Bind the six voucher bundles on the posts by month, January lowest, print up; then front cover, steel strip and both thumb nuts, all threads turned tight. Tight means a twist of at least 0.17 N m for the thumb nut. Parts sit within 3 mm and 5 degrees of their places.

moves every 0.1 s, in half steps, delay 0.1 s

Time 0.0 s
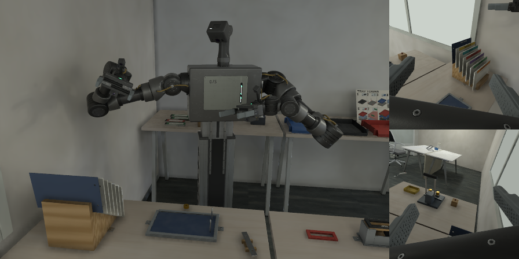C517 R425552523510507401410457488110e378585618 L531579543415507448450517585110e645608574

hold
B505500504
B518500514
B535501527
R505504485 B546501536
B547502536
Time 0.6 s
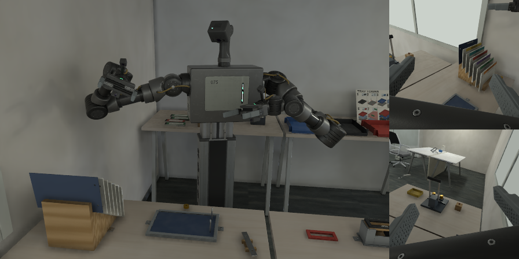C517 R434551505517507402411458482110e382585597 L539578532418507443445518581110e651608570

L505502493 B539501529
R500496511 L501496510 B523500517
R495492521 L495492518 B507500501
B499500489
B498500476
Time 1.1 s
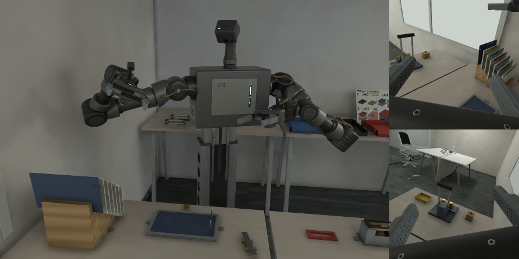C517 R443551490521507402412457478110e386585579 L547579521421507440441517579110e657608565

R497502500 B500500464
B500500453
L499502496 B500500443
R496498504 B500500435
B500500428
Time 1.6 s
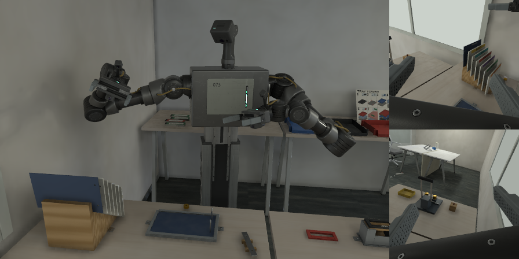C517 R423552505506507400410457491110e381586599 L530579520413507452454517587110e647608550

R497500503 B500500423
B500500419
L500500500 B500500418
B500500419
B500500421
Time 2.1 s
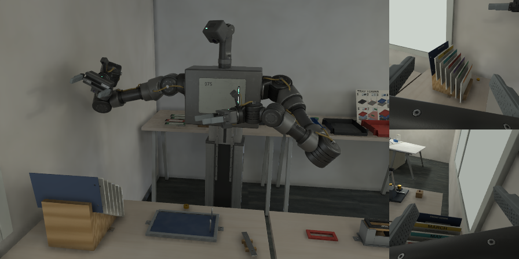C517 R391552542478507403411457517110e378586642 L498579527403507478480517596110e620608522

B500500422
B500500428
B500500436
B500500445
B500500454
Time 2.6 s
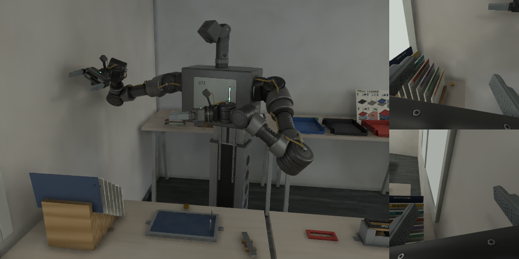C517 R373552582454507411418457539110e386586684 L473579540400507504505517598110e588608504

R503498497 L503500497 B500500466
L503500497 B500500477
R502500496 L503500497 B500500490
R502500496
hold
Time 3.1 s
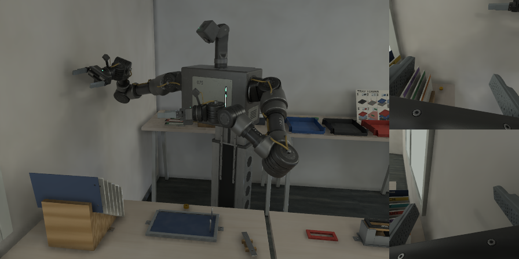C517 R369552597446507416422457546110e392586700 L465579546401507513514517598110e573608499

L501500499
hold
hold
L496512490501500499460
L490526477503500497460
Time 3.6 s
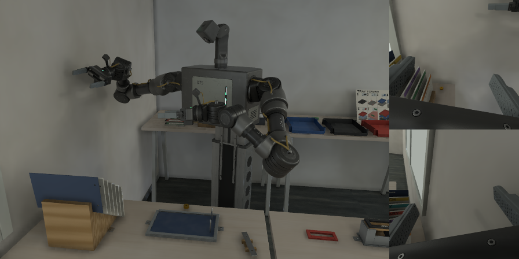C517 R369552596446507416422457546110e392585700 L465579545401507513514517598110e574608499

L482546457505500493460
L474562442506500492500
L467578427509498489460
L464588419508498488460
L462592415509498486460
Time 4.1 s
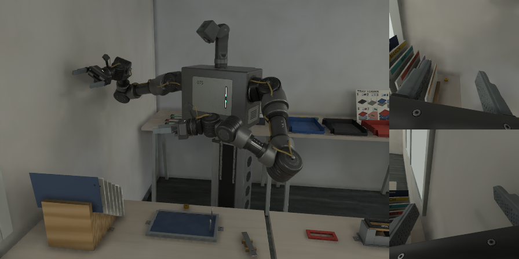C517 R369552596446507416422457546110e392585700 L458596530402515513515510598051e579615504

L462592418509498486465
L462594418510498488500
L462592418510498488500
L464592416509498486500
L462590418508498488500
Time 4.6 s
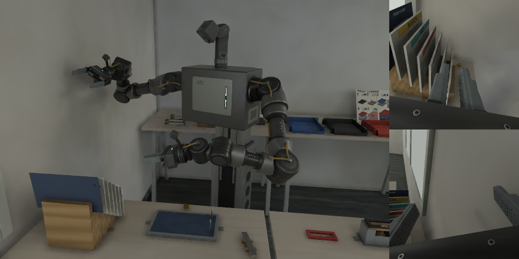C517 R369552596446507416422457546110e392585700 L449617512404523514514501599016e577618505

L455588425508498488500
L444582437506500489500
L431566460506500492500
L423550484
L421536503500498497500
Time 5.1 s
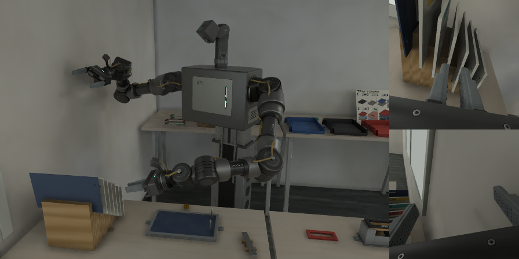C517 R369552596446507416422457546110e392585700 L433638497406530516515494599016e558615507

L423526508
L434520512
L443516509
L457514507
L470510503
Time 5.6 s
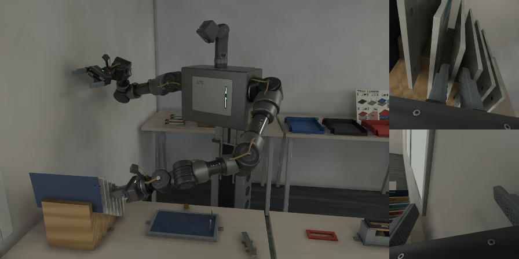C517 R369552596446507416422457546110e392585700 L419643499406531515514494599016e543613511

L486504502
hold
hold
hold
hold
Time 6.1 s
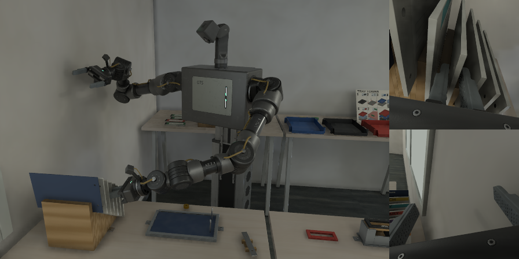C517 R369552596446507416422457546110e392585700 L416643499406531515514494599016e539612512

L500500500500500500484
hold
hold
hold
hold
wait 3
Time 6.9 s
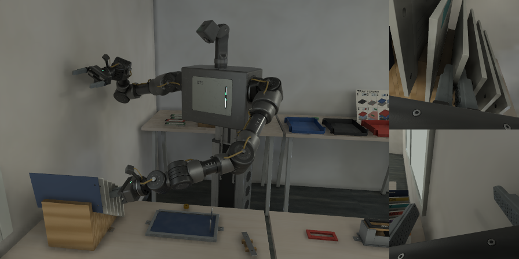C517 R369552596446507416422457546110e392585700 L416643499406531514513494599006e539612512

L504494502497500500500
L508484503493500501500
L524466500491500502500
L545450496494500503500
L574446492
L600452487
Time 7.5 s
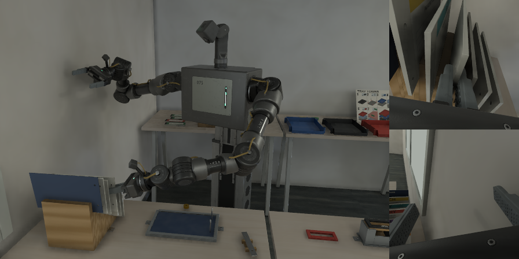C517 R369552596446507416422457546110e392585700 L422637499406532512513499599006e550612507

L618468483
L631482482e628516482
L637490483
L639494483
L639496486506500500500
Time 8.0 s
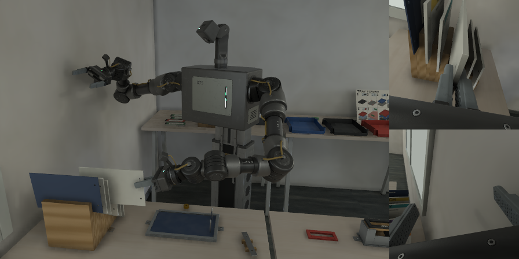C517 R369552596446507416422457546110e392585700 L452631495406532512513500599006e581614503

L639504488516500499500
L619512496533500497500
L590524506550498495500
L563532515563498491500
L547536516565498491500
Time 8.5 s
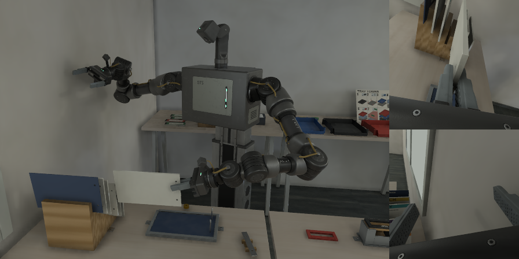C517 R369552596446507416422457546110e392585700 L481634494407531519511475596006e604613506

L543536517567498490500
L543534517564498490500
L545532519564498490500
L543532517565498491500
L542532519567498490500
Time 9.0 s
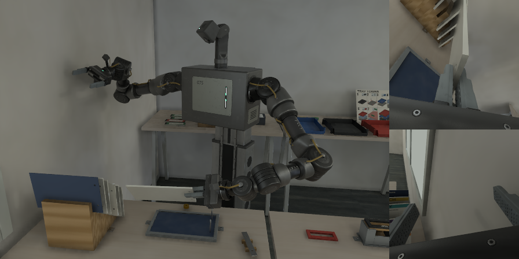C517 R369552596446507416422457546110e392585700 L492642498409524534505426567006e609617510

L540532517564498490500
L545536516564498490500
L550546513563498491500
L553556511555498492500
L551564508546498493500
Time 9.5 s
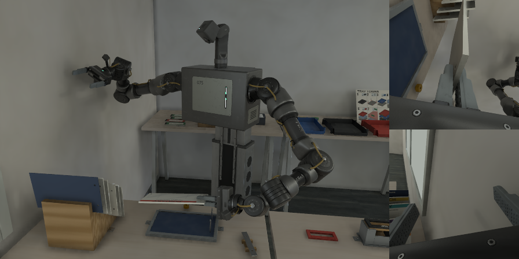C517 R369552596446507416422457546110e392585700 L504652502410511542497402518006e612622515

L535560503528498495500
L517548501
L503528500503500500500
L499512501
hold
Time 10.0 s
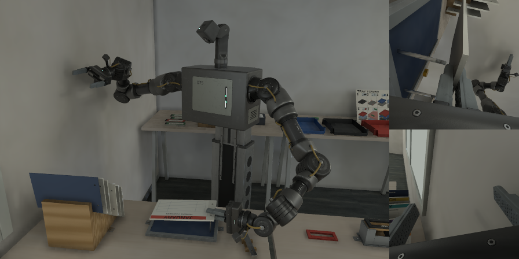C517 R369552596446507416422457546110e392585700 L510664503410506543494400500006e610624516

hold
hold
L500502500499500496500
L501506499496500484500
L500508497496500481500
L501508499
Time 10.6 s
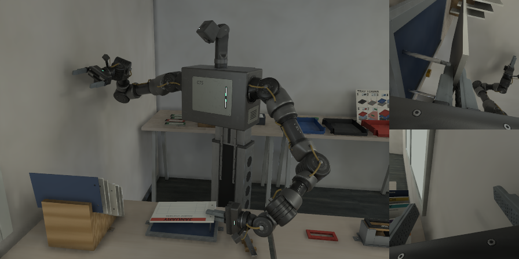C517 R369552596446507416422457546110e392585700 L510665503410511543489401502006e610623516

L500510500500500497500
L500510500
L500510500
L500508500500500497500
L500504500499500493500
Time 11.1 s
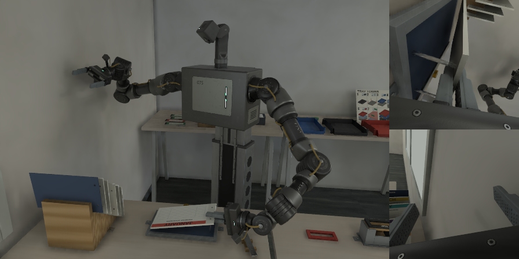C517 R369552596446507416422457546110e392585700 L510668503411516543483401502006e610623515

L500500500500500494500
hold
hold
L500500500500500500540
L501500501500500500540
L501498501500500500540
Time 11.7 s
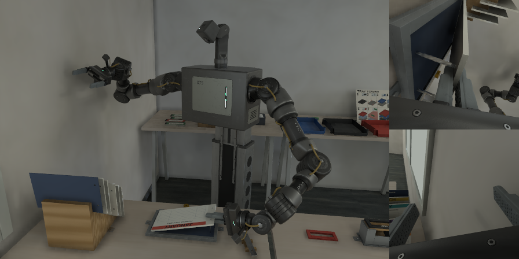C517 R369552596446507416422457546110e392585700 L510668502412520543479402503006e610622515

L501500501500500500540
L500500500500500500534
hold
hold
hold
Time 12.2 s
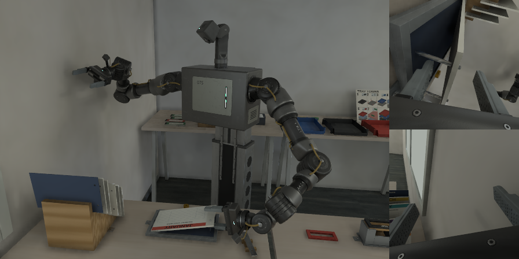C517 R369552596446507416422457546110e392585700 L510668503412520543479402503060e610622515

L503500500
L514500498
L531500496
L544500495
L550496495
L544480495
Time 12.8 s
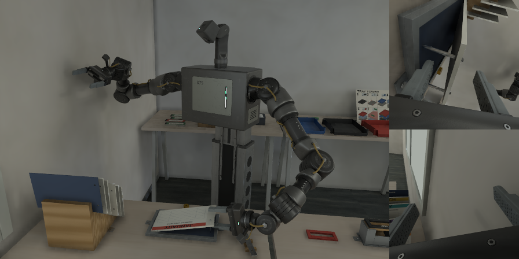C517 R369552596446507416422457546110e392585700 L516668502412520543479402503060e615620516

L533464497
L520462498
L510470499
L503484500
L500492500
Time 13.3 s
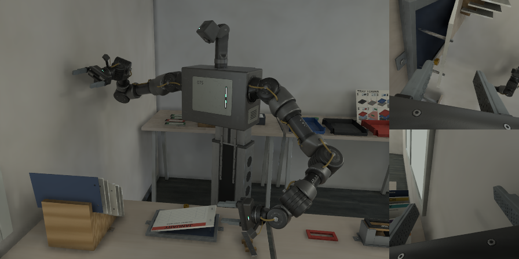C517 R369552596446507416422457546110e392585700 L522661501412520543479402503060e622616516

hold
hold
hold
L500500500500500500460
L500500500500500500460
L500500500500500500460
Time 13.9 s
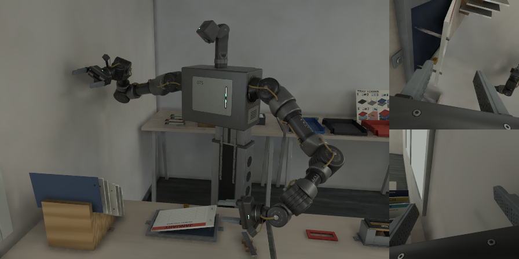C517 R369552596446507416422457546110e392585700 L522661501412520543479402503050e622616516

L500500500500500500468
hold
hold
L500502500
L499506501
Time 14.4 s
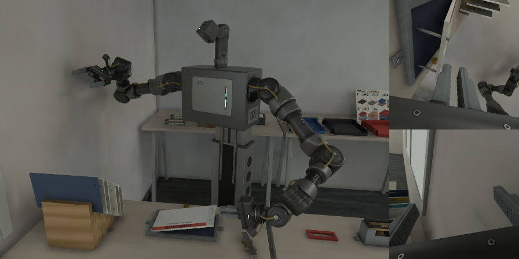C517 R369552596446507416422457546110e392585700 L522661501412520543479402503011e622616516

L497510503
L496512504
L496512504
L497512503
L497512503
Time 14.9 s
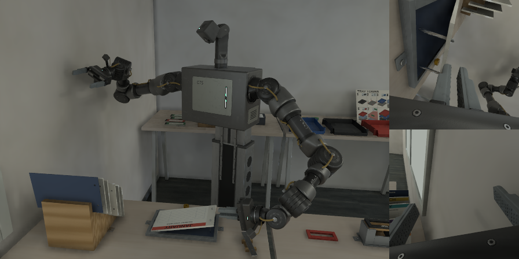C517 R369552596446507416422457546110e392585700 L521663502412520543479402503011e620618516

L496512504
L496510504
L494508503
L492504500
L490502501
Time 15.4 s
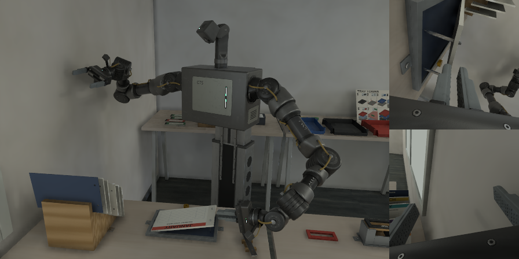C517 R369552596446507416422457546110e392585700 L520666502412520543479402503011e619619516

L490500501
L491498502
L492498500
L494500500
L497500500
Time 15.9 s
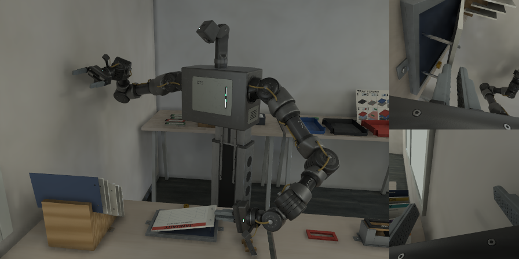C517 R369552596446507416422457546110e392585700 L518666503412520543479402503011e617619516

hold
hold
L500500500
L497496500499500501505
L489484502490502504500
L477466505480502505500
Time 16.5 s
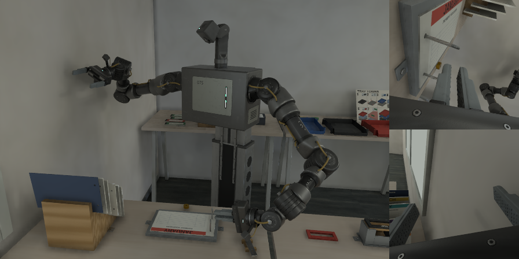C517 R369552596446507416422457546110e392585700 L517665503412520543480402503016e617619516

L461444508464504509500e510496502
L447432514454506510500
L430430516446506515500
L417440517443506515500
L406464519441506516500
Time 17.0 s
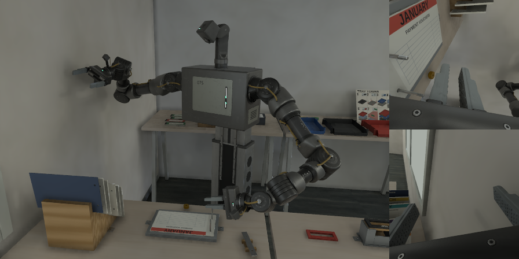C517 R369552596446507416422457546110e392585700 L507653505412526539487407534016e618618515

L397484521440506515500
L392504521440506515500
L387514522440506515500
L382522525440506515500
L382524525441506516500
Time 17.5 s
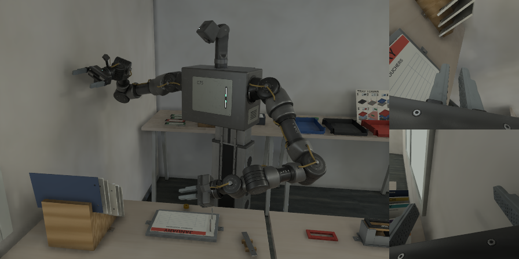C517 R369552596446507416422457546110e392585700 L481649510410532529501435576016e602623513

L380524524440506515500
L383524524441506513500
L384524522449504512500
L390526520459502511500
L397526516471502507500
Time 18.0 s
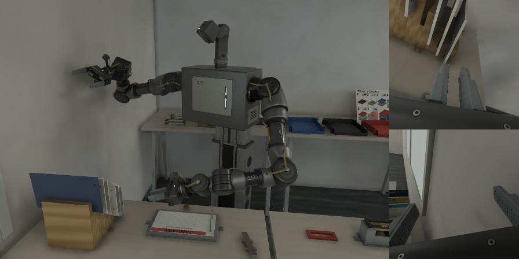C517 R369552596446507416422457546110e392585700 L449655517407532517512483598016e573631517

L405528515484500504500
L413528512
L424528513
L436522510500500500500
L447518508
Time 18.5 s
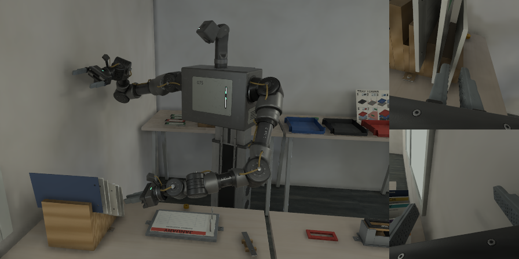C517 R369552596446507416422457546110e392585700 L428661520406531514513494599016e555630521

L462514506
L473510503
hold
hold
hold
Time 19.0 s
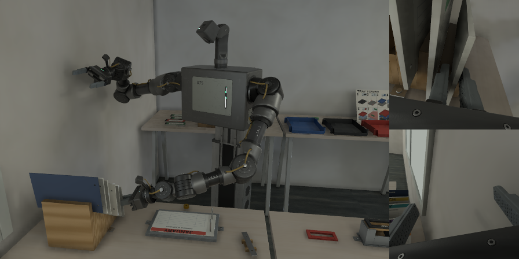C517 R369552596446507416422457546110e392585700 L419664521406531514513494599016e544628524

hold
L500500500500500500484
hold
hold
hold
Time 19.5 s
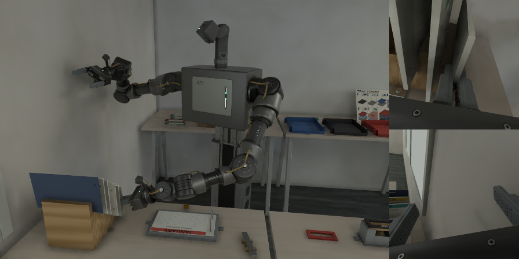C517 R369552596446507416422457546110e392585700 L419664521406531514513494599006e544628524

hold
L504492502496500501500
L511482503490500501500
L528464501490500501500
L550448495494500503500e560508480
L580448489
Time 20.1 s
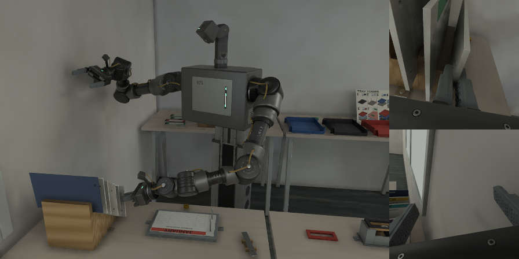C517 R369552596446507416422457546110e392585700 L424658521406532512513500599006e551629521

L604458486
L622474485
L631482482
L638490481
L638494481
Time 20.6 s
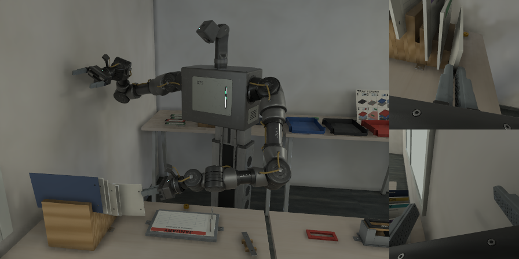C517 R369552596446507416422457546110e392586700 L453652517406532512513500599005e581630515

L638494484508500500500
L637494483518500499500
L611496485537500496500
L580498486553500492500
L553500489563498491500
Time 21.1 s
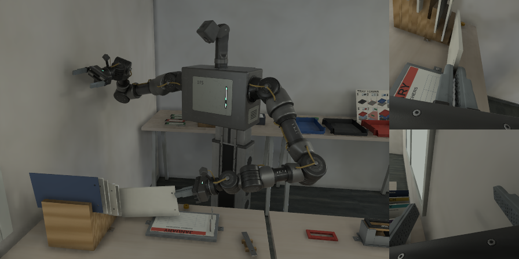C517 R370552596446507416422457546110e392586700 L481651514407532517512483598005e606624515

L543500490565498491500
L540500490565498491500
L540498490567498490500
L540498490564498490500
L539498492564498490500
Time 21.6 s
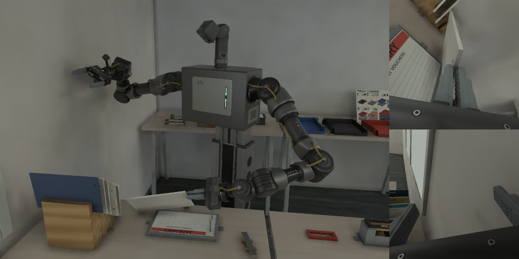C517 R369552596446507416422457546110e392585700 L493651511409525533506429570006e613620514

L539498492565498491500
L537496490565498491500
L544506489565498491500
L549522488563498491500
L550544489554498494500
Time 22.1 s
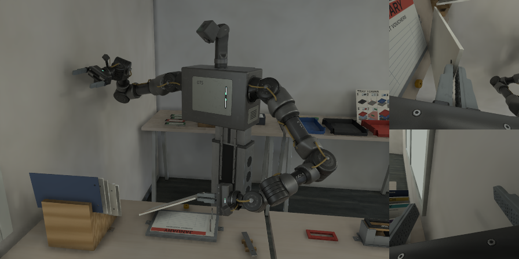C517 R369552596446507416422457546110e392585700 L504652509410512542497402521006e616621517

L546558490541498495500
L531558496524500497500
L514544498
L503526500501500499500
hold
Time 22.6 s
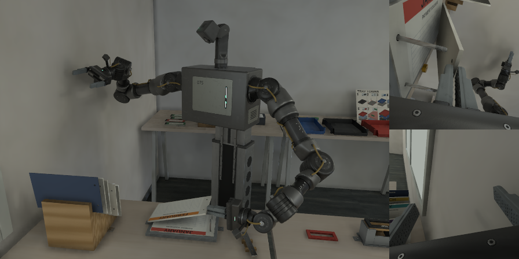C517 R369552596446507416422457546110e392585700 L511664507410505543494400501005e614624518

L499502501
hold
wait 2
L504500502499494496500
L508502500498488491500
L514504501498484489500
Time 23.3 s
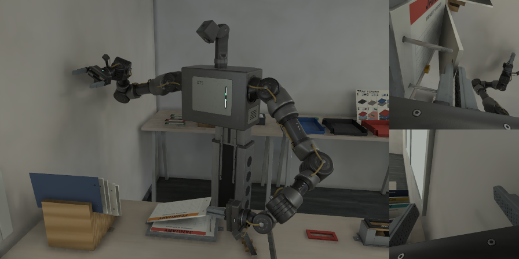C517 R369552596446507416422457546110e392585700 L511664507409508541492400501005e617624520

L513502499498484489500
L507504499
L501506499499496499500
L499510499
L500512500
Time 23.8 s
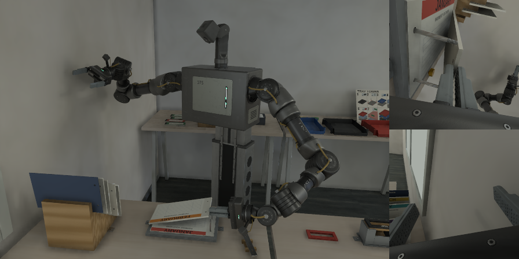C517 R369552596446507416422457546110e392585700 L513665507407514533486401502005e621625524

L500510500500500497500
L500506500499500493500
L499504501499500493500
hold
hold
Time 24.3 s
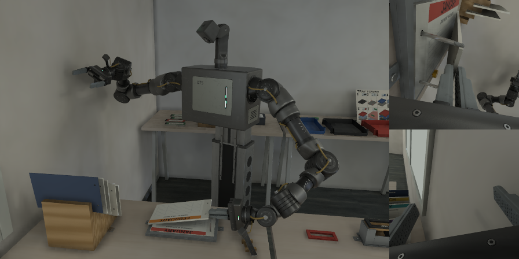C517 R369552596446507416422457546110e392585700 L512667507407517532483402502005e621624523

hold
L500500500500500500540
L501500499500500500540
L501500499500500500540
L500498500500500500540
L500498500500500500539
hold
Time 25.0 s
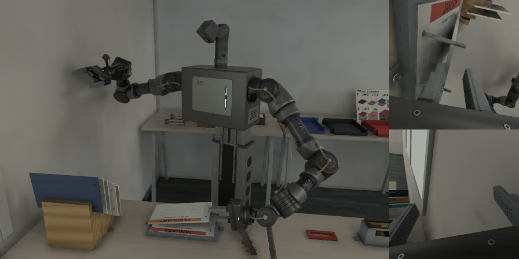C517 R369552596446507416422457546110e392585700 L512668507407517532482402502035e621624523

hold
hold
L508500500
L523500498
L538500494
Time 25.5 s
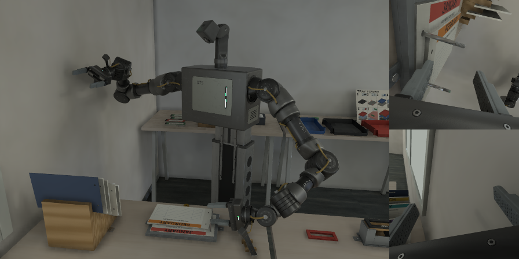C517 R369552596446507416422457546110e392585700 L513667507407517532482402502060e622624523

L548500493
L547490495
L540472496
L524460497
L513466499
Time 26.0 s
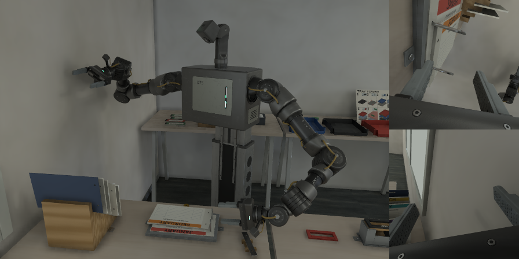C517 R369552596446507416422457546110e392585700 L523665506407517532482402502060e629619524

L504476499
hold
hold
hold
L499502501500500500511
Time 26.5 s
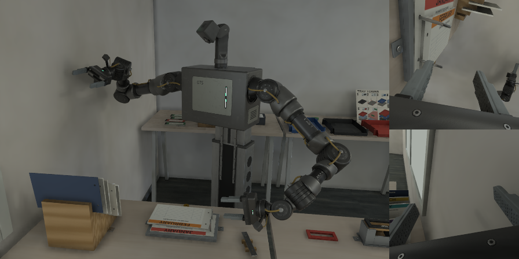C517 R369552596446507416422457546110e392585700 L525660506407517532482402502060e632617524

L496504501
L493508501
L492510500
L493510501
L493510501
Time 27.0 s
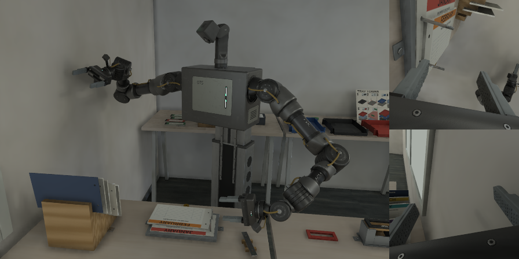C517 R369552596446507416422457546110e392585700 L523662506407517532482402502071e630618524

L493510501
L493510501
L493510501
L493510501
L492510500
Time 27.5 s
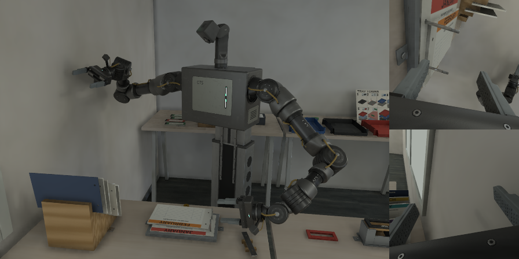C517 R369552596446507416422457546110e392585700 L522664506407517532482402502071e629619524

L492510500
L493510501
L493510501
L494510500
L492506500
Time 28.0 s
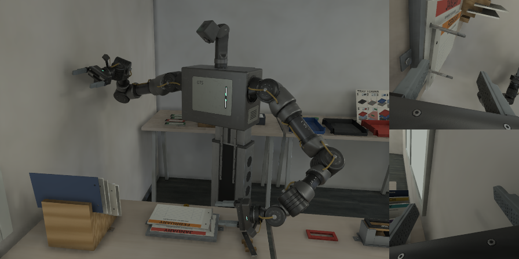C517 R369552596446507416422457546110e392585700 L520667506407517532482402502071e626621524

L490502501
L489500502
L490500501
L490500501
L493500501
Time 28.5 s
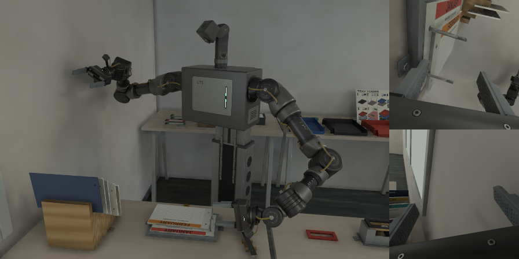C517 R369552596446507416422457546110e392585700 L517667506407517532482402502071e624622523

L496500501
hold
hold
L514494498
L530488500500498500500
L539486513499492501500e547492533
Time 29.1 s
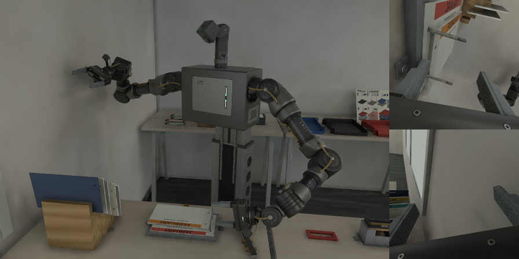C517 R369552596446507416422457546110e392585700 L517667506407517532482402502071e624622523

L537488534499484501500
L526496558496476501500
L514500571494470503500
L507504581494466503500
L503504577496466504500
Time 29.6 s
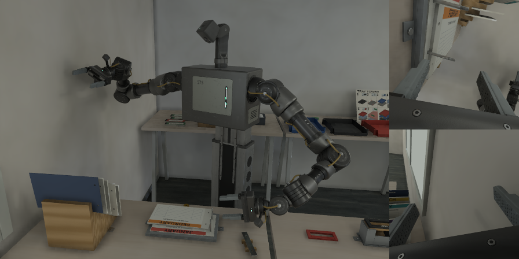C517 R369552596446507416422457546110e392586700 L525665518403517515483402502071e641623543

L490508566496470504500
L477514549497478503500
L471516530499488501500
L473514512
hold
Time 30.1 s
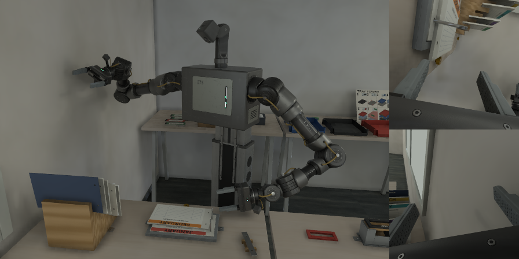C517 R369552597446507416422457546110e392585700 L521668531401516495484401502071e643629557

L494504500
hold
hold
hold
L497500500500500500519
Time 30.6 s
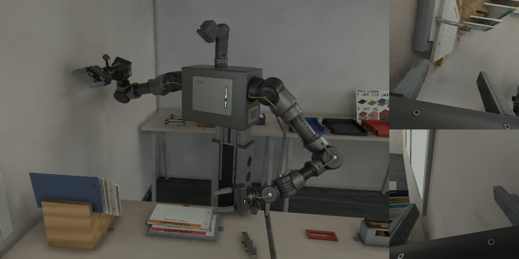C517 R369552596446507416422457546110e392585700 L519669531401516495484401502071e641630557

L493500498
L489500500
L487500501
L487500501
L489498500
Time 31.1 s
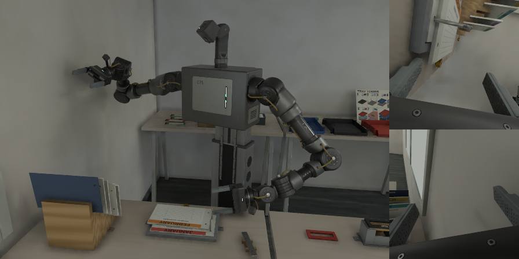C517 R369552596446507416422457546110e392585700 L517669531401516495484401502090e640631557

L489498497
L487500498
L487500498
L489500500
L489500500
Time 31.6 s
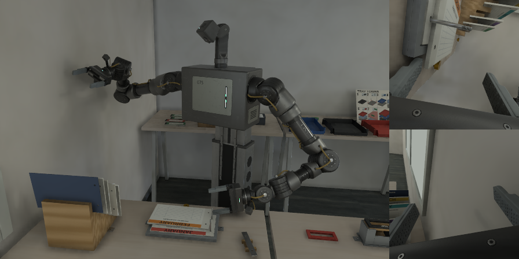C517 R369552596446507416422457546110e392585700 L514669530401516495484401502090e637634557

L489500500
L489500500
L487500501
L487500501
L489500500
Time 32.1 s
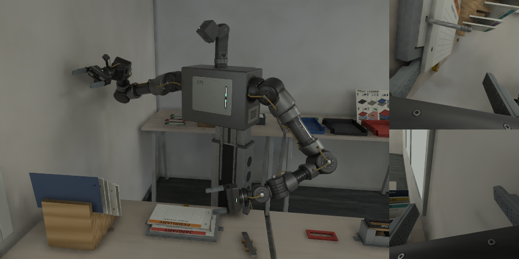C517 R369552596446507416422457546110e392585700 L511669531401516495484401502090e634635557

L487500498
L487500498
L489500500
hold
hold
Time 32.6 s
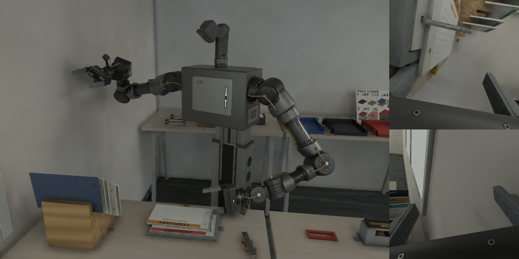C517 R369552596446507416422457546110e392585700 L508669530401516495484401502090e632637556

hold
L500498500500500500460
L500500500500500500460
L500500500500500500460
L500500500500500500460
L500498500500500500460
L500498500500500500460
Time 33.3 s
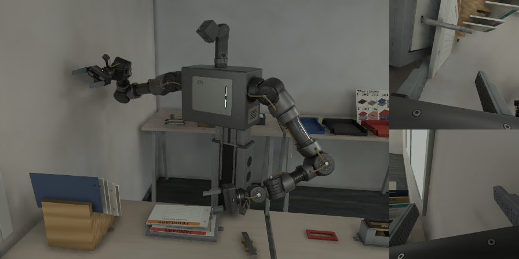C517 R369552596446507416422457546110e392585700 L508669530401516495484401502052e632637556

L501500499500500500460
L500500500500500500465
hold
hold
hold
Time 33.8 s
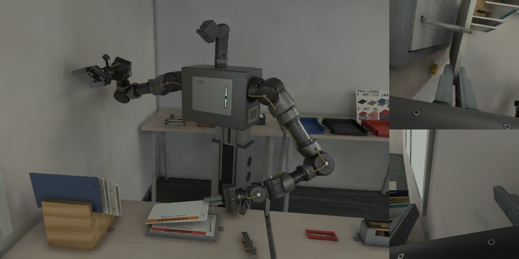C517 R369552596446507416422457546110e392585700 L508669530401516495484401502006e632637556

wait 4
L501496499
L501494499
L500488500
L501488501
hold
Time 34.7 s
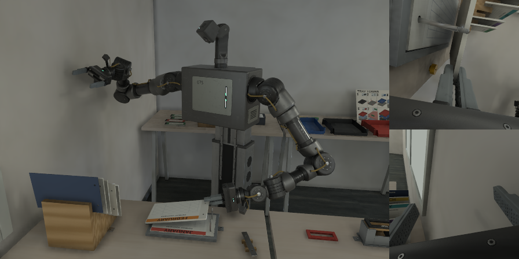C517 R369552596446507416422457546110e392585700 L508667530401516495483401502006e633636556

hold
L500498500
hold
L500496500500500503500
L503484494500500506500
L508470488500500511500
L518472470499500514500
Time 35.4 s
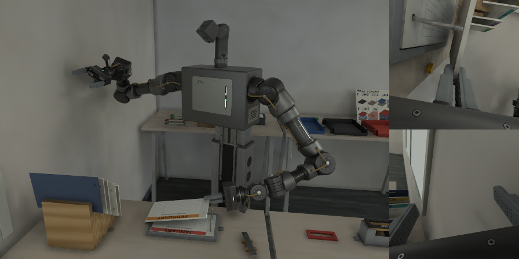C517 R369552596446507416422457546110e392585700 L509665530401514495486401502006e634635555

L527488456501500513500
L530502453501500510500
L521508467
L511506482
hold
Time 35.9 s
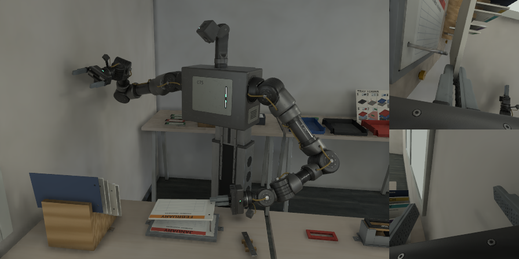C517 R369552596446507416422457546110e392585700 L514664521400507496493400501006e635633552

hold
hold
hold
L500500500500500503500
L500504500
L501508501500500503500
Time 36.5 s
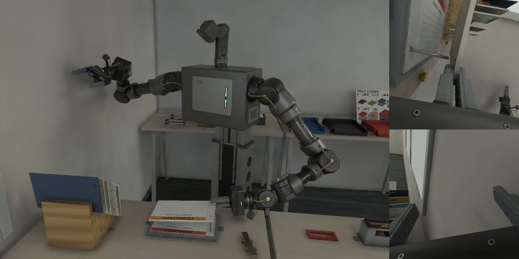C517 R369552596446507416422457546110e392585700 L514664520400507496493400501006e635633552

L501508501
L500508500
L500510500
L500510500
L500512500499500499500
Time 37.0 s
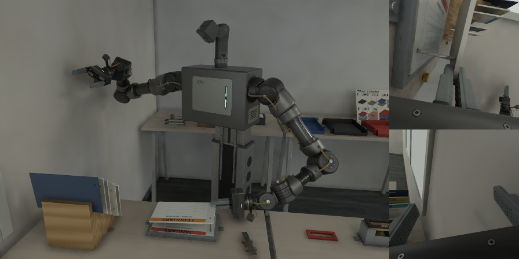C517 R369552596446507416422457546110e392585700 L514666520400506496494400501006e634634553

L500512500499500496500
L500514500499500493500
L500514500498500491500
L500510500497500494500
hold
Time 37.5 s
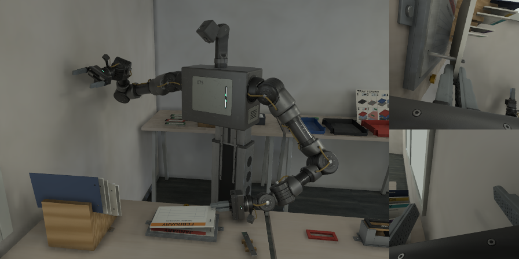C517 R369552596446507416422457546110e392585700 L514670520401511495489401501006e634634552

L500500500500500500500
hold
hold
L500498500500500500538
hold
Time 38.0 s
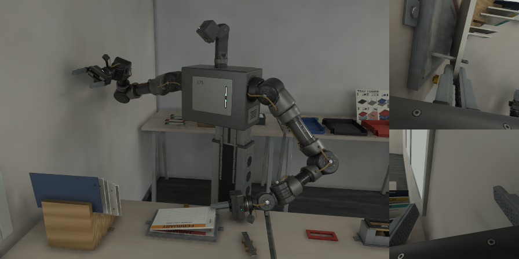C517 R369552596446507416422457546110e392585700 L514670520401513495487401502010e634634552

hold
hold
hold
L500500500
L501500499
L514500498
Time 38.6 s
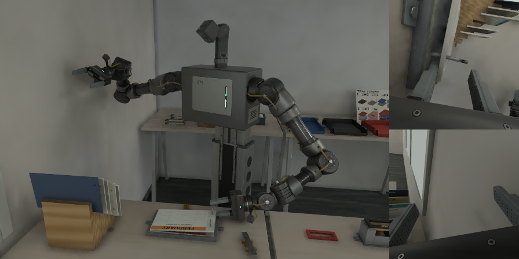C517 R369552596446507416422457546110e392585700 L514670520401513495487401502044e634634552

L531500496
L544500495
L550496495
L543480496
L533464497
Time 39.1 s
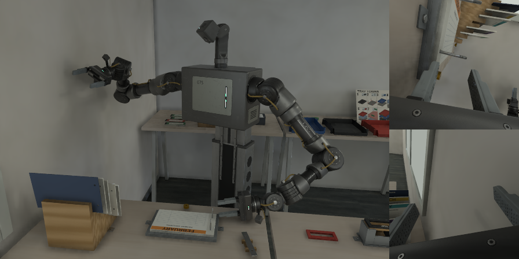C517 R369552596446507416422457546110e392586700 L523670519401513495487401502044e639629552

L519462496
L510470499
L503484500
hold
hold
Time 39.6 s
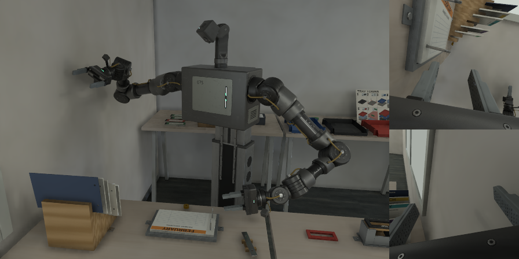C517 R369552596446507416422457546110e392586700 L527663519401513495487401502044e645624551

L487488495493502501472
L472476493486506499500
L450456487473510498500
L433444480463512499500
L416432474455514498500
L406430469451516497500
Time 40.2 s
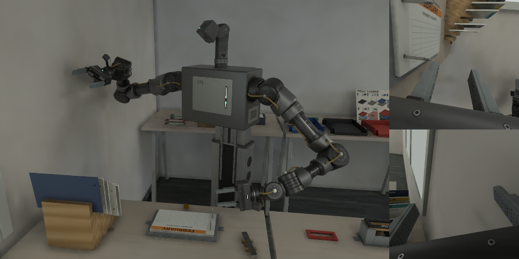C517 R369552596446507416422457546110e392585700 L518655516401513499487403519044e641625545

L398434463445518496500
L393446455445518496500
L392462450448518497500
L387470446448518497500
L389478445448518497500
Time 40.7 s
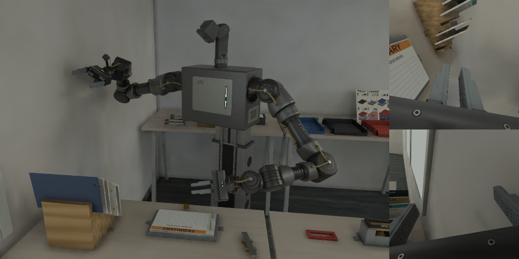C517 R369552596446507416422457546110e392585700 L492641507402517507491421561016e619628526

L388478443448518497500
L388478443448518497500
L388480443448516497500
L386480442446516498500
L389482445448516497500
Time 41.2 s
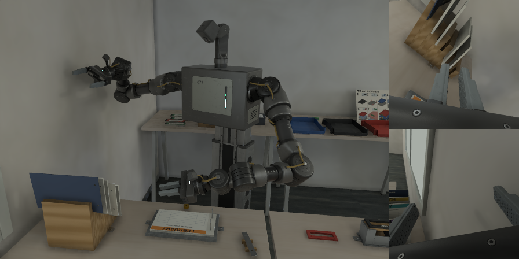C517 R369552596446507416422457546110e392585700 L464635493404523513502456590016e588621509

L390486452453514497500
L390492460462512497500
L396506479473508498500
L404516493485504498500
L415524505494500500500
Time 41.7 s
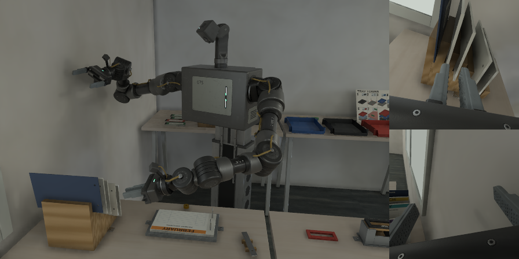C517 R369552596446507416422457546110e392585700 L436633482406530515513491599016e557607502

L422526510
L436526510
L445520508
L459514505
L472510505
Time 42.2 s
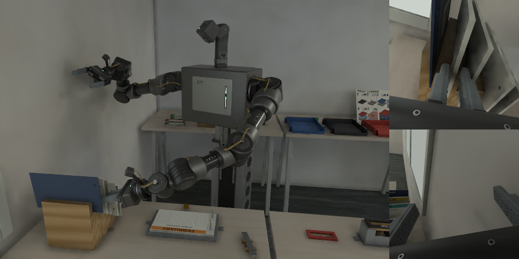C517 R369552596446507416422457546110e392585700 L418638484406531515514494599016e535601509

L486506502
hold
hold
hold
L500500500500500500484
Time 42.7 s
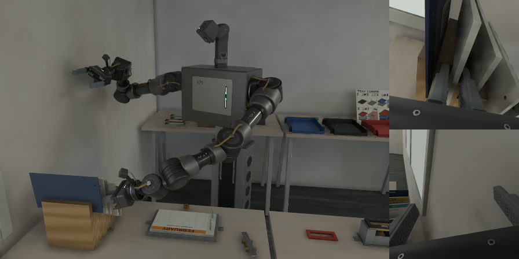C517 R369552596446507416422457546110e392585700 L414640484406531514513494599016e528599512

L500500500
hold
hold
hold
hold
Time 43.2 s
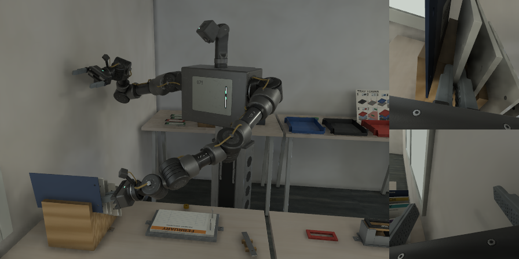C517 R369552596446507416422457546110e392585700 L414640484406531514513494599006e528599512

L503494500497500500500
L510484502490500501500
L527466500489500502500
L550450495
L577444489e599524460
L601454488
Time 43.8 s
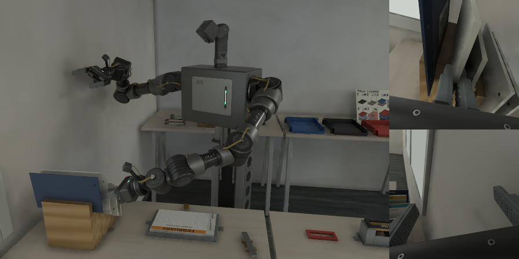C517 R369552596446507416422457546110e392586700 L418634484406532512513500599006e539601506

L619466485
L631482485
L637490483
L639494483
L639496488507500502500
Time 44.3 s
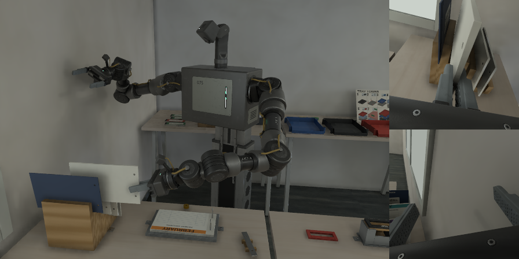C517 R369552596446507416422457546110e392585700 L451627480406531512513500599006e577607498

L636506500518500499500
L621518513534500496500
L592530532550500492500
L566538548563500491500
L550542554567500490500
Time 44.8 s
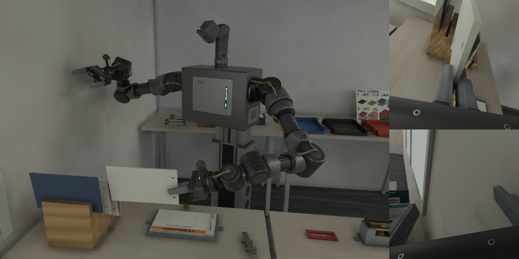C517 R369552596446507416422457546110e392585700 L478630481407531518512480597006e598608501

L548542551567498490500
L546540553565498491500
L548538551565498491500
L549538553565498491500
L546536550564498490500
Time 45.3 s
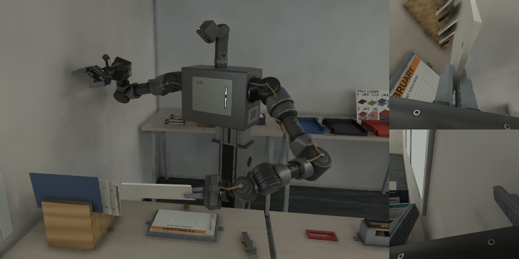C517 R369552596446507416422457546110e392585700 L491640495409525533506429570006e606615508

L546538550565498491500
L549542547565500491500
L556550543563500491500
L557558538554500491500
L551566526543498493500
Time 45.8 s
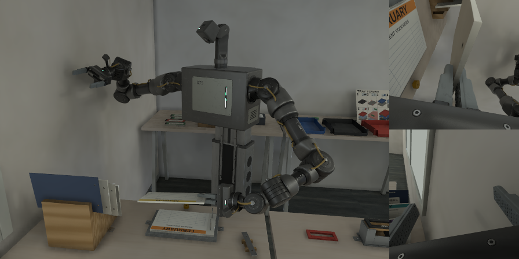C517 R369552596446507416422457546110e392585700 L503650506410512542498403522006e614622517

L535560514527498497500
L517548506
L504530502503500500500
hold
L500502500
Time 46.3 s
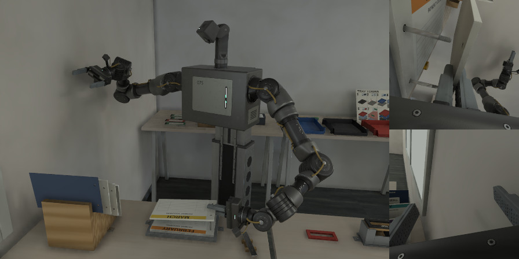C517 R369552596446507416422457546110e392585700 L511664510410506543494400500006e614626521

hold
hold
L500500500
L499504499499500490500
L500508497496500481500e502494496
L501508499496500484500e500496497
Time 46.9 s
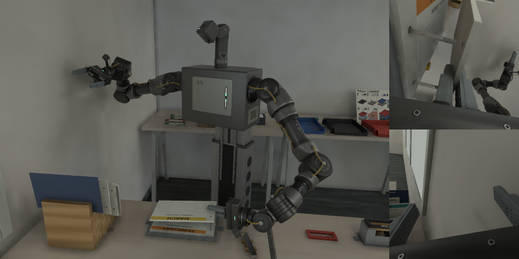C517 R369552596446507416422457546110e392585700 L511665510410508543491400501006e615626521

L500508500
L499510501
L500510500
L500508500
L499504499500500500500
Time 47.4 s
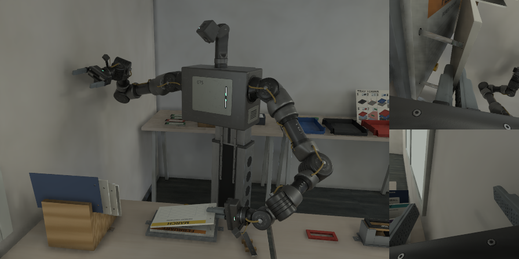C517 R369552596446507416422457546110e392586700 L511667510411516543484401502006e614626521

L497500500
L499498501
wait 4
L500500500500500500540
L500500500500500500540
L500498500500500500540
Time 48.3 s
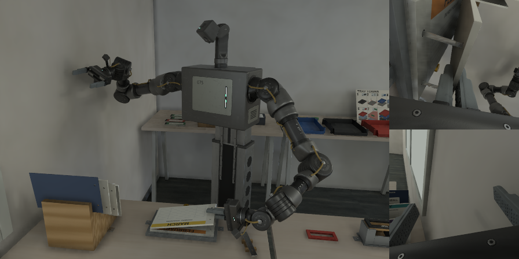C517 R369552596446507416422457546110e392585700 L510668510411516543483401502006e614626520

L500498500500500500540
L500500500500500500535
hold
hold
hold
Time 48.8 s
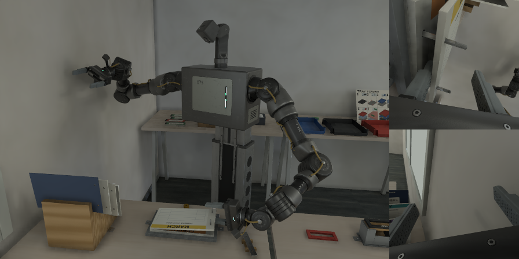C517 R369552596446507416422457546110e392585700 L510668510411516543483401502055e614626520

L503498500
L514498498
L530500497
L544500495
L550498495
L544482495
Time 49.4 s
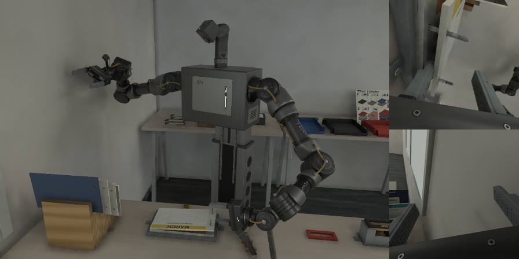C517 R369552596446507416422457546110e392586700 L517668509411516543483401502055e619623521

L534464496
L520460498
L510470499
L503484500
hold
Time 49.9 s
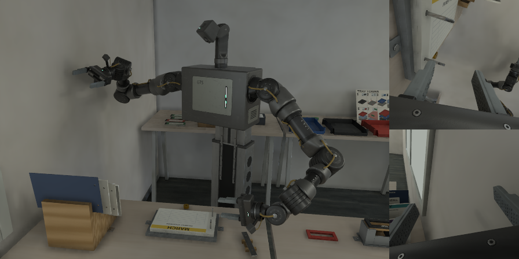C517 R369552596446507416422457546110e392586700 L523661508411516543483401503055e625619521

hold
hold
L487490501491502502461
L472476502481502504500
L449458504467502509500
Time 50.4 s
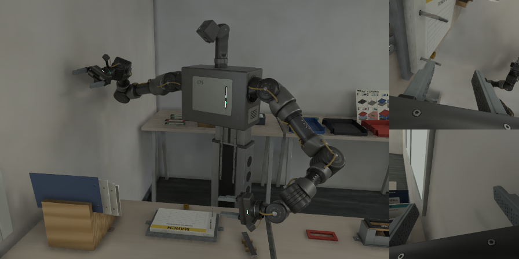C517 R369552596446507416422457546110e392585700 L520658508411518543484402508042e625619521

L430448504456504511500
L414446504446506512500
L402454503441504513500
L394470503440504515500
L391486503441504513500
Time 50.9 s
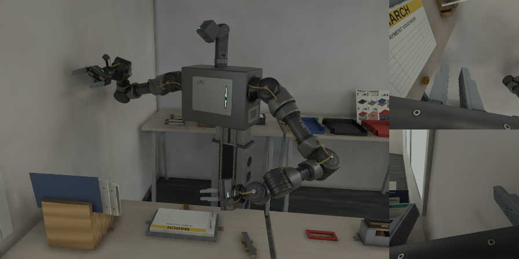C517 R369552596446507416422457546110e392585700 L502648509411525537494412546016e619620517

L385500503440504512500
L382510502440504512500
L380514502440506515500
L381516501440506515500
L378516501440504515500
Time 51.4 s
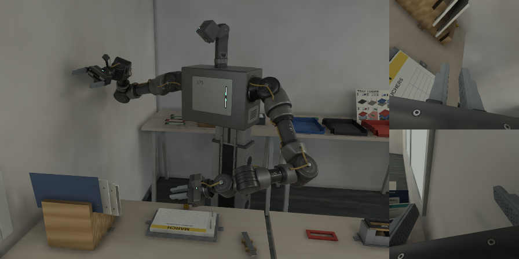C517 R369552596446507416422457546110e392585700 L470649510409531526508451587016e592625513

L378516501441502513500
L381516504446502512500
L387518504454502510500
L395524507470502506500
L403526510484500504500
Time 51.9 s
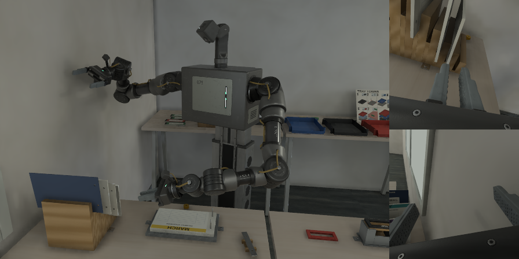C517 R369552596446507416422457546110e392585700 L440653511406531515513491599016e567627515

L415528511493500501500
L423528511
L435524509
L446520509
L459512505
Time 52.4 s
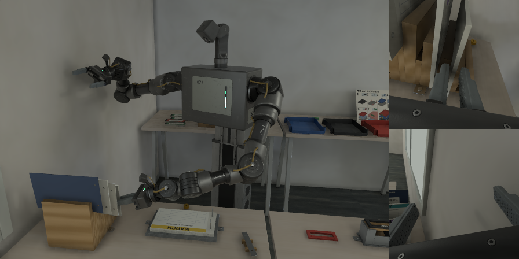C517 R369552596446507416422457546110e392585700 L423659513406531515514494599016e550626519

L472510505
L486504502
hold
hold
L501500499
hold
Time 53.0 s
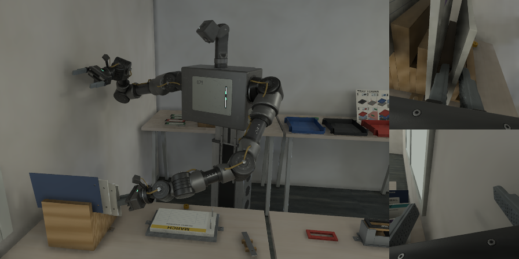C517 R369552596446507416422457546110e392585700 L418660514406531514513494599016e542624521

L500500500500500500484
hold
hold
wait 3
L503494500497500500500
L508484500491500502500e517510498
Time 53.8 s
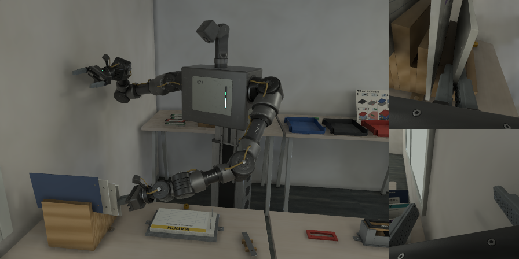C517 R369552596446507416422457546110e392585700 L418660514406531514513494599006e542624521

L524468500489500502500
L547452498
L575444490
L600452487
L617468485
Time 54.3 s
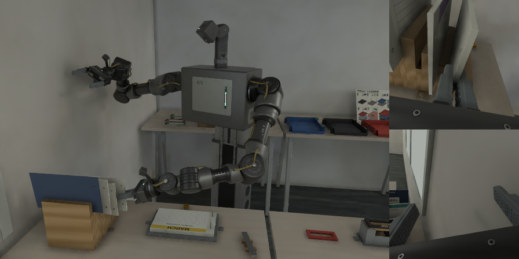C517 R369552596446507416422457546110e392585700 L429651513406532512513500599006e559626515

L629482484
L637492483
L639494483
L641496484508500500500e634488504
L636496486517500498500e627482508
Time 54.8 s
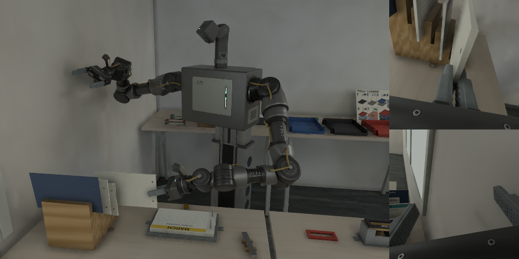C517 R369552596446507416422457546110e392586700 L461647509406532512513500599006e592625512

L618500489531500496500e606478508
L591504495548498493500e573480506
L561506501561498492500
L547508503567498490500
L542506504567498490500
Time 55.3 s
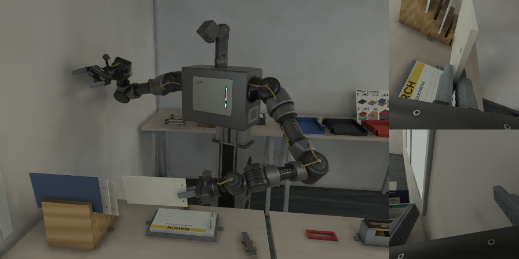C517 R369552596446507416422457546110e392585700 L485648507408531523511464593006e609621513

L542504504565498491500
L541504503565498491500
L541504503565498491500
L539504504564498490500
L539504504564498490500
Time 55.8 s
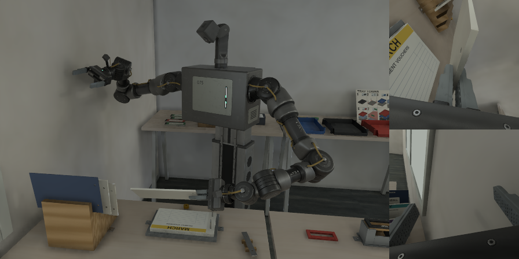C517 R369552596446507416422457546110e392585700 L495649508409523535505422563006e612621515

L544510503564498490500
L552524501565498491500
L552542498555498492500
L548558496544498495500
L534558498527500497500
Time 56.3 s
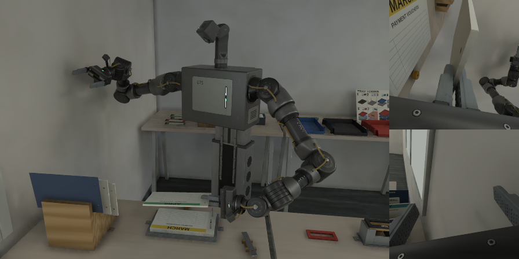C517 R369552596446507416422457546110e392585700 L506654509410509543496401513006e616623519

L517548501513500499500
L504530502
L499514501500500500500
hold
hold
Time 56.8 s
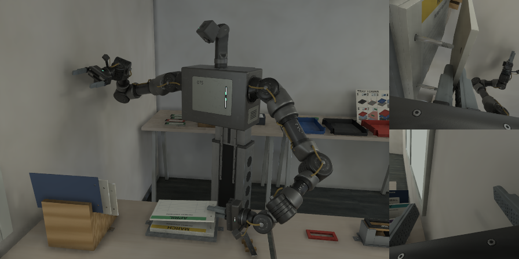C517 R369552596446507416422457546110e392585700 L511664508410506544494400501006e614625519

hold
L500500500500500497500
L499506499498500489500
L500508497498500486500
L501508499
L500508500
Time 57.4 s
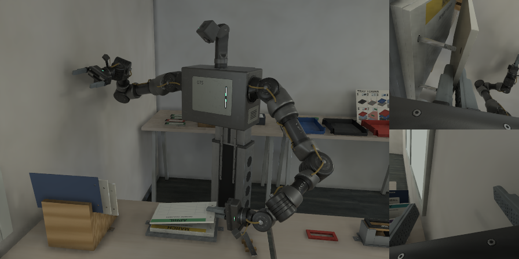C517 R369552596446507416422457546110e392585700 L511665508411512543487401502006e614624519

L499508501
L499506501
L499504501499500499500
hold
hold
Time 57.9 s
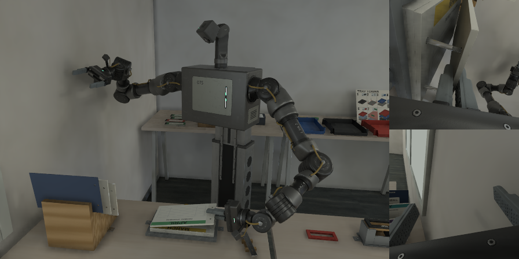C517 R369552596446507416422457546110e392585700 L510667508411514543485401502006e614624518

L500500500
hold
hold
L500500500500500500539
hold
hold
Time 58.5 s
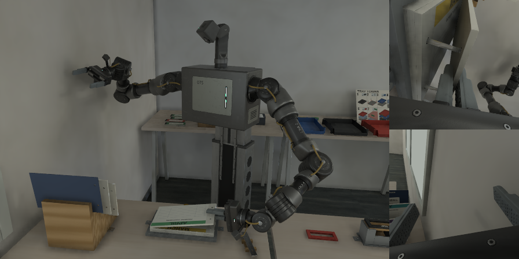C517 R369552596446507416422457546110e392585700 L510667508411514543485401502006e613624518

hold
hold
L500498500
hold
hold
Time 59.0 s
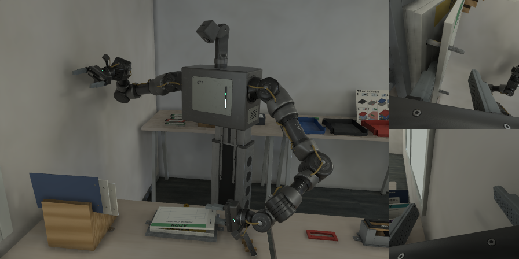C517 R369552596446507416422457546110e392585700 L510667508411514543485401502045e613624518

L508500500
L523500498
L538500494
L548500493
L548490493
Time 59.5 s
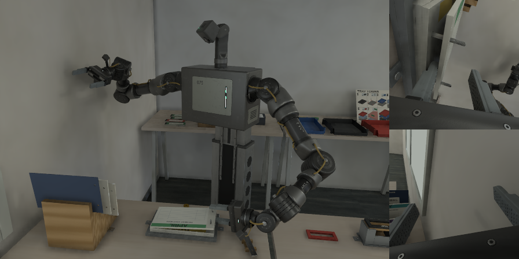C517 R369552596446507416422457546110e392585700 L515667508411514543485401502045e616623519

L540472496
L527460497
L513464499
L506476500
hold
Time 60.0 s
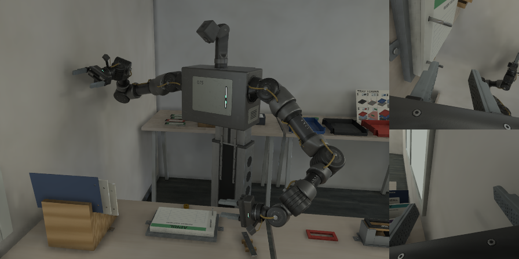C517 R369552596446507416422457546110e392585700 L523660507411514543485401502045e624618520

hold
hold
L486490497493502501471
L470476495481502504500
L447458492469502507500
L431446490456502511500
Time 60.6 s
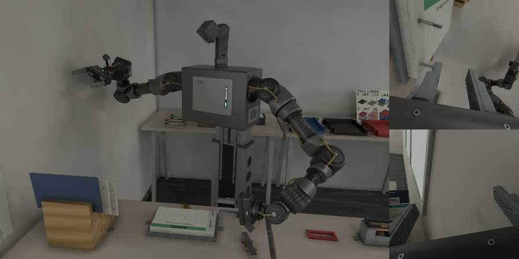C517 R369552596446507416422457546110e392585700 L520658506411516543486401507029e624617519

L413440485446504512500
L402442479440504512500
L391452476440504512500
L386462474441504513500
L381470471441504513500
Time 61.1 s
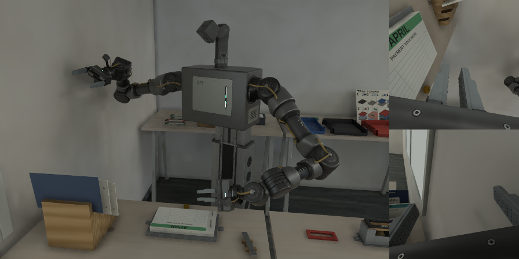C517 R369552596446507416422457546110e392585700 L495644502410526536498416555016e609616510

L378476468440504512500
L375480468439504513500
L375480468439504513500
L372480468439504513500
L375480468441502513500
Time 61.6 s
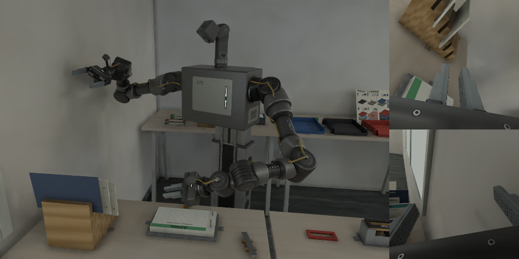C517 R369552596446507416422457546110e392585700 L468638495409531526508450587016e588614503

L379486473449502512500
L385494479456502508500
L391504489469500507500
L401516499481500504500
L412524508
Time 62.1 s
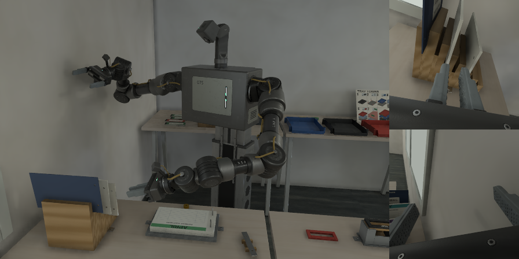C517 R369552596446507416422457546110e392585700 L435636489406531515513492599016e556609503

L422524510
L433524510
L446520509500498500500
L459514505
L472510505
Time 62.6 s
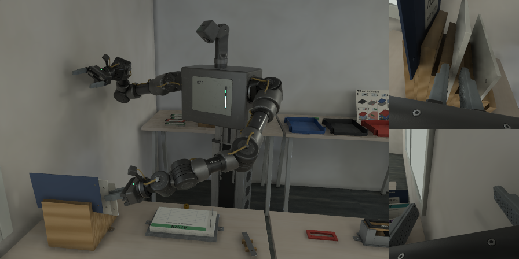C517 R369552596446507416422457546110e392585700 L418641491406531515513494599016e538606509

L486506502
hold
L500500500
hold
hold
L500500500500500500484
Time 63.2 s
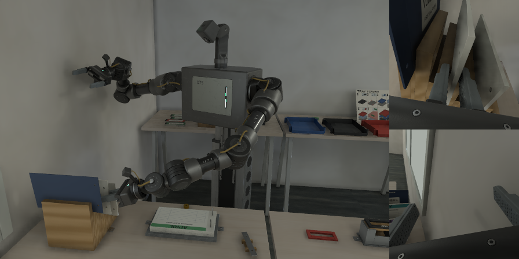C517 R369552596446507416422457546110e392585700 L415642492406531514513494599016e535605511

hold
hold
hold
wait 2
L503492500497500500500
L508482500490500501500
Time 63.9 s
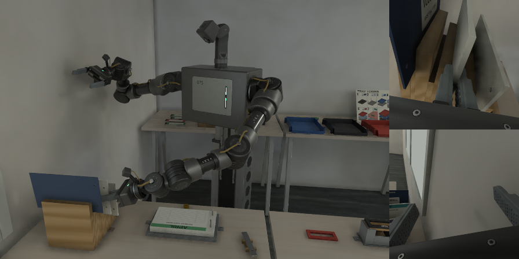C517 R369552596446507416422457546110e392585700 L415642492406531514513494599006e535605511

L524466500489500502500
L547452498e566512471
L574446492e589514467
L598454488
L619468485
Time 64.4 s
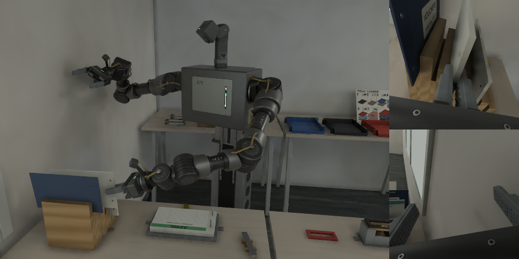C517 R369552596446507416422457546110e392585700 L426633491406532512513500599006e553607503

L632482484
L639490483
L639494483
L639498486506500500500
L636504494516500499500
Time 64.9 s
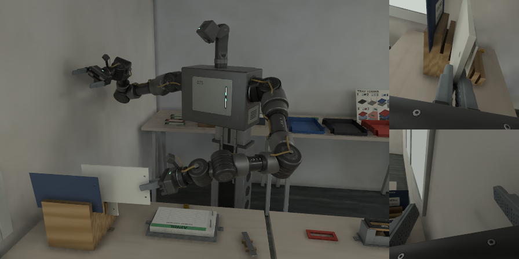C517 R369552596446507416422457546110e392586700 L455629487406532512512500599006e580609499

L620514506533500497500
L593526521551500494500
L565536532563500491500
L551538535567498490500
L545538534567498490500
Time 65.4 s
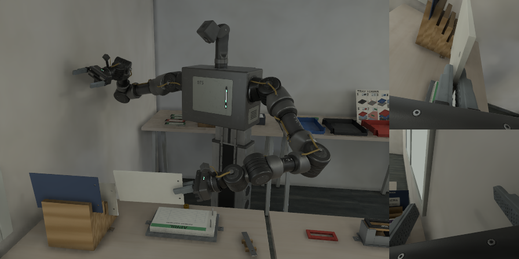C517 R369552596446507416422457546110e392585700 L483635490408531523511463592006e604610504

L545534534565498491500
L548536537565498491500
L547534536564498490500
L544534536564498490500
L543532534565498491500
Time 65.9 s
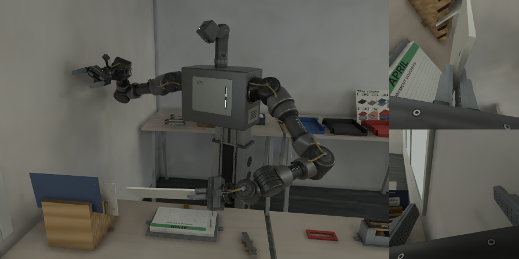C517 R369552596446507416422457546110e392585700 L495643499409522536503419558006e611615510

L548540534565498491500
L554548532564498490500
L556556525555500492500
L550562516541500495500
L535560508527500497500
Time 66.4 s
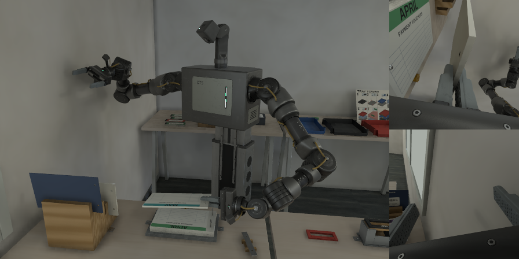C517 R369552596446507416422457546110e392585700 L507655506410508543495401509006e615622517

L515548505
L504530502
L500512500
hold
hold
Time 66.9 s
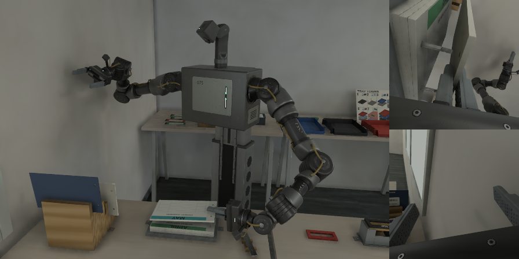C517 R369552596446507416422457546110e392585700 L511664507410506544494400501006e613623518

hold
L500500500
L500504500500500494500
L499506499499500490500
L499508499
L499508501500500497500
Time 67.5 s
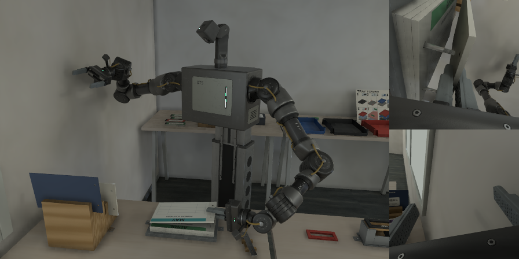C517 R369552596446507416422457546110e392585700 L510665507411510544489401502006e614623517

L500508500
L500504500
L500504500500500500500
L499502501
hold
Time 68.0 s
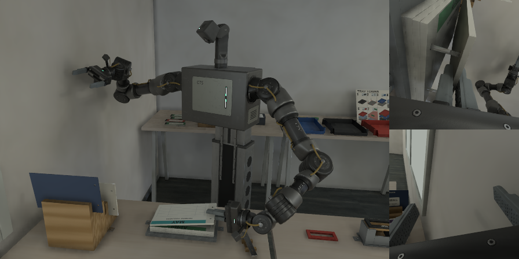C517 R369552596446507416422457546110e392585700 L510667507411512544488401501006e613623517

L499500501500500500500
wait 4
L500498500500500500529
hold
hold
hold
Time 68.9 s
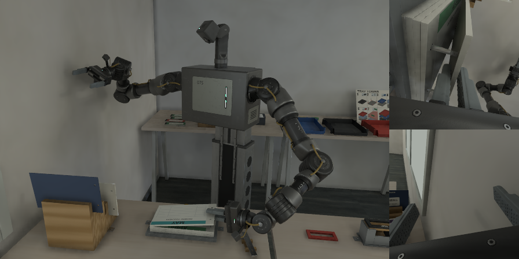C517 R369552596446507416422457546110e392585700 L510667507411512543487401502026e613623517

hold
L500500500
L507500499
L523500498
L540500496
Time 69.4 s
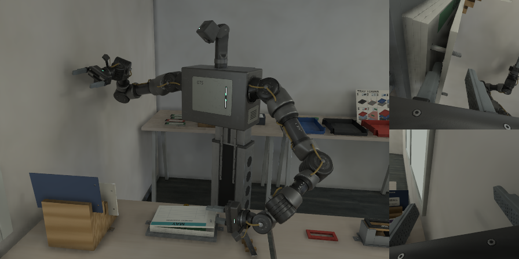C517 R369552596446507416422457546110e392585700 L511667507411512544487401502035e613623517

L550500495
L548490493
L540472496
L527460497
L516462499
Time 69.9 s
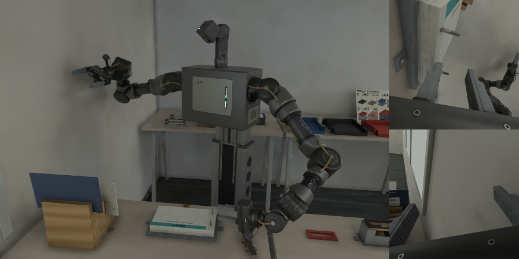C517 R369552596446507416422457546110e392585700 L521663506411512543487401502035e621619518

L506476500
L501488499
hold
hold
hold
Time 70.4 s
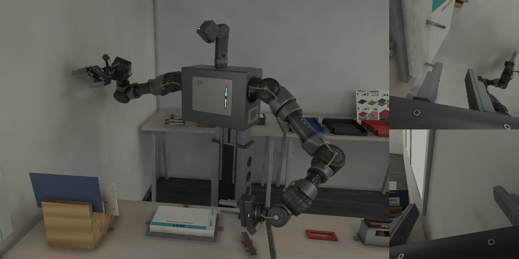C517 R369552596446507416422457546110e392585700 L523659505411512544487401502035e624617518

L487490501491500502481
L470478500481502504500
L448462499466502507500e488500492
L429450500454502510500e479500486
L414448501446504512500e468500480
L404452499442504510500e454502474
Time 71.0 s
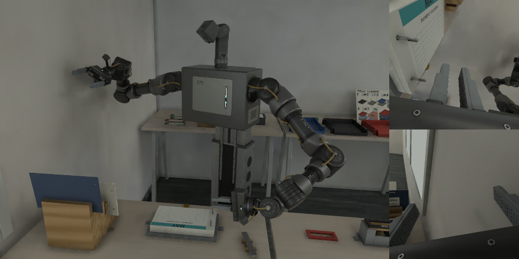C517 R369552596446507416422457546110e392585700 L511651506411518541493404527016e620616515

L397466497440502512500e440508474
L393476496440502512500
L387488496440504512500
L384496493440504512500
L383502494441504513500
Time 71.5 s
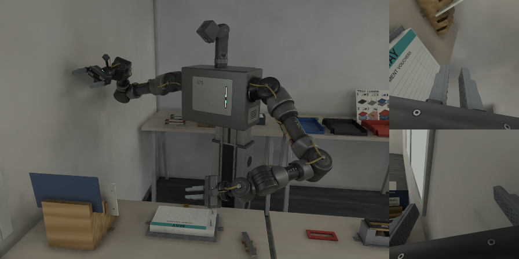C517 R369552596446507416422457546110e392585700 L484645505410528532503430571016e602619509

L383502494441502513500
L381500493440502512500
L384500493442502510500
L384504495447502511500
L385510500454502510500
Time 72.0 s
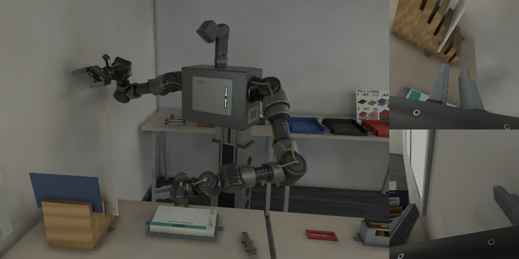C517 R369552596446507416422457546110e392585700 L458645503407531521511469594016e582620507

L394516503469500507500
L402522506481500504500
L415526511
L425524510
L437522509
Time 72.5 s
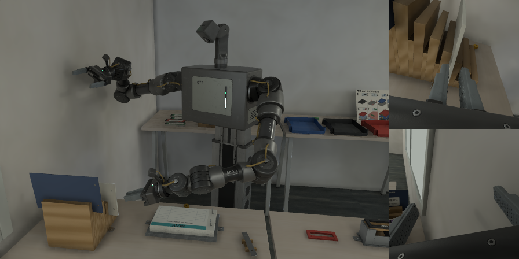C517 R369552596446507416422457546110e392585700 L430649505406531515514494599016e554619511

L446518506
L457514507
L472512505
L486506502
hold
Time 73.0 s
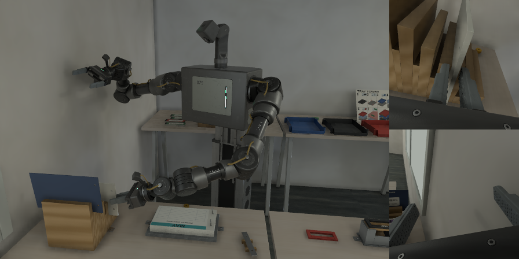C517 R369552596446507416422457546110e392585700 L419653506406531515513494599016e543618515

hold
hold
hold
L500498500500500500484
hold
hold
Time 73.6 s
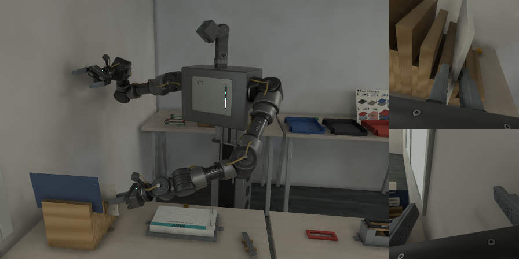C517 R369552596446507416422457546110e392585700 L418653506406531514513494599013e543618515

hold
hold
hold
L504494502496500501500
L510484502490500501500
L524468500489500502500
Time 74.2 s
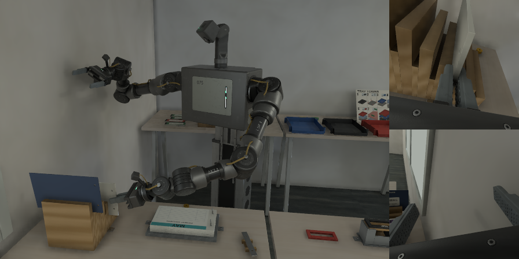C517 R369552596446507416422457546110e392585700 L419653507406532514513495599006e543618515

L545452496
L574446492
L598452488
L619468485e621508475
L631482485
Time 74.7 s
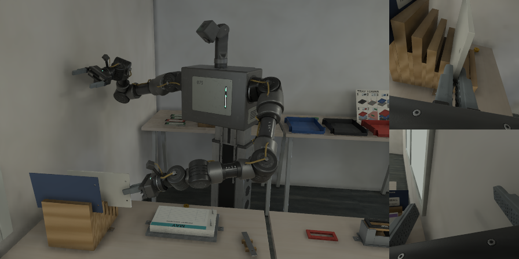C517 R369552596446507416422457546110e392586700 L438642504406532512513500599006e566618507

L637490483
L639492483
L636496486506500500500
L635500487516500499500
L619506493533500497500
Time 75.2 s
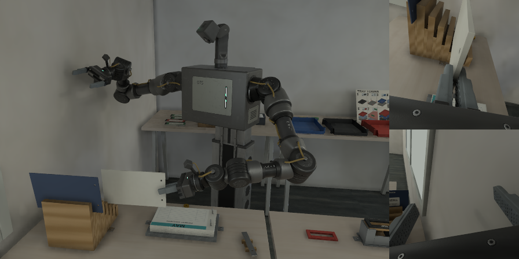C517 R369552596446507416422457546110e392586700 L472640500406532513513496599006e599616506

L589512502551500494500
L563518510563498491500
L548520513567498490500
L543520514566498488500
L543516514565498491500
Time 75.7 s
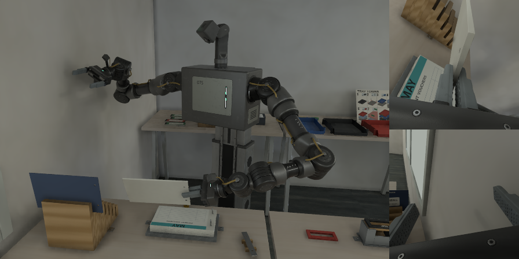C517 R369552596446507416422457546110e392585700 L489644502408529528509448585006e611614509

L545516513565498491500
L542516513565498491500
L541514511564498490500
L541516511564498490500
L546522512564498490500
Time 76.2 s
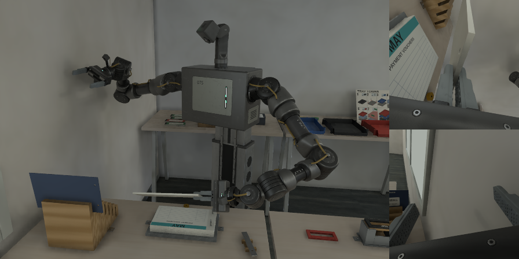C517 R369552596446507416422457546110e392585700 L500648505410518539501410544006e615616513

L552532512563498491500
L552546506555498492500
L549560503544498495500
L534558501527498497500
L517548501513500499500
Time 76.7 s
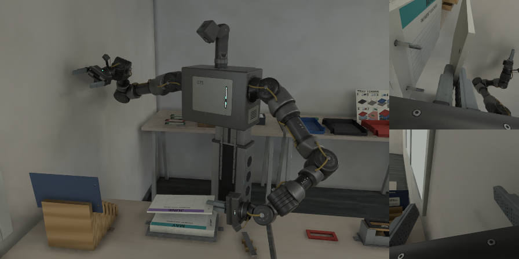C517 R369552596446507416422457546110e392585700 L511659507410507543495400504006e617620517

L503528500
L499512501500500500500
hold
hold
hold
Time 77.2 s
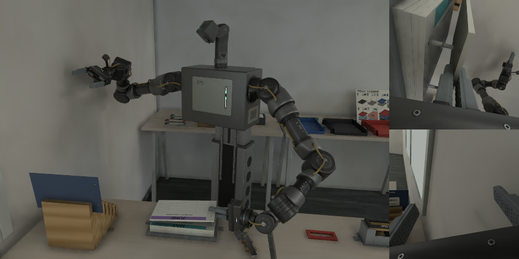C517 R369552596446507416422457546110e392585700 L512664507410506543493400501006e616622518

L500502497500500500500
L500506497499500496500
L499508499
L500506500
L500506500
L500504500
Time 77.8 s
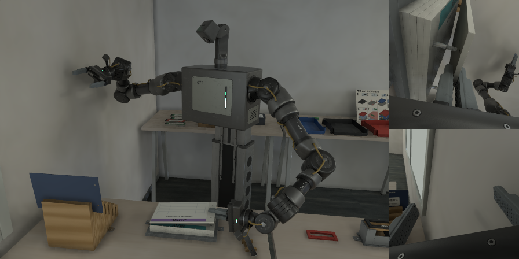C517 R369552596446507416422457546110e392585700 L512665507410509543491400501006e615622517

L499502501500500500500
L499502501500500497500
hold
L500500500
hold
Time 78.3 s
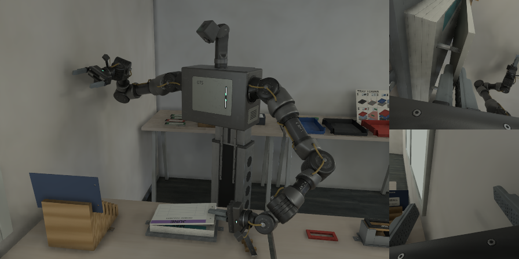C517 R369552596446507416422457546110e392585700 L512666507410510543489401501006e615622517

hold
L500500500500500500526
hold
hold
hold
hold
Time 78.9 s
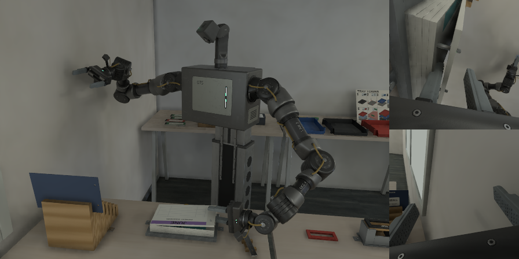C517 R369552596446507416422457546110e392585700 L512666507410510543490401501032e615622517

L500500500
L507500499
L520500498
L534500496
L544500495
L546488493
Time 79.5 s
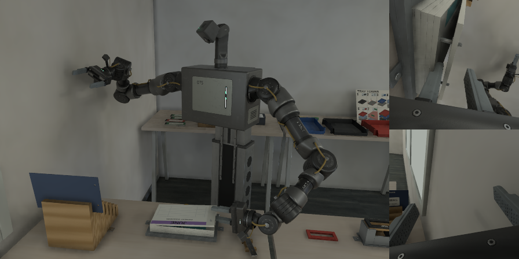C517 R369552596446507416422457546110e392585700 L518666506410510543490401501032e618620517

L534470496
L521458497
L508464500
L504478502
hold
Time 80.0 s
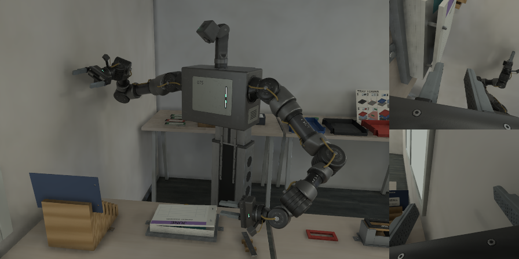C517 R369552596446507416422457546110e392585700 L523659505410510543489401501032e625616518

hold
hold
L500500500500500500479
hold
hold
hold
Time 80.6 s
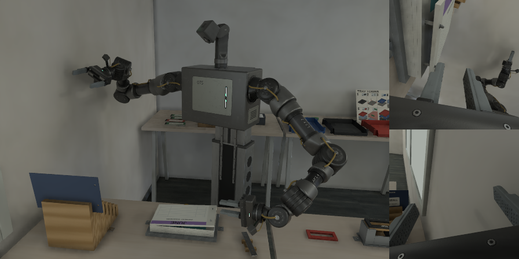C517 R369552596446507416422457546110e392585700 L523659505410510543489401501022e625616518

hold
L499504501
L497508500
L496512501
L497512503
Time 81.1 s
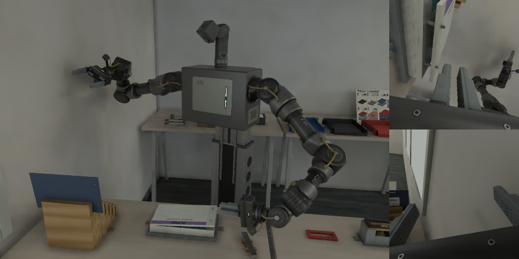C517 R369552596446507416422457546110e392585700 L523660505410510543489401501011e625616518

L497512503
L497512503
L497512503
L497512503
L497512503
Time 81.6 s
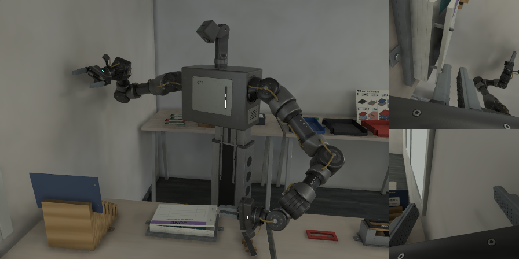C517 R369552596446507416422457546110e392585700 L522663506410510543489401501011e623618518

L497510503
L499512501
L497510500
L493506501
L489502502
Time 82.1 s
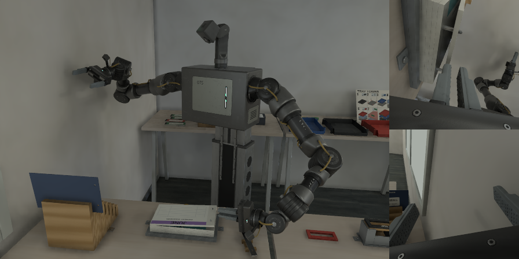C517 R369552596446507416422457546110e392585700 L521666506410510543489401501011e621619518

L489500502
L491500502
L493500501
L493500501
hold
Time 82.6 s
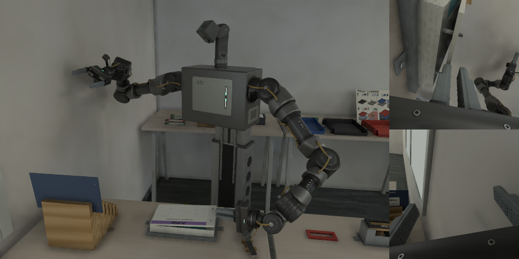C517 R369552596446507416422457546110e392585700 L519666507410510543489401501011e620620518

hold
hold
L490484495493500501505
L481466491484502504500
L462440483470502506500
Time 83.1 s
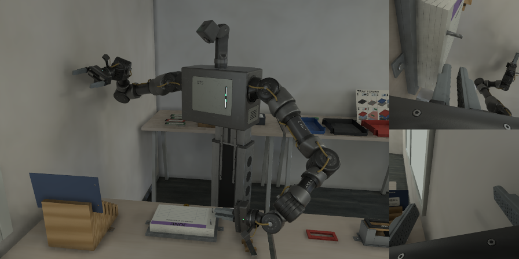C517 R369552596446507416422457546110e392585700 L518665507410511543490401503011e620620518

L449422477459502508500
L432408470449502509500
L421408464446504509500
L403416457442504510500
L393434452442502510500
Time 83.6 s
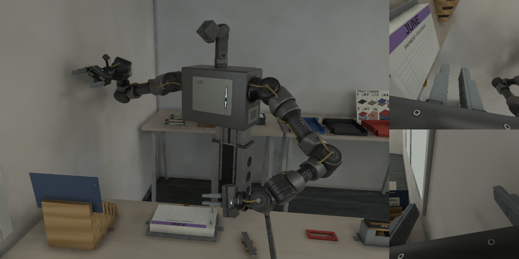C517 R369552596446507416422457546110e392585700 L504646500410519539497407538016e617613511

L385450449443502512500
L382460446443502512500
L380464444443502512500
L378464441442502510500
L378466441442502510500
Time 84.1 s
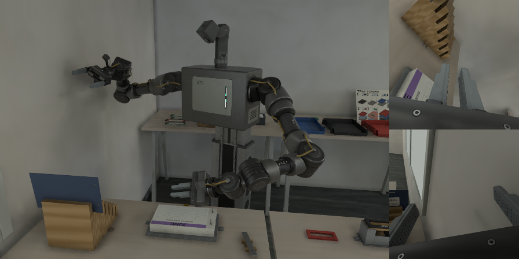C517 R369552596446507416422457546110e392585700 L475633488409528530506437577016e594607500

L379466443443502509500
L378470447446502509500
L381474454452502509500
L386492472466500507500
L394508489479500503500
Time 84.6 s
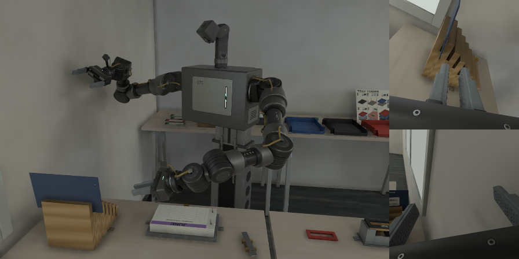C517 R369552596446507416422457546110e392585700 L442625474407531518513483598016e558595496

L402522503490498501500
L415526508496498501500
L426528511
L440522509
L454518507
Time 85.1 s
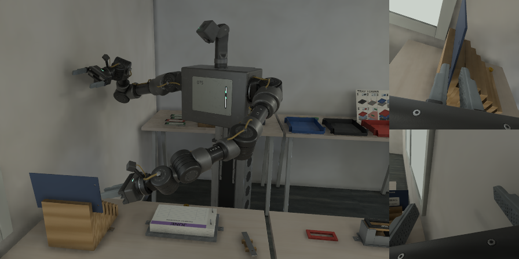C517 R369552596446507416422457546110e392585700 L420629475406531516513491599016e532591505

L470514506
L483506502
hold
hold
hold
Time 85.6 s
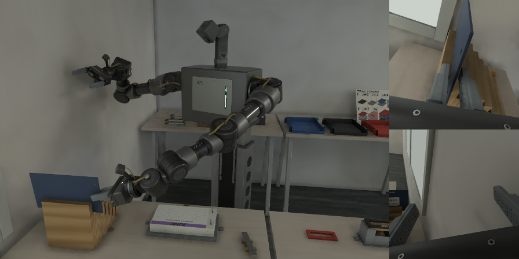C517 R369552596446507416422457546110e392585700 L414631476406531515513490599016e523589511

hold
L501500501500500500484
hold
hold
hold
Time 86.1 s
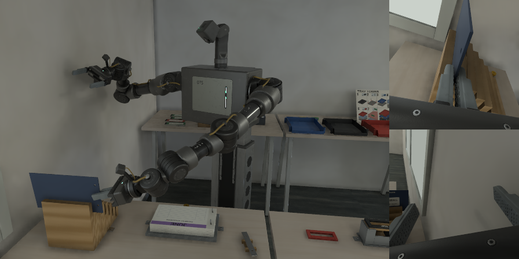C517 R369552596446507416422457546110e392585700 L415631476406531515513490599003e524589511

L501496501497500500500
L504488504490500501500
L517474503486500502500
L540458499
L565448494e601514450
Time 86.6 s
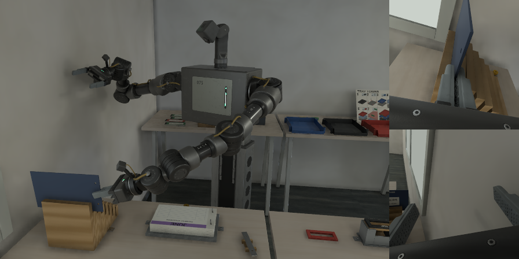C517 R369552596446507416422458546110e392585700 L416628476406532513513497599003e535591504

L587450491e609514453
L602460487499502501500e619516461
L617476485
L628488485
L632494484
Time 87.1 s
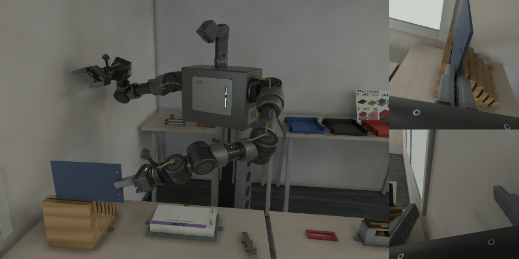C517 R369552596446507416422457546110e392586700 L440619473406532512513499599003e565595494

L631494485
L631498488506500500500
L623508501517500498500
L611526520534500496500
L589542540550500495500
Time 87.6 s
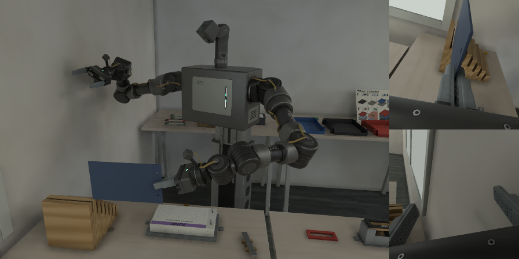C517 R369552596446507416422457546110e392586700 L469619470406532513512495599003e589596494

L567550552558500492500
L552552556563500491500
L544550557563498491500
L544554557564498490500
L546552556563498491500
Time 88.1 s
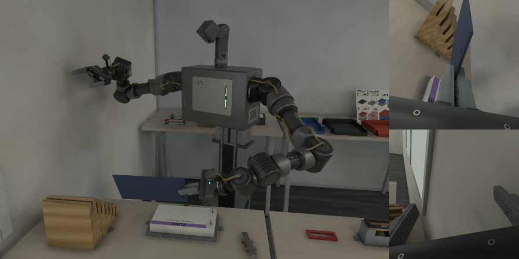C517 R369552596446507416422457546110e392585700 L487632484408528528508444582003e605605501

L546550556560500491500
L546550556561500490500
L546548556561498490500
L547548554560498491500
L550552552558498492500
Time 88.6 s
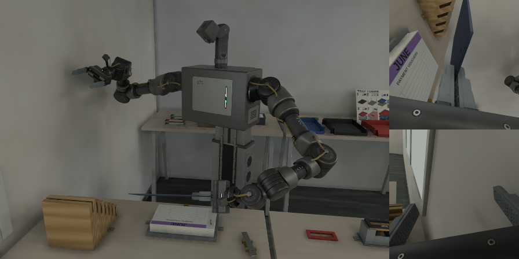C517 R369552596446507416422457546110e392585700 L498643496410519538501412547003e611612508

L555560545555498492500
L552566536548498493500
L544566524536500494500
L529556514521500497500
L515544505510500499500
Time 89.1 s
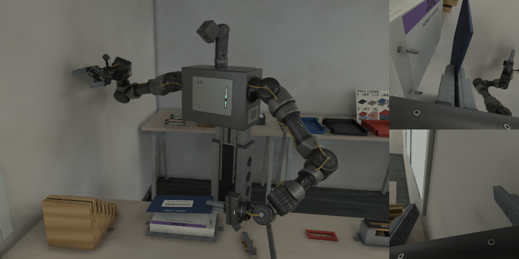C517 R369552596446507416422457546110e392585700 L511659507410507543494400503003e617621517

L504528502
hold
hold
hold
L500500500
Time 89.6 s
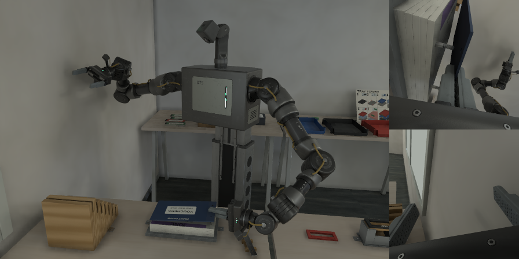C517 R369552596446507416422457546110e392585700 L512664507410506543494400501003e615622517

L499502499500500500500
L500506497500500497500
L501506499
L501506499
L499504501499500499500
hold
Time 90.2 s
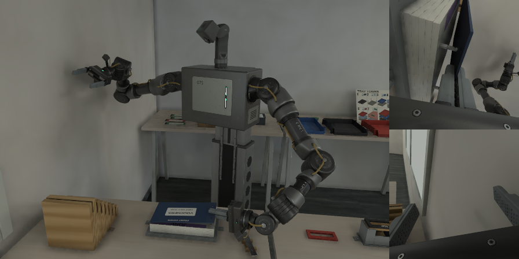C517 R369552596446507416422457546110e392585700 L512665507410507543492400501003e615622517

L497500500500500497500
L500500500
hold
hold
L500500500500500500520
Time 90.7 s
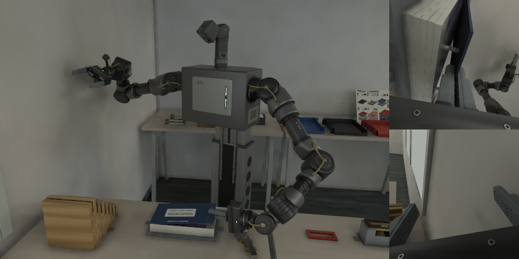C517 R369552596446507416422457546110e392585700 L512666507410509543491400501003e615622517

hold
hold
hold
hold
hold
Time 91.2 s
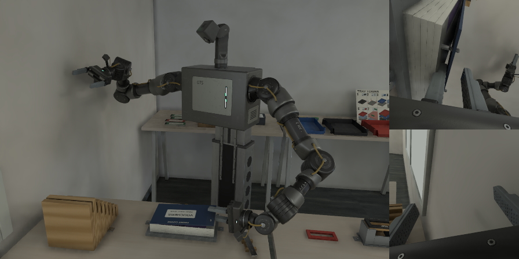C517 R369552596446507416422457546110e392585700 L512666507410509543491400501023e615622517

L507500499
L517500498
L528500495
L535500497
L534500496
L527500497
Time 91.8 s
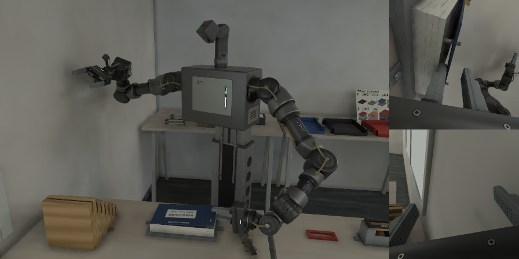C517 R369552596446507416422457546110e392585700 L517666506410509543491400501023e619620517

L517498498
L510494499
L500490500
L493494501
L489498502
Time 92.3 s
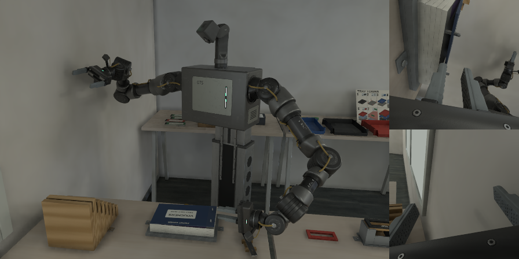C517 R369552596446507416422457546110e392585700 L520665506410509543491400501023e620619517

L487500501
L490500501
L494500500
hold
hold
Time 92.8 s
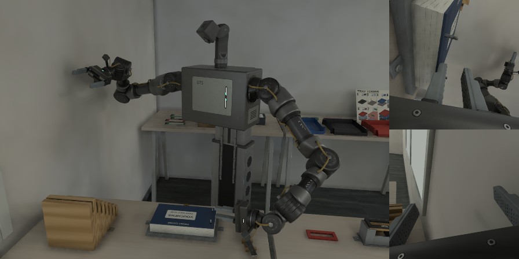C517 R369552596446507416422457546110e392585700 L518665506410509543491400501023e619619517

hold
L506484500500500500519
L507468499497500497500
L506470492486494488500
L499488487475488476500
L495514480467480468500
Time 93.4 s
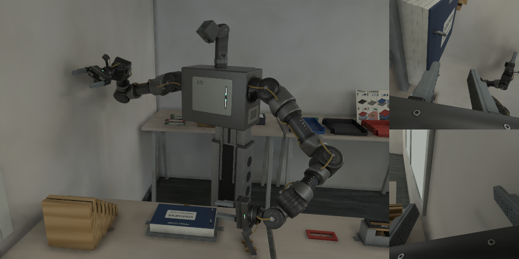C517 R369552596446507416422457546110e392585700 L519660505410516540485401507042e625616518

L492534477460478463500
L493544474459476462500
L497542470459474462500
L503534468460470463500
L510526464460468463500
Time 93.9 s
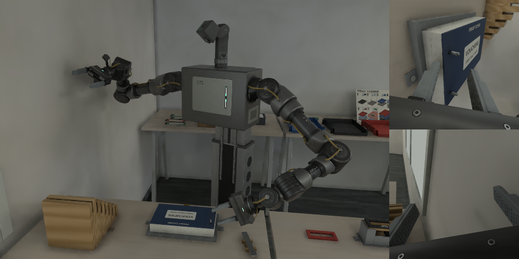C517 R369552596446507416422457546110e392585700 L517669499416553511452418531042e630613519

L517518462462466462500
L523512463462464462500
L530506464463464463500
L535502467465462465500
L541494470467460465500
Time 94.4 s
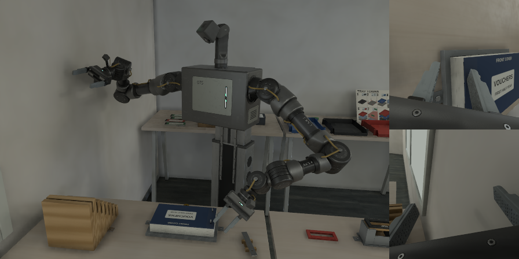C517 R369552596446507416422457546110e392585700 L523672490439573468421449534042e629615520

L548488475467458465500
L555480479469456463500e464538509
L559476487472456464500e453574541
L563470491473454465500e449592566
L570476496476454465500e455576558
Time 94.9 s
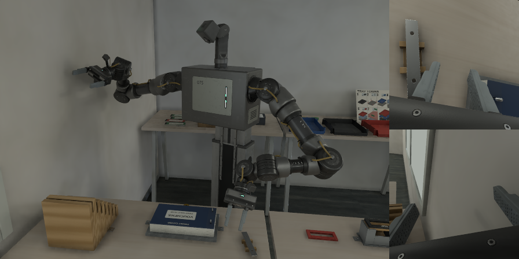C517 R369552596446507416422457546110e392585700 L534668485475573436403479514042e622623522

L560502491481462471500
L540528482487474480500
L522540477493486490500
L509534483
L503520492
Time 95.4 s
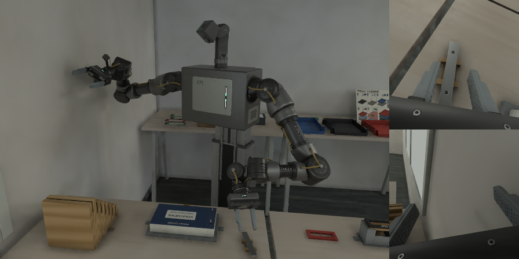C517 R369552596446507416422457546110e392585700 L546669482508564424401499488042e615630525

hold
hold
hold
hold
L500508494
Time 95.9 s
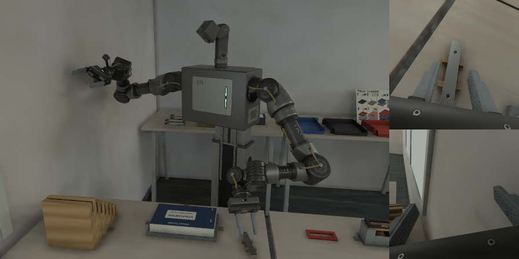C517 R369552596446507416422457546110e392585700 L546672481509565424401500488042e614628523

L500518489
L502526482
L502528482
L503524483
L503518489
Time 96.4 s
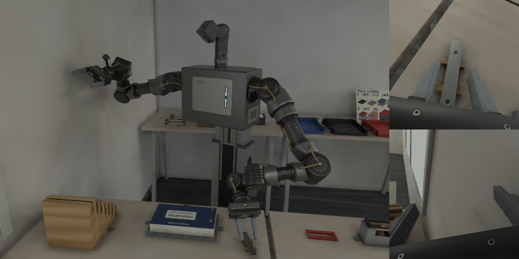C517 R369552596446507416422457546110e392585700 L546676478509564424401500488042e612625518

hold
hold
hold
L500500500500500500467
hold
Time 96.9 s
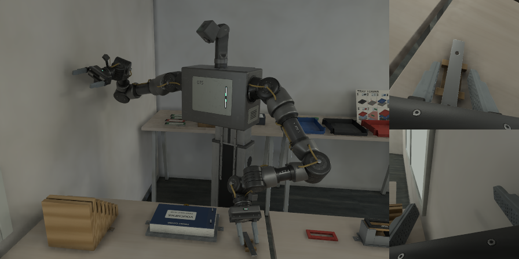C517 R369552596446507416422457546110e392585700 L547679476509565424401500488042e611622515

L500500500
hold
hold
hold
L499496501
L499480501
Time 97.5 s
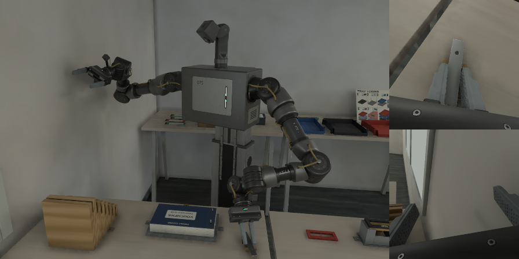C517 R369552596446507416422457546110e392585700 L547679476509565424401500488019e611622515

L499458501
L496428504500502500500
L488408511
L459424538499510499500
L424450565497518500500
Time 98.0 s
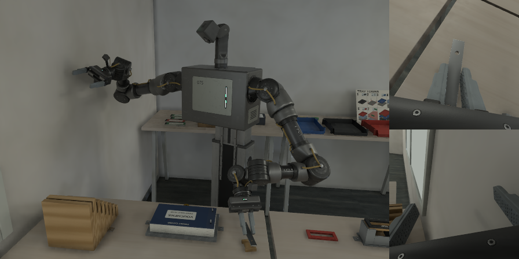C517 R369552596446507416422457546110e392585700 L546666477508565425401500489019e614632527

L399478582497522500500
L393492585500522500500
L398500584500522500500
L411504574500520500500
L439512551500514500500
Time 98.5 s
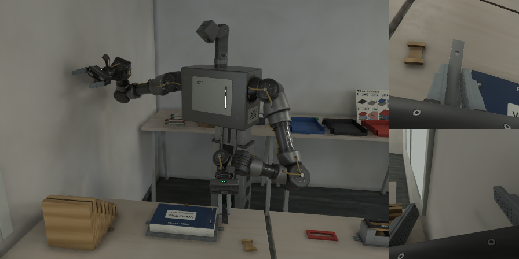C517 R369552596446507416422457546110e392585700 L521660498495564424400500507019e593642533

L463520531500510500500
L485516511
L497508503
hold
hold
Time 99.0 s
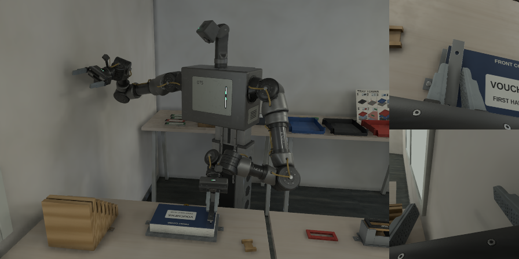C517 R369552596446507416422457546110e392585700 L514663504490564424401500513019e589642533

hold
L500502500
L500506497
L500508497
L501506499
L500508500
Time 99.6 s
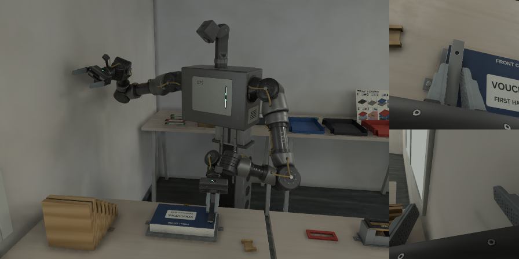C517 R369552596446507416422457546110e392585700 L514664503490564424401500513019e590642532

L500510500
L500512500
L500512500
L501512501501500499500
L501512501
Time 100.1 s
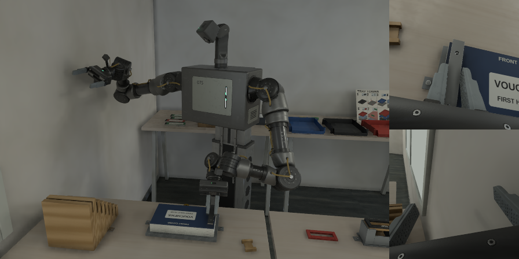C517 R369552596446507416422457546110e392585700 L514667503490564424401500513019e589641531

L501510501
L501506499
L501504499
hold
hold
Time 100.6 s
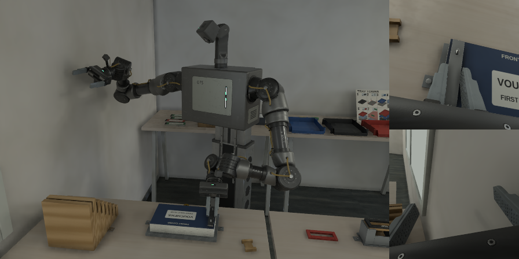C517 R369552597446507416422457546110e392585700 L515668503490565424401501513019e589641530

hold
L499500499
hold
L499504499
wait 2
L500502500500500500523
hold
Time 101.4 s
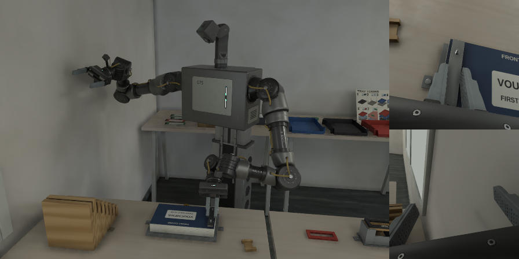C517 R369552596446507416422457546110e392585700 L514669503490564424401500513019e589641530

hold
hold
hold
hold
L501500499
L501486499
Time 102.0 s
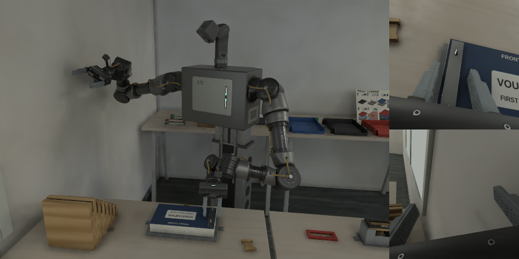C517 R369552596446507416422457546110e392585700 L514669503490564424401500513042e589641530

L500468500500502500500
L492444512500514500500
L483432526500528500500
L473434541500544500500
L468448551500556500500
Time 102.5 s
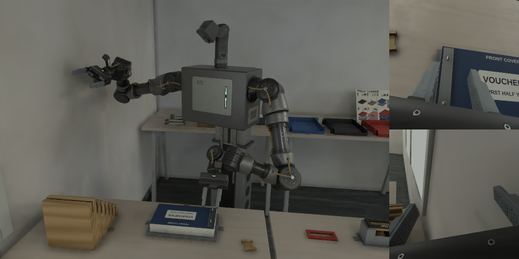C517 R369552596446507416422457546110e392585700 L512658506481565426403500525042e591643534

L465460557500562500500
L465468559500564503500
L467480558499560501500
L471490554500556500500
L474498549500550500500
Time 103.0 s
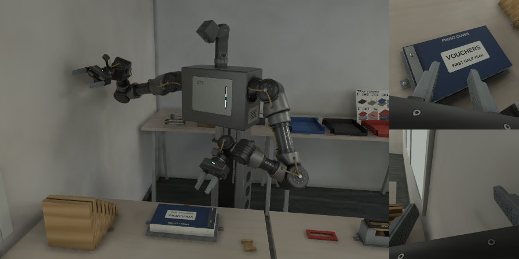C517 R369552596446507416422457546110e392585700 L503650522445565448432500573042e601643537

L477502540500540503500e546456452
L479506533500534503500e527422399
L485510528500530500500e508396370
L487518531500534500500e493394381
L484530545501546499500e491416416
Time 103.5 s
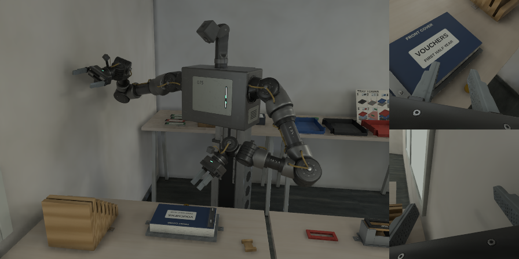C517 R369552596446507416422457546110e392585700 L498651531431564467457500590042e606625516

L478544556501554499500e493452454
L475562553501552499500e495488488
L474574543501542499500e494514508
L477576522501524499500e493528522
L481566509e495530527
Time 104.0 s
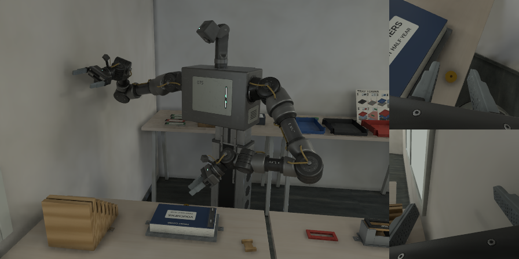C517 R369552596446507416422457546110e392585700 L492665542424565494493500600042e604623513

L489548500e498524521
L493528501e498516513
L499514499e500508506
Le501502501
hold
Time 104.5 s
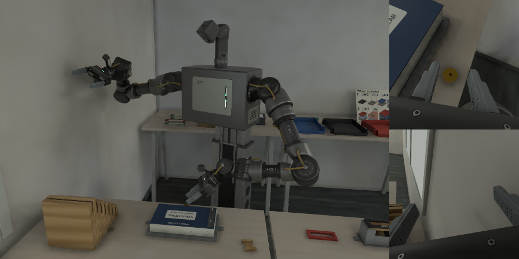C517 R369552596446507416422457546110e392585700 L490673542424565495493500600042e603627516

hold
L493510498
L487520498
L485528498
L487532498
L493528498
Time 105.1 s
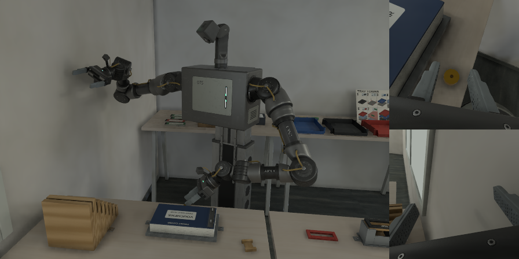C517 R369552596446507416422457546110e392585700 L488676541424565495493500600042e602628517

L497522500
hold
L500504500
hold
hold
L500500500499500501470
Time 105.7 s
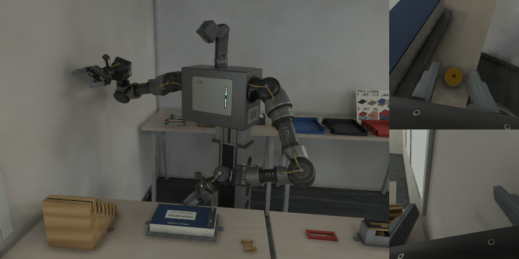C517 R369552596446507416422457546110e392585700 L487680541424565495493500600042e601630519

hold
hold
hold
hold
hold
L500490500
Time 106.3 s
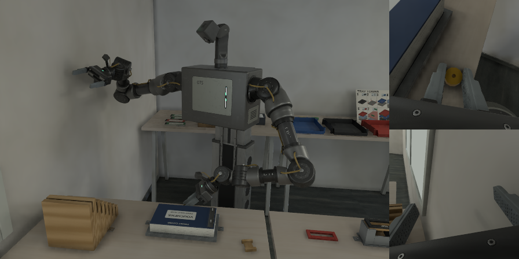C517 R369552596446507416422457546110e392585700 L487680541424565494493500600024e601630520

L500476500
L506454497
L512430492
L528414480
L545412466501502499500
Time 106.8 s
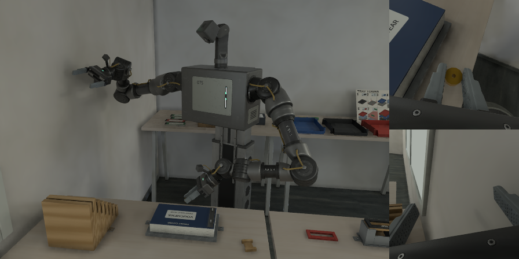C517 R369552596446507416422457546110e392585700 L489670540424564494493501600024e602627516

L567430452501504499500
L586456440e589406470
L596480433500506500500
L600490429500506500500
L595496434500506500500
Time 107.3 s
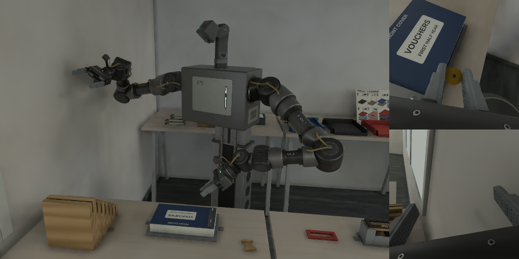C517 R369552596446507416422457546110e392586700 L510657525424565498497500600024e624602508

L583502442501506501500
L561510457
L532520476500502500500
L512522492
hold
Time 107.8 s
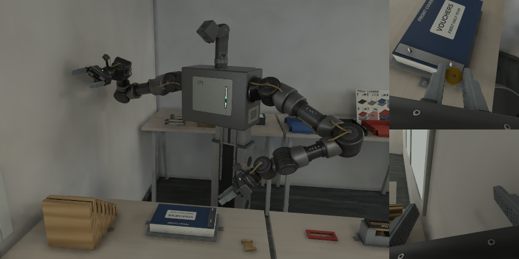C517 R369552596446507416422457546110e392585700 L523659516424565500500500600024e636593512

hold
hold
L489502500
L476504498
L465504497
L459506497
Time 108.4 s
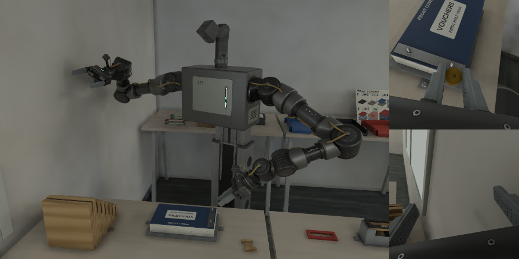C517 R369552596446507416422457546110e392585700 L521661515424565500500500600024e634596511

L466508499
L476512500
L489508500
hold
hold
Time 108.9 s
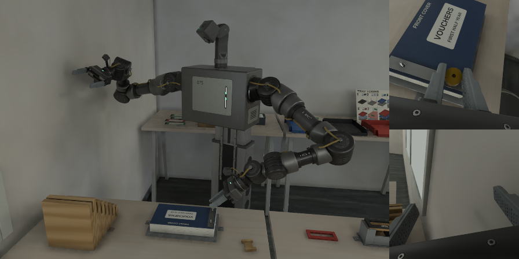C517 R369552596446507416422457546110e392585700 L514663515424565500500500600024e628600509

hold
L500502500
L500506500
L501510501
L501512501
L500512500
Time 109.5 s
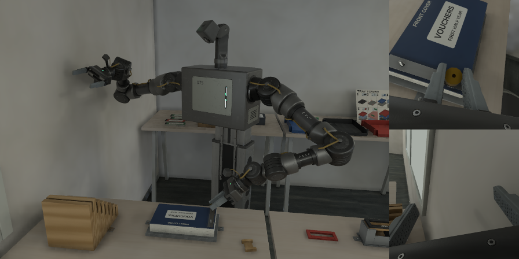C517 R369552596446507416422457546110e392585700 L514665515424565500500500600024e628601510

L500510500
L500508500
L500506500
L500506500
L500500500
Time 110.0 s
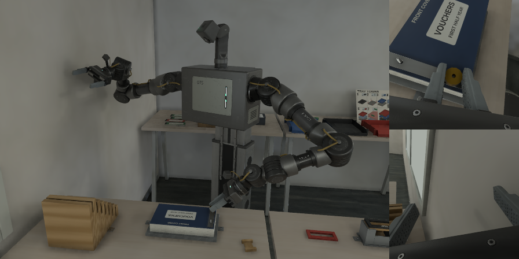C517 R369552596446507416422457546110e392585700 L514666515424565500500500600024e627602510

hold
hold
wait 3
L500500500500500500513
hold
hold
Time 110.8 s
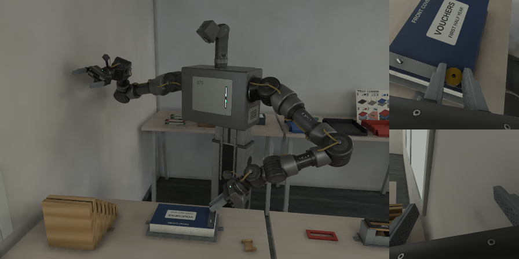C517 R369552596446507416422457546110e392585700 L514666515424565500500500600024e627602510

hold
L500500500500498497500
L499500499500482494500
L499498499502462487500
L500500497505444482500
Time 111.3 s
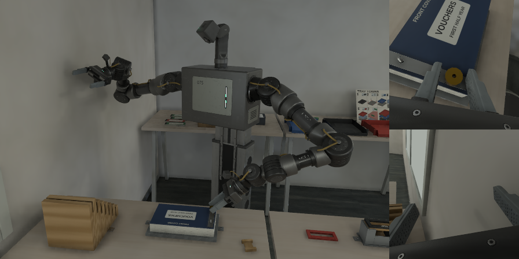C517 R369552596446507416422457546110e392585700 L514667515425566497496500600037e627603510

L500500497507434478500
L500502497507436478500
L500500497505450485500
L500500494505464490500
L503502497506472492500
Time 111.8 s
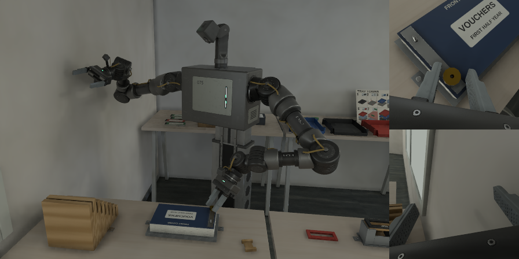C517 R369552596446507416422457546110e392585700 L514667514446578467447499585037e610608505

L503502500506474492500
L503504500507472490500e352452446
L499504499507472490500e331432450
L500500494506470489500e312404456
L506502492508464488500e304378474
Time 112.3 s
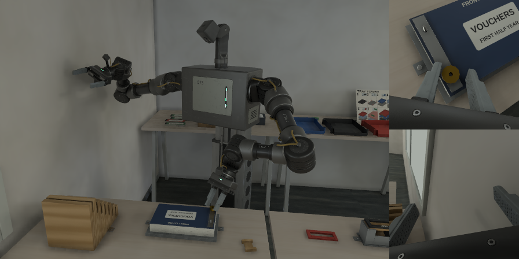C517 R369552596446507416422457546110e392585700 L514667515459582461429498570037e576595493

L509500489510456488500e323378497
L510500490510450488500e354402513
L509500495515444486500e386416521
L509502498522430488500e406406525
L508500500529414490500e436408519
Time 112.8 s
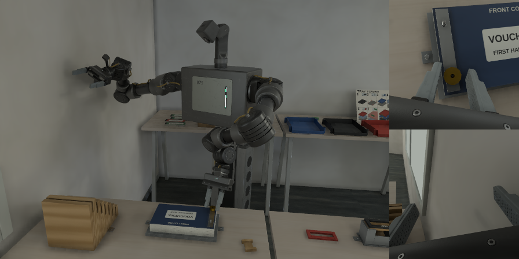C517 R369552596446507416422457546110e392585700 L515667514482589458407499537037e542570495

L506500503531404496500
L504502504534400501500e526478487
L504502504534402507500
L504502504531404513500
L501504504528404518500
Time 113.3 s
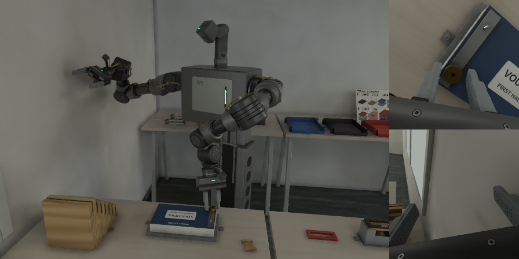C517 R369552596446507416422457546110e392585700 L516667514507597478407499464037e544563494

L498502504523404519500
L497502503515404519500
L499502501508404514500
L499502501502404509500
L500502500501402501500e511508498
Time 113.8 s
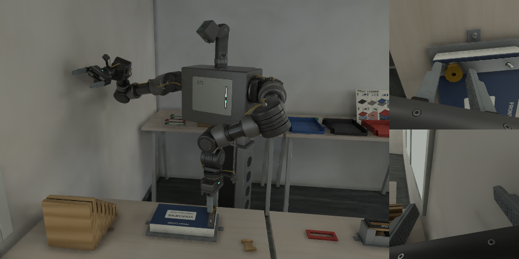C517 R369552596446507416422457546110e392585700 L516668515500600499464500407037e561568489

L500500500500402500500
L500500500500408500500e500500500
L501502501500424500500
L500502500500446500500
L500500500500470500500
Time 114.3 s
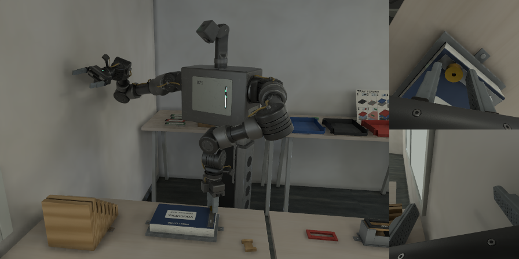C517 R369552596446507416422457546110e392585700 L516668515500600500541500409037e563570489

hold
hold
hold
L501500501500500500475
hold
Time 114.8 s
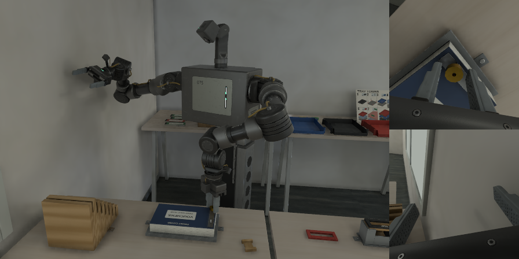C517 R369552596446507416422457546110e392585700 L516668515500600500552500415037e563571489

hold
hold
hold
hold
L500500500500510500500
L500500500500548500500
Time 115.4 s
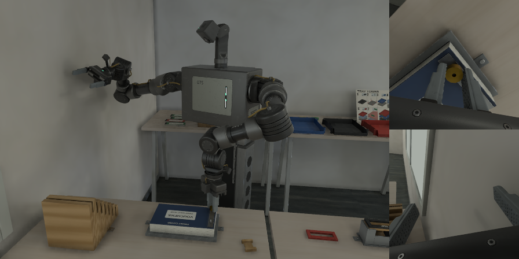C517 R369552596446507416422457546110e392585700 L516668515500600500551500414024e563571489

L500500500500586500500
L500500500500608500500e490484501
L499500501500612500500
L500500503500612500500
L500500503500612500500
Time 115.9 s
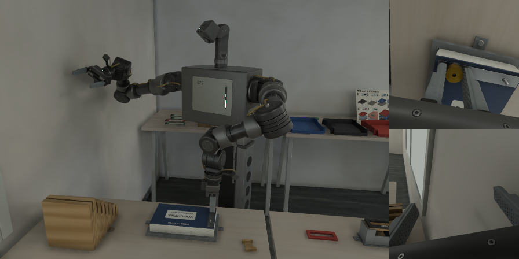C517 R369552596446507416422457546110e392585700 L516668515500600500469500405024e561568489

L500500503500612500500e489486502
L500500503500612500500
L500500503500614500500
L501500504500612500500e490482501
L503500503500612500500
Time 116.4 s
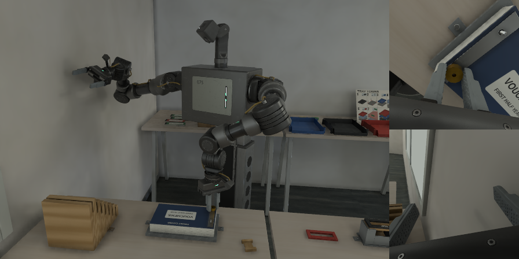C517 R369552596446507416422457546110e392586700 L516668515500600500407500462024e560565489

L503500503500614500500
L503500503500612500500
L503500503501612499500
Re500498500 L504500502501612499500e500502500
L504500502500614500500
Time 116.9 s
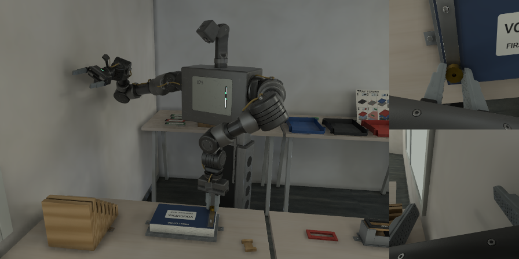C517 R369552596446507416422457546110e392585700 L516668515500600500422500563024e558562490

L504500502500612500500
L504500502500612500500e501500499
Re500498500 L503500500501612499500e504506499
L504500499501612499500
L504500499500612500500
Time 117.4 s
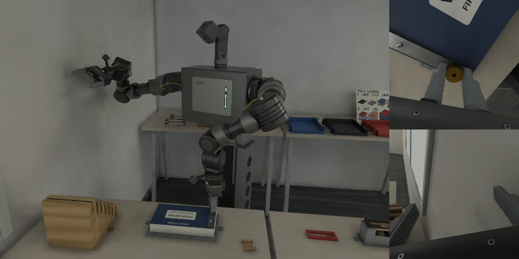C517 R369552596446507416422457546110e392585700 L516668515500600500506500600024e558562490

Re501502501 L504500499500614500500e500500500
L504500499500612500500e503504497
L503500497500612500500
L503500497500610500500
L501500499499612499500
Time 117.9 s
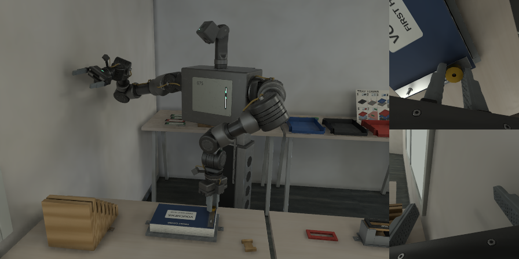C517 R369552596446507416422457546110e392585700 L516668515500600500581500559024e558562490

L501500499499612499500
L501500499500604500500
L501500499500566500500
L501500499500526500500
hold
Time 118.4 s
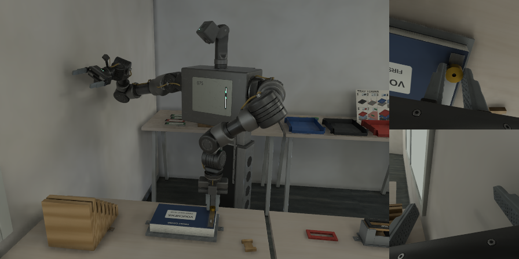C517 R369552596446507416422457546110e392585700 L516668515500600500599500487024e556560490

hold
L501500499500500500510
hold
hold
hold
L500500500500490500500
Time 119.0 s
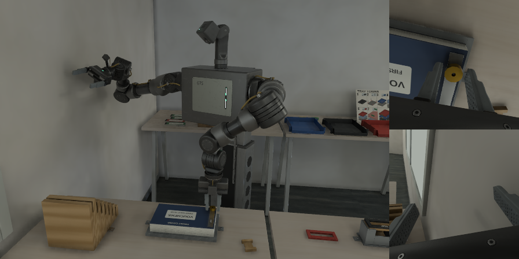C517 R369552596446507416422457546110e392585700 L516668515500600500599500486034e556560490

L500500500500452500500
L500500500500412500500e503506500
L500500500500392500500
L500500500500388500500
L501500501500386500500
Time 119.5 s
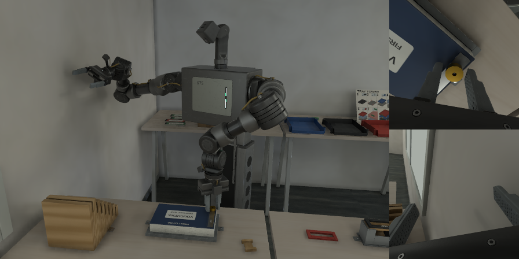C517 R369552596446507416422457546110e392585700 L516668515500600500590500543034e557561490

L499500501500384500500
L500500500499386499500
L500500500499386499500e503514500
L500500500500386500500
L501500501500386500500
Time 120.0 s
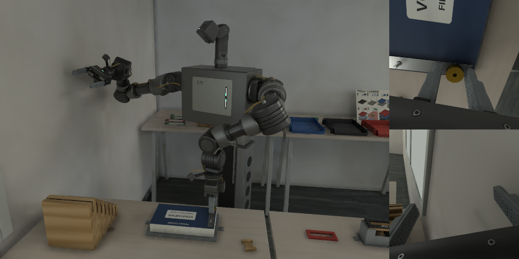C517 R369552596446507416422457546110e392585700 L516668515501600500504500600034e560566489

L500500500500386500500e507512499
L500500500500388500500
L500500500500386500500
L501500501500386500500
L500500500499384499500e503510500
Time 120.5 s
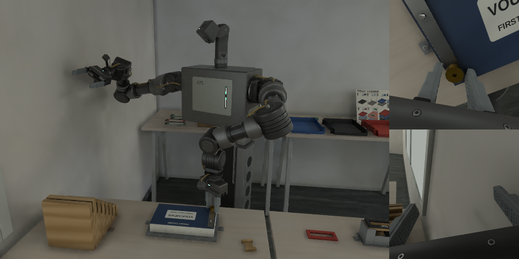C517 R369552596446507416422457546110e392585700 L516668515500600501425500567034e562569489

L500500500499386499500
L499500501500386500500
L500500500500386500500
L500500500500386500500
L503500500499386499500e503508500
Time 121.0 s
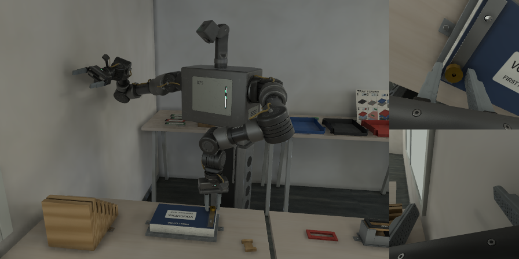C517 R369552596446507416422457546110e392585700 L516668515500600501406500466034e564574489

L500500500500386500500
L500500500500386500500e494488500
L500500500500386500500
L500498500500384500500
L501500501500386500500e501510501
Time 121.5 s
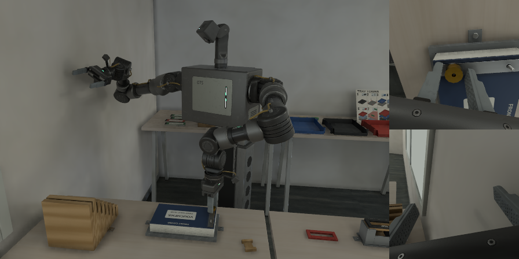C517 R369552596446507416422457546110e392585700 L516668515500600500476500403034e564574489

L500500500500396500500
L500500500500434500500
hold
hold
L500500500500500500478
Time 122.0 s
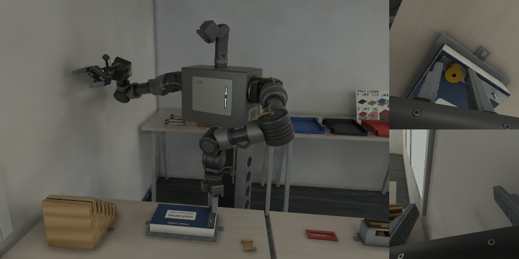C517 R369552596446507416422457546110e392585700 L516668515499600500525500403034e565575489

hold
hold
hold
hold
L501500501500528500500
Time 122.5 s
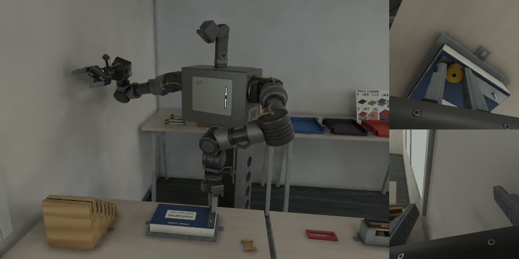C517 R369552596446507416422457546110e392585700 L516668515500600500525500403023e565575489

L501500501500570500500
L501500501500602500500
L501500501500612500500e492482500
L501500501500614500500
L501500501500616500500
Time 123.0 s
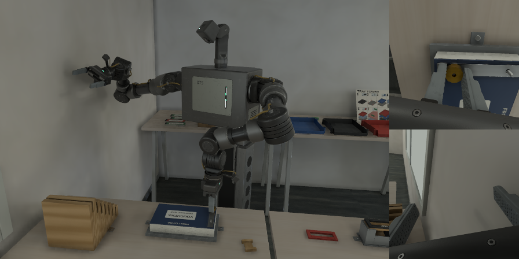C517 R369552596446507416422457546110e392585700 L516668515499600500450500413023e564572489

L501500501500616500500
L501500501500616500500
L501500501500614500500e487480501
L501500501500614500500
L501500501500614500500
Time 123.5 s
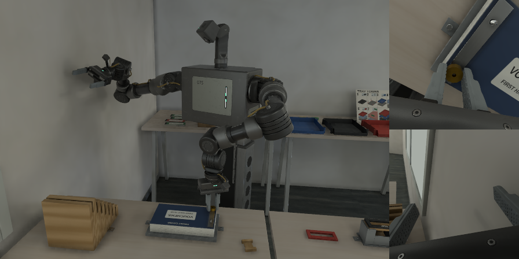C517 R369552596446507416422457546110e392585700 L516668515500600500401500485023e562570489

L500500500500614500500
L501500499500614500500
L501500499500614500500e490482501
L501500499500614500500
L500500500500616500500
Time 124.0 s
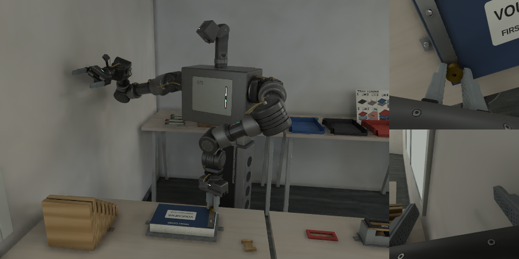C517 R369552596446507416422457546110e392585700 L516668515500600500432500573022e560566489

L500500500500614500500
L500500500500614500500e487482501
L500500500500614500500
L500500500500614500500e497492500
L500500500500614500500e506504497
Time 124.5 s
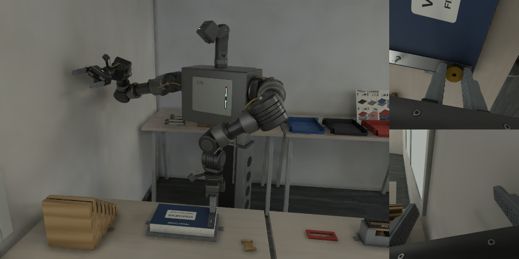C517 R369552596446507416422457546110e392585700 L516668515500600500533500594022e557562490

L500500500500614500500
L500500500500614500500
L501500501500616500500e499496499
L501500501500616500500e506506497
L501500501500614500500
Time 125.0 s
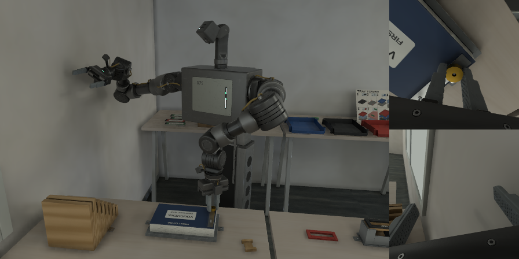C517 R369552596446507416422457546110e392585700 L516668515500600499594500534022e557562490

L501500501500586500500
L501500501501544499500
hold
hold
L501500501500500500511
hold
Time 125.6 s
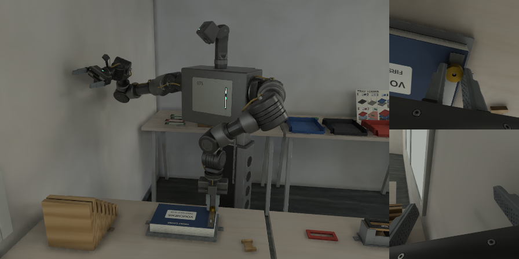C517 R369552596446507416422457546110e392585700 L516668515500600499599500486022e557562490

hold
hold
hold
L500500500500472500500
L500500500500430500500
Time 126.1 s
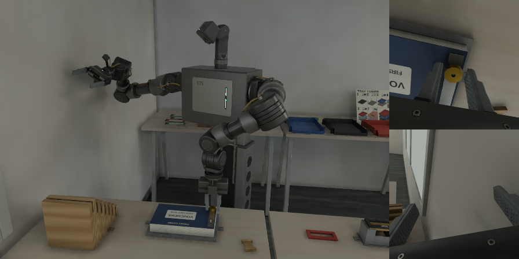C517 R369552596446507416422457546110e392585700 L516668515500600499599500487033e557562490

L500500500500398500500
L501500499500388500500
L500500500500386500500e509510498
L500500500500386500500
L500500500500384500500
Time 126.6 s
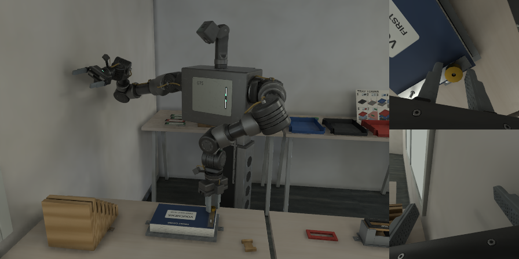C517 R369552596446507416422457546110e392585700 L516668515500600500574500568033e559565489

L503502500500386500500
L500500500500388500500
L500500500500386500500e507510499
L500500500500386500500
L500498500499386499500
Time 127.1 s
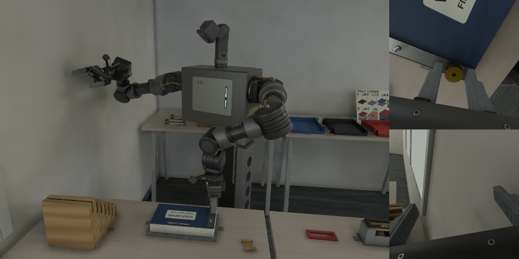C517 R369552596446507416422457546110e392585700 L516668515500600501485500599033e562569489

L500500500499386499500
L500500500500386500500
L500500500500386500500e506510500
L500500500500386500500
L500500500500386500500
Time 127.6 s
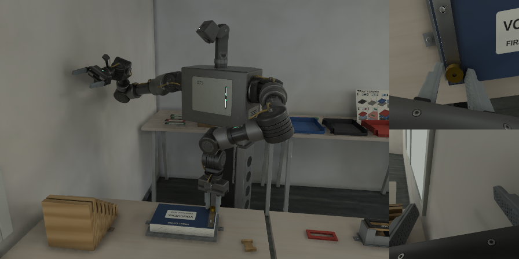C517 R369552596446507416422457546110e392585700 L516668515500600501409500542033e564572489

L501500501500386500500
L500500500500386500500e497494500
L500500500499386499500e492488500
L499498499499388499500
L500500500500388500500e501508501
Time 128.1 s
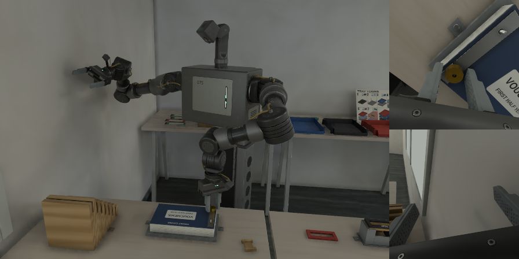C517 R369552596446507416422457546110e392585700 L516668515500600500415500448033e564573489

L500502500500386500500
L503500500500386500500e499490499
L500500500500386500500
L500498500500386500500e501496499
L500500500500386500500
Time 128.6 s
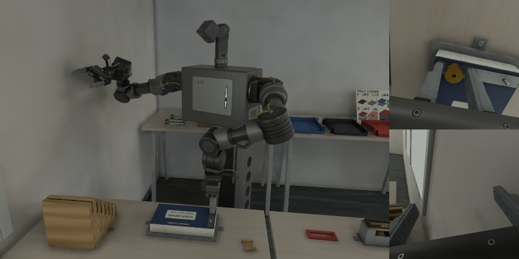C517 R369552596446507416422457546110e392585700 L516668515500600500506500400033e564574489

L500498500500386500500
L500500500500412500500
L500500500500456500500
hold
hold
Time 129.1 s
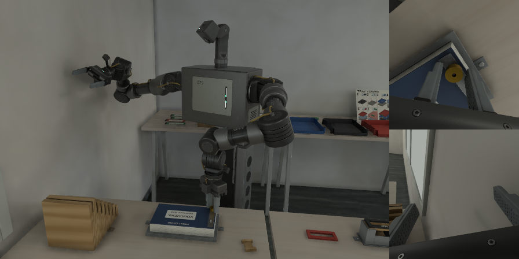C517 R369552596446507416422457546110e392585700 L516668515500600500560500420033e565576489

L500500500500500500479
hold
hold
hold
L501500501500502500500
L501500501500528500500e497494500
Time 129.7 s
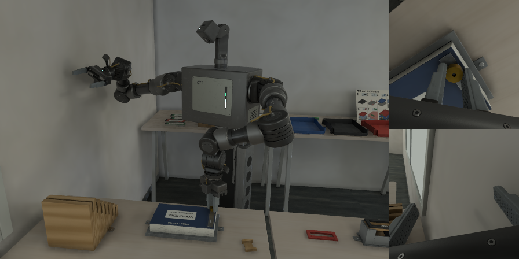C517 R369552596446507416422457546110e392585700 L516668515500600500561500420022e565576489

L501500501500570500500
L501500501500602500500
L501500501500612500500e497482497
L501500501500614500500
L501500501500614500500
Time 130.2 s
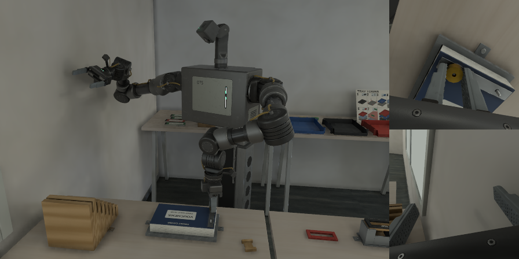C517 R369552596446507416422457546110e392585700 L516668515500600500506500400022e564574489

L501500501500614500500
L501500501500614500500e492482500
L500500500500614500500
L500500500500614500500
L501500499500614500500
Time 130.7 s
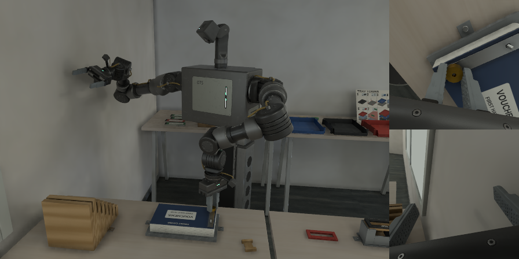C517 R369552596446507416422457546110e392585700 L516668515500600500420500440022e562570489

L501500499500614500500e494484500
L501500499500614500500
L501500499500612500500
L501500499500614500500
Re500498500 L500500500500614500500e486482502
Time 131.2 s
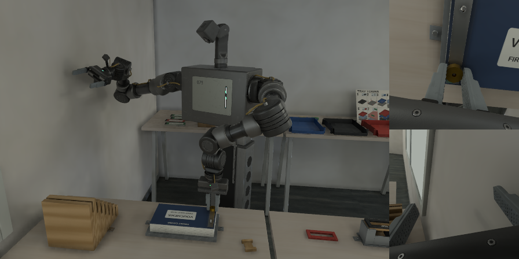C517 R369552596446507416422457546110e392585700 L516668515500600500409500542022e560566489

L500500500500614500500
L500500500500616500500
L500500500500614500500
L500500500500614500500e486484502
Re500500500 L500500500500614500500e496496501
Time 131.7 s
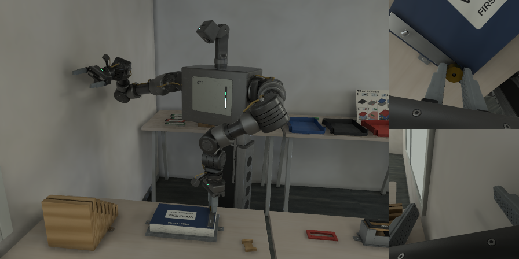C517 R369552596446507416422457546110e392585700 L516668515500600500484500599022e558562490

L500500500500616500500
L500500500500616500500
L500500500500616500500
Re500502500 L500500500500612500500e506510497
L500500500500614500500
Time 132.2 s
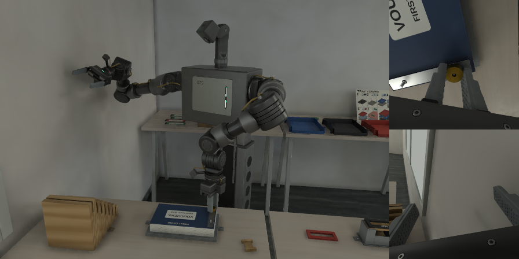C517 R369552596446507416422457546110e392585700 L516668515500600500567500575022e557561490

L500500500500614500500
L501500501500614500500
L501500501500586500500
L501500501500544500500
hold
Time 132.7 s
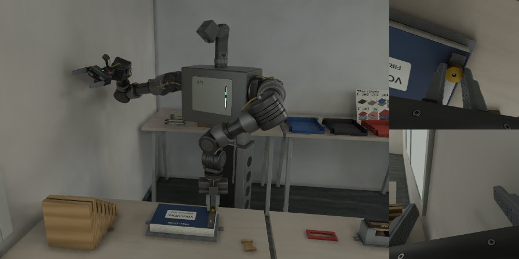C517 R369552596446507416422457546110e392585700 L516668515500600500600500492022e557561490

L501500501500502500500
hold
hold
L501500501500500500511
hold
hold
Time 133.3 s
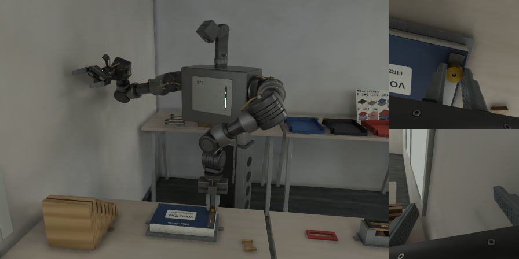C517 R369552596446507416422457546110e392585700 L516668515500600500599500486022e557561490

hold
L500500497500488500500
L500500497500452500500
L500500500500412500500
L501500501500392500500
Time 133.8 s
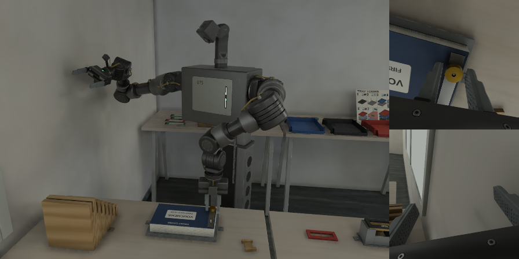C517 R369552596446507416422457546110e392585700 L516668515500600500600500506033e558563490

L500500500500388500500e509512498
L500500500500386500500
L500500500500384500500
L500500500500384500500
L500500500500386500500e507512499
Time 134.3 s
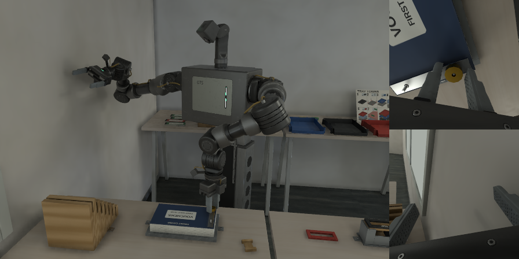C517 R369552596446507416422457546110e392585700 L516668515500600500551500586033e560567489

L500500500500386500500
L500500500499384499500
L500500500499384499500
L500500500500386500500e506512500
L500500500500388500500
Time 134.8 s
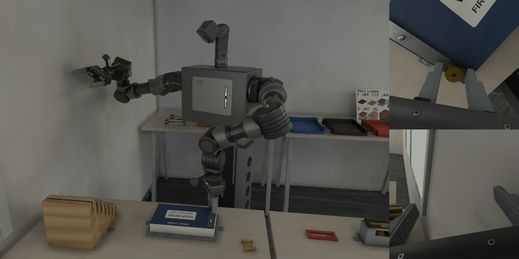C517 R369552596446507416422457546110e392585700 L516668515501600500465500594033e561569489

L500500500500386500500
L500500500500386500500
L500500500500386500500e506510500
L500500500500386500500
L501500501499386499500
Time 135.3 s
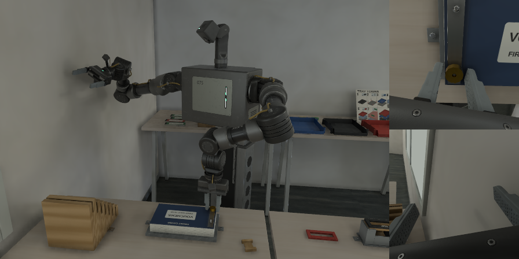C517 R369552596446507416422457546110e392585700 L516668515500600501403500523033e564573489

L501500501499386499500
L500500500500386500500e500498500
L501500499500384500500e499488499
L500498500500386500500
L499500501500386500500
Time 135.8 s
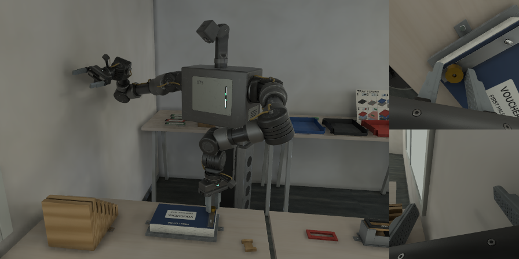C517 R369552596446507416422457546110e392585700 L516669515500600500433500425033e564574489

L500500500500386500500e503506500
L501500499500386500500e494488500
L500500500500384500500
L500500500500386500500e500500500
L500500500500396500500
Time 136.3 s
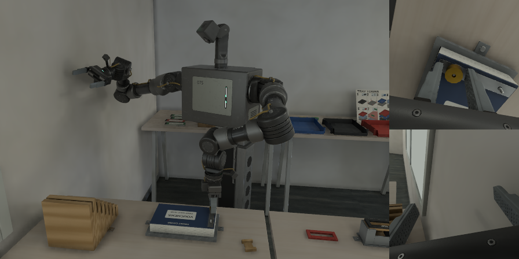C517 R369552596446507416422457546110e392585700 L516668515500600500516500401033e564573489

L501498499500434500500
hold
L500500500500496500500
hold
L500500500500500500479
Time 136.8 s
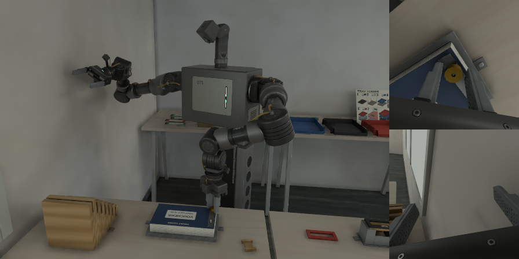C517 R369552596446507416422457546110e392585700 L516668515500600500560500420033e564574489

hold
hold
hold
hold
L500500500500528500500
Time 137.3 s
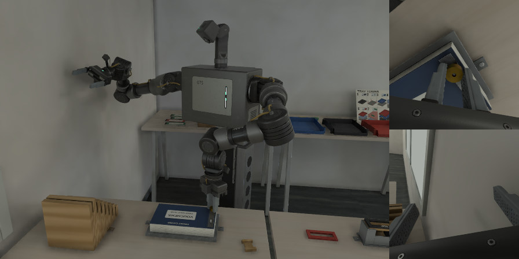C517 R369552596446507416422457546110e392585700 L516668515500600500560500420022e564575489

L500500500500570500500
L500500500500602500500e496486498
L500500500500612500500
L500500500500616500500
L500500500500614500500e490486501
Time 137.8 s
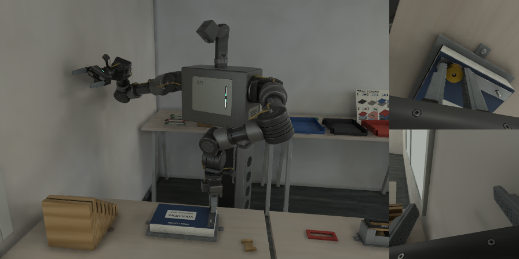C517 R369552596446507416422457546110e392585700 L516668515500600500506500400022e564573489

L501500501500614500500
L501500501500616500500
L501500501500614500500e492482500
L500500500500616500500
L500500500500616500500
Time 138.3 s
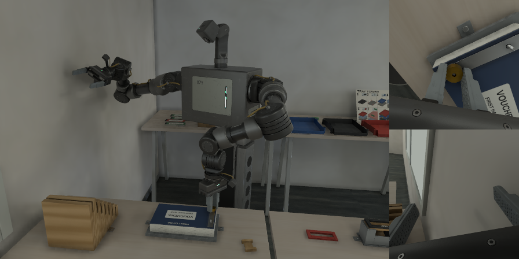C517 R369552596446507416422457546110e392585700 L516668515500600500421500439022e562569489

L500500500500614500500
L500500500500612500500
L500500500500614500500e490482501
L500500500500616500500
L500500500500614500500
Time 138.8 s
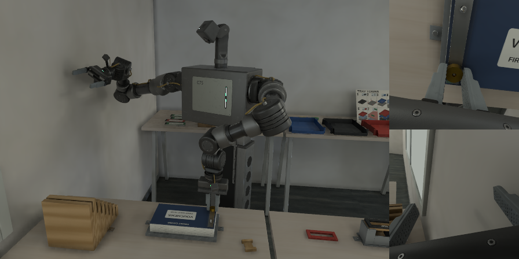C517 R369552596446507416422457546110e392585700 L516668515500600500409500542022e559565489

L500500500500614500500e490482501
L500500500500614500500
L500500500500616500500e496492498
Re501500499 L500500500500614500500e504506499
L500500500500612500500
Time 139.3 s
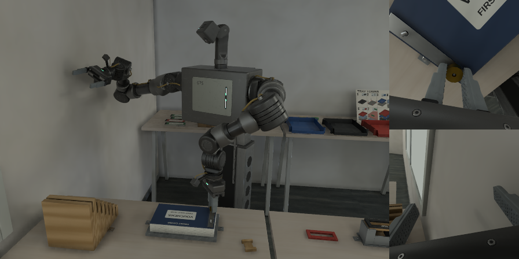C517 R369552596446507416422457546110e392585700 L516669515500600500485500599022e558563490

L500500500500614500500
L500500500500616500500e499496499
Re500500500 L500500500500614500500e504506499
L500500500500614500500
L500500500500616500500
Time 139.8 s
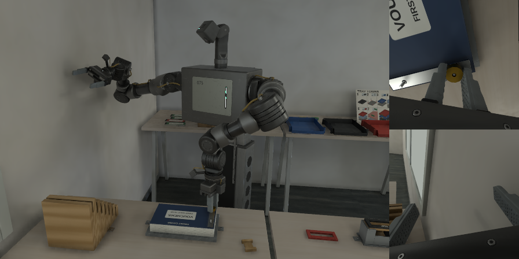C517 R369552596446507416422457546110e392585700 L516669515500600500573500568022e558563490

L500500500500614500500
L500500500500614500500
L500500500500586500500
L500500500500546500500
hold
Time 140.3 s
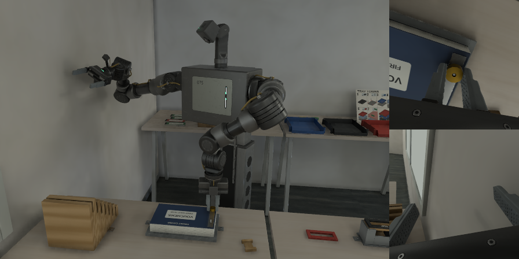C517 R369552596446507416422457546110e392585700 L516669515500600500599500488022e556561490

hold
L500500500500500500511
hold
hold
hold
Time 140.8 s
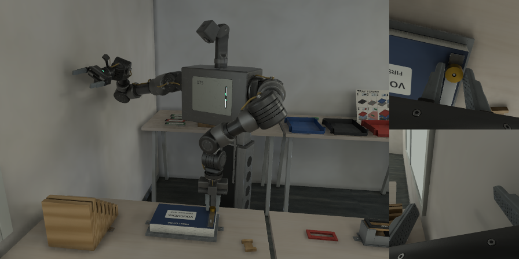C517 R369552596446507416422457546110e392585700 L516669515500600500599500486033e556561490

hold
Re500500500 L503500500500472500500e499498501
L503500500500430500500
L500500500500398500500
L500500500500388500500
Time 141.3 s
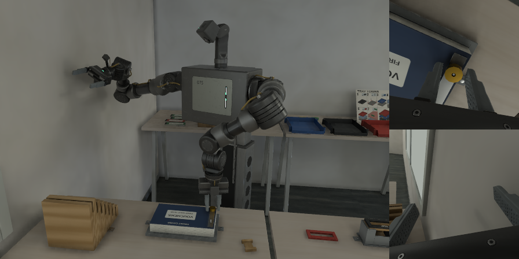C517 R369552596446507416422457546110e392585700 L516669515500600500597500525033e557562490

L500500500500386500500
L500500500500386500500e509512498
L500500500500384500500
L500500500500386500500
L503500500500388500500
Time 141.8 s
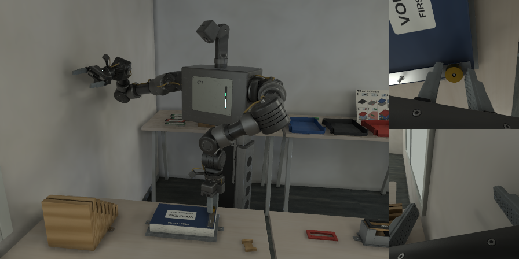C517 R369552596446507416422457546110e392585700 L516669515500600500532500595033e560566489

L500500500500388500500e507512499
L500500500500386500500
L500500500500384500500
L500500500499384499500
L500500500499386499500e503512500
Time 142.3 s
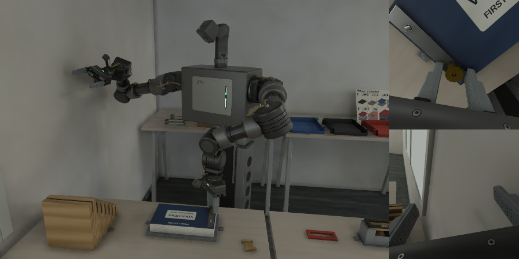C517 R369552596446507416422457546110e392585700 L516669515500600500439500579033e562569489

L500500500500388500500
L500500500500386500500
L500500500500386500500
L500500500500386500500e506512500
L500500500500386500500
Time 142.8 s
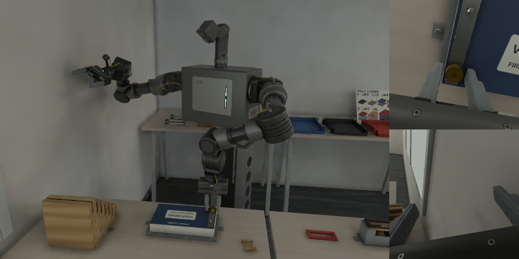C517 R369552596446507416422457546110e392585700 L516669515500600500400500494033e564573489

L500500500500388500500
L500500500500414500500
L501500501500456500500
hold
L500500500
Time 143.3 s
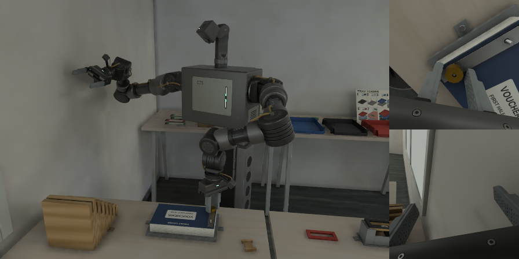C517 R369552596446507416422457546110e392585700 L516669515500600500420500440033e565575489

L500500500500500500500
hold
hold
L500500500500500500479
hold
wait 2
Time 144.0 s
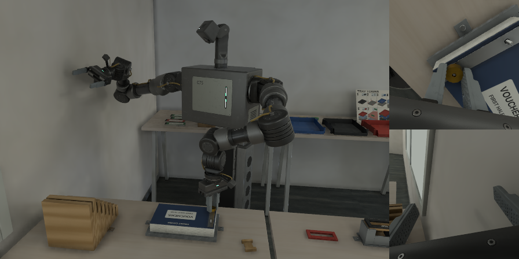C517 R369552596446507416422457546110e392585700 L516669515500600500420500439023e565575489

L500500500500510500500
L500500500500548500500e494490500
L500500500500586500500
L501500499500608500500
L501500499500614500500e492482500
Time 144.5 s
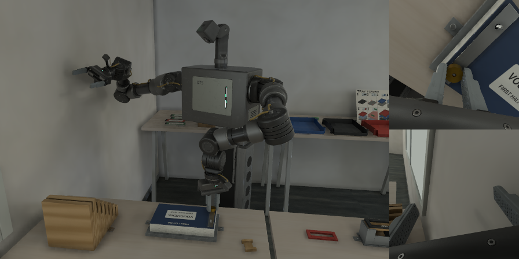C517 R369552596446507416422457546110e392585700 L516669515500600500403500474022e564574489

L501500499500614500500
L501500499500614500500
L500500500500614500500
L500500500500614500500
L500500500500612500500e492482500
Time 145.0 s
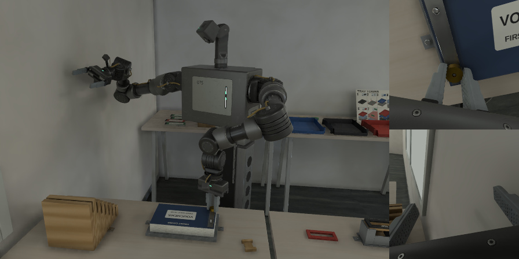C517 R369552596446507416422457546110e392585700 L516669515500600500431500572022e562570489

L500500500500612500500
L500500500500614500500
L500500500500614500500
L500500500500614500500e492480500
L500500500500612500500
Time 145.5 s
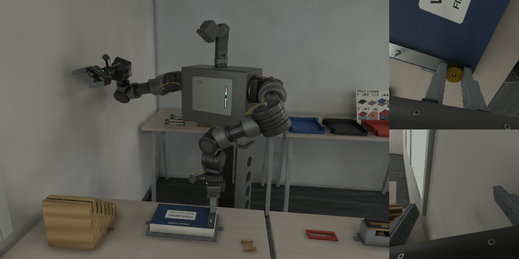C517 R369552596446507416422457546110e392585700 L516669515500600500520500598022e560566489

L500500500500614500500
L500500500500612500500
L500500500500614500500
L500500500500614500500e490482501
L500500500500612500500
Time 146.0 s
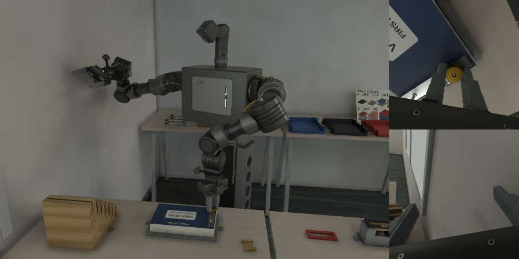C517 R369552596446507416422457546110e392585700 L516669515500600499588500548022e558563490

L500500500500604500500
L500500500500566500500
hold
L500500500500506500500
hold
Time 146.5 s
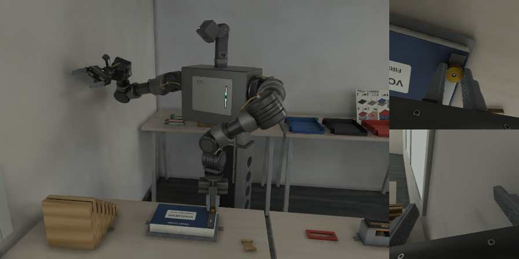C517 R369552596446507416422457546110e392585700 L516669515500600499600500492022e556561490

L500500500500502500520
hold
hold
hold
hold
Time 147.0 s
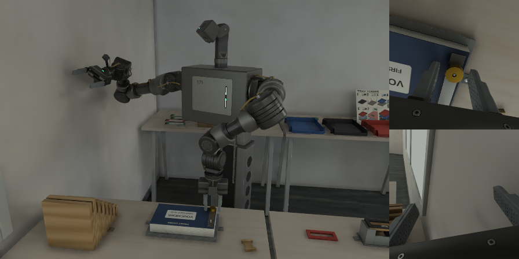C517 R369552596446507416422457546110e392585700 L516669515500600499600500491042e556561490

L503492500
L503480500
L500462500
L500444500
L500436500
L500440500e508446503
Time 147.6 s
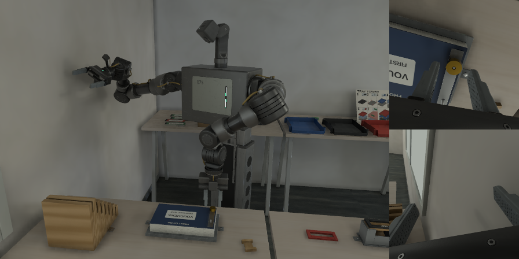C517 R369552596446507416422457546110e392585700 L516662515500600499600500491042e557555490

L500452500
L500468500
L500484500501500499500
hold
hold
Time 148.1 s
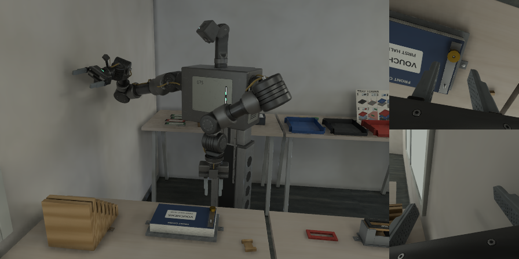C517 R369552596446507416422457546110e392585700 L516651515500600499600500491042e559546491

L501500501
hold
B499500498
B492500488
L500500500 B479501471
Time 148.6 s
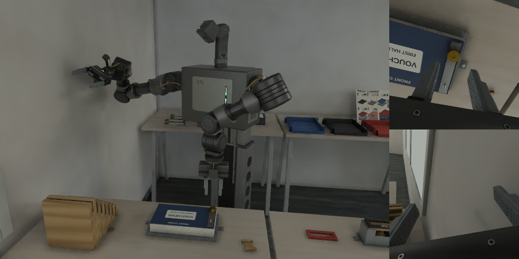C517 R369552597446507416422457546110e392585700 L516651515500600500600500491042e559546491

R502498509 B466501452
L501494510 B458502441
R505496517 B456502438
B460502443
B470501459
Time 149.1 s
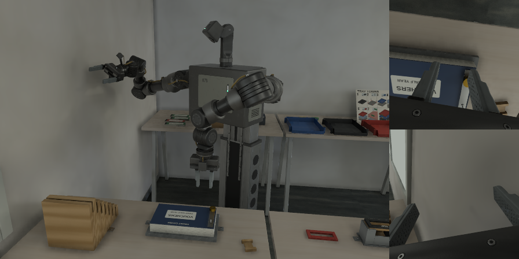C517 R376552639433507426431458559110e416586736 L507651534500600500597500474042e545546502

R498502486 B483501477
R496502487 L499504493 B495500490
R495502488 B501500487
L499502496 B501500473
L499500501 B500500458
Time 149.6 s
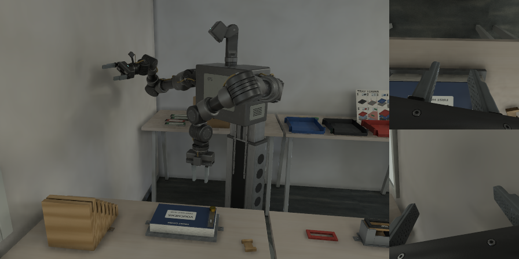C517 R382552659427507432436457564110e431586753 L503651543500600500594500466042e538546508

R504498510 B500500446
R504498510 L500496506 B500500436
L499500501 B500500428
B500500424
R500500500 B500500422
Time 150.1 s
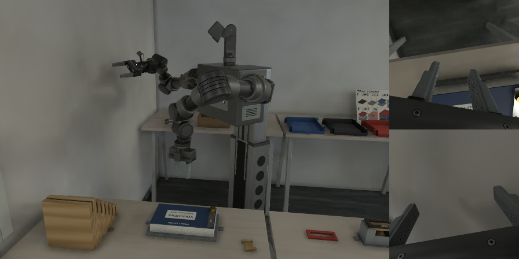C517 R388552697413507450453457577110e460586780 L479651557500600500584500446042e503546517

B500500421
L501498501 B500500426
B500500432
B500500440
B500500450
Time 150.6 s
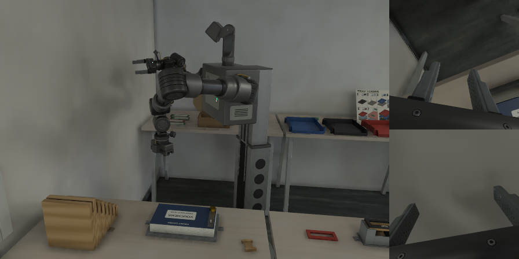C517 R406552739403507475475458587110e496586800 L457651580500600500567500425042e470546534

B500500462
R500500497 L501500499 B500500475
R499500496
R497498494 L502500496
hold
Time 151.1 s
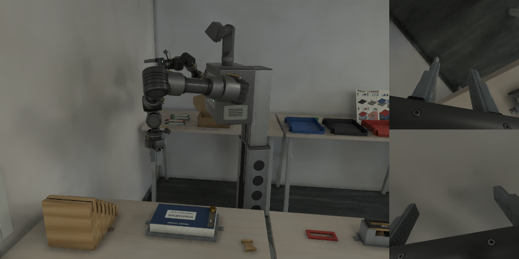C517 R415552753401507485483458589110e508585804 L451651590500600500559500419042e461546541

hold
hold
hold
L500500500
hold
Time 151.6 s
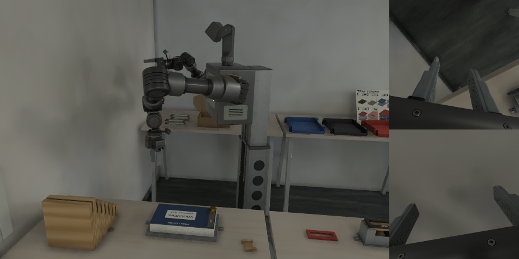C517 R415552753401507485483457589110e508585804 L451651589500600500559500419042e461546540

hold
L492500497503492503500
L480502494507480505500
L462504486514466509500
L450506481517456512500
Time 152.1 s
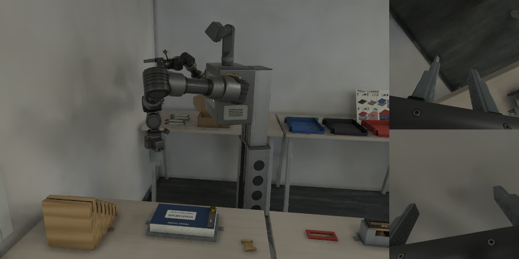C517 R415552753401507485483457589110e508585804 L449651588498600502564502423042e462547538

L443504477521448514500
L440504476522444515500
L436504475523442516500
L434506476522442518500
L435506473522442515500
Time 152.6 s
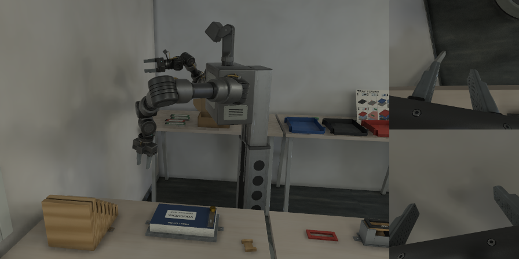C517 R415552752401507485483457589110e508585804 L435653583483597515589521459042e470553525

L433504472522442515500e522526471
L435502473522444518500
L436504472522444518500
L439506472522442515500
L435502471522442515500
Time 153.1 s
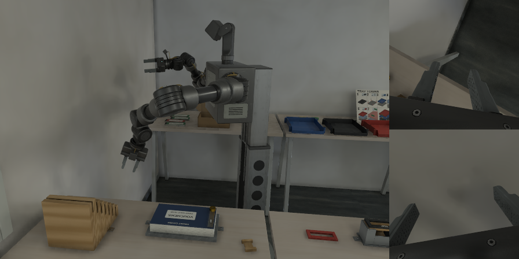C517 R415552752401507485483457589110e508586803 L417654575460590519591538516042e477562517

L435504471521442516500
L436504469522444518500
L437504471522442518500
L438504468522442515500e494528505
L438502468522444515500e488526514
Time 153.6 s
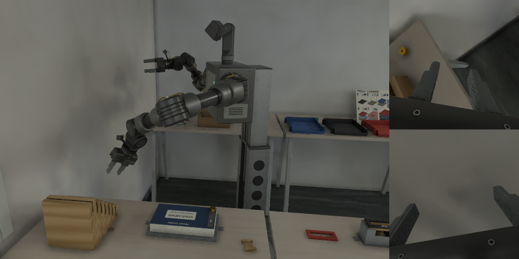C517 R415552752401507485483457589110e508586803 L401655568441580510565540565042e477571517

L439502466521444516500e487530518
L439502469521442516500e482532525
L440504468521442516500e479534530
L439504466522442515500e477536534
L443506465522444515500e479532533
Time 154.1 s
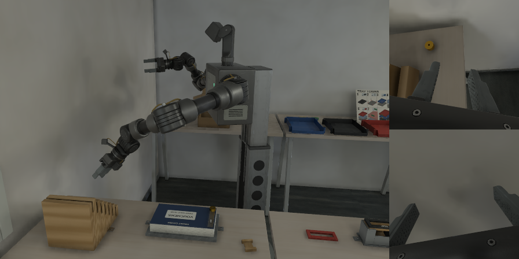C517 R415552752401507485483457589110e508585804 L387656560431572494525532591042e474577522

L443506465521444516500
L442504467521442516500
L442504467521442516500
L442508467522444515500
L446524468519450515500
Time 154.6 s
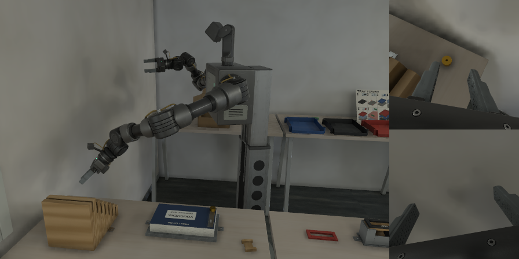C517 R415552752401507485483457589110e508585804 L372657552430566472474514596042e467585533

L453542470515458510500
L464558476510472507500
L476562486
L488552492
L493534495
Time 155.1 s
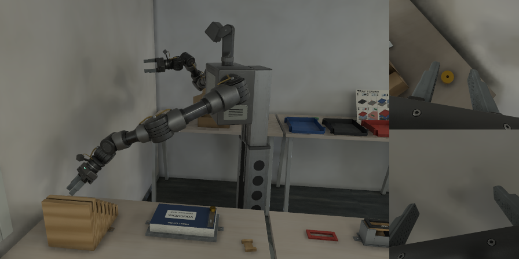C517 R415552753401507485483457589110e508585804 L362668545436565459445499584042e461595550

L496516498
hold
hold
hold
hold
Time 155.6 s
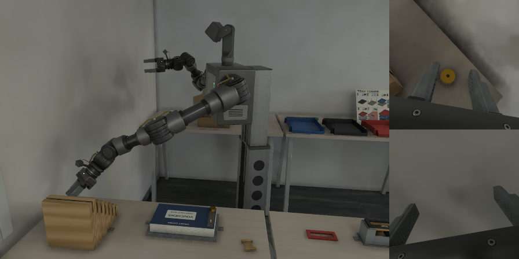C517 R415552753401507485483457589110e508585804 L361672545436564459446500584042e461598554

L497510494
L496520490
L495530488
L496532490
L497528494
L500520497
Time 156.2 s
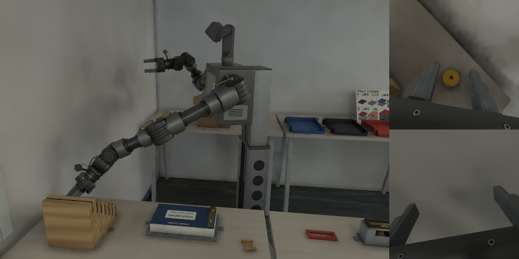C517 R415552752401507485483457589110e508585804 L360677542436565459446500584042e461602560

L500510500
L500504500
hold
hold
hold
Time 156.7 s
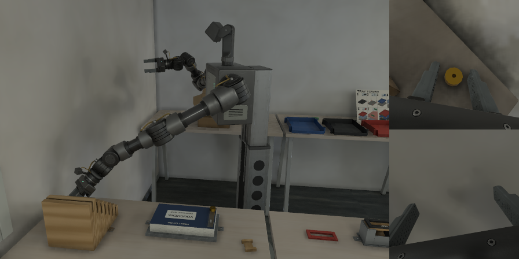C517 R415552752401507485483457589110e508585804 L360680542436564459446500584042e460604565

L500498500500500500470
hold
hold
hold
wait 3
L500502500e504508499
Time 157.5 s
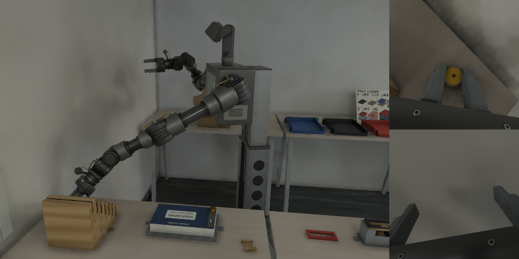C517 R415552752401507485483457589110e508585804 L360680542436564459446500584024e460604565

Le510514493
Le512518489
Le513520491
Le513520493
L500500500e513520496
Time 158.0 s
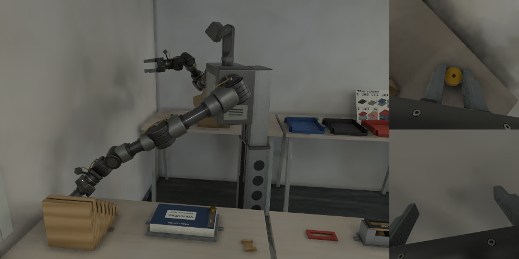C517 R415552753401507485483457589110e508585804 L360680542436564459446500584024e462607563

Le511520500
L500494500e512518495
L500478500e515512472
L507458496
L529446493
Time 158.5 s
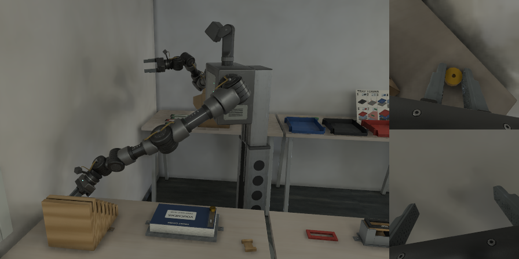C517 R415552753401507485483457589110e508585804 L360677542436565459446500584024e467611557

L550442486
L574438480
L594434475
L614442471500496500500
L627456467500490500500
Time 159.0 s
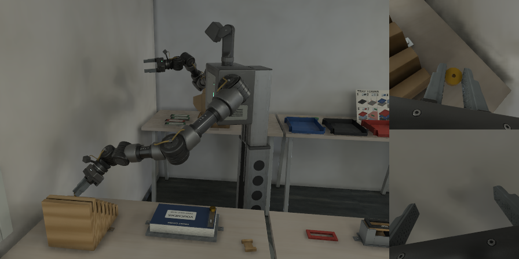C517 R415552752401507485483457589110e508585804 L374664539435564459446500584024e480614536

L632476466500486500500e601532442
L634490463499482499500
L637500463500480497500
L637502463500480500500
L637502463500480500500
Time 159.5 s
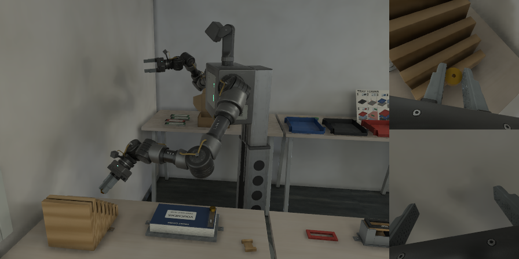C517 R415552752401507485483457589110e508585804 L409657529442565451436500576024e511622519

L640502463500478500500
L640502463500478497500
L639502464499478499500
L639502464499478499500
L640500463500478500500
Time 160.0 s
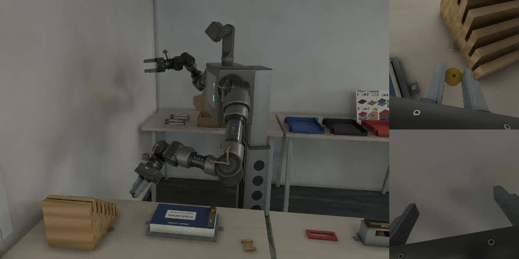C517 R415552752401507485483457589110e508585804 L443657520451564441423500564024e538623512

L640502463501480499500e601440456
L639502464500480500500e588416448
L639504464500478500500e573402449
L639504464501478499500e556388451
L640502463500478497500
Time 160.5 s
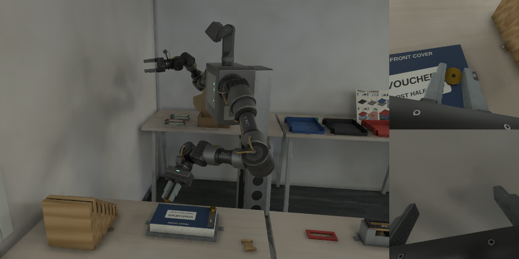C517 R415551752401507485483457589110e508585804 L478656512461564434414499550024e559601500

L642502464500478497500
L636504467500478497500
L624506469501480499500
L594514475500486500500
L559526484500490500500
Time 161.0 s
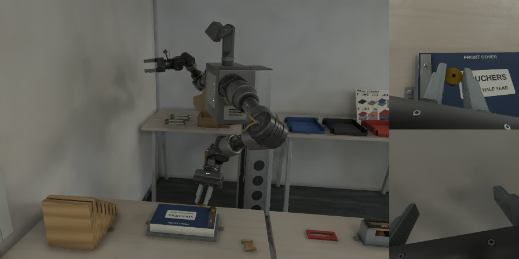C517 R415552752401507485483457589110e508585804 L509656504472564429407500536024e556573491

L529528493
hold
hold
hold
L499500499
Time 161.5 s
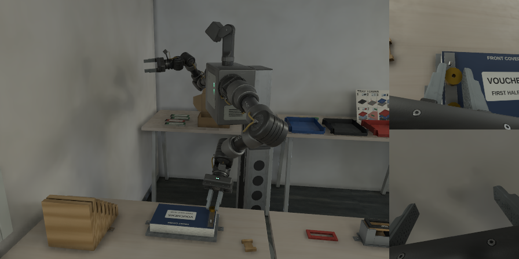C517 R415552752401507485483457589110e508585804 L514660502474565428406500533024e558577492

L498502489
L497504476
L496506466
L493506463
L494510467499500499500
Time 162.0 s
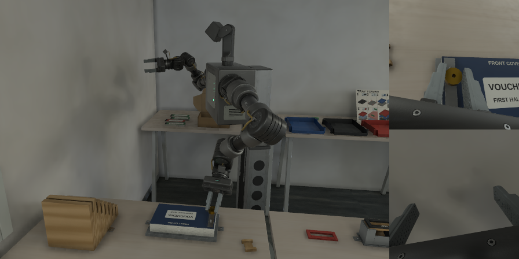C517 R415552752401507485483457589110e508585804 L513661497474564428406500533024e556574491

L498510477
L500508489
L502504496
L500502500500498500500
hold
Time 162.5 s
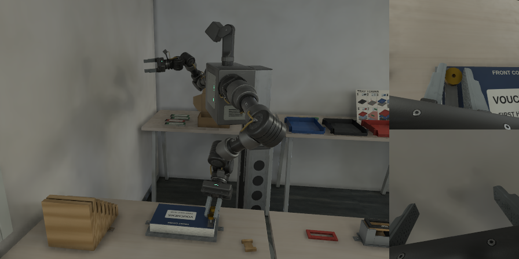C517 R415552752401507485483457589110e508585804 L513663493475564428406500533024e557577492

L500498500
hold
hold
L500504500
L500508500
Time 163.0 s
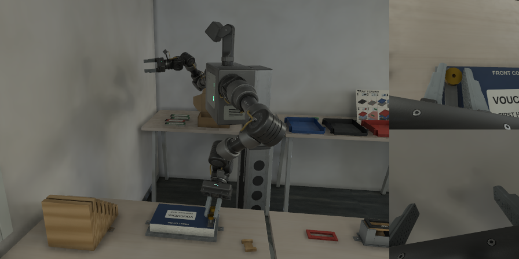C517 R415552752401507485483457589110e508585804 L513663493475564428405500533024e557576492

L500512500500502500500
L500512500
L500500500500500500500
hold
hold
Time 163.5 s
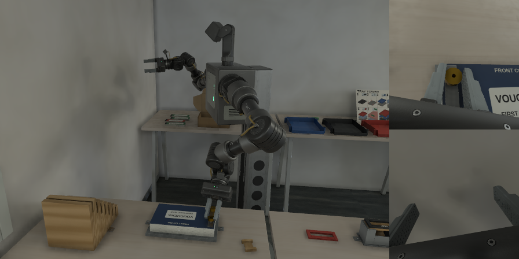C517 R415552752401507485483457589110e508585804 L513665494475564428406500533024e558581493

L500498500
hold
hold
L501488504
L502478511
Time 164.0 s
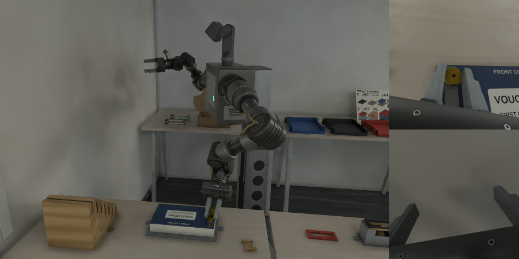C517 R415552752401507485483457589110e508585804 L513664493475564428406500533024e558579492

L505478528
L507488543
L507496543
L505498528
L502498514
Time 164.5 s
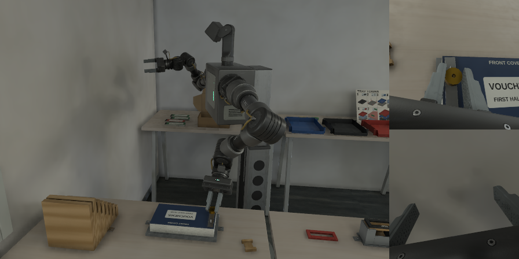C517 R415552753401507485483457589110e508585804 L514660500475564428406501533024e557575492

hold
hold
hold
L500500500
L497500494
L496502484
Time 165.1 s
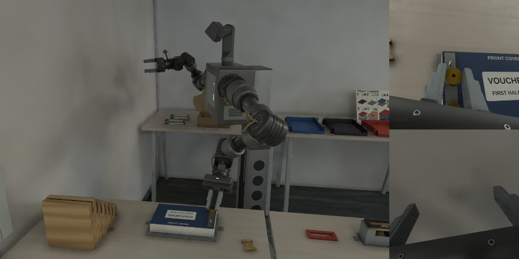C517 R415552752401507485483457589110e508585804 L514660502475564428406500533024e558577492

L494504473
L493506463
L494508464
L495510472
L498510483
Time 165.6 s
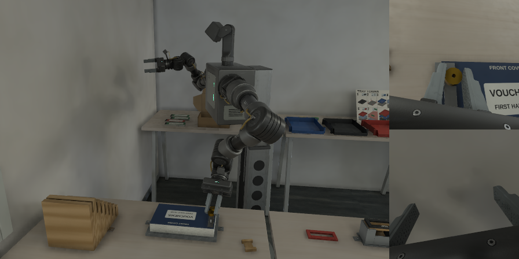C517 R415552752401507485483457589110e508585804 L513661496475564428406500533024e556574491

hold
hold
hold
L500500500
L500506500
L500510500
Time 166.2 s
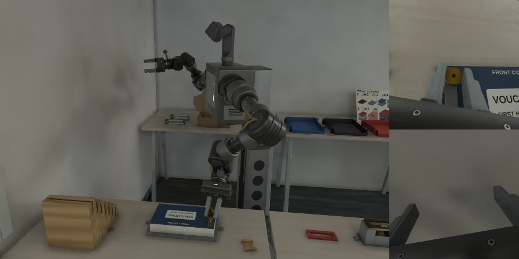C517 R415552752401507485483457589110e508585804 L513663494475564428406500533024e557577492

L500512500e515542510
L500512500e512540510
L500512500e507532507
L500510500
L500506500
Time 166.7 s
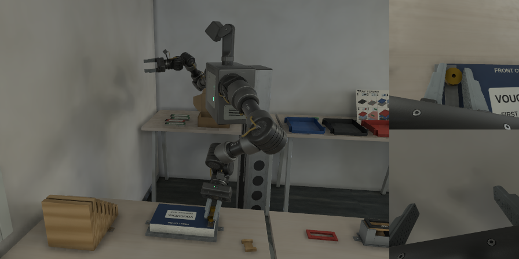C517 R415552752401507485483457589110e508585804 L513665494475565428406500533024e559584494

L500506500
L500498500
hold
hold
hold
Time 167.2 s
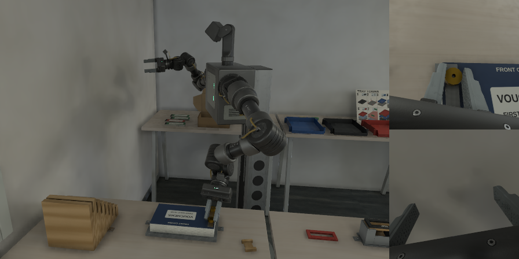C517 R415552752401507485483457589110e508585804 L513666494475565428406500533024e559585494

hold
hold
L500498500500500500513
hold
L500500500
hold
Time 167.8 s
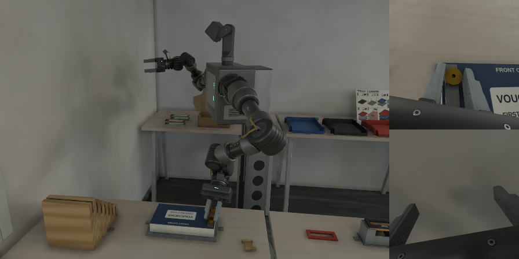C517 R415552752401507485483457589110e508585804 L512666494475565428406500533034e559585494

L500502500501500501500
L501502499513496496500
L501502499527490491500e475434479
L503500497544484486500
L503502503560478485500e416322477
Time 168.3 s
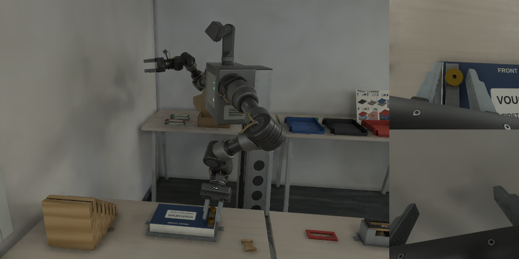C517 R415551752401507485483457589110e508585804 L513666493480574435404500529037e557580492

L498502507568476486500
L498502510571476489500
L498502510573476490500
L501502507568476494500
L500502506550476498500
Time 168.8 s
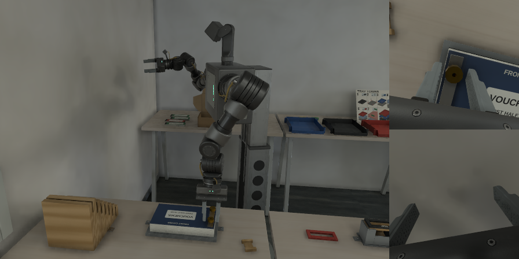C517 R415552753401507485483457589110e508585804 L513667495499599489400499506037e541543491

L501502501524476500500
L501502501507480499500
L500500500500486500500
L500500503500492500500
hold
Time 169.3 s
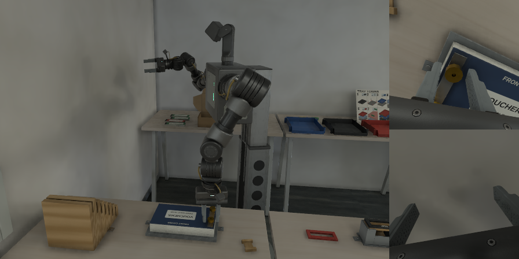C517 R415552753401507485483457589110e508585804 L513668495499600500400499491037e542543491

hold
hold
hold
L500500500500500500475
hold
hold
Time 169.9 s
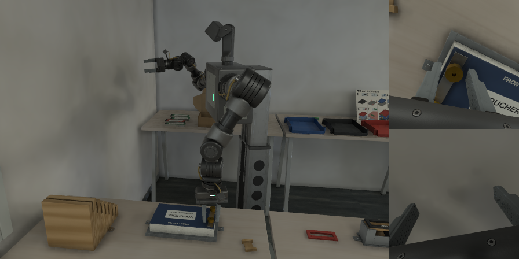C517 R415552752401507485483457589110e508585804 L513668495500600500400500491037e542543491

hold
hold
hold
L500500500500524500500
L500500500500564500500
L500500500500596500500e486490502
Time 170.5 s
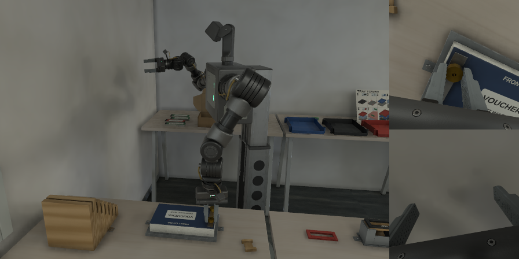C517 R415552752401507485483457589110e508585804 L513668495500600500400500502022e542543492

L501500499500608500500
L501500499500610500500
L501500499500612500500e479490503
L501500499500612500500
L501500499500612500500
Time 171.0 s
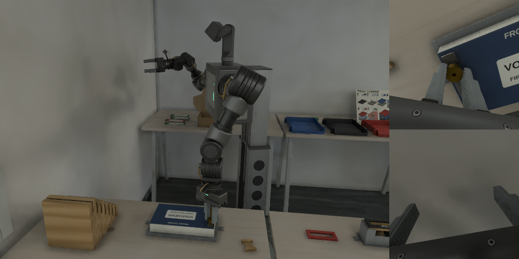C517 R415552753401507485483457589110e508585804 L513668495500600500434500575022e538541492

L500500497500612500500
L500500497500612500500e474492505
L500500497500610500500
L500500497500612500500
L500500497500612500500
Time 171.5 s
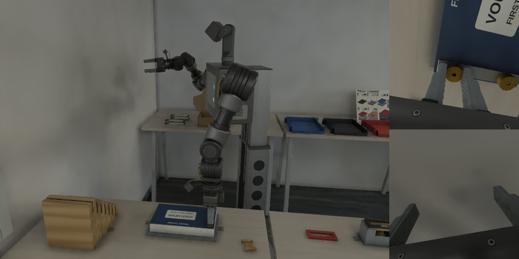C517 R415552753401507485483457589110e508585804 L513668495500600500533500594022e532538493

L500502497500610500500e470492506
L500502497500612500500
L500502497500612500500
L500502497500588500500
L500502497500548500500
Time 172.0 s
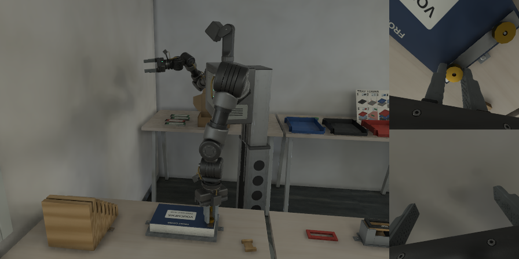C517 R415552753401507485483457589110e508585804 L513668495500600500596500528022e525536495

hold
hold
hold
L500500500500500500500
hold
hold
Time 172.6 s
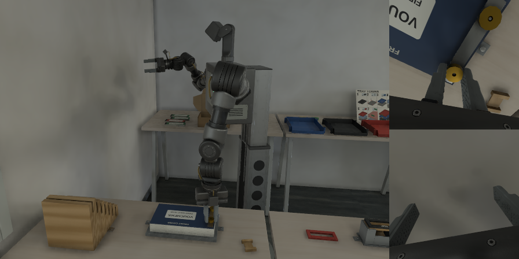C517 R415552752401507485483457589110e508585804 L513668495500600500599500515022e525536495

hold
L500500500500500500511
hold
hold
hold
L500500500500482500500
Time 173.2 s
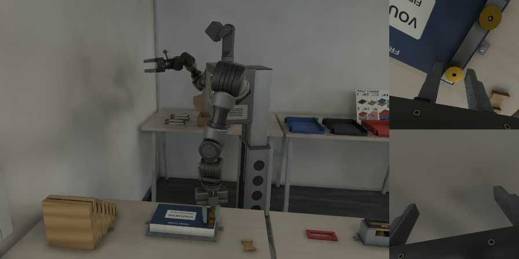C517 R415552752401507485483457589110e508585804 L513668495500600500599500515033e525536495

L501500499500442500500
L500500497500406500500
L499500499500388500500
L500502500500386500500e524508494
L500500500500386500500
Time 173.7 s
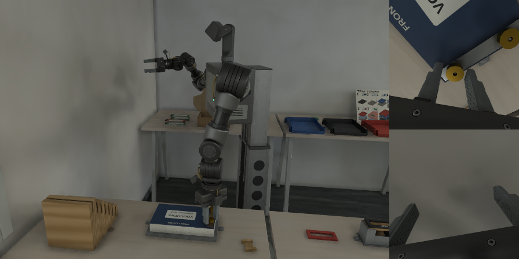C517 R415552752401507485483457589110e508585804 L513668495500600500577500564033e530537494

L500500500500386500500
L499500501500386500500
L500500500500384500500e519510496
L500500500500386500500
L500500500500386500500
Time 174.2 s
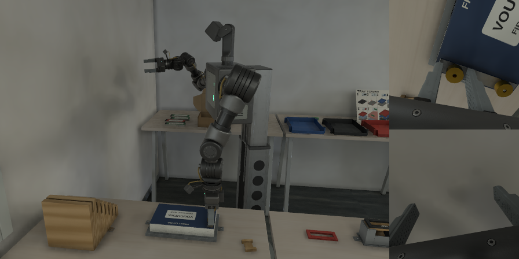C517 R415552752401507485483457589110e508585804 L513668495500600500480499598033e536540492

L500500500500386500500
L501500499499386499500
L500500500499386499500
L499500501500386500500e514508498
L500500500500386500500
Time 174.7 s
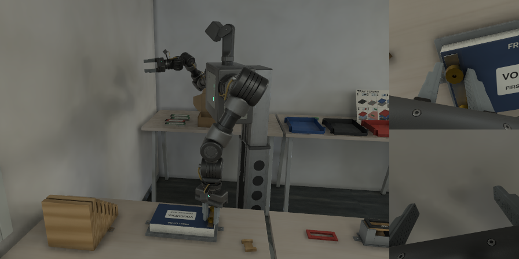C517 R415552752401507485483457589110e508585804 L513668495500600500407500538033e542543491

L501500501500386500500
L501500501500386500500
L500500500500386500500
L501500499500386500500e510506499
L500500500500386500500
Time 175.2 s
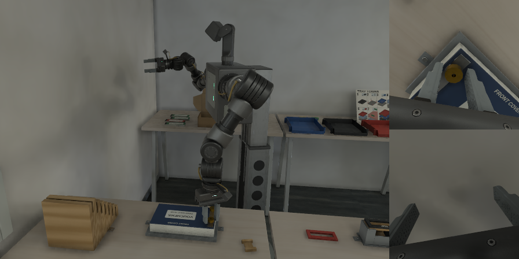C517 R415552752401507485483457589110e508585803 L513668495500600500417499444033e545545491

L500500500501388499500
L500500500501386499500
L500500500500386500500
L500500500500386500500
L499500501500386500500e503504500
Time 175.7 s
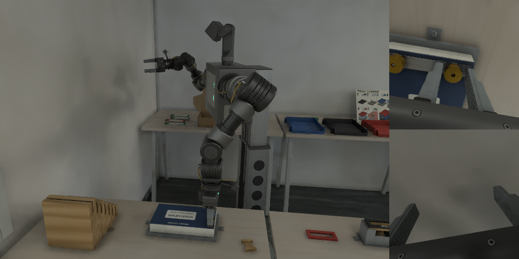C517 R415552752401507485483457589110e508585803 L513668495500600500491500400033e547546491

L500500500500384500500
L501500501499388499500
L500498500500402500500
L500500500500442500500
hold
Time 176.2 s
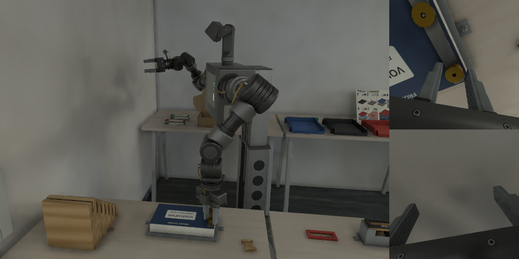C517 R415552752401507485483457589110e508585804 L513668495500600500575500434033e548548491

hold
L500500500500500500500
hold
L500500500500500500479
hold
hold
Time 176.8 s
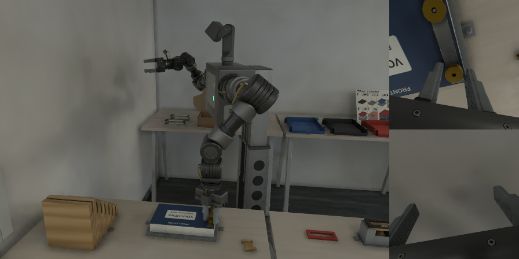C517 R415552752401507485483457589110e508585804 L513668495500600500581500441025e549548491

hold
L500498500500502500500
L500498500500536500500
L500500500500578500500
L500500500500606500500
L500500500500612500500
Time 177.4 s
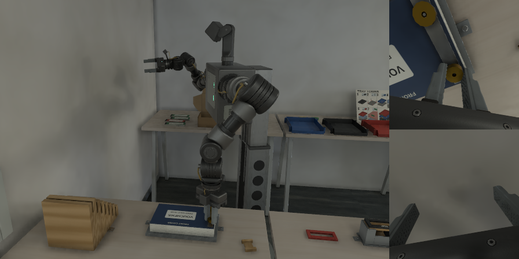C517 R415552752401507485483457589110e508585804 L513668495500600500565500424022e548548491

L501500499500614500500e487490501
L501500499500614500500
L501500499500616500500
L501500499500614500500
L500500497500614500500
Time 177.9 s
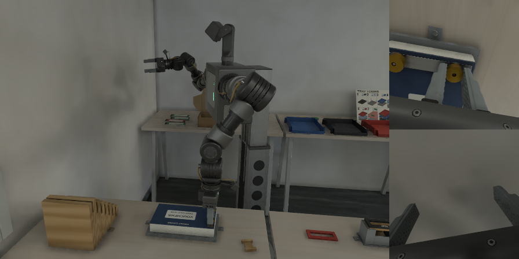C517 R415552753401507485483457589110e508585804 L513668495500600500473500404022e546546491

L500498497500614500500
L500498497500614500500
L500500497500614500500e483486502
L500500497500614500500
L500498497500616500500
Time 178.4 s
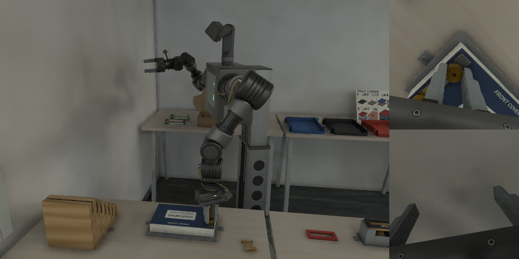C517 R415552752401507485483457589110e508585804 L513668495500600500405500468022e544544491

L500498497500614500500
L500500497500614500500
L500500500500614500500
L500500500500614500500e476488503
L500500500500614500500
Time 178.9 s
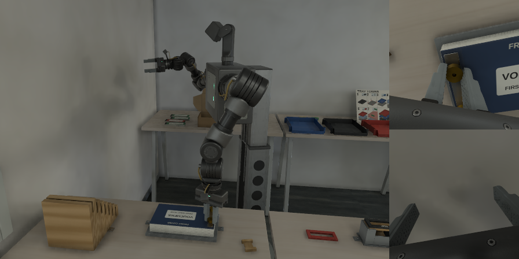C517 R415552753401507485483457589110e508585804 L513668495500600500421500561022e540542492

L500500500500616500500
L500500500500616500500
L500500500500614500500
L500500500500612500500e474490505
L500500500500614500500
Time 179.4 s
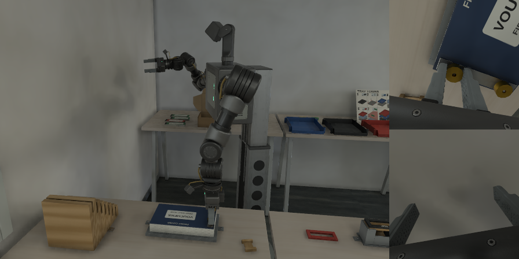C517 R415552752401507485483457589110e508585804 L513668495500600500508500600022e535540492

L500500500500614500500
L500500500500614500500
L500500500500614500500e469490507
L500498500500612500500
L500498500500580500500
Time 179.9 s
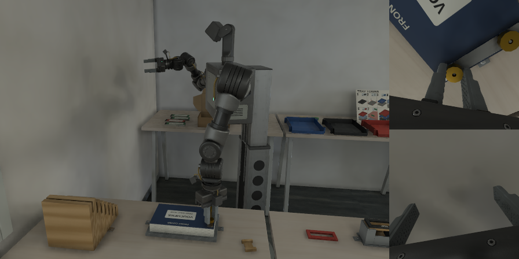C517 R415552752401507485483457589110e508585804 L513668495500600500591500541022e527537494

L500498500500538500500
hold
hold
hold
hold
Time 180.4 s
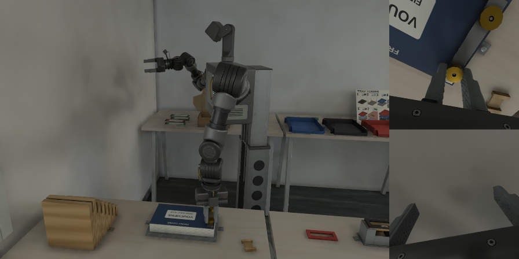C517 R415552752401507485483457589110e508585804 L513668495500600500599500516022e526537495

hold
hold
L501496501
hold
hold
hold
L501496501500500500511
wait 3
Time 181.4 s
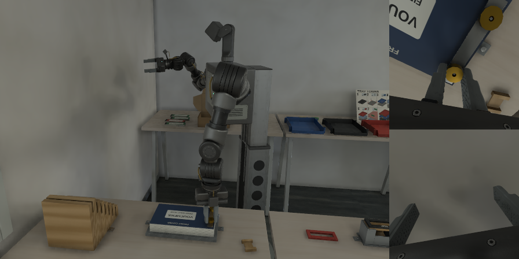C517 R415552752401507485483457589110e508585804 L513668495500600500599500516033e526536495

L500500500500496500500
L499502499500464500500
L499502499500424500500
L500500500500396500500
L501500501500388500500e524506494
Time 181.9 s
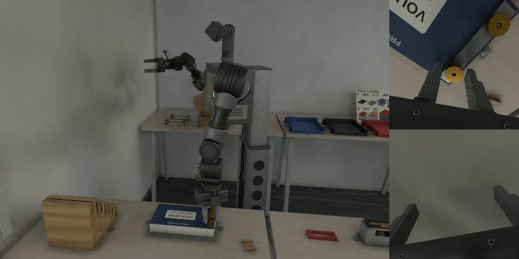C517 R415552752401507485483457589110e508585804 L513668495500600500588500547033e529537494

L500500500500386500500
L500500500500386500500
L499500501500384500500
L500500500500386500500e521508497
L500500500500386500500
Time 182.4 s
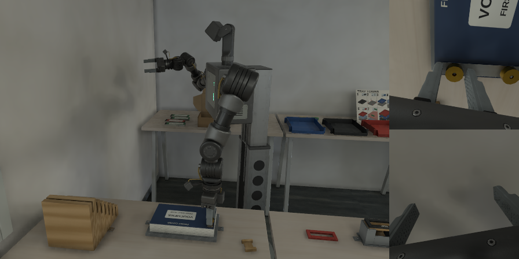C517 R415552752401507485483457589110e508585803 L513668495500600500509500600033e536540492

L500500500500388500500
L500500500500384500500
L501500499499386499500
L500500500499386499500e511506498
L499500501500386500500
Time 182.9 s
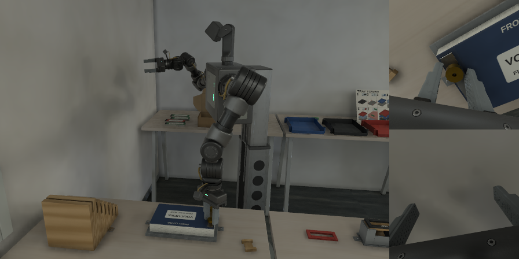C517 R415552752401507485483457589110e508585804 L513668495500600500423500563033e540542492

L500498500500386500500
L500500500500384500500
L501500499500384500500
L500500500500386500500
L500498500500386500500
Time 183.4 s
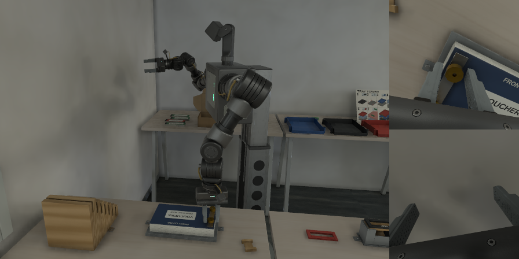C517 R415552752401507485483457589110e508585803 L513668495499600500404499471033e544544491

L500500500500386500500
L500500500500386500500e503506500
L500500500501386499500
L500500500500386500500
L500500500500386500500
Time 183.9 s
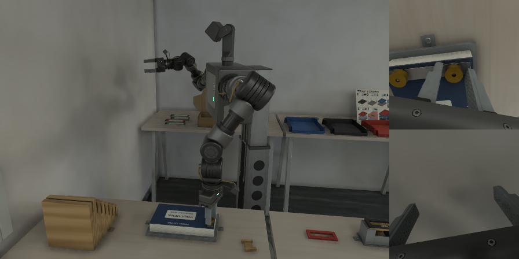C517 R415552752401507485483457589110e508585804 L513668495500600500471500404033e546546491

L501500501500386500500
L500500500500386500500
L500500500500386500500
L500500500500388500500
L500500500500420500500
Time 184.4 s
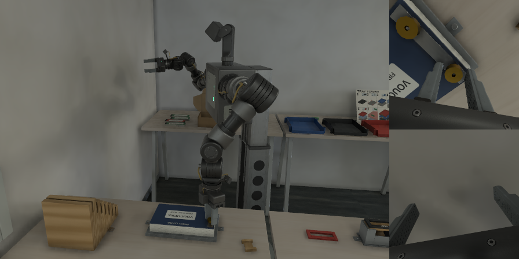C517 R415552752401507485483457589110e508585804 L513668495500600500563500422033e549547491

L500500500500462500500
hold
hold
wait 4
L500502500
hold
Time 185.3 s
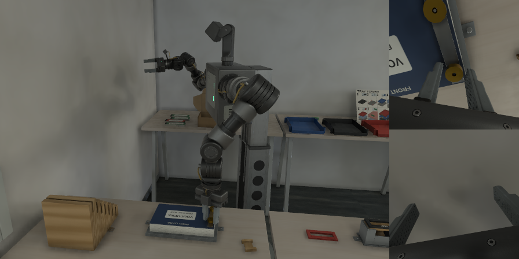C517 R415552752401507485483457589110e508585804 L513668495500600500581500441033e549548491

hold
hold
L500500500500500500479
hold
hold
hold
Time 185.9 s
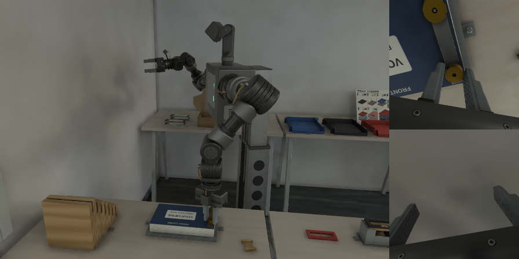C517 R415552752401507485483457589110e508585804 L513668495500600500581500441023e549548491

L500500500500516500500
L500500500500556500500
L500500500500594500500
L500500500500610500500e484490501
L501500499500614500500
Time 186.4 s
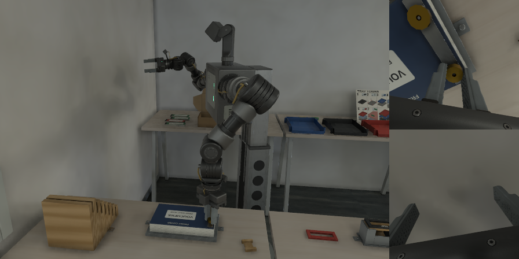C517 R415552752401507485483457589110e508585804 L513668495500600500549500413022e548547491

L501500499500614500500
L501500499500614500500
L501500499500614500500
L501500499500616500500
L501500499500614500500
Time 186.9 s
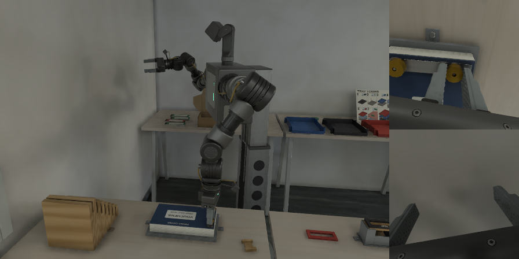C517 R415552753401507485483457589110e508585804 L513668495500600500455500411022e545545491

L501500499500614500500
L501500499500614500500
L501500499500616500500
L501500499500614500500e483488502
L501500499500614500500
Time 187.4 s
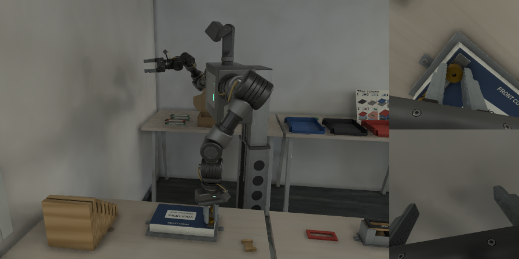C517 R415552753401507485483457589110e508585804 L513668495500600500402500478022e544544491

L501500499500612500500
L500500500500614500500
L500500500500616500500
L500500500500614500500e476488503
L500500500500614500500
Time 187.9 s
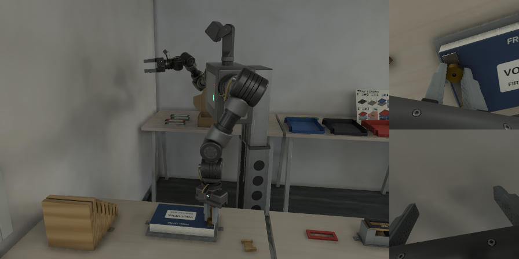C517 R415552752401507485483457589110e508585804 L513668495500600500428500569022e540542492

L500500500500614500500
L500500500500614500500
L500500500500614500500
L500500500500614500500e474490505
L500500500500614500500
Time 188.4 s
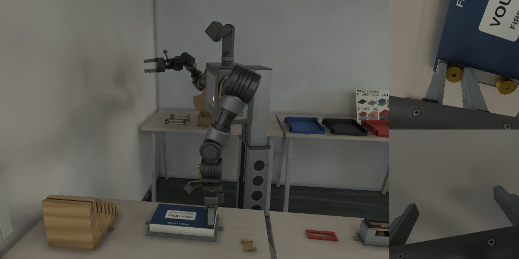C517 R415552752401507485483457589110e508585804 L513668495500600500527500596022e533539493

L500500500500614500500
L500500500500614500500
L500500500500616500500e469490507
L500500500500598500500
L500500500500558500500
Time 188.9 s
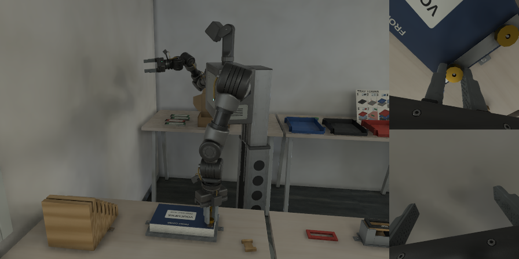C517 R415552752401507485483457589110e508585804 L513668495500600500595500531022e527537494

hold
hold
hold
L500500500500500500511
hold
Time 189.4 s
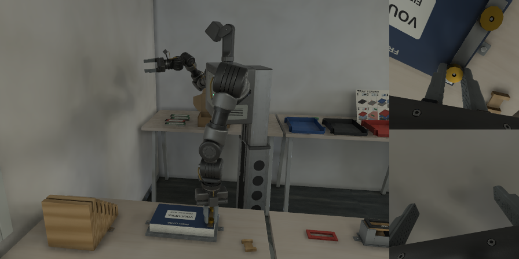C517 R415552752401507485483457589110e508585804 L513668495500600500599500516022e526537494

hold
hold
L500500500500498500500
L501500501500464500500
L500498500500422500500
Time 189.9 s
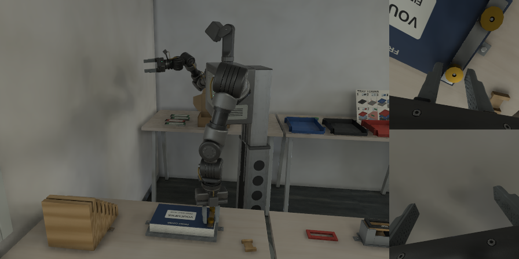C517 R415552752401507485483457589110e508585804 L513668495500600500598500518033e526537494

L500500500500394500500
L501500499500388500500e523506495
L500500500500388500500
L500500500500386500500
L500500500500386500500
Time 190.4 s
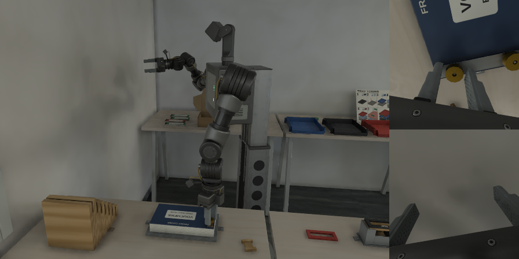C517 R415552752401507485483457589110e508585804 L513668495500600500547500588033e532539493

L500500500500386500500
L500500500500386500500e519508496
L500500500500388500500
L500500500500386500500
L500500500500386500500
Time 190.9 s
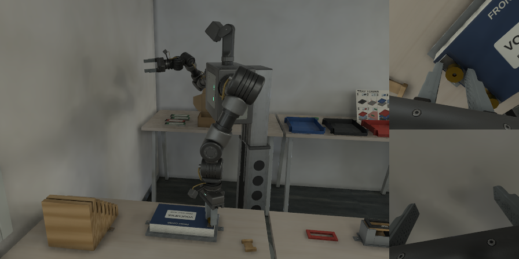C517 R415552752401507485483457589110e508585804 L513668495500600500453500588033e538541492

L500500500500386500500
L500500500500386500500
L500500500499386499500e511506498
L500500500500388500500
L500500500500388500500
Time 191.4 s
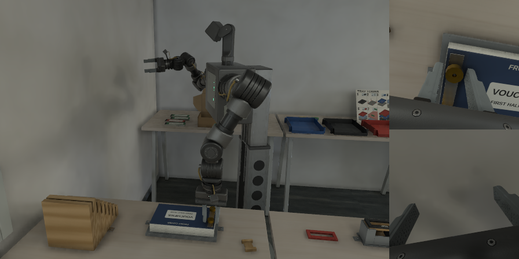C517 R415552752401507485483457589110e508585803 L513668495499600500400499500033e543544491

L500500500500386500500
L500500500501386499500
L500500500500386500500
L501500499500384500500
L500498500500386500500e503502500
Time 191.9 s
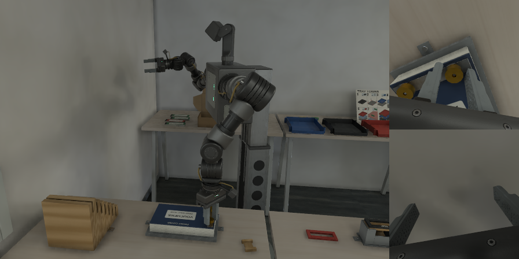C517 R415552752401507485483457589110e508585803 L513668495500600500445499417033e546546491

L500500500500386500500
L500500500500388500500
L500500500500386500500
L500500500500386500500
L501500501501386499500
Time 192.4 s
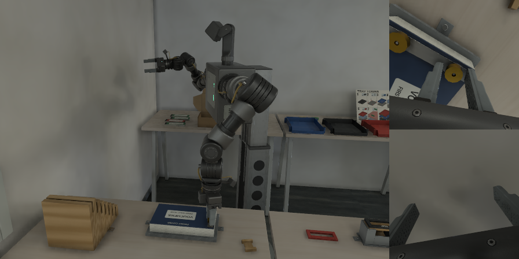C517 R415552752401507485483457589110e508585803 L513668495500600499529499404033e547547491

L500500500501388499500
L499500499500422500500
L500500500500462500500
hold
hold
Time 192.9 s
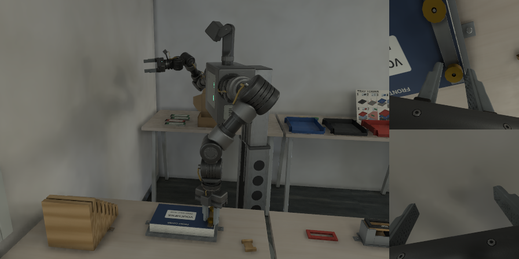C517 R415552752401507485483457589110e508585803 L513668495500600500581500442033e549548491

L500500500500502500479
hold
hold
hold
L500500500500502500500
L500500500500536500500
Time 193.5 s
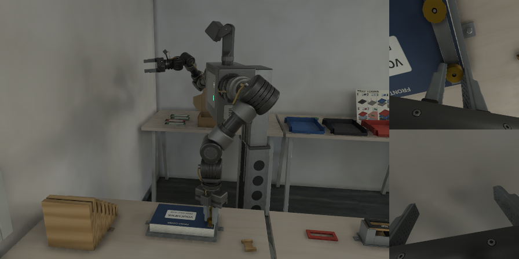C517 R415552752401507485483457589110e508585803 L513668495500600500581500441022e549548491

L500500500500578500500
L500500500500604500500
L500500500500612500500e487490501
L500500500500616500500
L501500499500614500500
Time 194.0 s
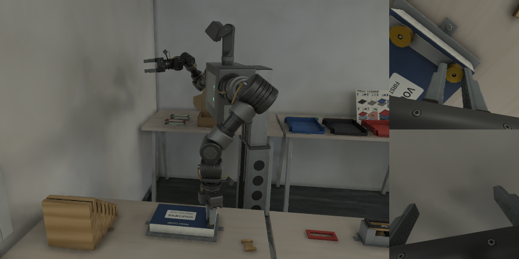C517 R415552752401507485483457589110e508585804 L513668495500600500512500401022e547547491

L500500500500614500500
L500500500500614500500
L500500500501616501500
L500500500501614501500
L500500500500614500500
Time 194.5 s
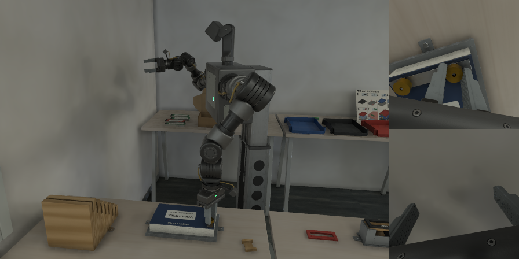C517 R415552752401507485483457589110e508585804 L513668495500600500424500435022e545546491

L500500500500614500500e487488501
L500500500500614500500
L501500499500614500500
L500500500500614500500
L500500500500616500500e483490502
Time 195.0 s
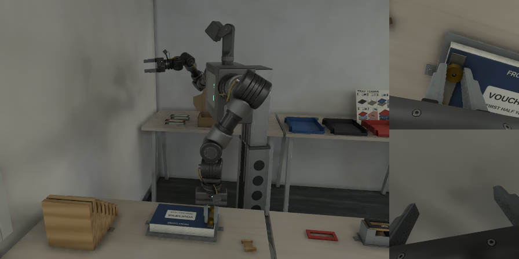C517 R415552752401507485483457589110e508585803 L513668495500600500401500517022e543544491

L500500500500614500500
L500500500500614500500
L500500500500614500500e479488503
L500500500500614500500
L500500500500614500500
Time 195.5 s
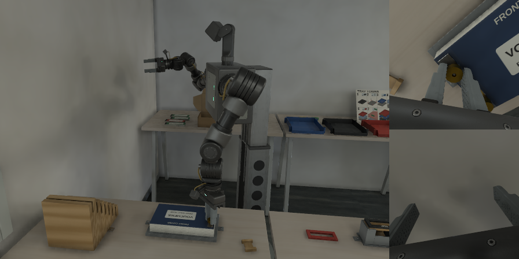C517 R415552752401507485483457589110e508585804 L513669495500600500459500591022e539542492

L500500500500614500500
L500500500500614500500
L500500500500616500500e474490505
L500500500500614500500
L500500500500616500500
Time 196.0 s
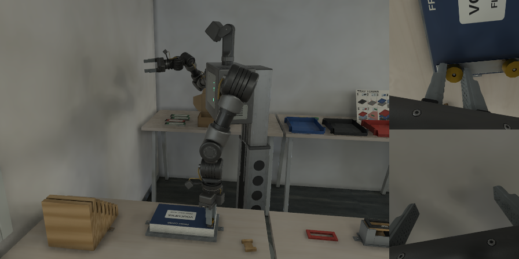C517 R415552752401507485483457589110e508585804 L513669495500600500554500584022e534539493

L500500500500614500500e473490506
L500500500500612500500
L500500500500578500500
hold
L500500500500508500500
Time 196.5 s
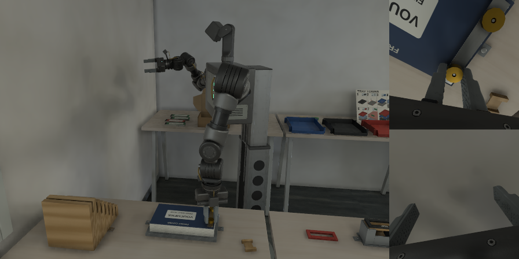C517 R415552752401507485483457589110e508585804 L513669495500600500599500516022e527537494

hold
hold
L500500500500500500511
hold
hold
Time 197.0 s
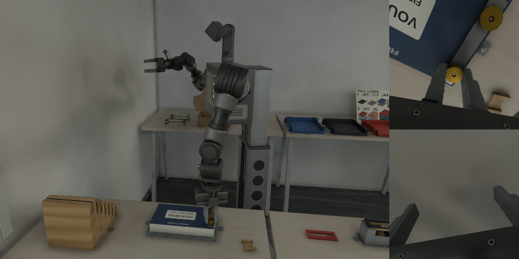C517 R415552752401507485483457589110e508585804 L513669495500600500599500516029e527537494

hold
L501500499500482500500
L500500500501442499500
L500500500500406500500e516504496
L500500500500390500500
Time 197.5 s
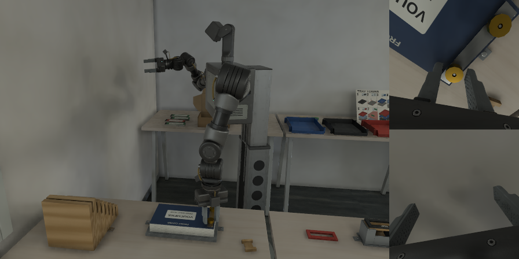C517 R415552752401507485483457589110e508585804 L513669495500600500588500548033e529538494

L500500500500388500500
L501500501500386500500
L500498500500386500500
L500500500500386500500
L499500499500386500500e519510496
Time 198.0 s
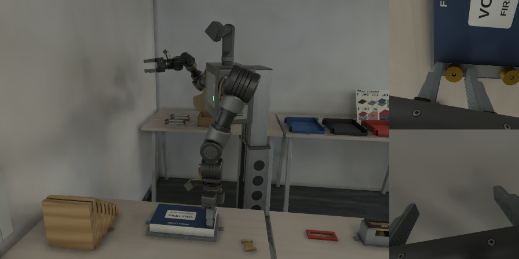C517 R415552752401507485483457589110e508585804 L513668495500600500519500598033e535540492

L500500500500386500500
L500500500499386499500
L500500500500386500500
L500500500500386500500
L501500499500386500500e510506499
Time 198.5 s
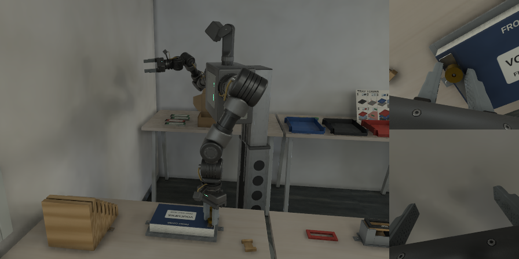C517 R415552752401507485483457589110e508585804 L513669495499600500423499563033e541543491

L500500500501386499500
L500500500501388499500
L500500500500386500500
L500500500499386499500
L500498500499386499500
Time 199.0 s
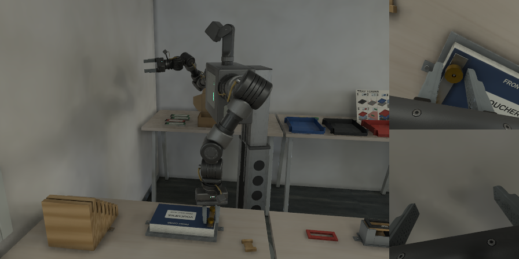C517 R415552752401507485483457589110e508585804 L513669495499600500402499480033e543544491

L500500500500386500500
L501500501500386500500
L500500500500386500500
L500500500500384500500e500504500
L501500499500386500500
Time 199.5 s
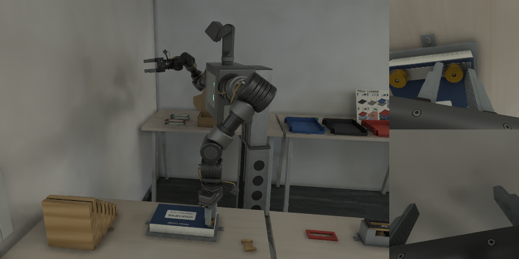C517 R415552752401507485483457589110e508585804 L513668495500600500462500408033e547546491

L500500500500386500500
L500500500500386500500
L500500500500386500500
L500500500500386500500
L500500500500402500500
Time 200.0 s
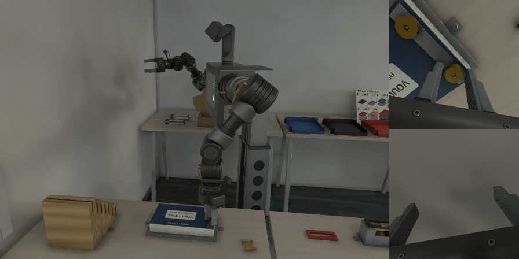C517 R415552752401507485483457589110e508585804 L513669495500600500563500422033e548548491

L500500500500440500500
hold
hold
hold
L500498500500500500479
hold
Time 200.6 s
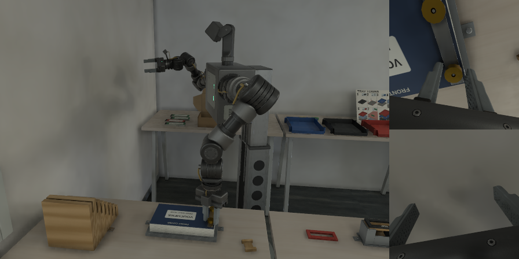C517 R415552752401507485483457589110e508585804 L513669495500600500581500441033e549548491

hold
hold
L500500500500516500500
L500500500500556500500
L500500500500594500500
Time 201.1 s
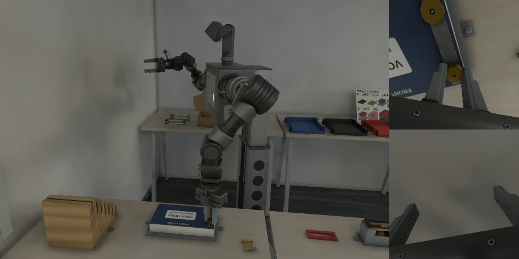C517 R415552752401507485483457589110e508585804 L513668495500600500571500430022e549548491

L500500500500612500500
L500500500500616500500
L500500500500614500500
L500500500500612500500e487492501
L500500500500614500500
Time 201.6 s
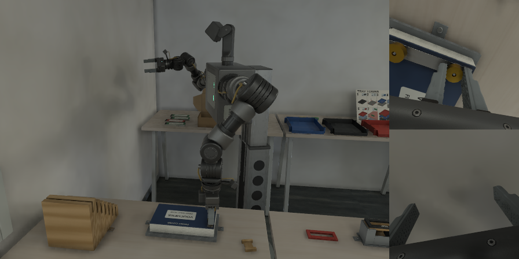C517 R415552752401507485483457589110e508585804 L513668495500600500483500401022e547547491

L500500500500614500500
L500500500500616500500
L500500500500616500500
L500500500500614500500
L500500500500612500500e487490501
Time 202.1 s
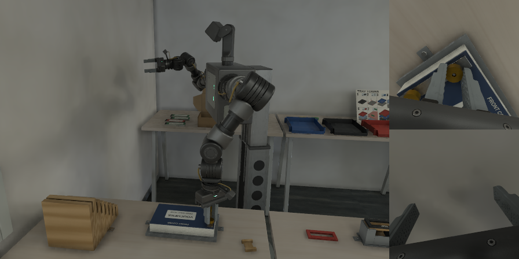C517 R415552752401507485483457589110e508585804 L513668495500600500413500451022e545546491

L500500500500614500500
L500500500500614500500
L500500500500614500500
L500500500500614500500e483490502
L500500500500616500500
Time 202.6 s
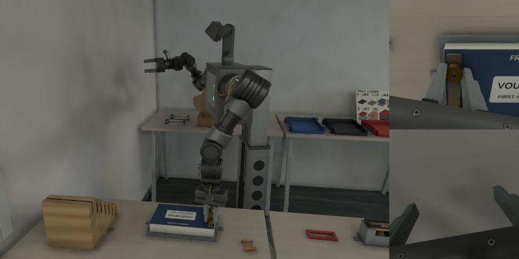C517 R415552752401507485483457589110e508585804 L513669495500600500411500545022e542544491

L500500500500614500500
L500500500500614500500e479490503
L500500500500614500500
L500500500500616500500
L500500500500614500500
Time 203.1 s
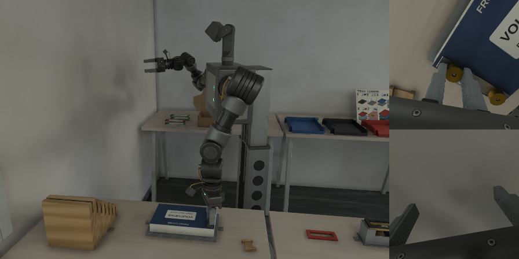C517 R415552752401507485483457589110e508585804 L513669495500600500498500600022e537541492

L500500500500614500500e474490505
L500500500500614500500
L500500500500614500500
L500500500500614500500
L500500500500616500500e466492507
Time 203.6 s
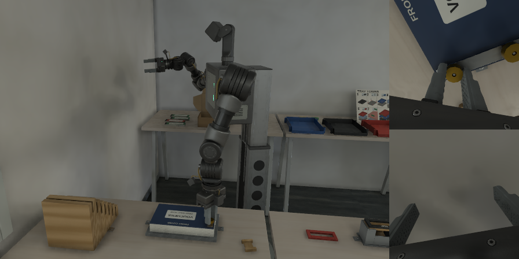C517 R415552752401507485483457589110e508585804 L513669495500600500582500557022e531539493

L500500500500598500500
L500500500500558500500
hold
hold
L500500500500502500511
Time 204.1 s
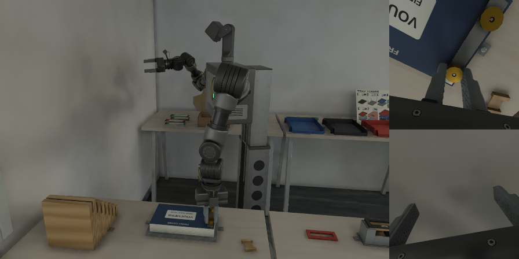C517 R415552752401507485483457589110e508585804 L513669495500600500599500516022e527537494

hold
hold
hold
L501500499500496500500
L501500499501464499500
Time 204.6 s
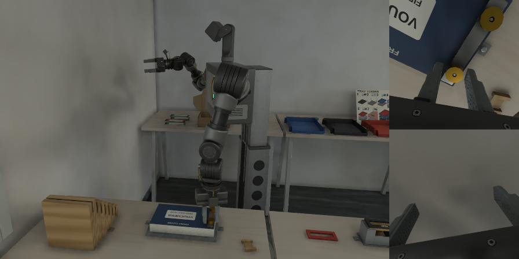C517 R415552752401507485483457589110e508585804 L513669495500600500599500516033e527537494

L500500500501422499500
L499500501500394500500
L500500500499386499500
L503500500500384500500e523508495
L500500500500386500500
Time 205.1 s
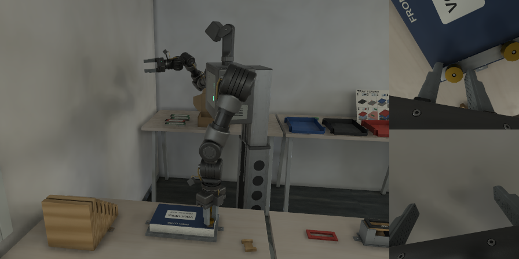C517 R415552752401507485483457589110e508585804 L513669495500600500563499577033e532539493

L500500500500386500500
L500500500499388499500
L500500500499386499500
L500500500500386500500
L499500499500386500500e514506498
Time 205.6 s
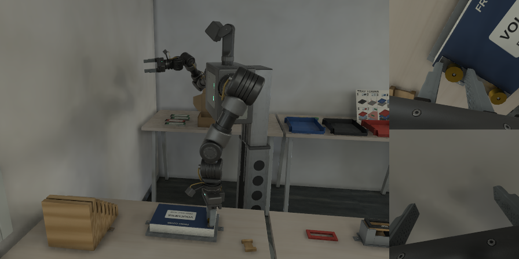C517 R415552752401507485483457589110e508585803 L513669495500600500462500592033e539542492

L500500500500386500500
L500500500499386499500
L500500500499386499500
L500500500500386500500
L500500500500386500500
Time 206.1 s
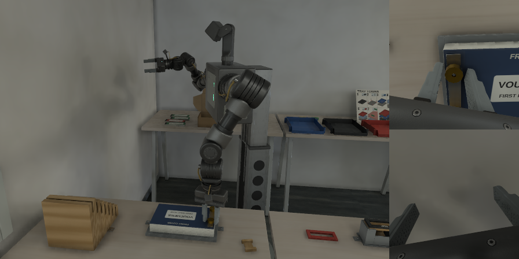C517 R415552752401507485483457589110e508585803 L513669495500600500402500519033e543544491

L500500500500386500500
L500500500500384500500
L500500500500386500500e506504500
L503500500499386499500
L500500500500386500500
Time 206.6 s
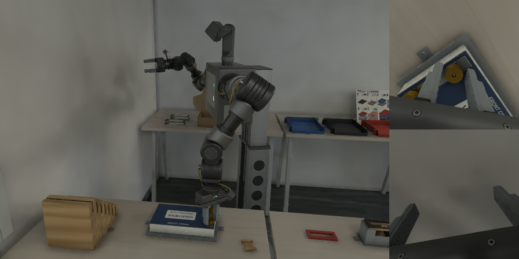C517 R415552752401507485483457589110e508585804 L513669495500600500430500429033e545546491

L500498500500386500500
L500500500500384500500
L500500500500386500500
L500500500500386500500
L500500500500386500500
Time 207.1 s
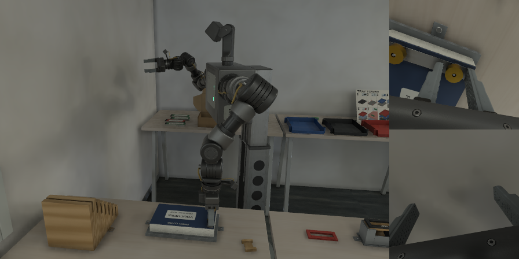C517 R415552752401507485483457589110e508585804 L513669495500600499510499401033e548547491

L501500501501388499500
L500500500500390500500
L501500499500420500500
L500500500500464500500
hold
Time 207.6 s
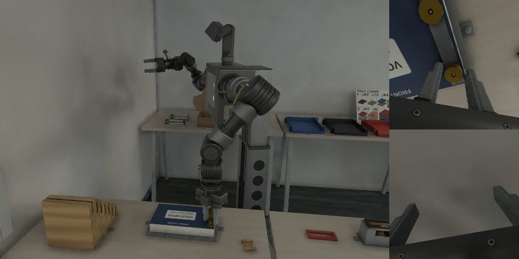C517 R415552752401507485483457589110e508585804 L513669495500600500580500441033e549549491

L499500501500500500500
L500500500
L500500500500500500479
hold
hold
hold
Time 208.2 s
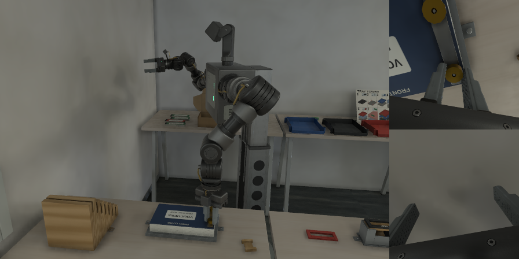C517 R415552752401507485483457589110e508585804 L513669495500600500581500442023e549549491

L500500500500516500500
L500500500500556500500e494494500
L500500500500594500500
L500500500500612500500
L500500500500614500500
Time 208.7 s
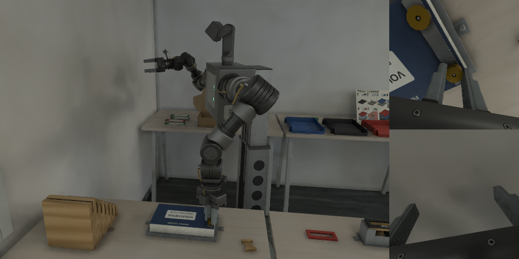C517 R415551752401507485483457589110e508585804 L513669495500600500558500418022e548548491

L500500500500616500500
L500500500500606500500
L500500500500578500500e490492501
L500500500500552500500
L500500500500540500500
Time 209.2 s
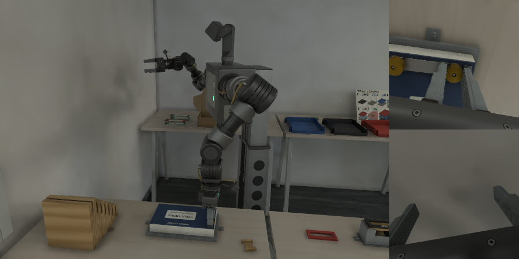C517 R415552752401507485483457589110e508585804 L513669495500600500470500405022e546547491

L500500500500540500500
L500500500500540500500
L500500500500540500500
L500500500500538500500
L500500500500538500500
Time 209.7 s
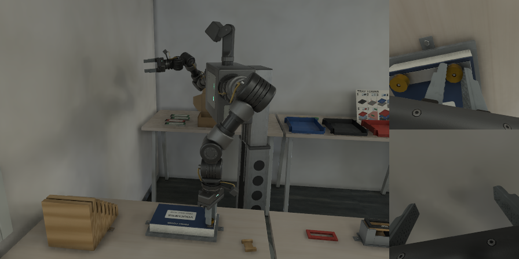C517 R415552752401507485483457589110e508585804 L513669495500600500441500420022e546546491

L500500500500538500500
L500500500500540500500
L500500500500540500500
L500500500500540500500
L500500500500540500500
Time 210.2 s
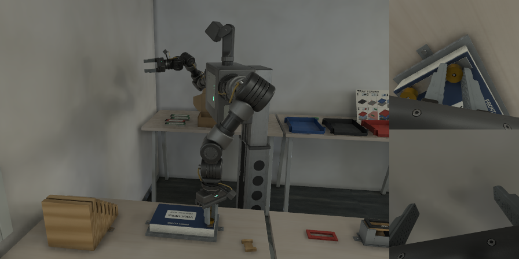C517 R415552752401507485483457589110e508585804 L513669495500600500418500443022e545546491

L500500500500540500500
L500500500500538500500
L500500500500538500500
L500500500500540500500
L500500500500540500500
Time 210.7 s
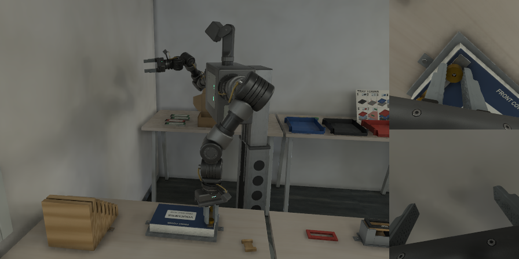C517 R415552752401507485483457589110e508585804 L513669495500600500404500472022e545545491

L500500500500540500500e490492501
L500500500500540500500
L500500500500540500500
L500500500500486500500
hold
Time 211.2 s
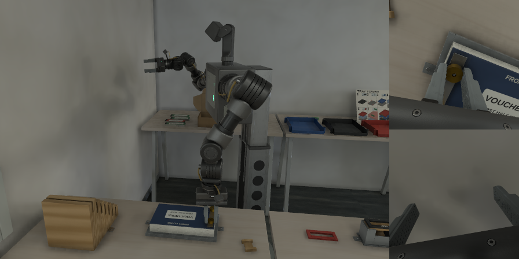C517 R415552752401507485483457589110e508585804 L513669495500600500400500501022e543544491

hold
hold
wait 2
L500500500500502500500
L500500500500524500500
L500500500500548500500
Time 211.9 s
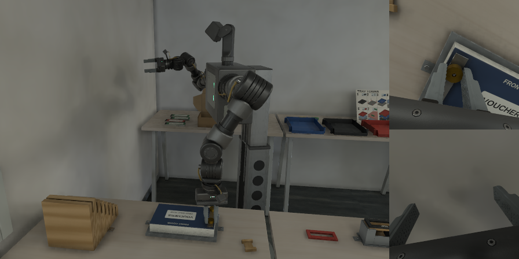C517 R415552752401507485483457589110e508585804 L513669495500600500401500489022e544545491

L500500500500564500500
L500500500500562500500
L500500500501542499500
hold
hold
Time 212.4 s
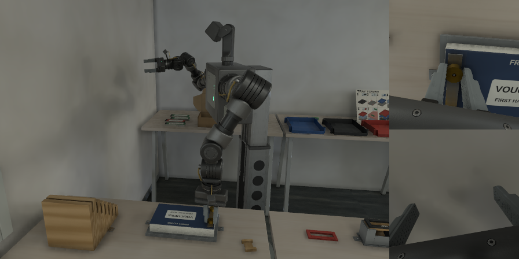C517 R415552752401507485483457589110e508585804 L513669495500600500405500531022e543544491

hold
hold
L500500500500506500500
L500500500500526500500
L500500500500548500500
L500500500500562500500
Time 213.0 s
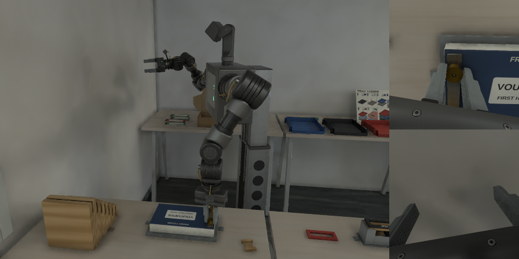C517 R415552752401507485483457589110e508585804 L513669495500600500409500541022e542544491

L500500500500560500500
L500500500500542500500
hold
hold
hold
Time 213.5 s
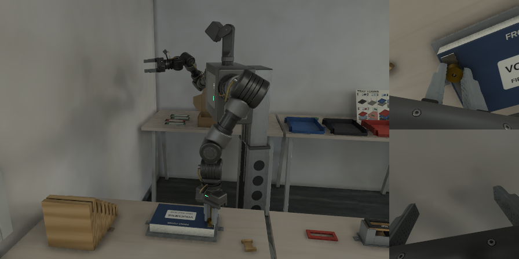C517 R415552752401507485483457589110e508585804 L513669495500600500427500569022e541544491

hold
L500500500500506500500
L500500500500526500500
L500500500500548500500
L500500500500562500500e486492502
L500500500500562500500
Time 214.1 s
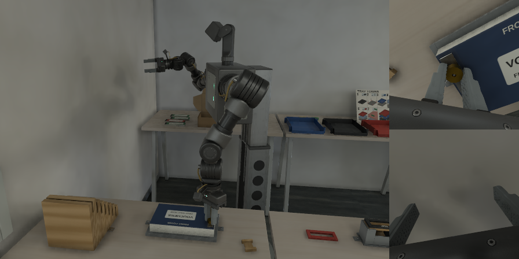C517 R415552752401507485483457589110e508585804 L513669495500600500443500582022e540543491

L501500501500542500500
hold
hold
hold
hold
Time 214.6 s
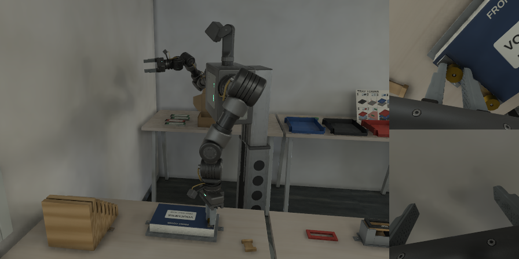C517 R415552752401507485483457589110e508585804 L513669495500600500463500593022e539542492

L500500500500506500500
L500500500500526500500
L500500500500550500500
L500500500500564500500
L500500500500562500500
L500500500500542500500
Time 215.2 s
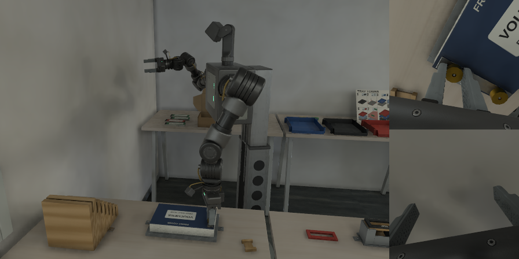C517 R415552752401507485483457589110e508585804 L513669495500600500494500600022e538542492

hold
hold
hold
hold
L499500501500506500500
L499500501500528500500
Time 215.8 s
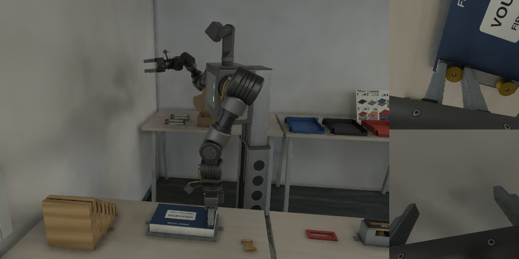C517 R415552752401507485483457589110e508585804 L513669495500600500507500600023e537541492

L499500501500550500500e486494502
L501500501500564500500
L501500501500562500500
L501500501501540501500
hold
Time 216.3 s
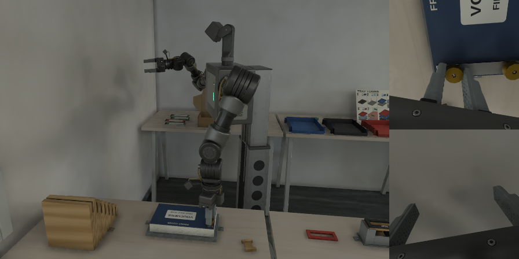C517 R415552752401507485483457589110e508585804 L513669495500600500548500588024e535540492

L503500500501504499500
hold
hold
L500500500500500500500
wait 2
L501500501500500500513
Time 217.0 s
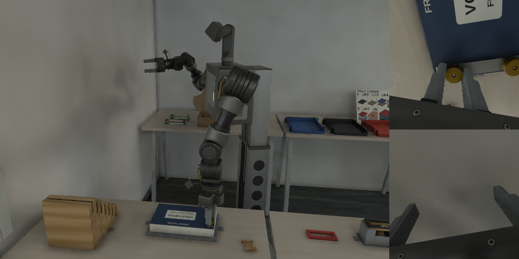C517 R415552752401507485483457589110e508585804 L513669495500600500549500587024e535540492

hold
hold
hold
hold
hold
L499494499500490500500
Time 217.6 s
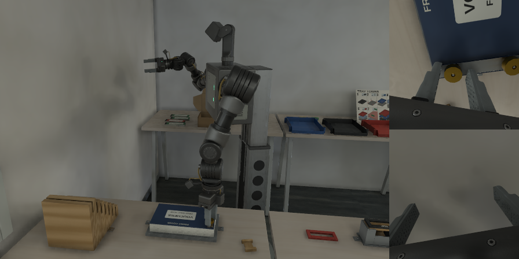C517 R415552752401507485483457589110e508585804 L513669495500600500549500587037e535540492

L499482499500472500500
L501470501500446500500
L503466506500422500500
L502472511500402500500e508476506
L501486516500394500500e510490502
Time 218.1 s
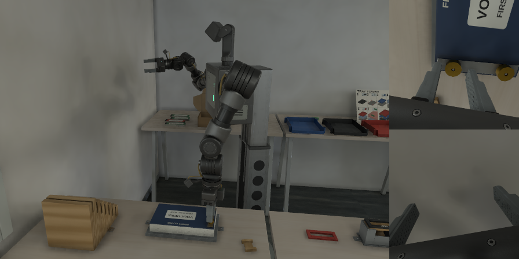C517 R415552752401507485483457589110e508585804 L513664496500600500519500598037e536536493

L502496517500392500500e510502499
L503502521500392500500
L502500520500390500500
L503500521500390500500
L503500521500390500500
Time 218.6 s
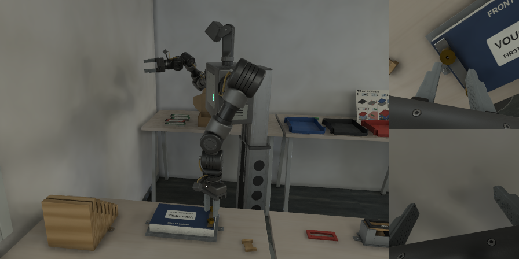C517 R415552752401507485483457589110e508585804 L514662500500600500433500574037e539536493

L503500521501392499500
L502500520501390499500e506506497
L502500520500390500500e501506499
L502500520500388500500
L503500521500390500500
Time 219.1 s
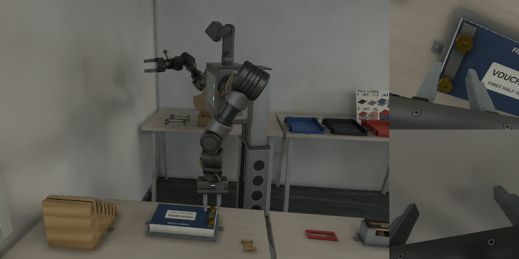C517 R415552752401507485483457589110e508585804 L514662506500600500402500480037e542538493

L502500520500390500500
L503500521500390500500
L502500520500392500500
L505500520501390499500e501506499
L502500520501390499500e499506499
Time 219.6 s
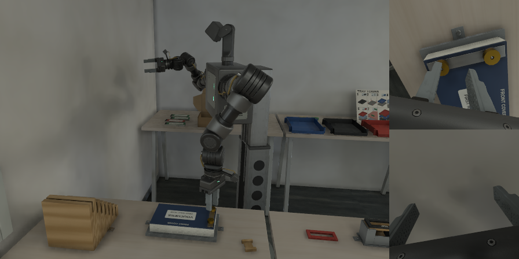C517 R415552752401507485483457589110e508585804 L515662511500600500459500409037e544540492

L502500520500390500500e499508499
L502510517500394500500
L502524511500398500500
L500532506500414500500
L501530501500438500500
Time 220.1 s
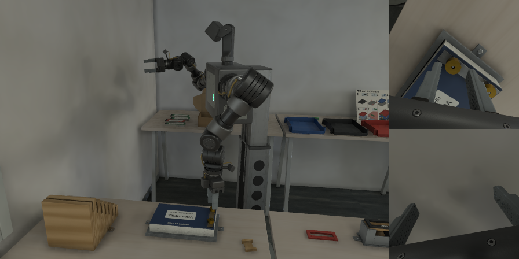C517 R415552753401507485483457589110e508585804 L516664515500600500539500408037e545544491

L500520500500464500500
hold
hold
hold
hold
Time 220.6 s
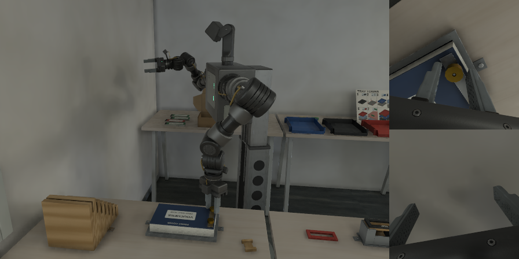C517 R415552752401507485483457589110e508585804 L516669515500600500565500424037e546550490

L500500500500500500475
hold
hold
hold
hold
hold
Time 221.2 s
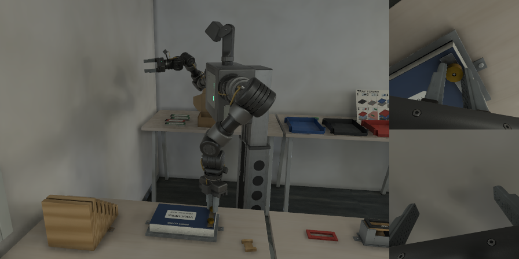C517 R415552752401507485483457589110e508585804 L516669515500600500565500424022e546550490

L500500500500508500500
L501500501500542500500
L501500501500582500500
L501500501500606500500
L501500501500612500500
L501500501500612500500e493500501
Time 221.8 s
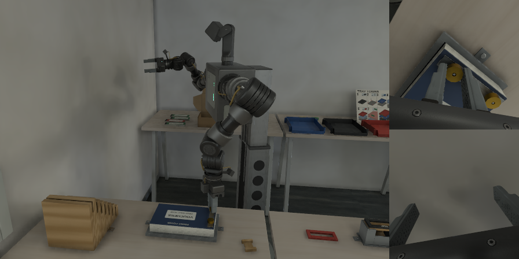C517 R415552752401507485483457589110e508585804 L516669515500600500515500401022e546550490

L501500501500612500500
L501500501500612500500
L501500501500614500500
L501500501500612500500
L501500501500610500500
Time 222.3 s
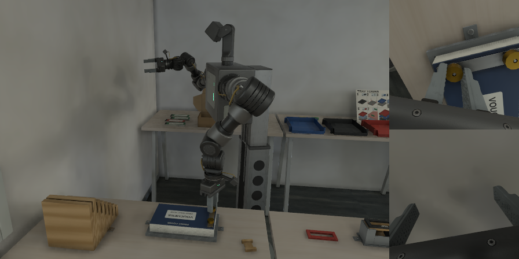C517 R415552752401507485483457589110e508585804 L516669515500600500427500431022e545550490

L501500501500584500500
L501500501500558500500
L501500501500542500500
L501500501500538500500e497498500
L501500501500538500500
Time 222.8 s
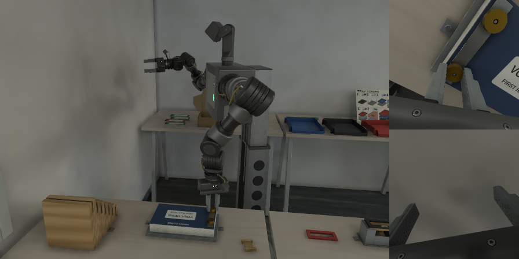C517 R415552752401507485483457589110e508585804 L516669515500600500401500484022e545549490

L501500501500538500500
L501500501500538500500
L500500500500494500500
hold
hold
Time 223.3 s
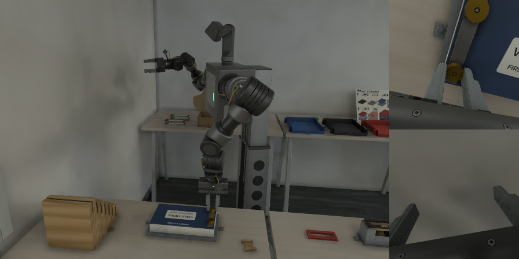C517 R415552752401507485483457589110e508585804 L516669515500600500400500503023e545549490

hold
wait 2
L501500499500504500500
L501500499500524500500
L500500497500548500500
L500500497500564500500
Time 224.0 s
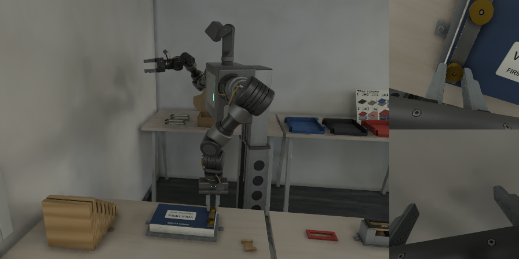C517 R415552752401507485483457589110e508585804 L516669515500600500401500510024e545549490

L501500499500564500500
L501500499500542500500
L503500500499518499500
hold
hold
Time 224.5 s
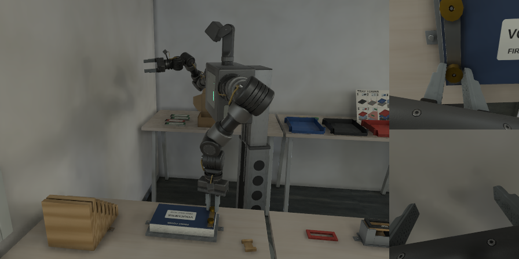C517 R415552752401507485483457589110e508585804 L516669515500600500408500539024e545549490

hold
L501500501500500500536
hold
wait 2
L500500500
hold
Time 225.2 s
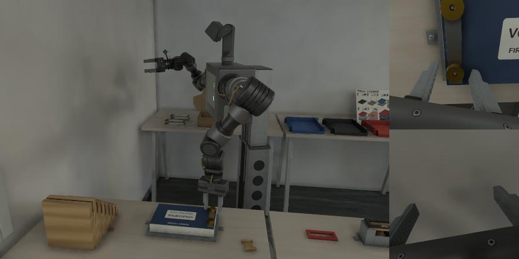C517 R415552752401507485483457589110e508585804 L516669515500600500408500539054e545550490

hold
hold
L499492499
L500478500
L500458500
L503438503
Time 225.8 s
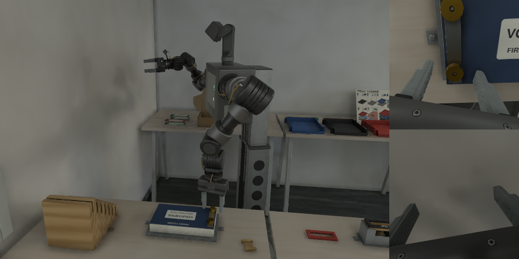C517 R415552752401507485483457589110e508585804 L516667515500600500408500539060e544547491

L501422504
L502408509
L504410510e493392539
L505422509e496408539
L504442507
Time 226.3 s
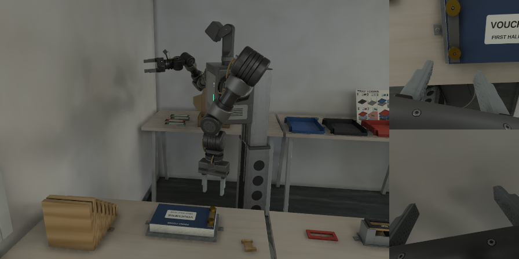C517 R415552753401507485483457589110e508585804 L516646516500600499408500539060e541520499

L501460504
L501480501
hold
hold
L500500500
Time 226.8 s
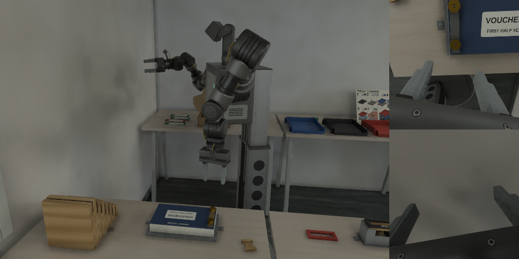C517 R415552752401507485483457589110e508585804 L517639517500600500408500539060e542514502

hold
hold
hold
hold
hold
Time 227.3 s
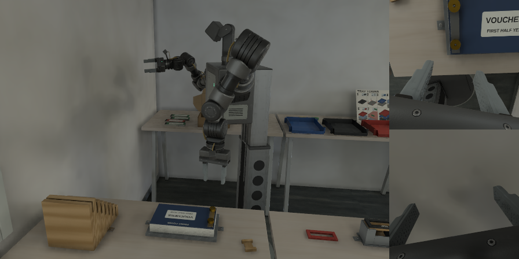C517 R415552752401507485483457589110e508585804 L517639517500600500408500539060e542514502

hold
hold
hold
hold
hold
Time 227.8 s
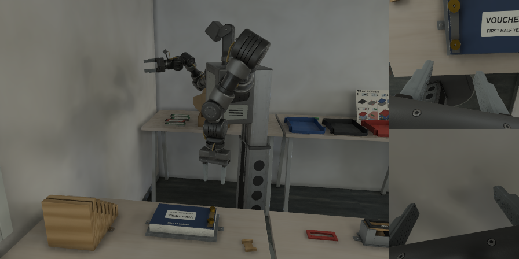C517 R415552752401507485483457589110e508585804 L517639517500600500408500539060e542514502

done
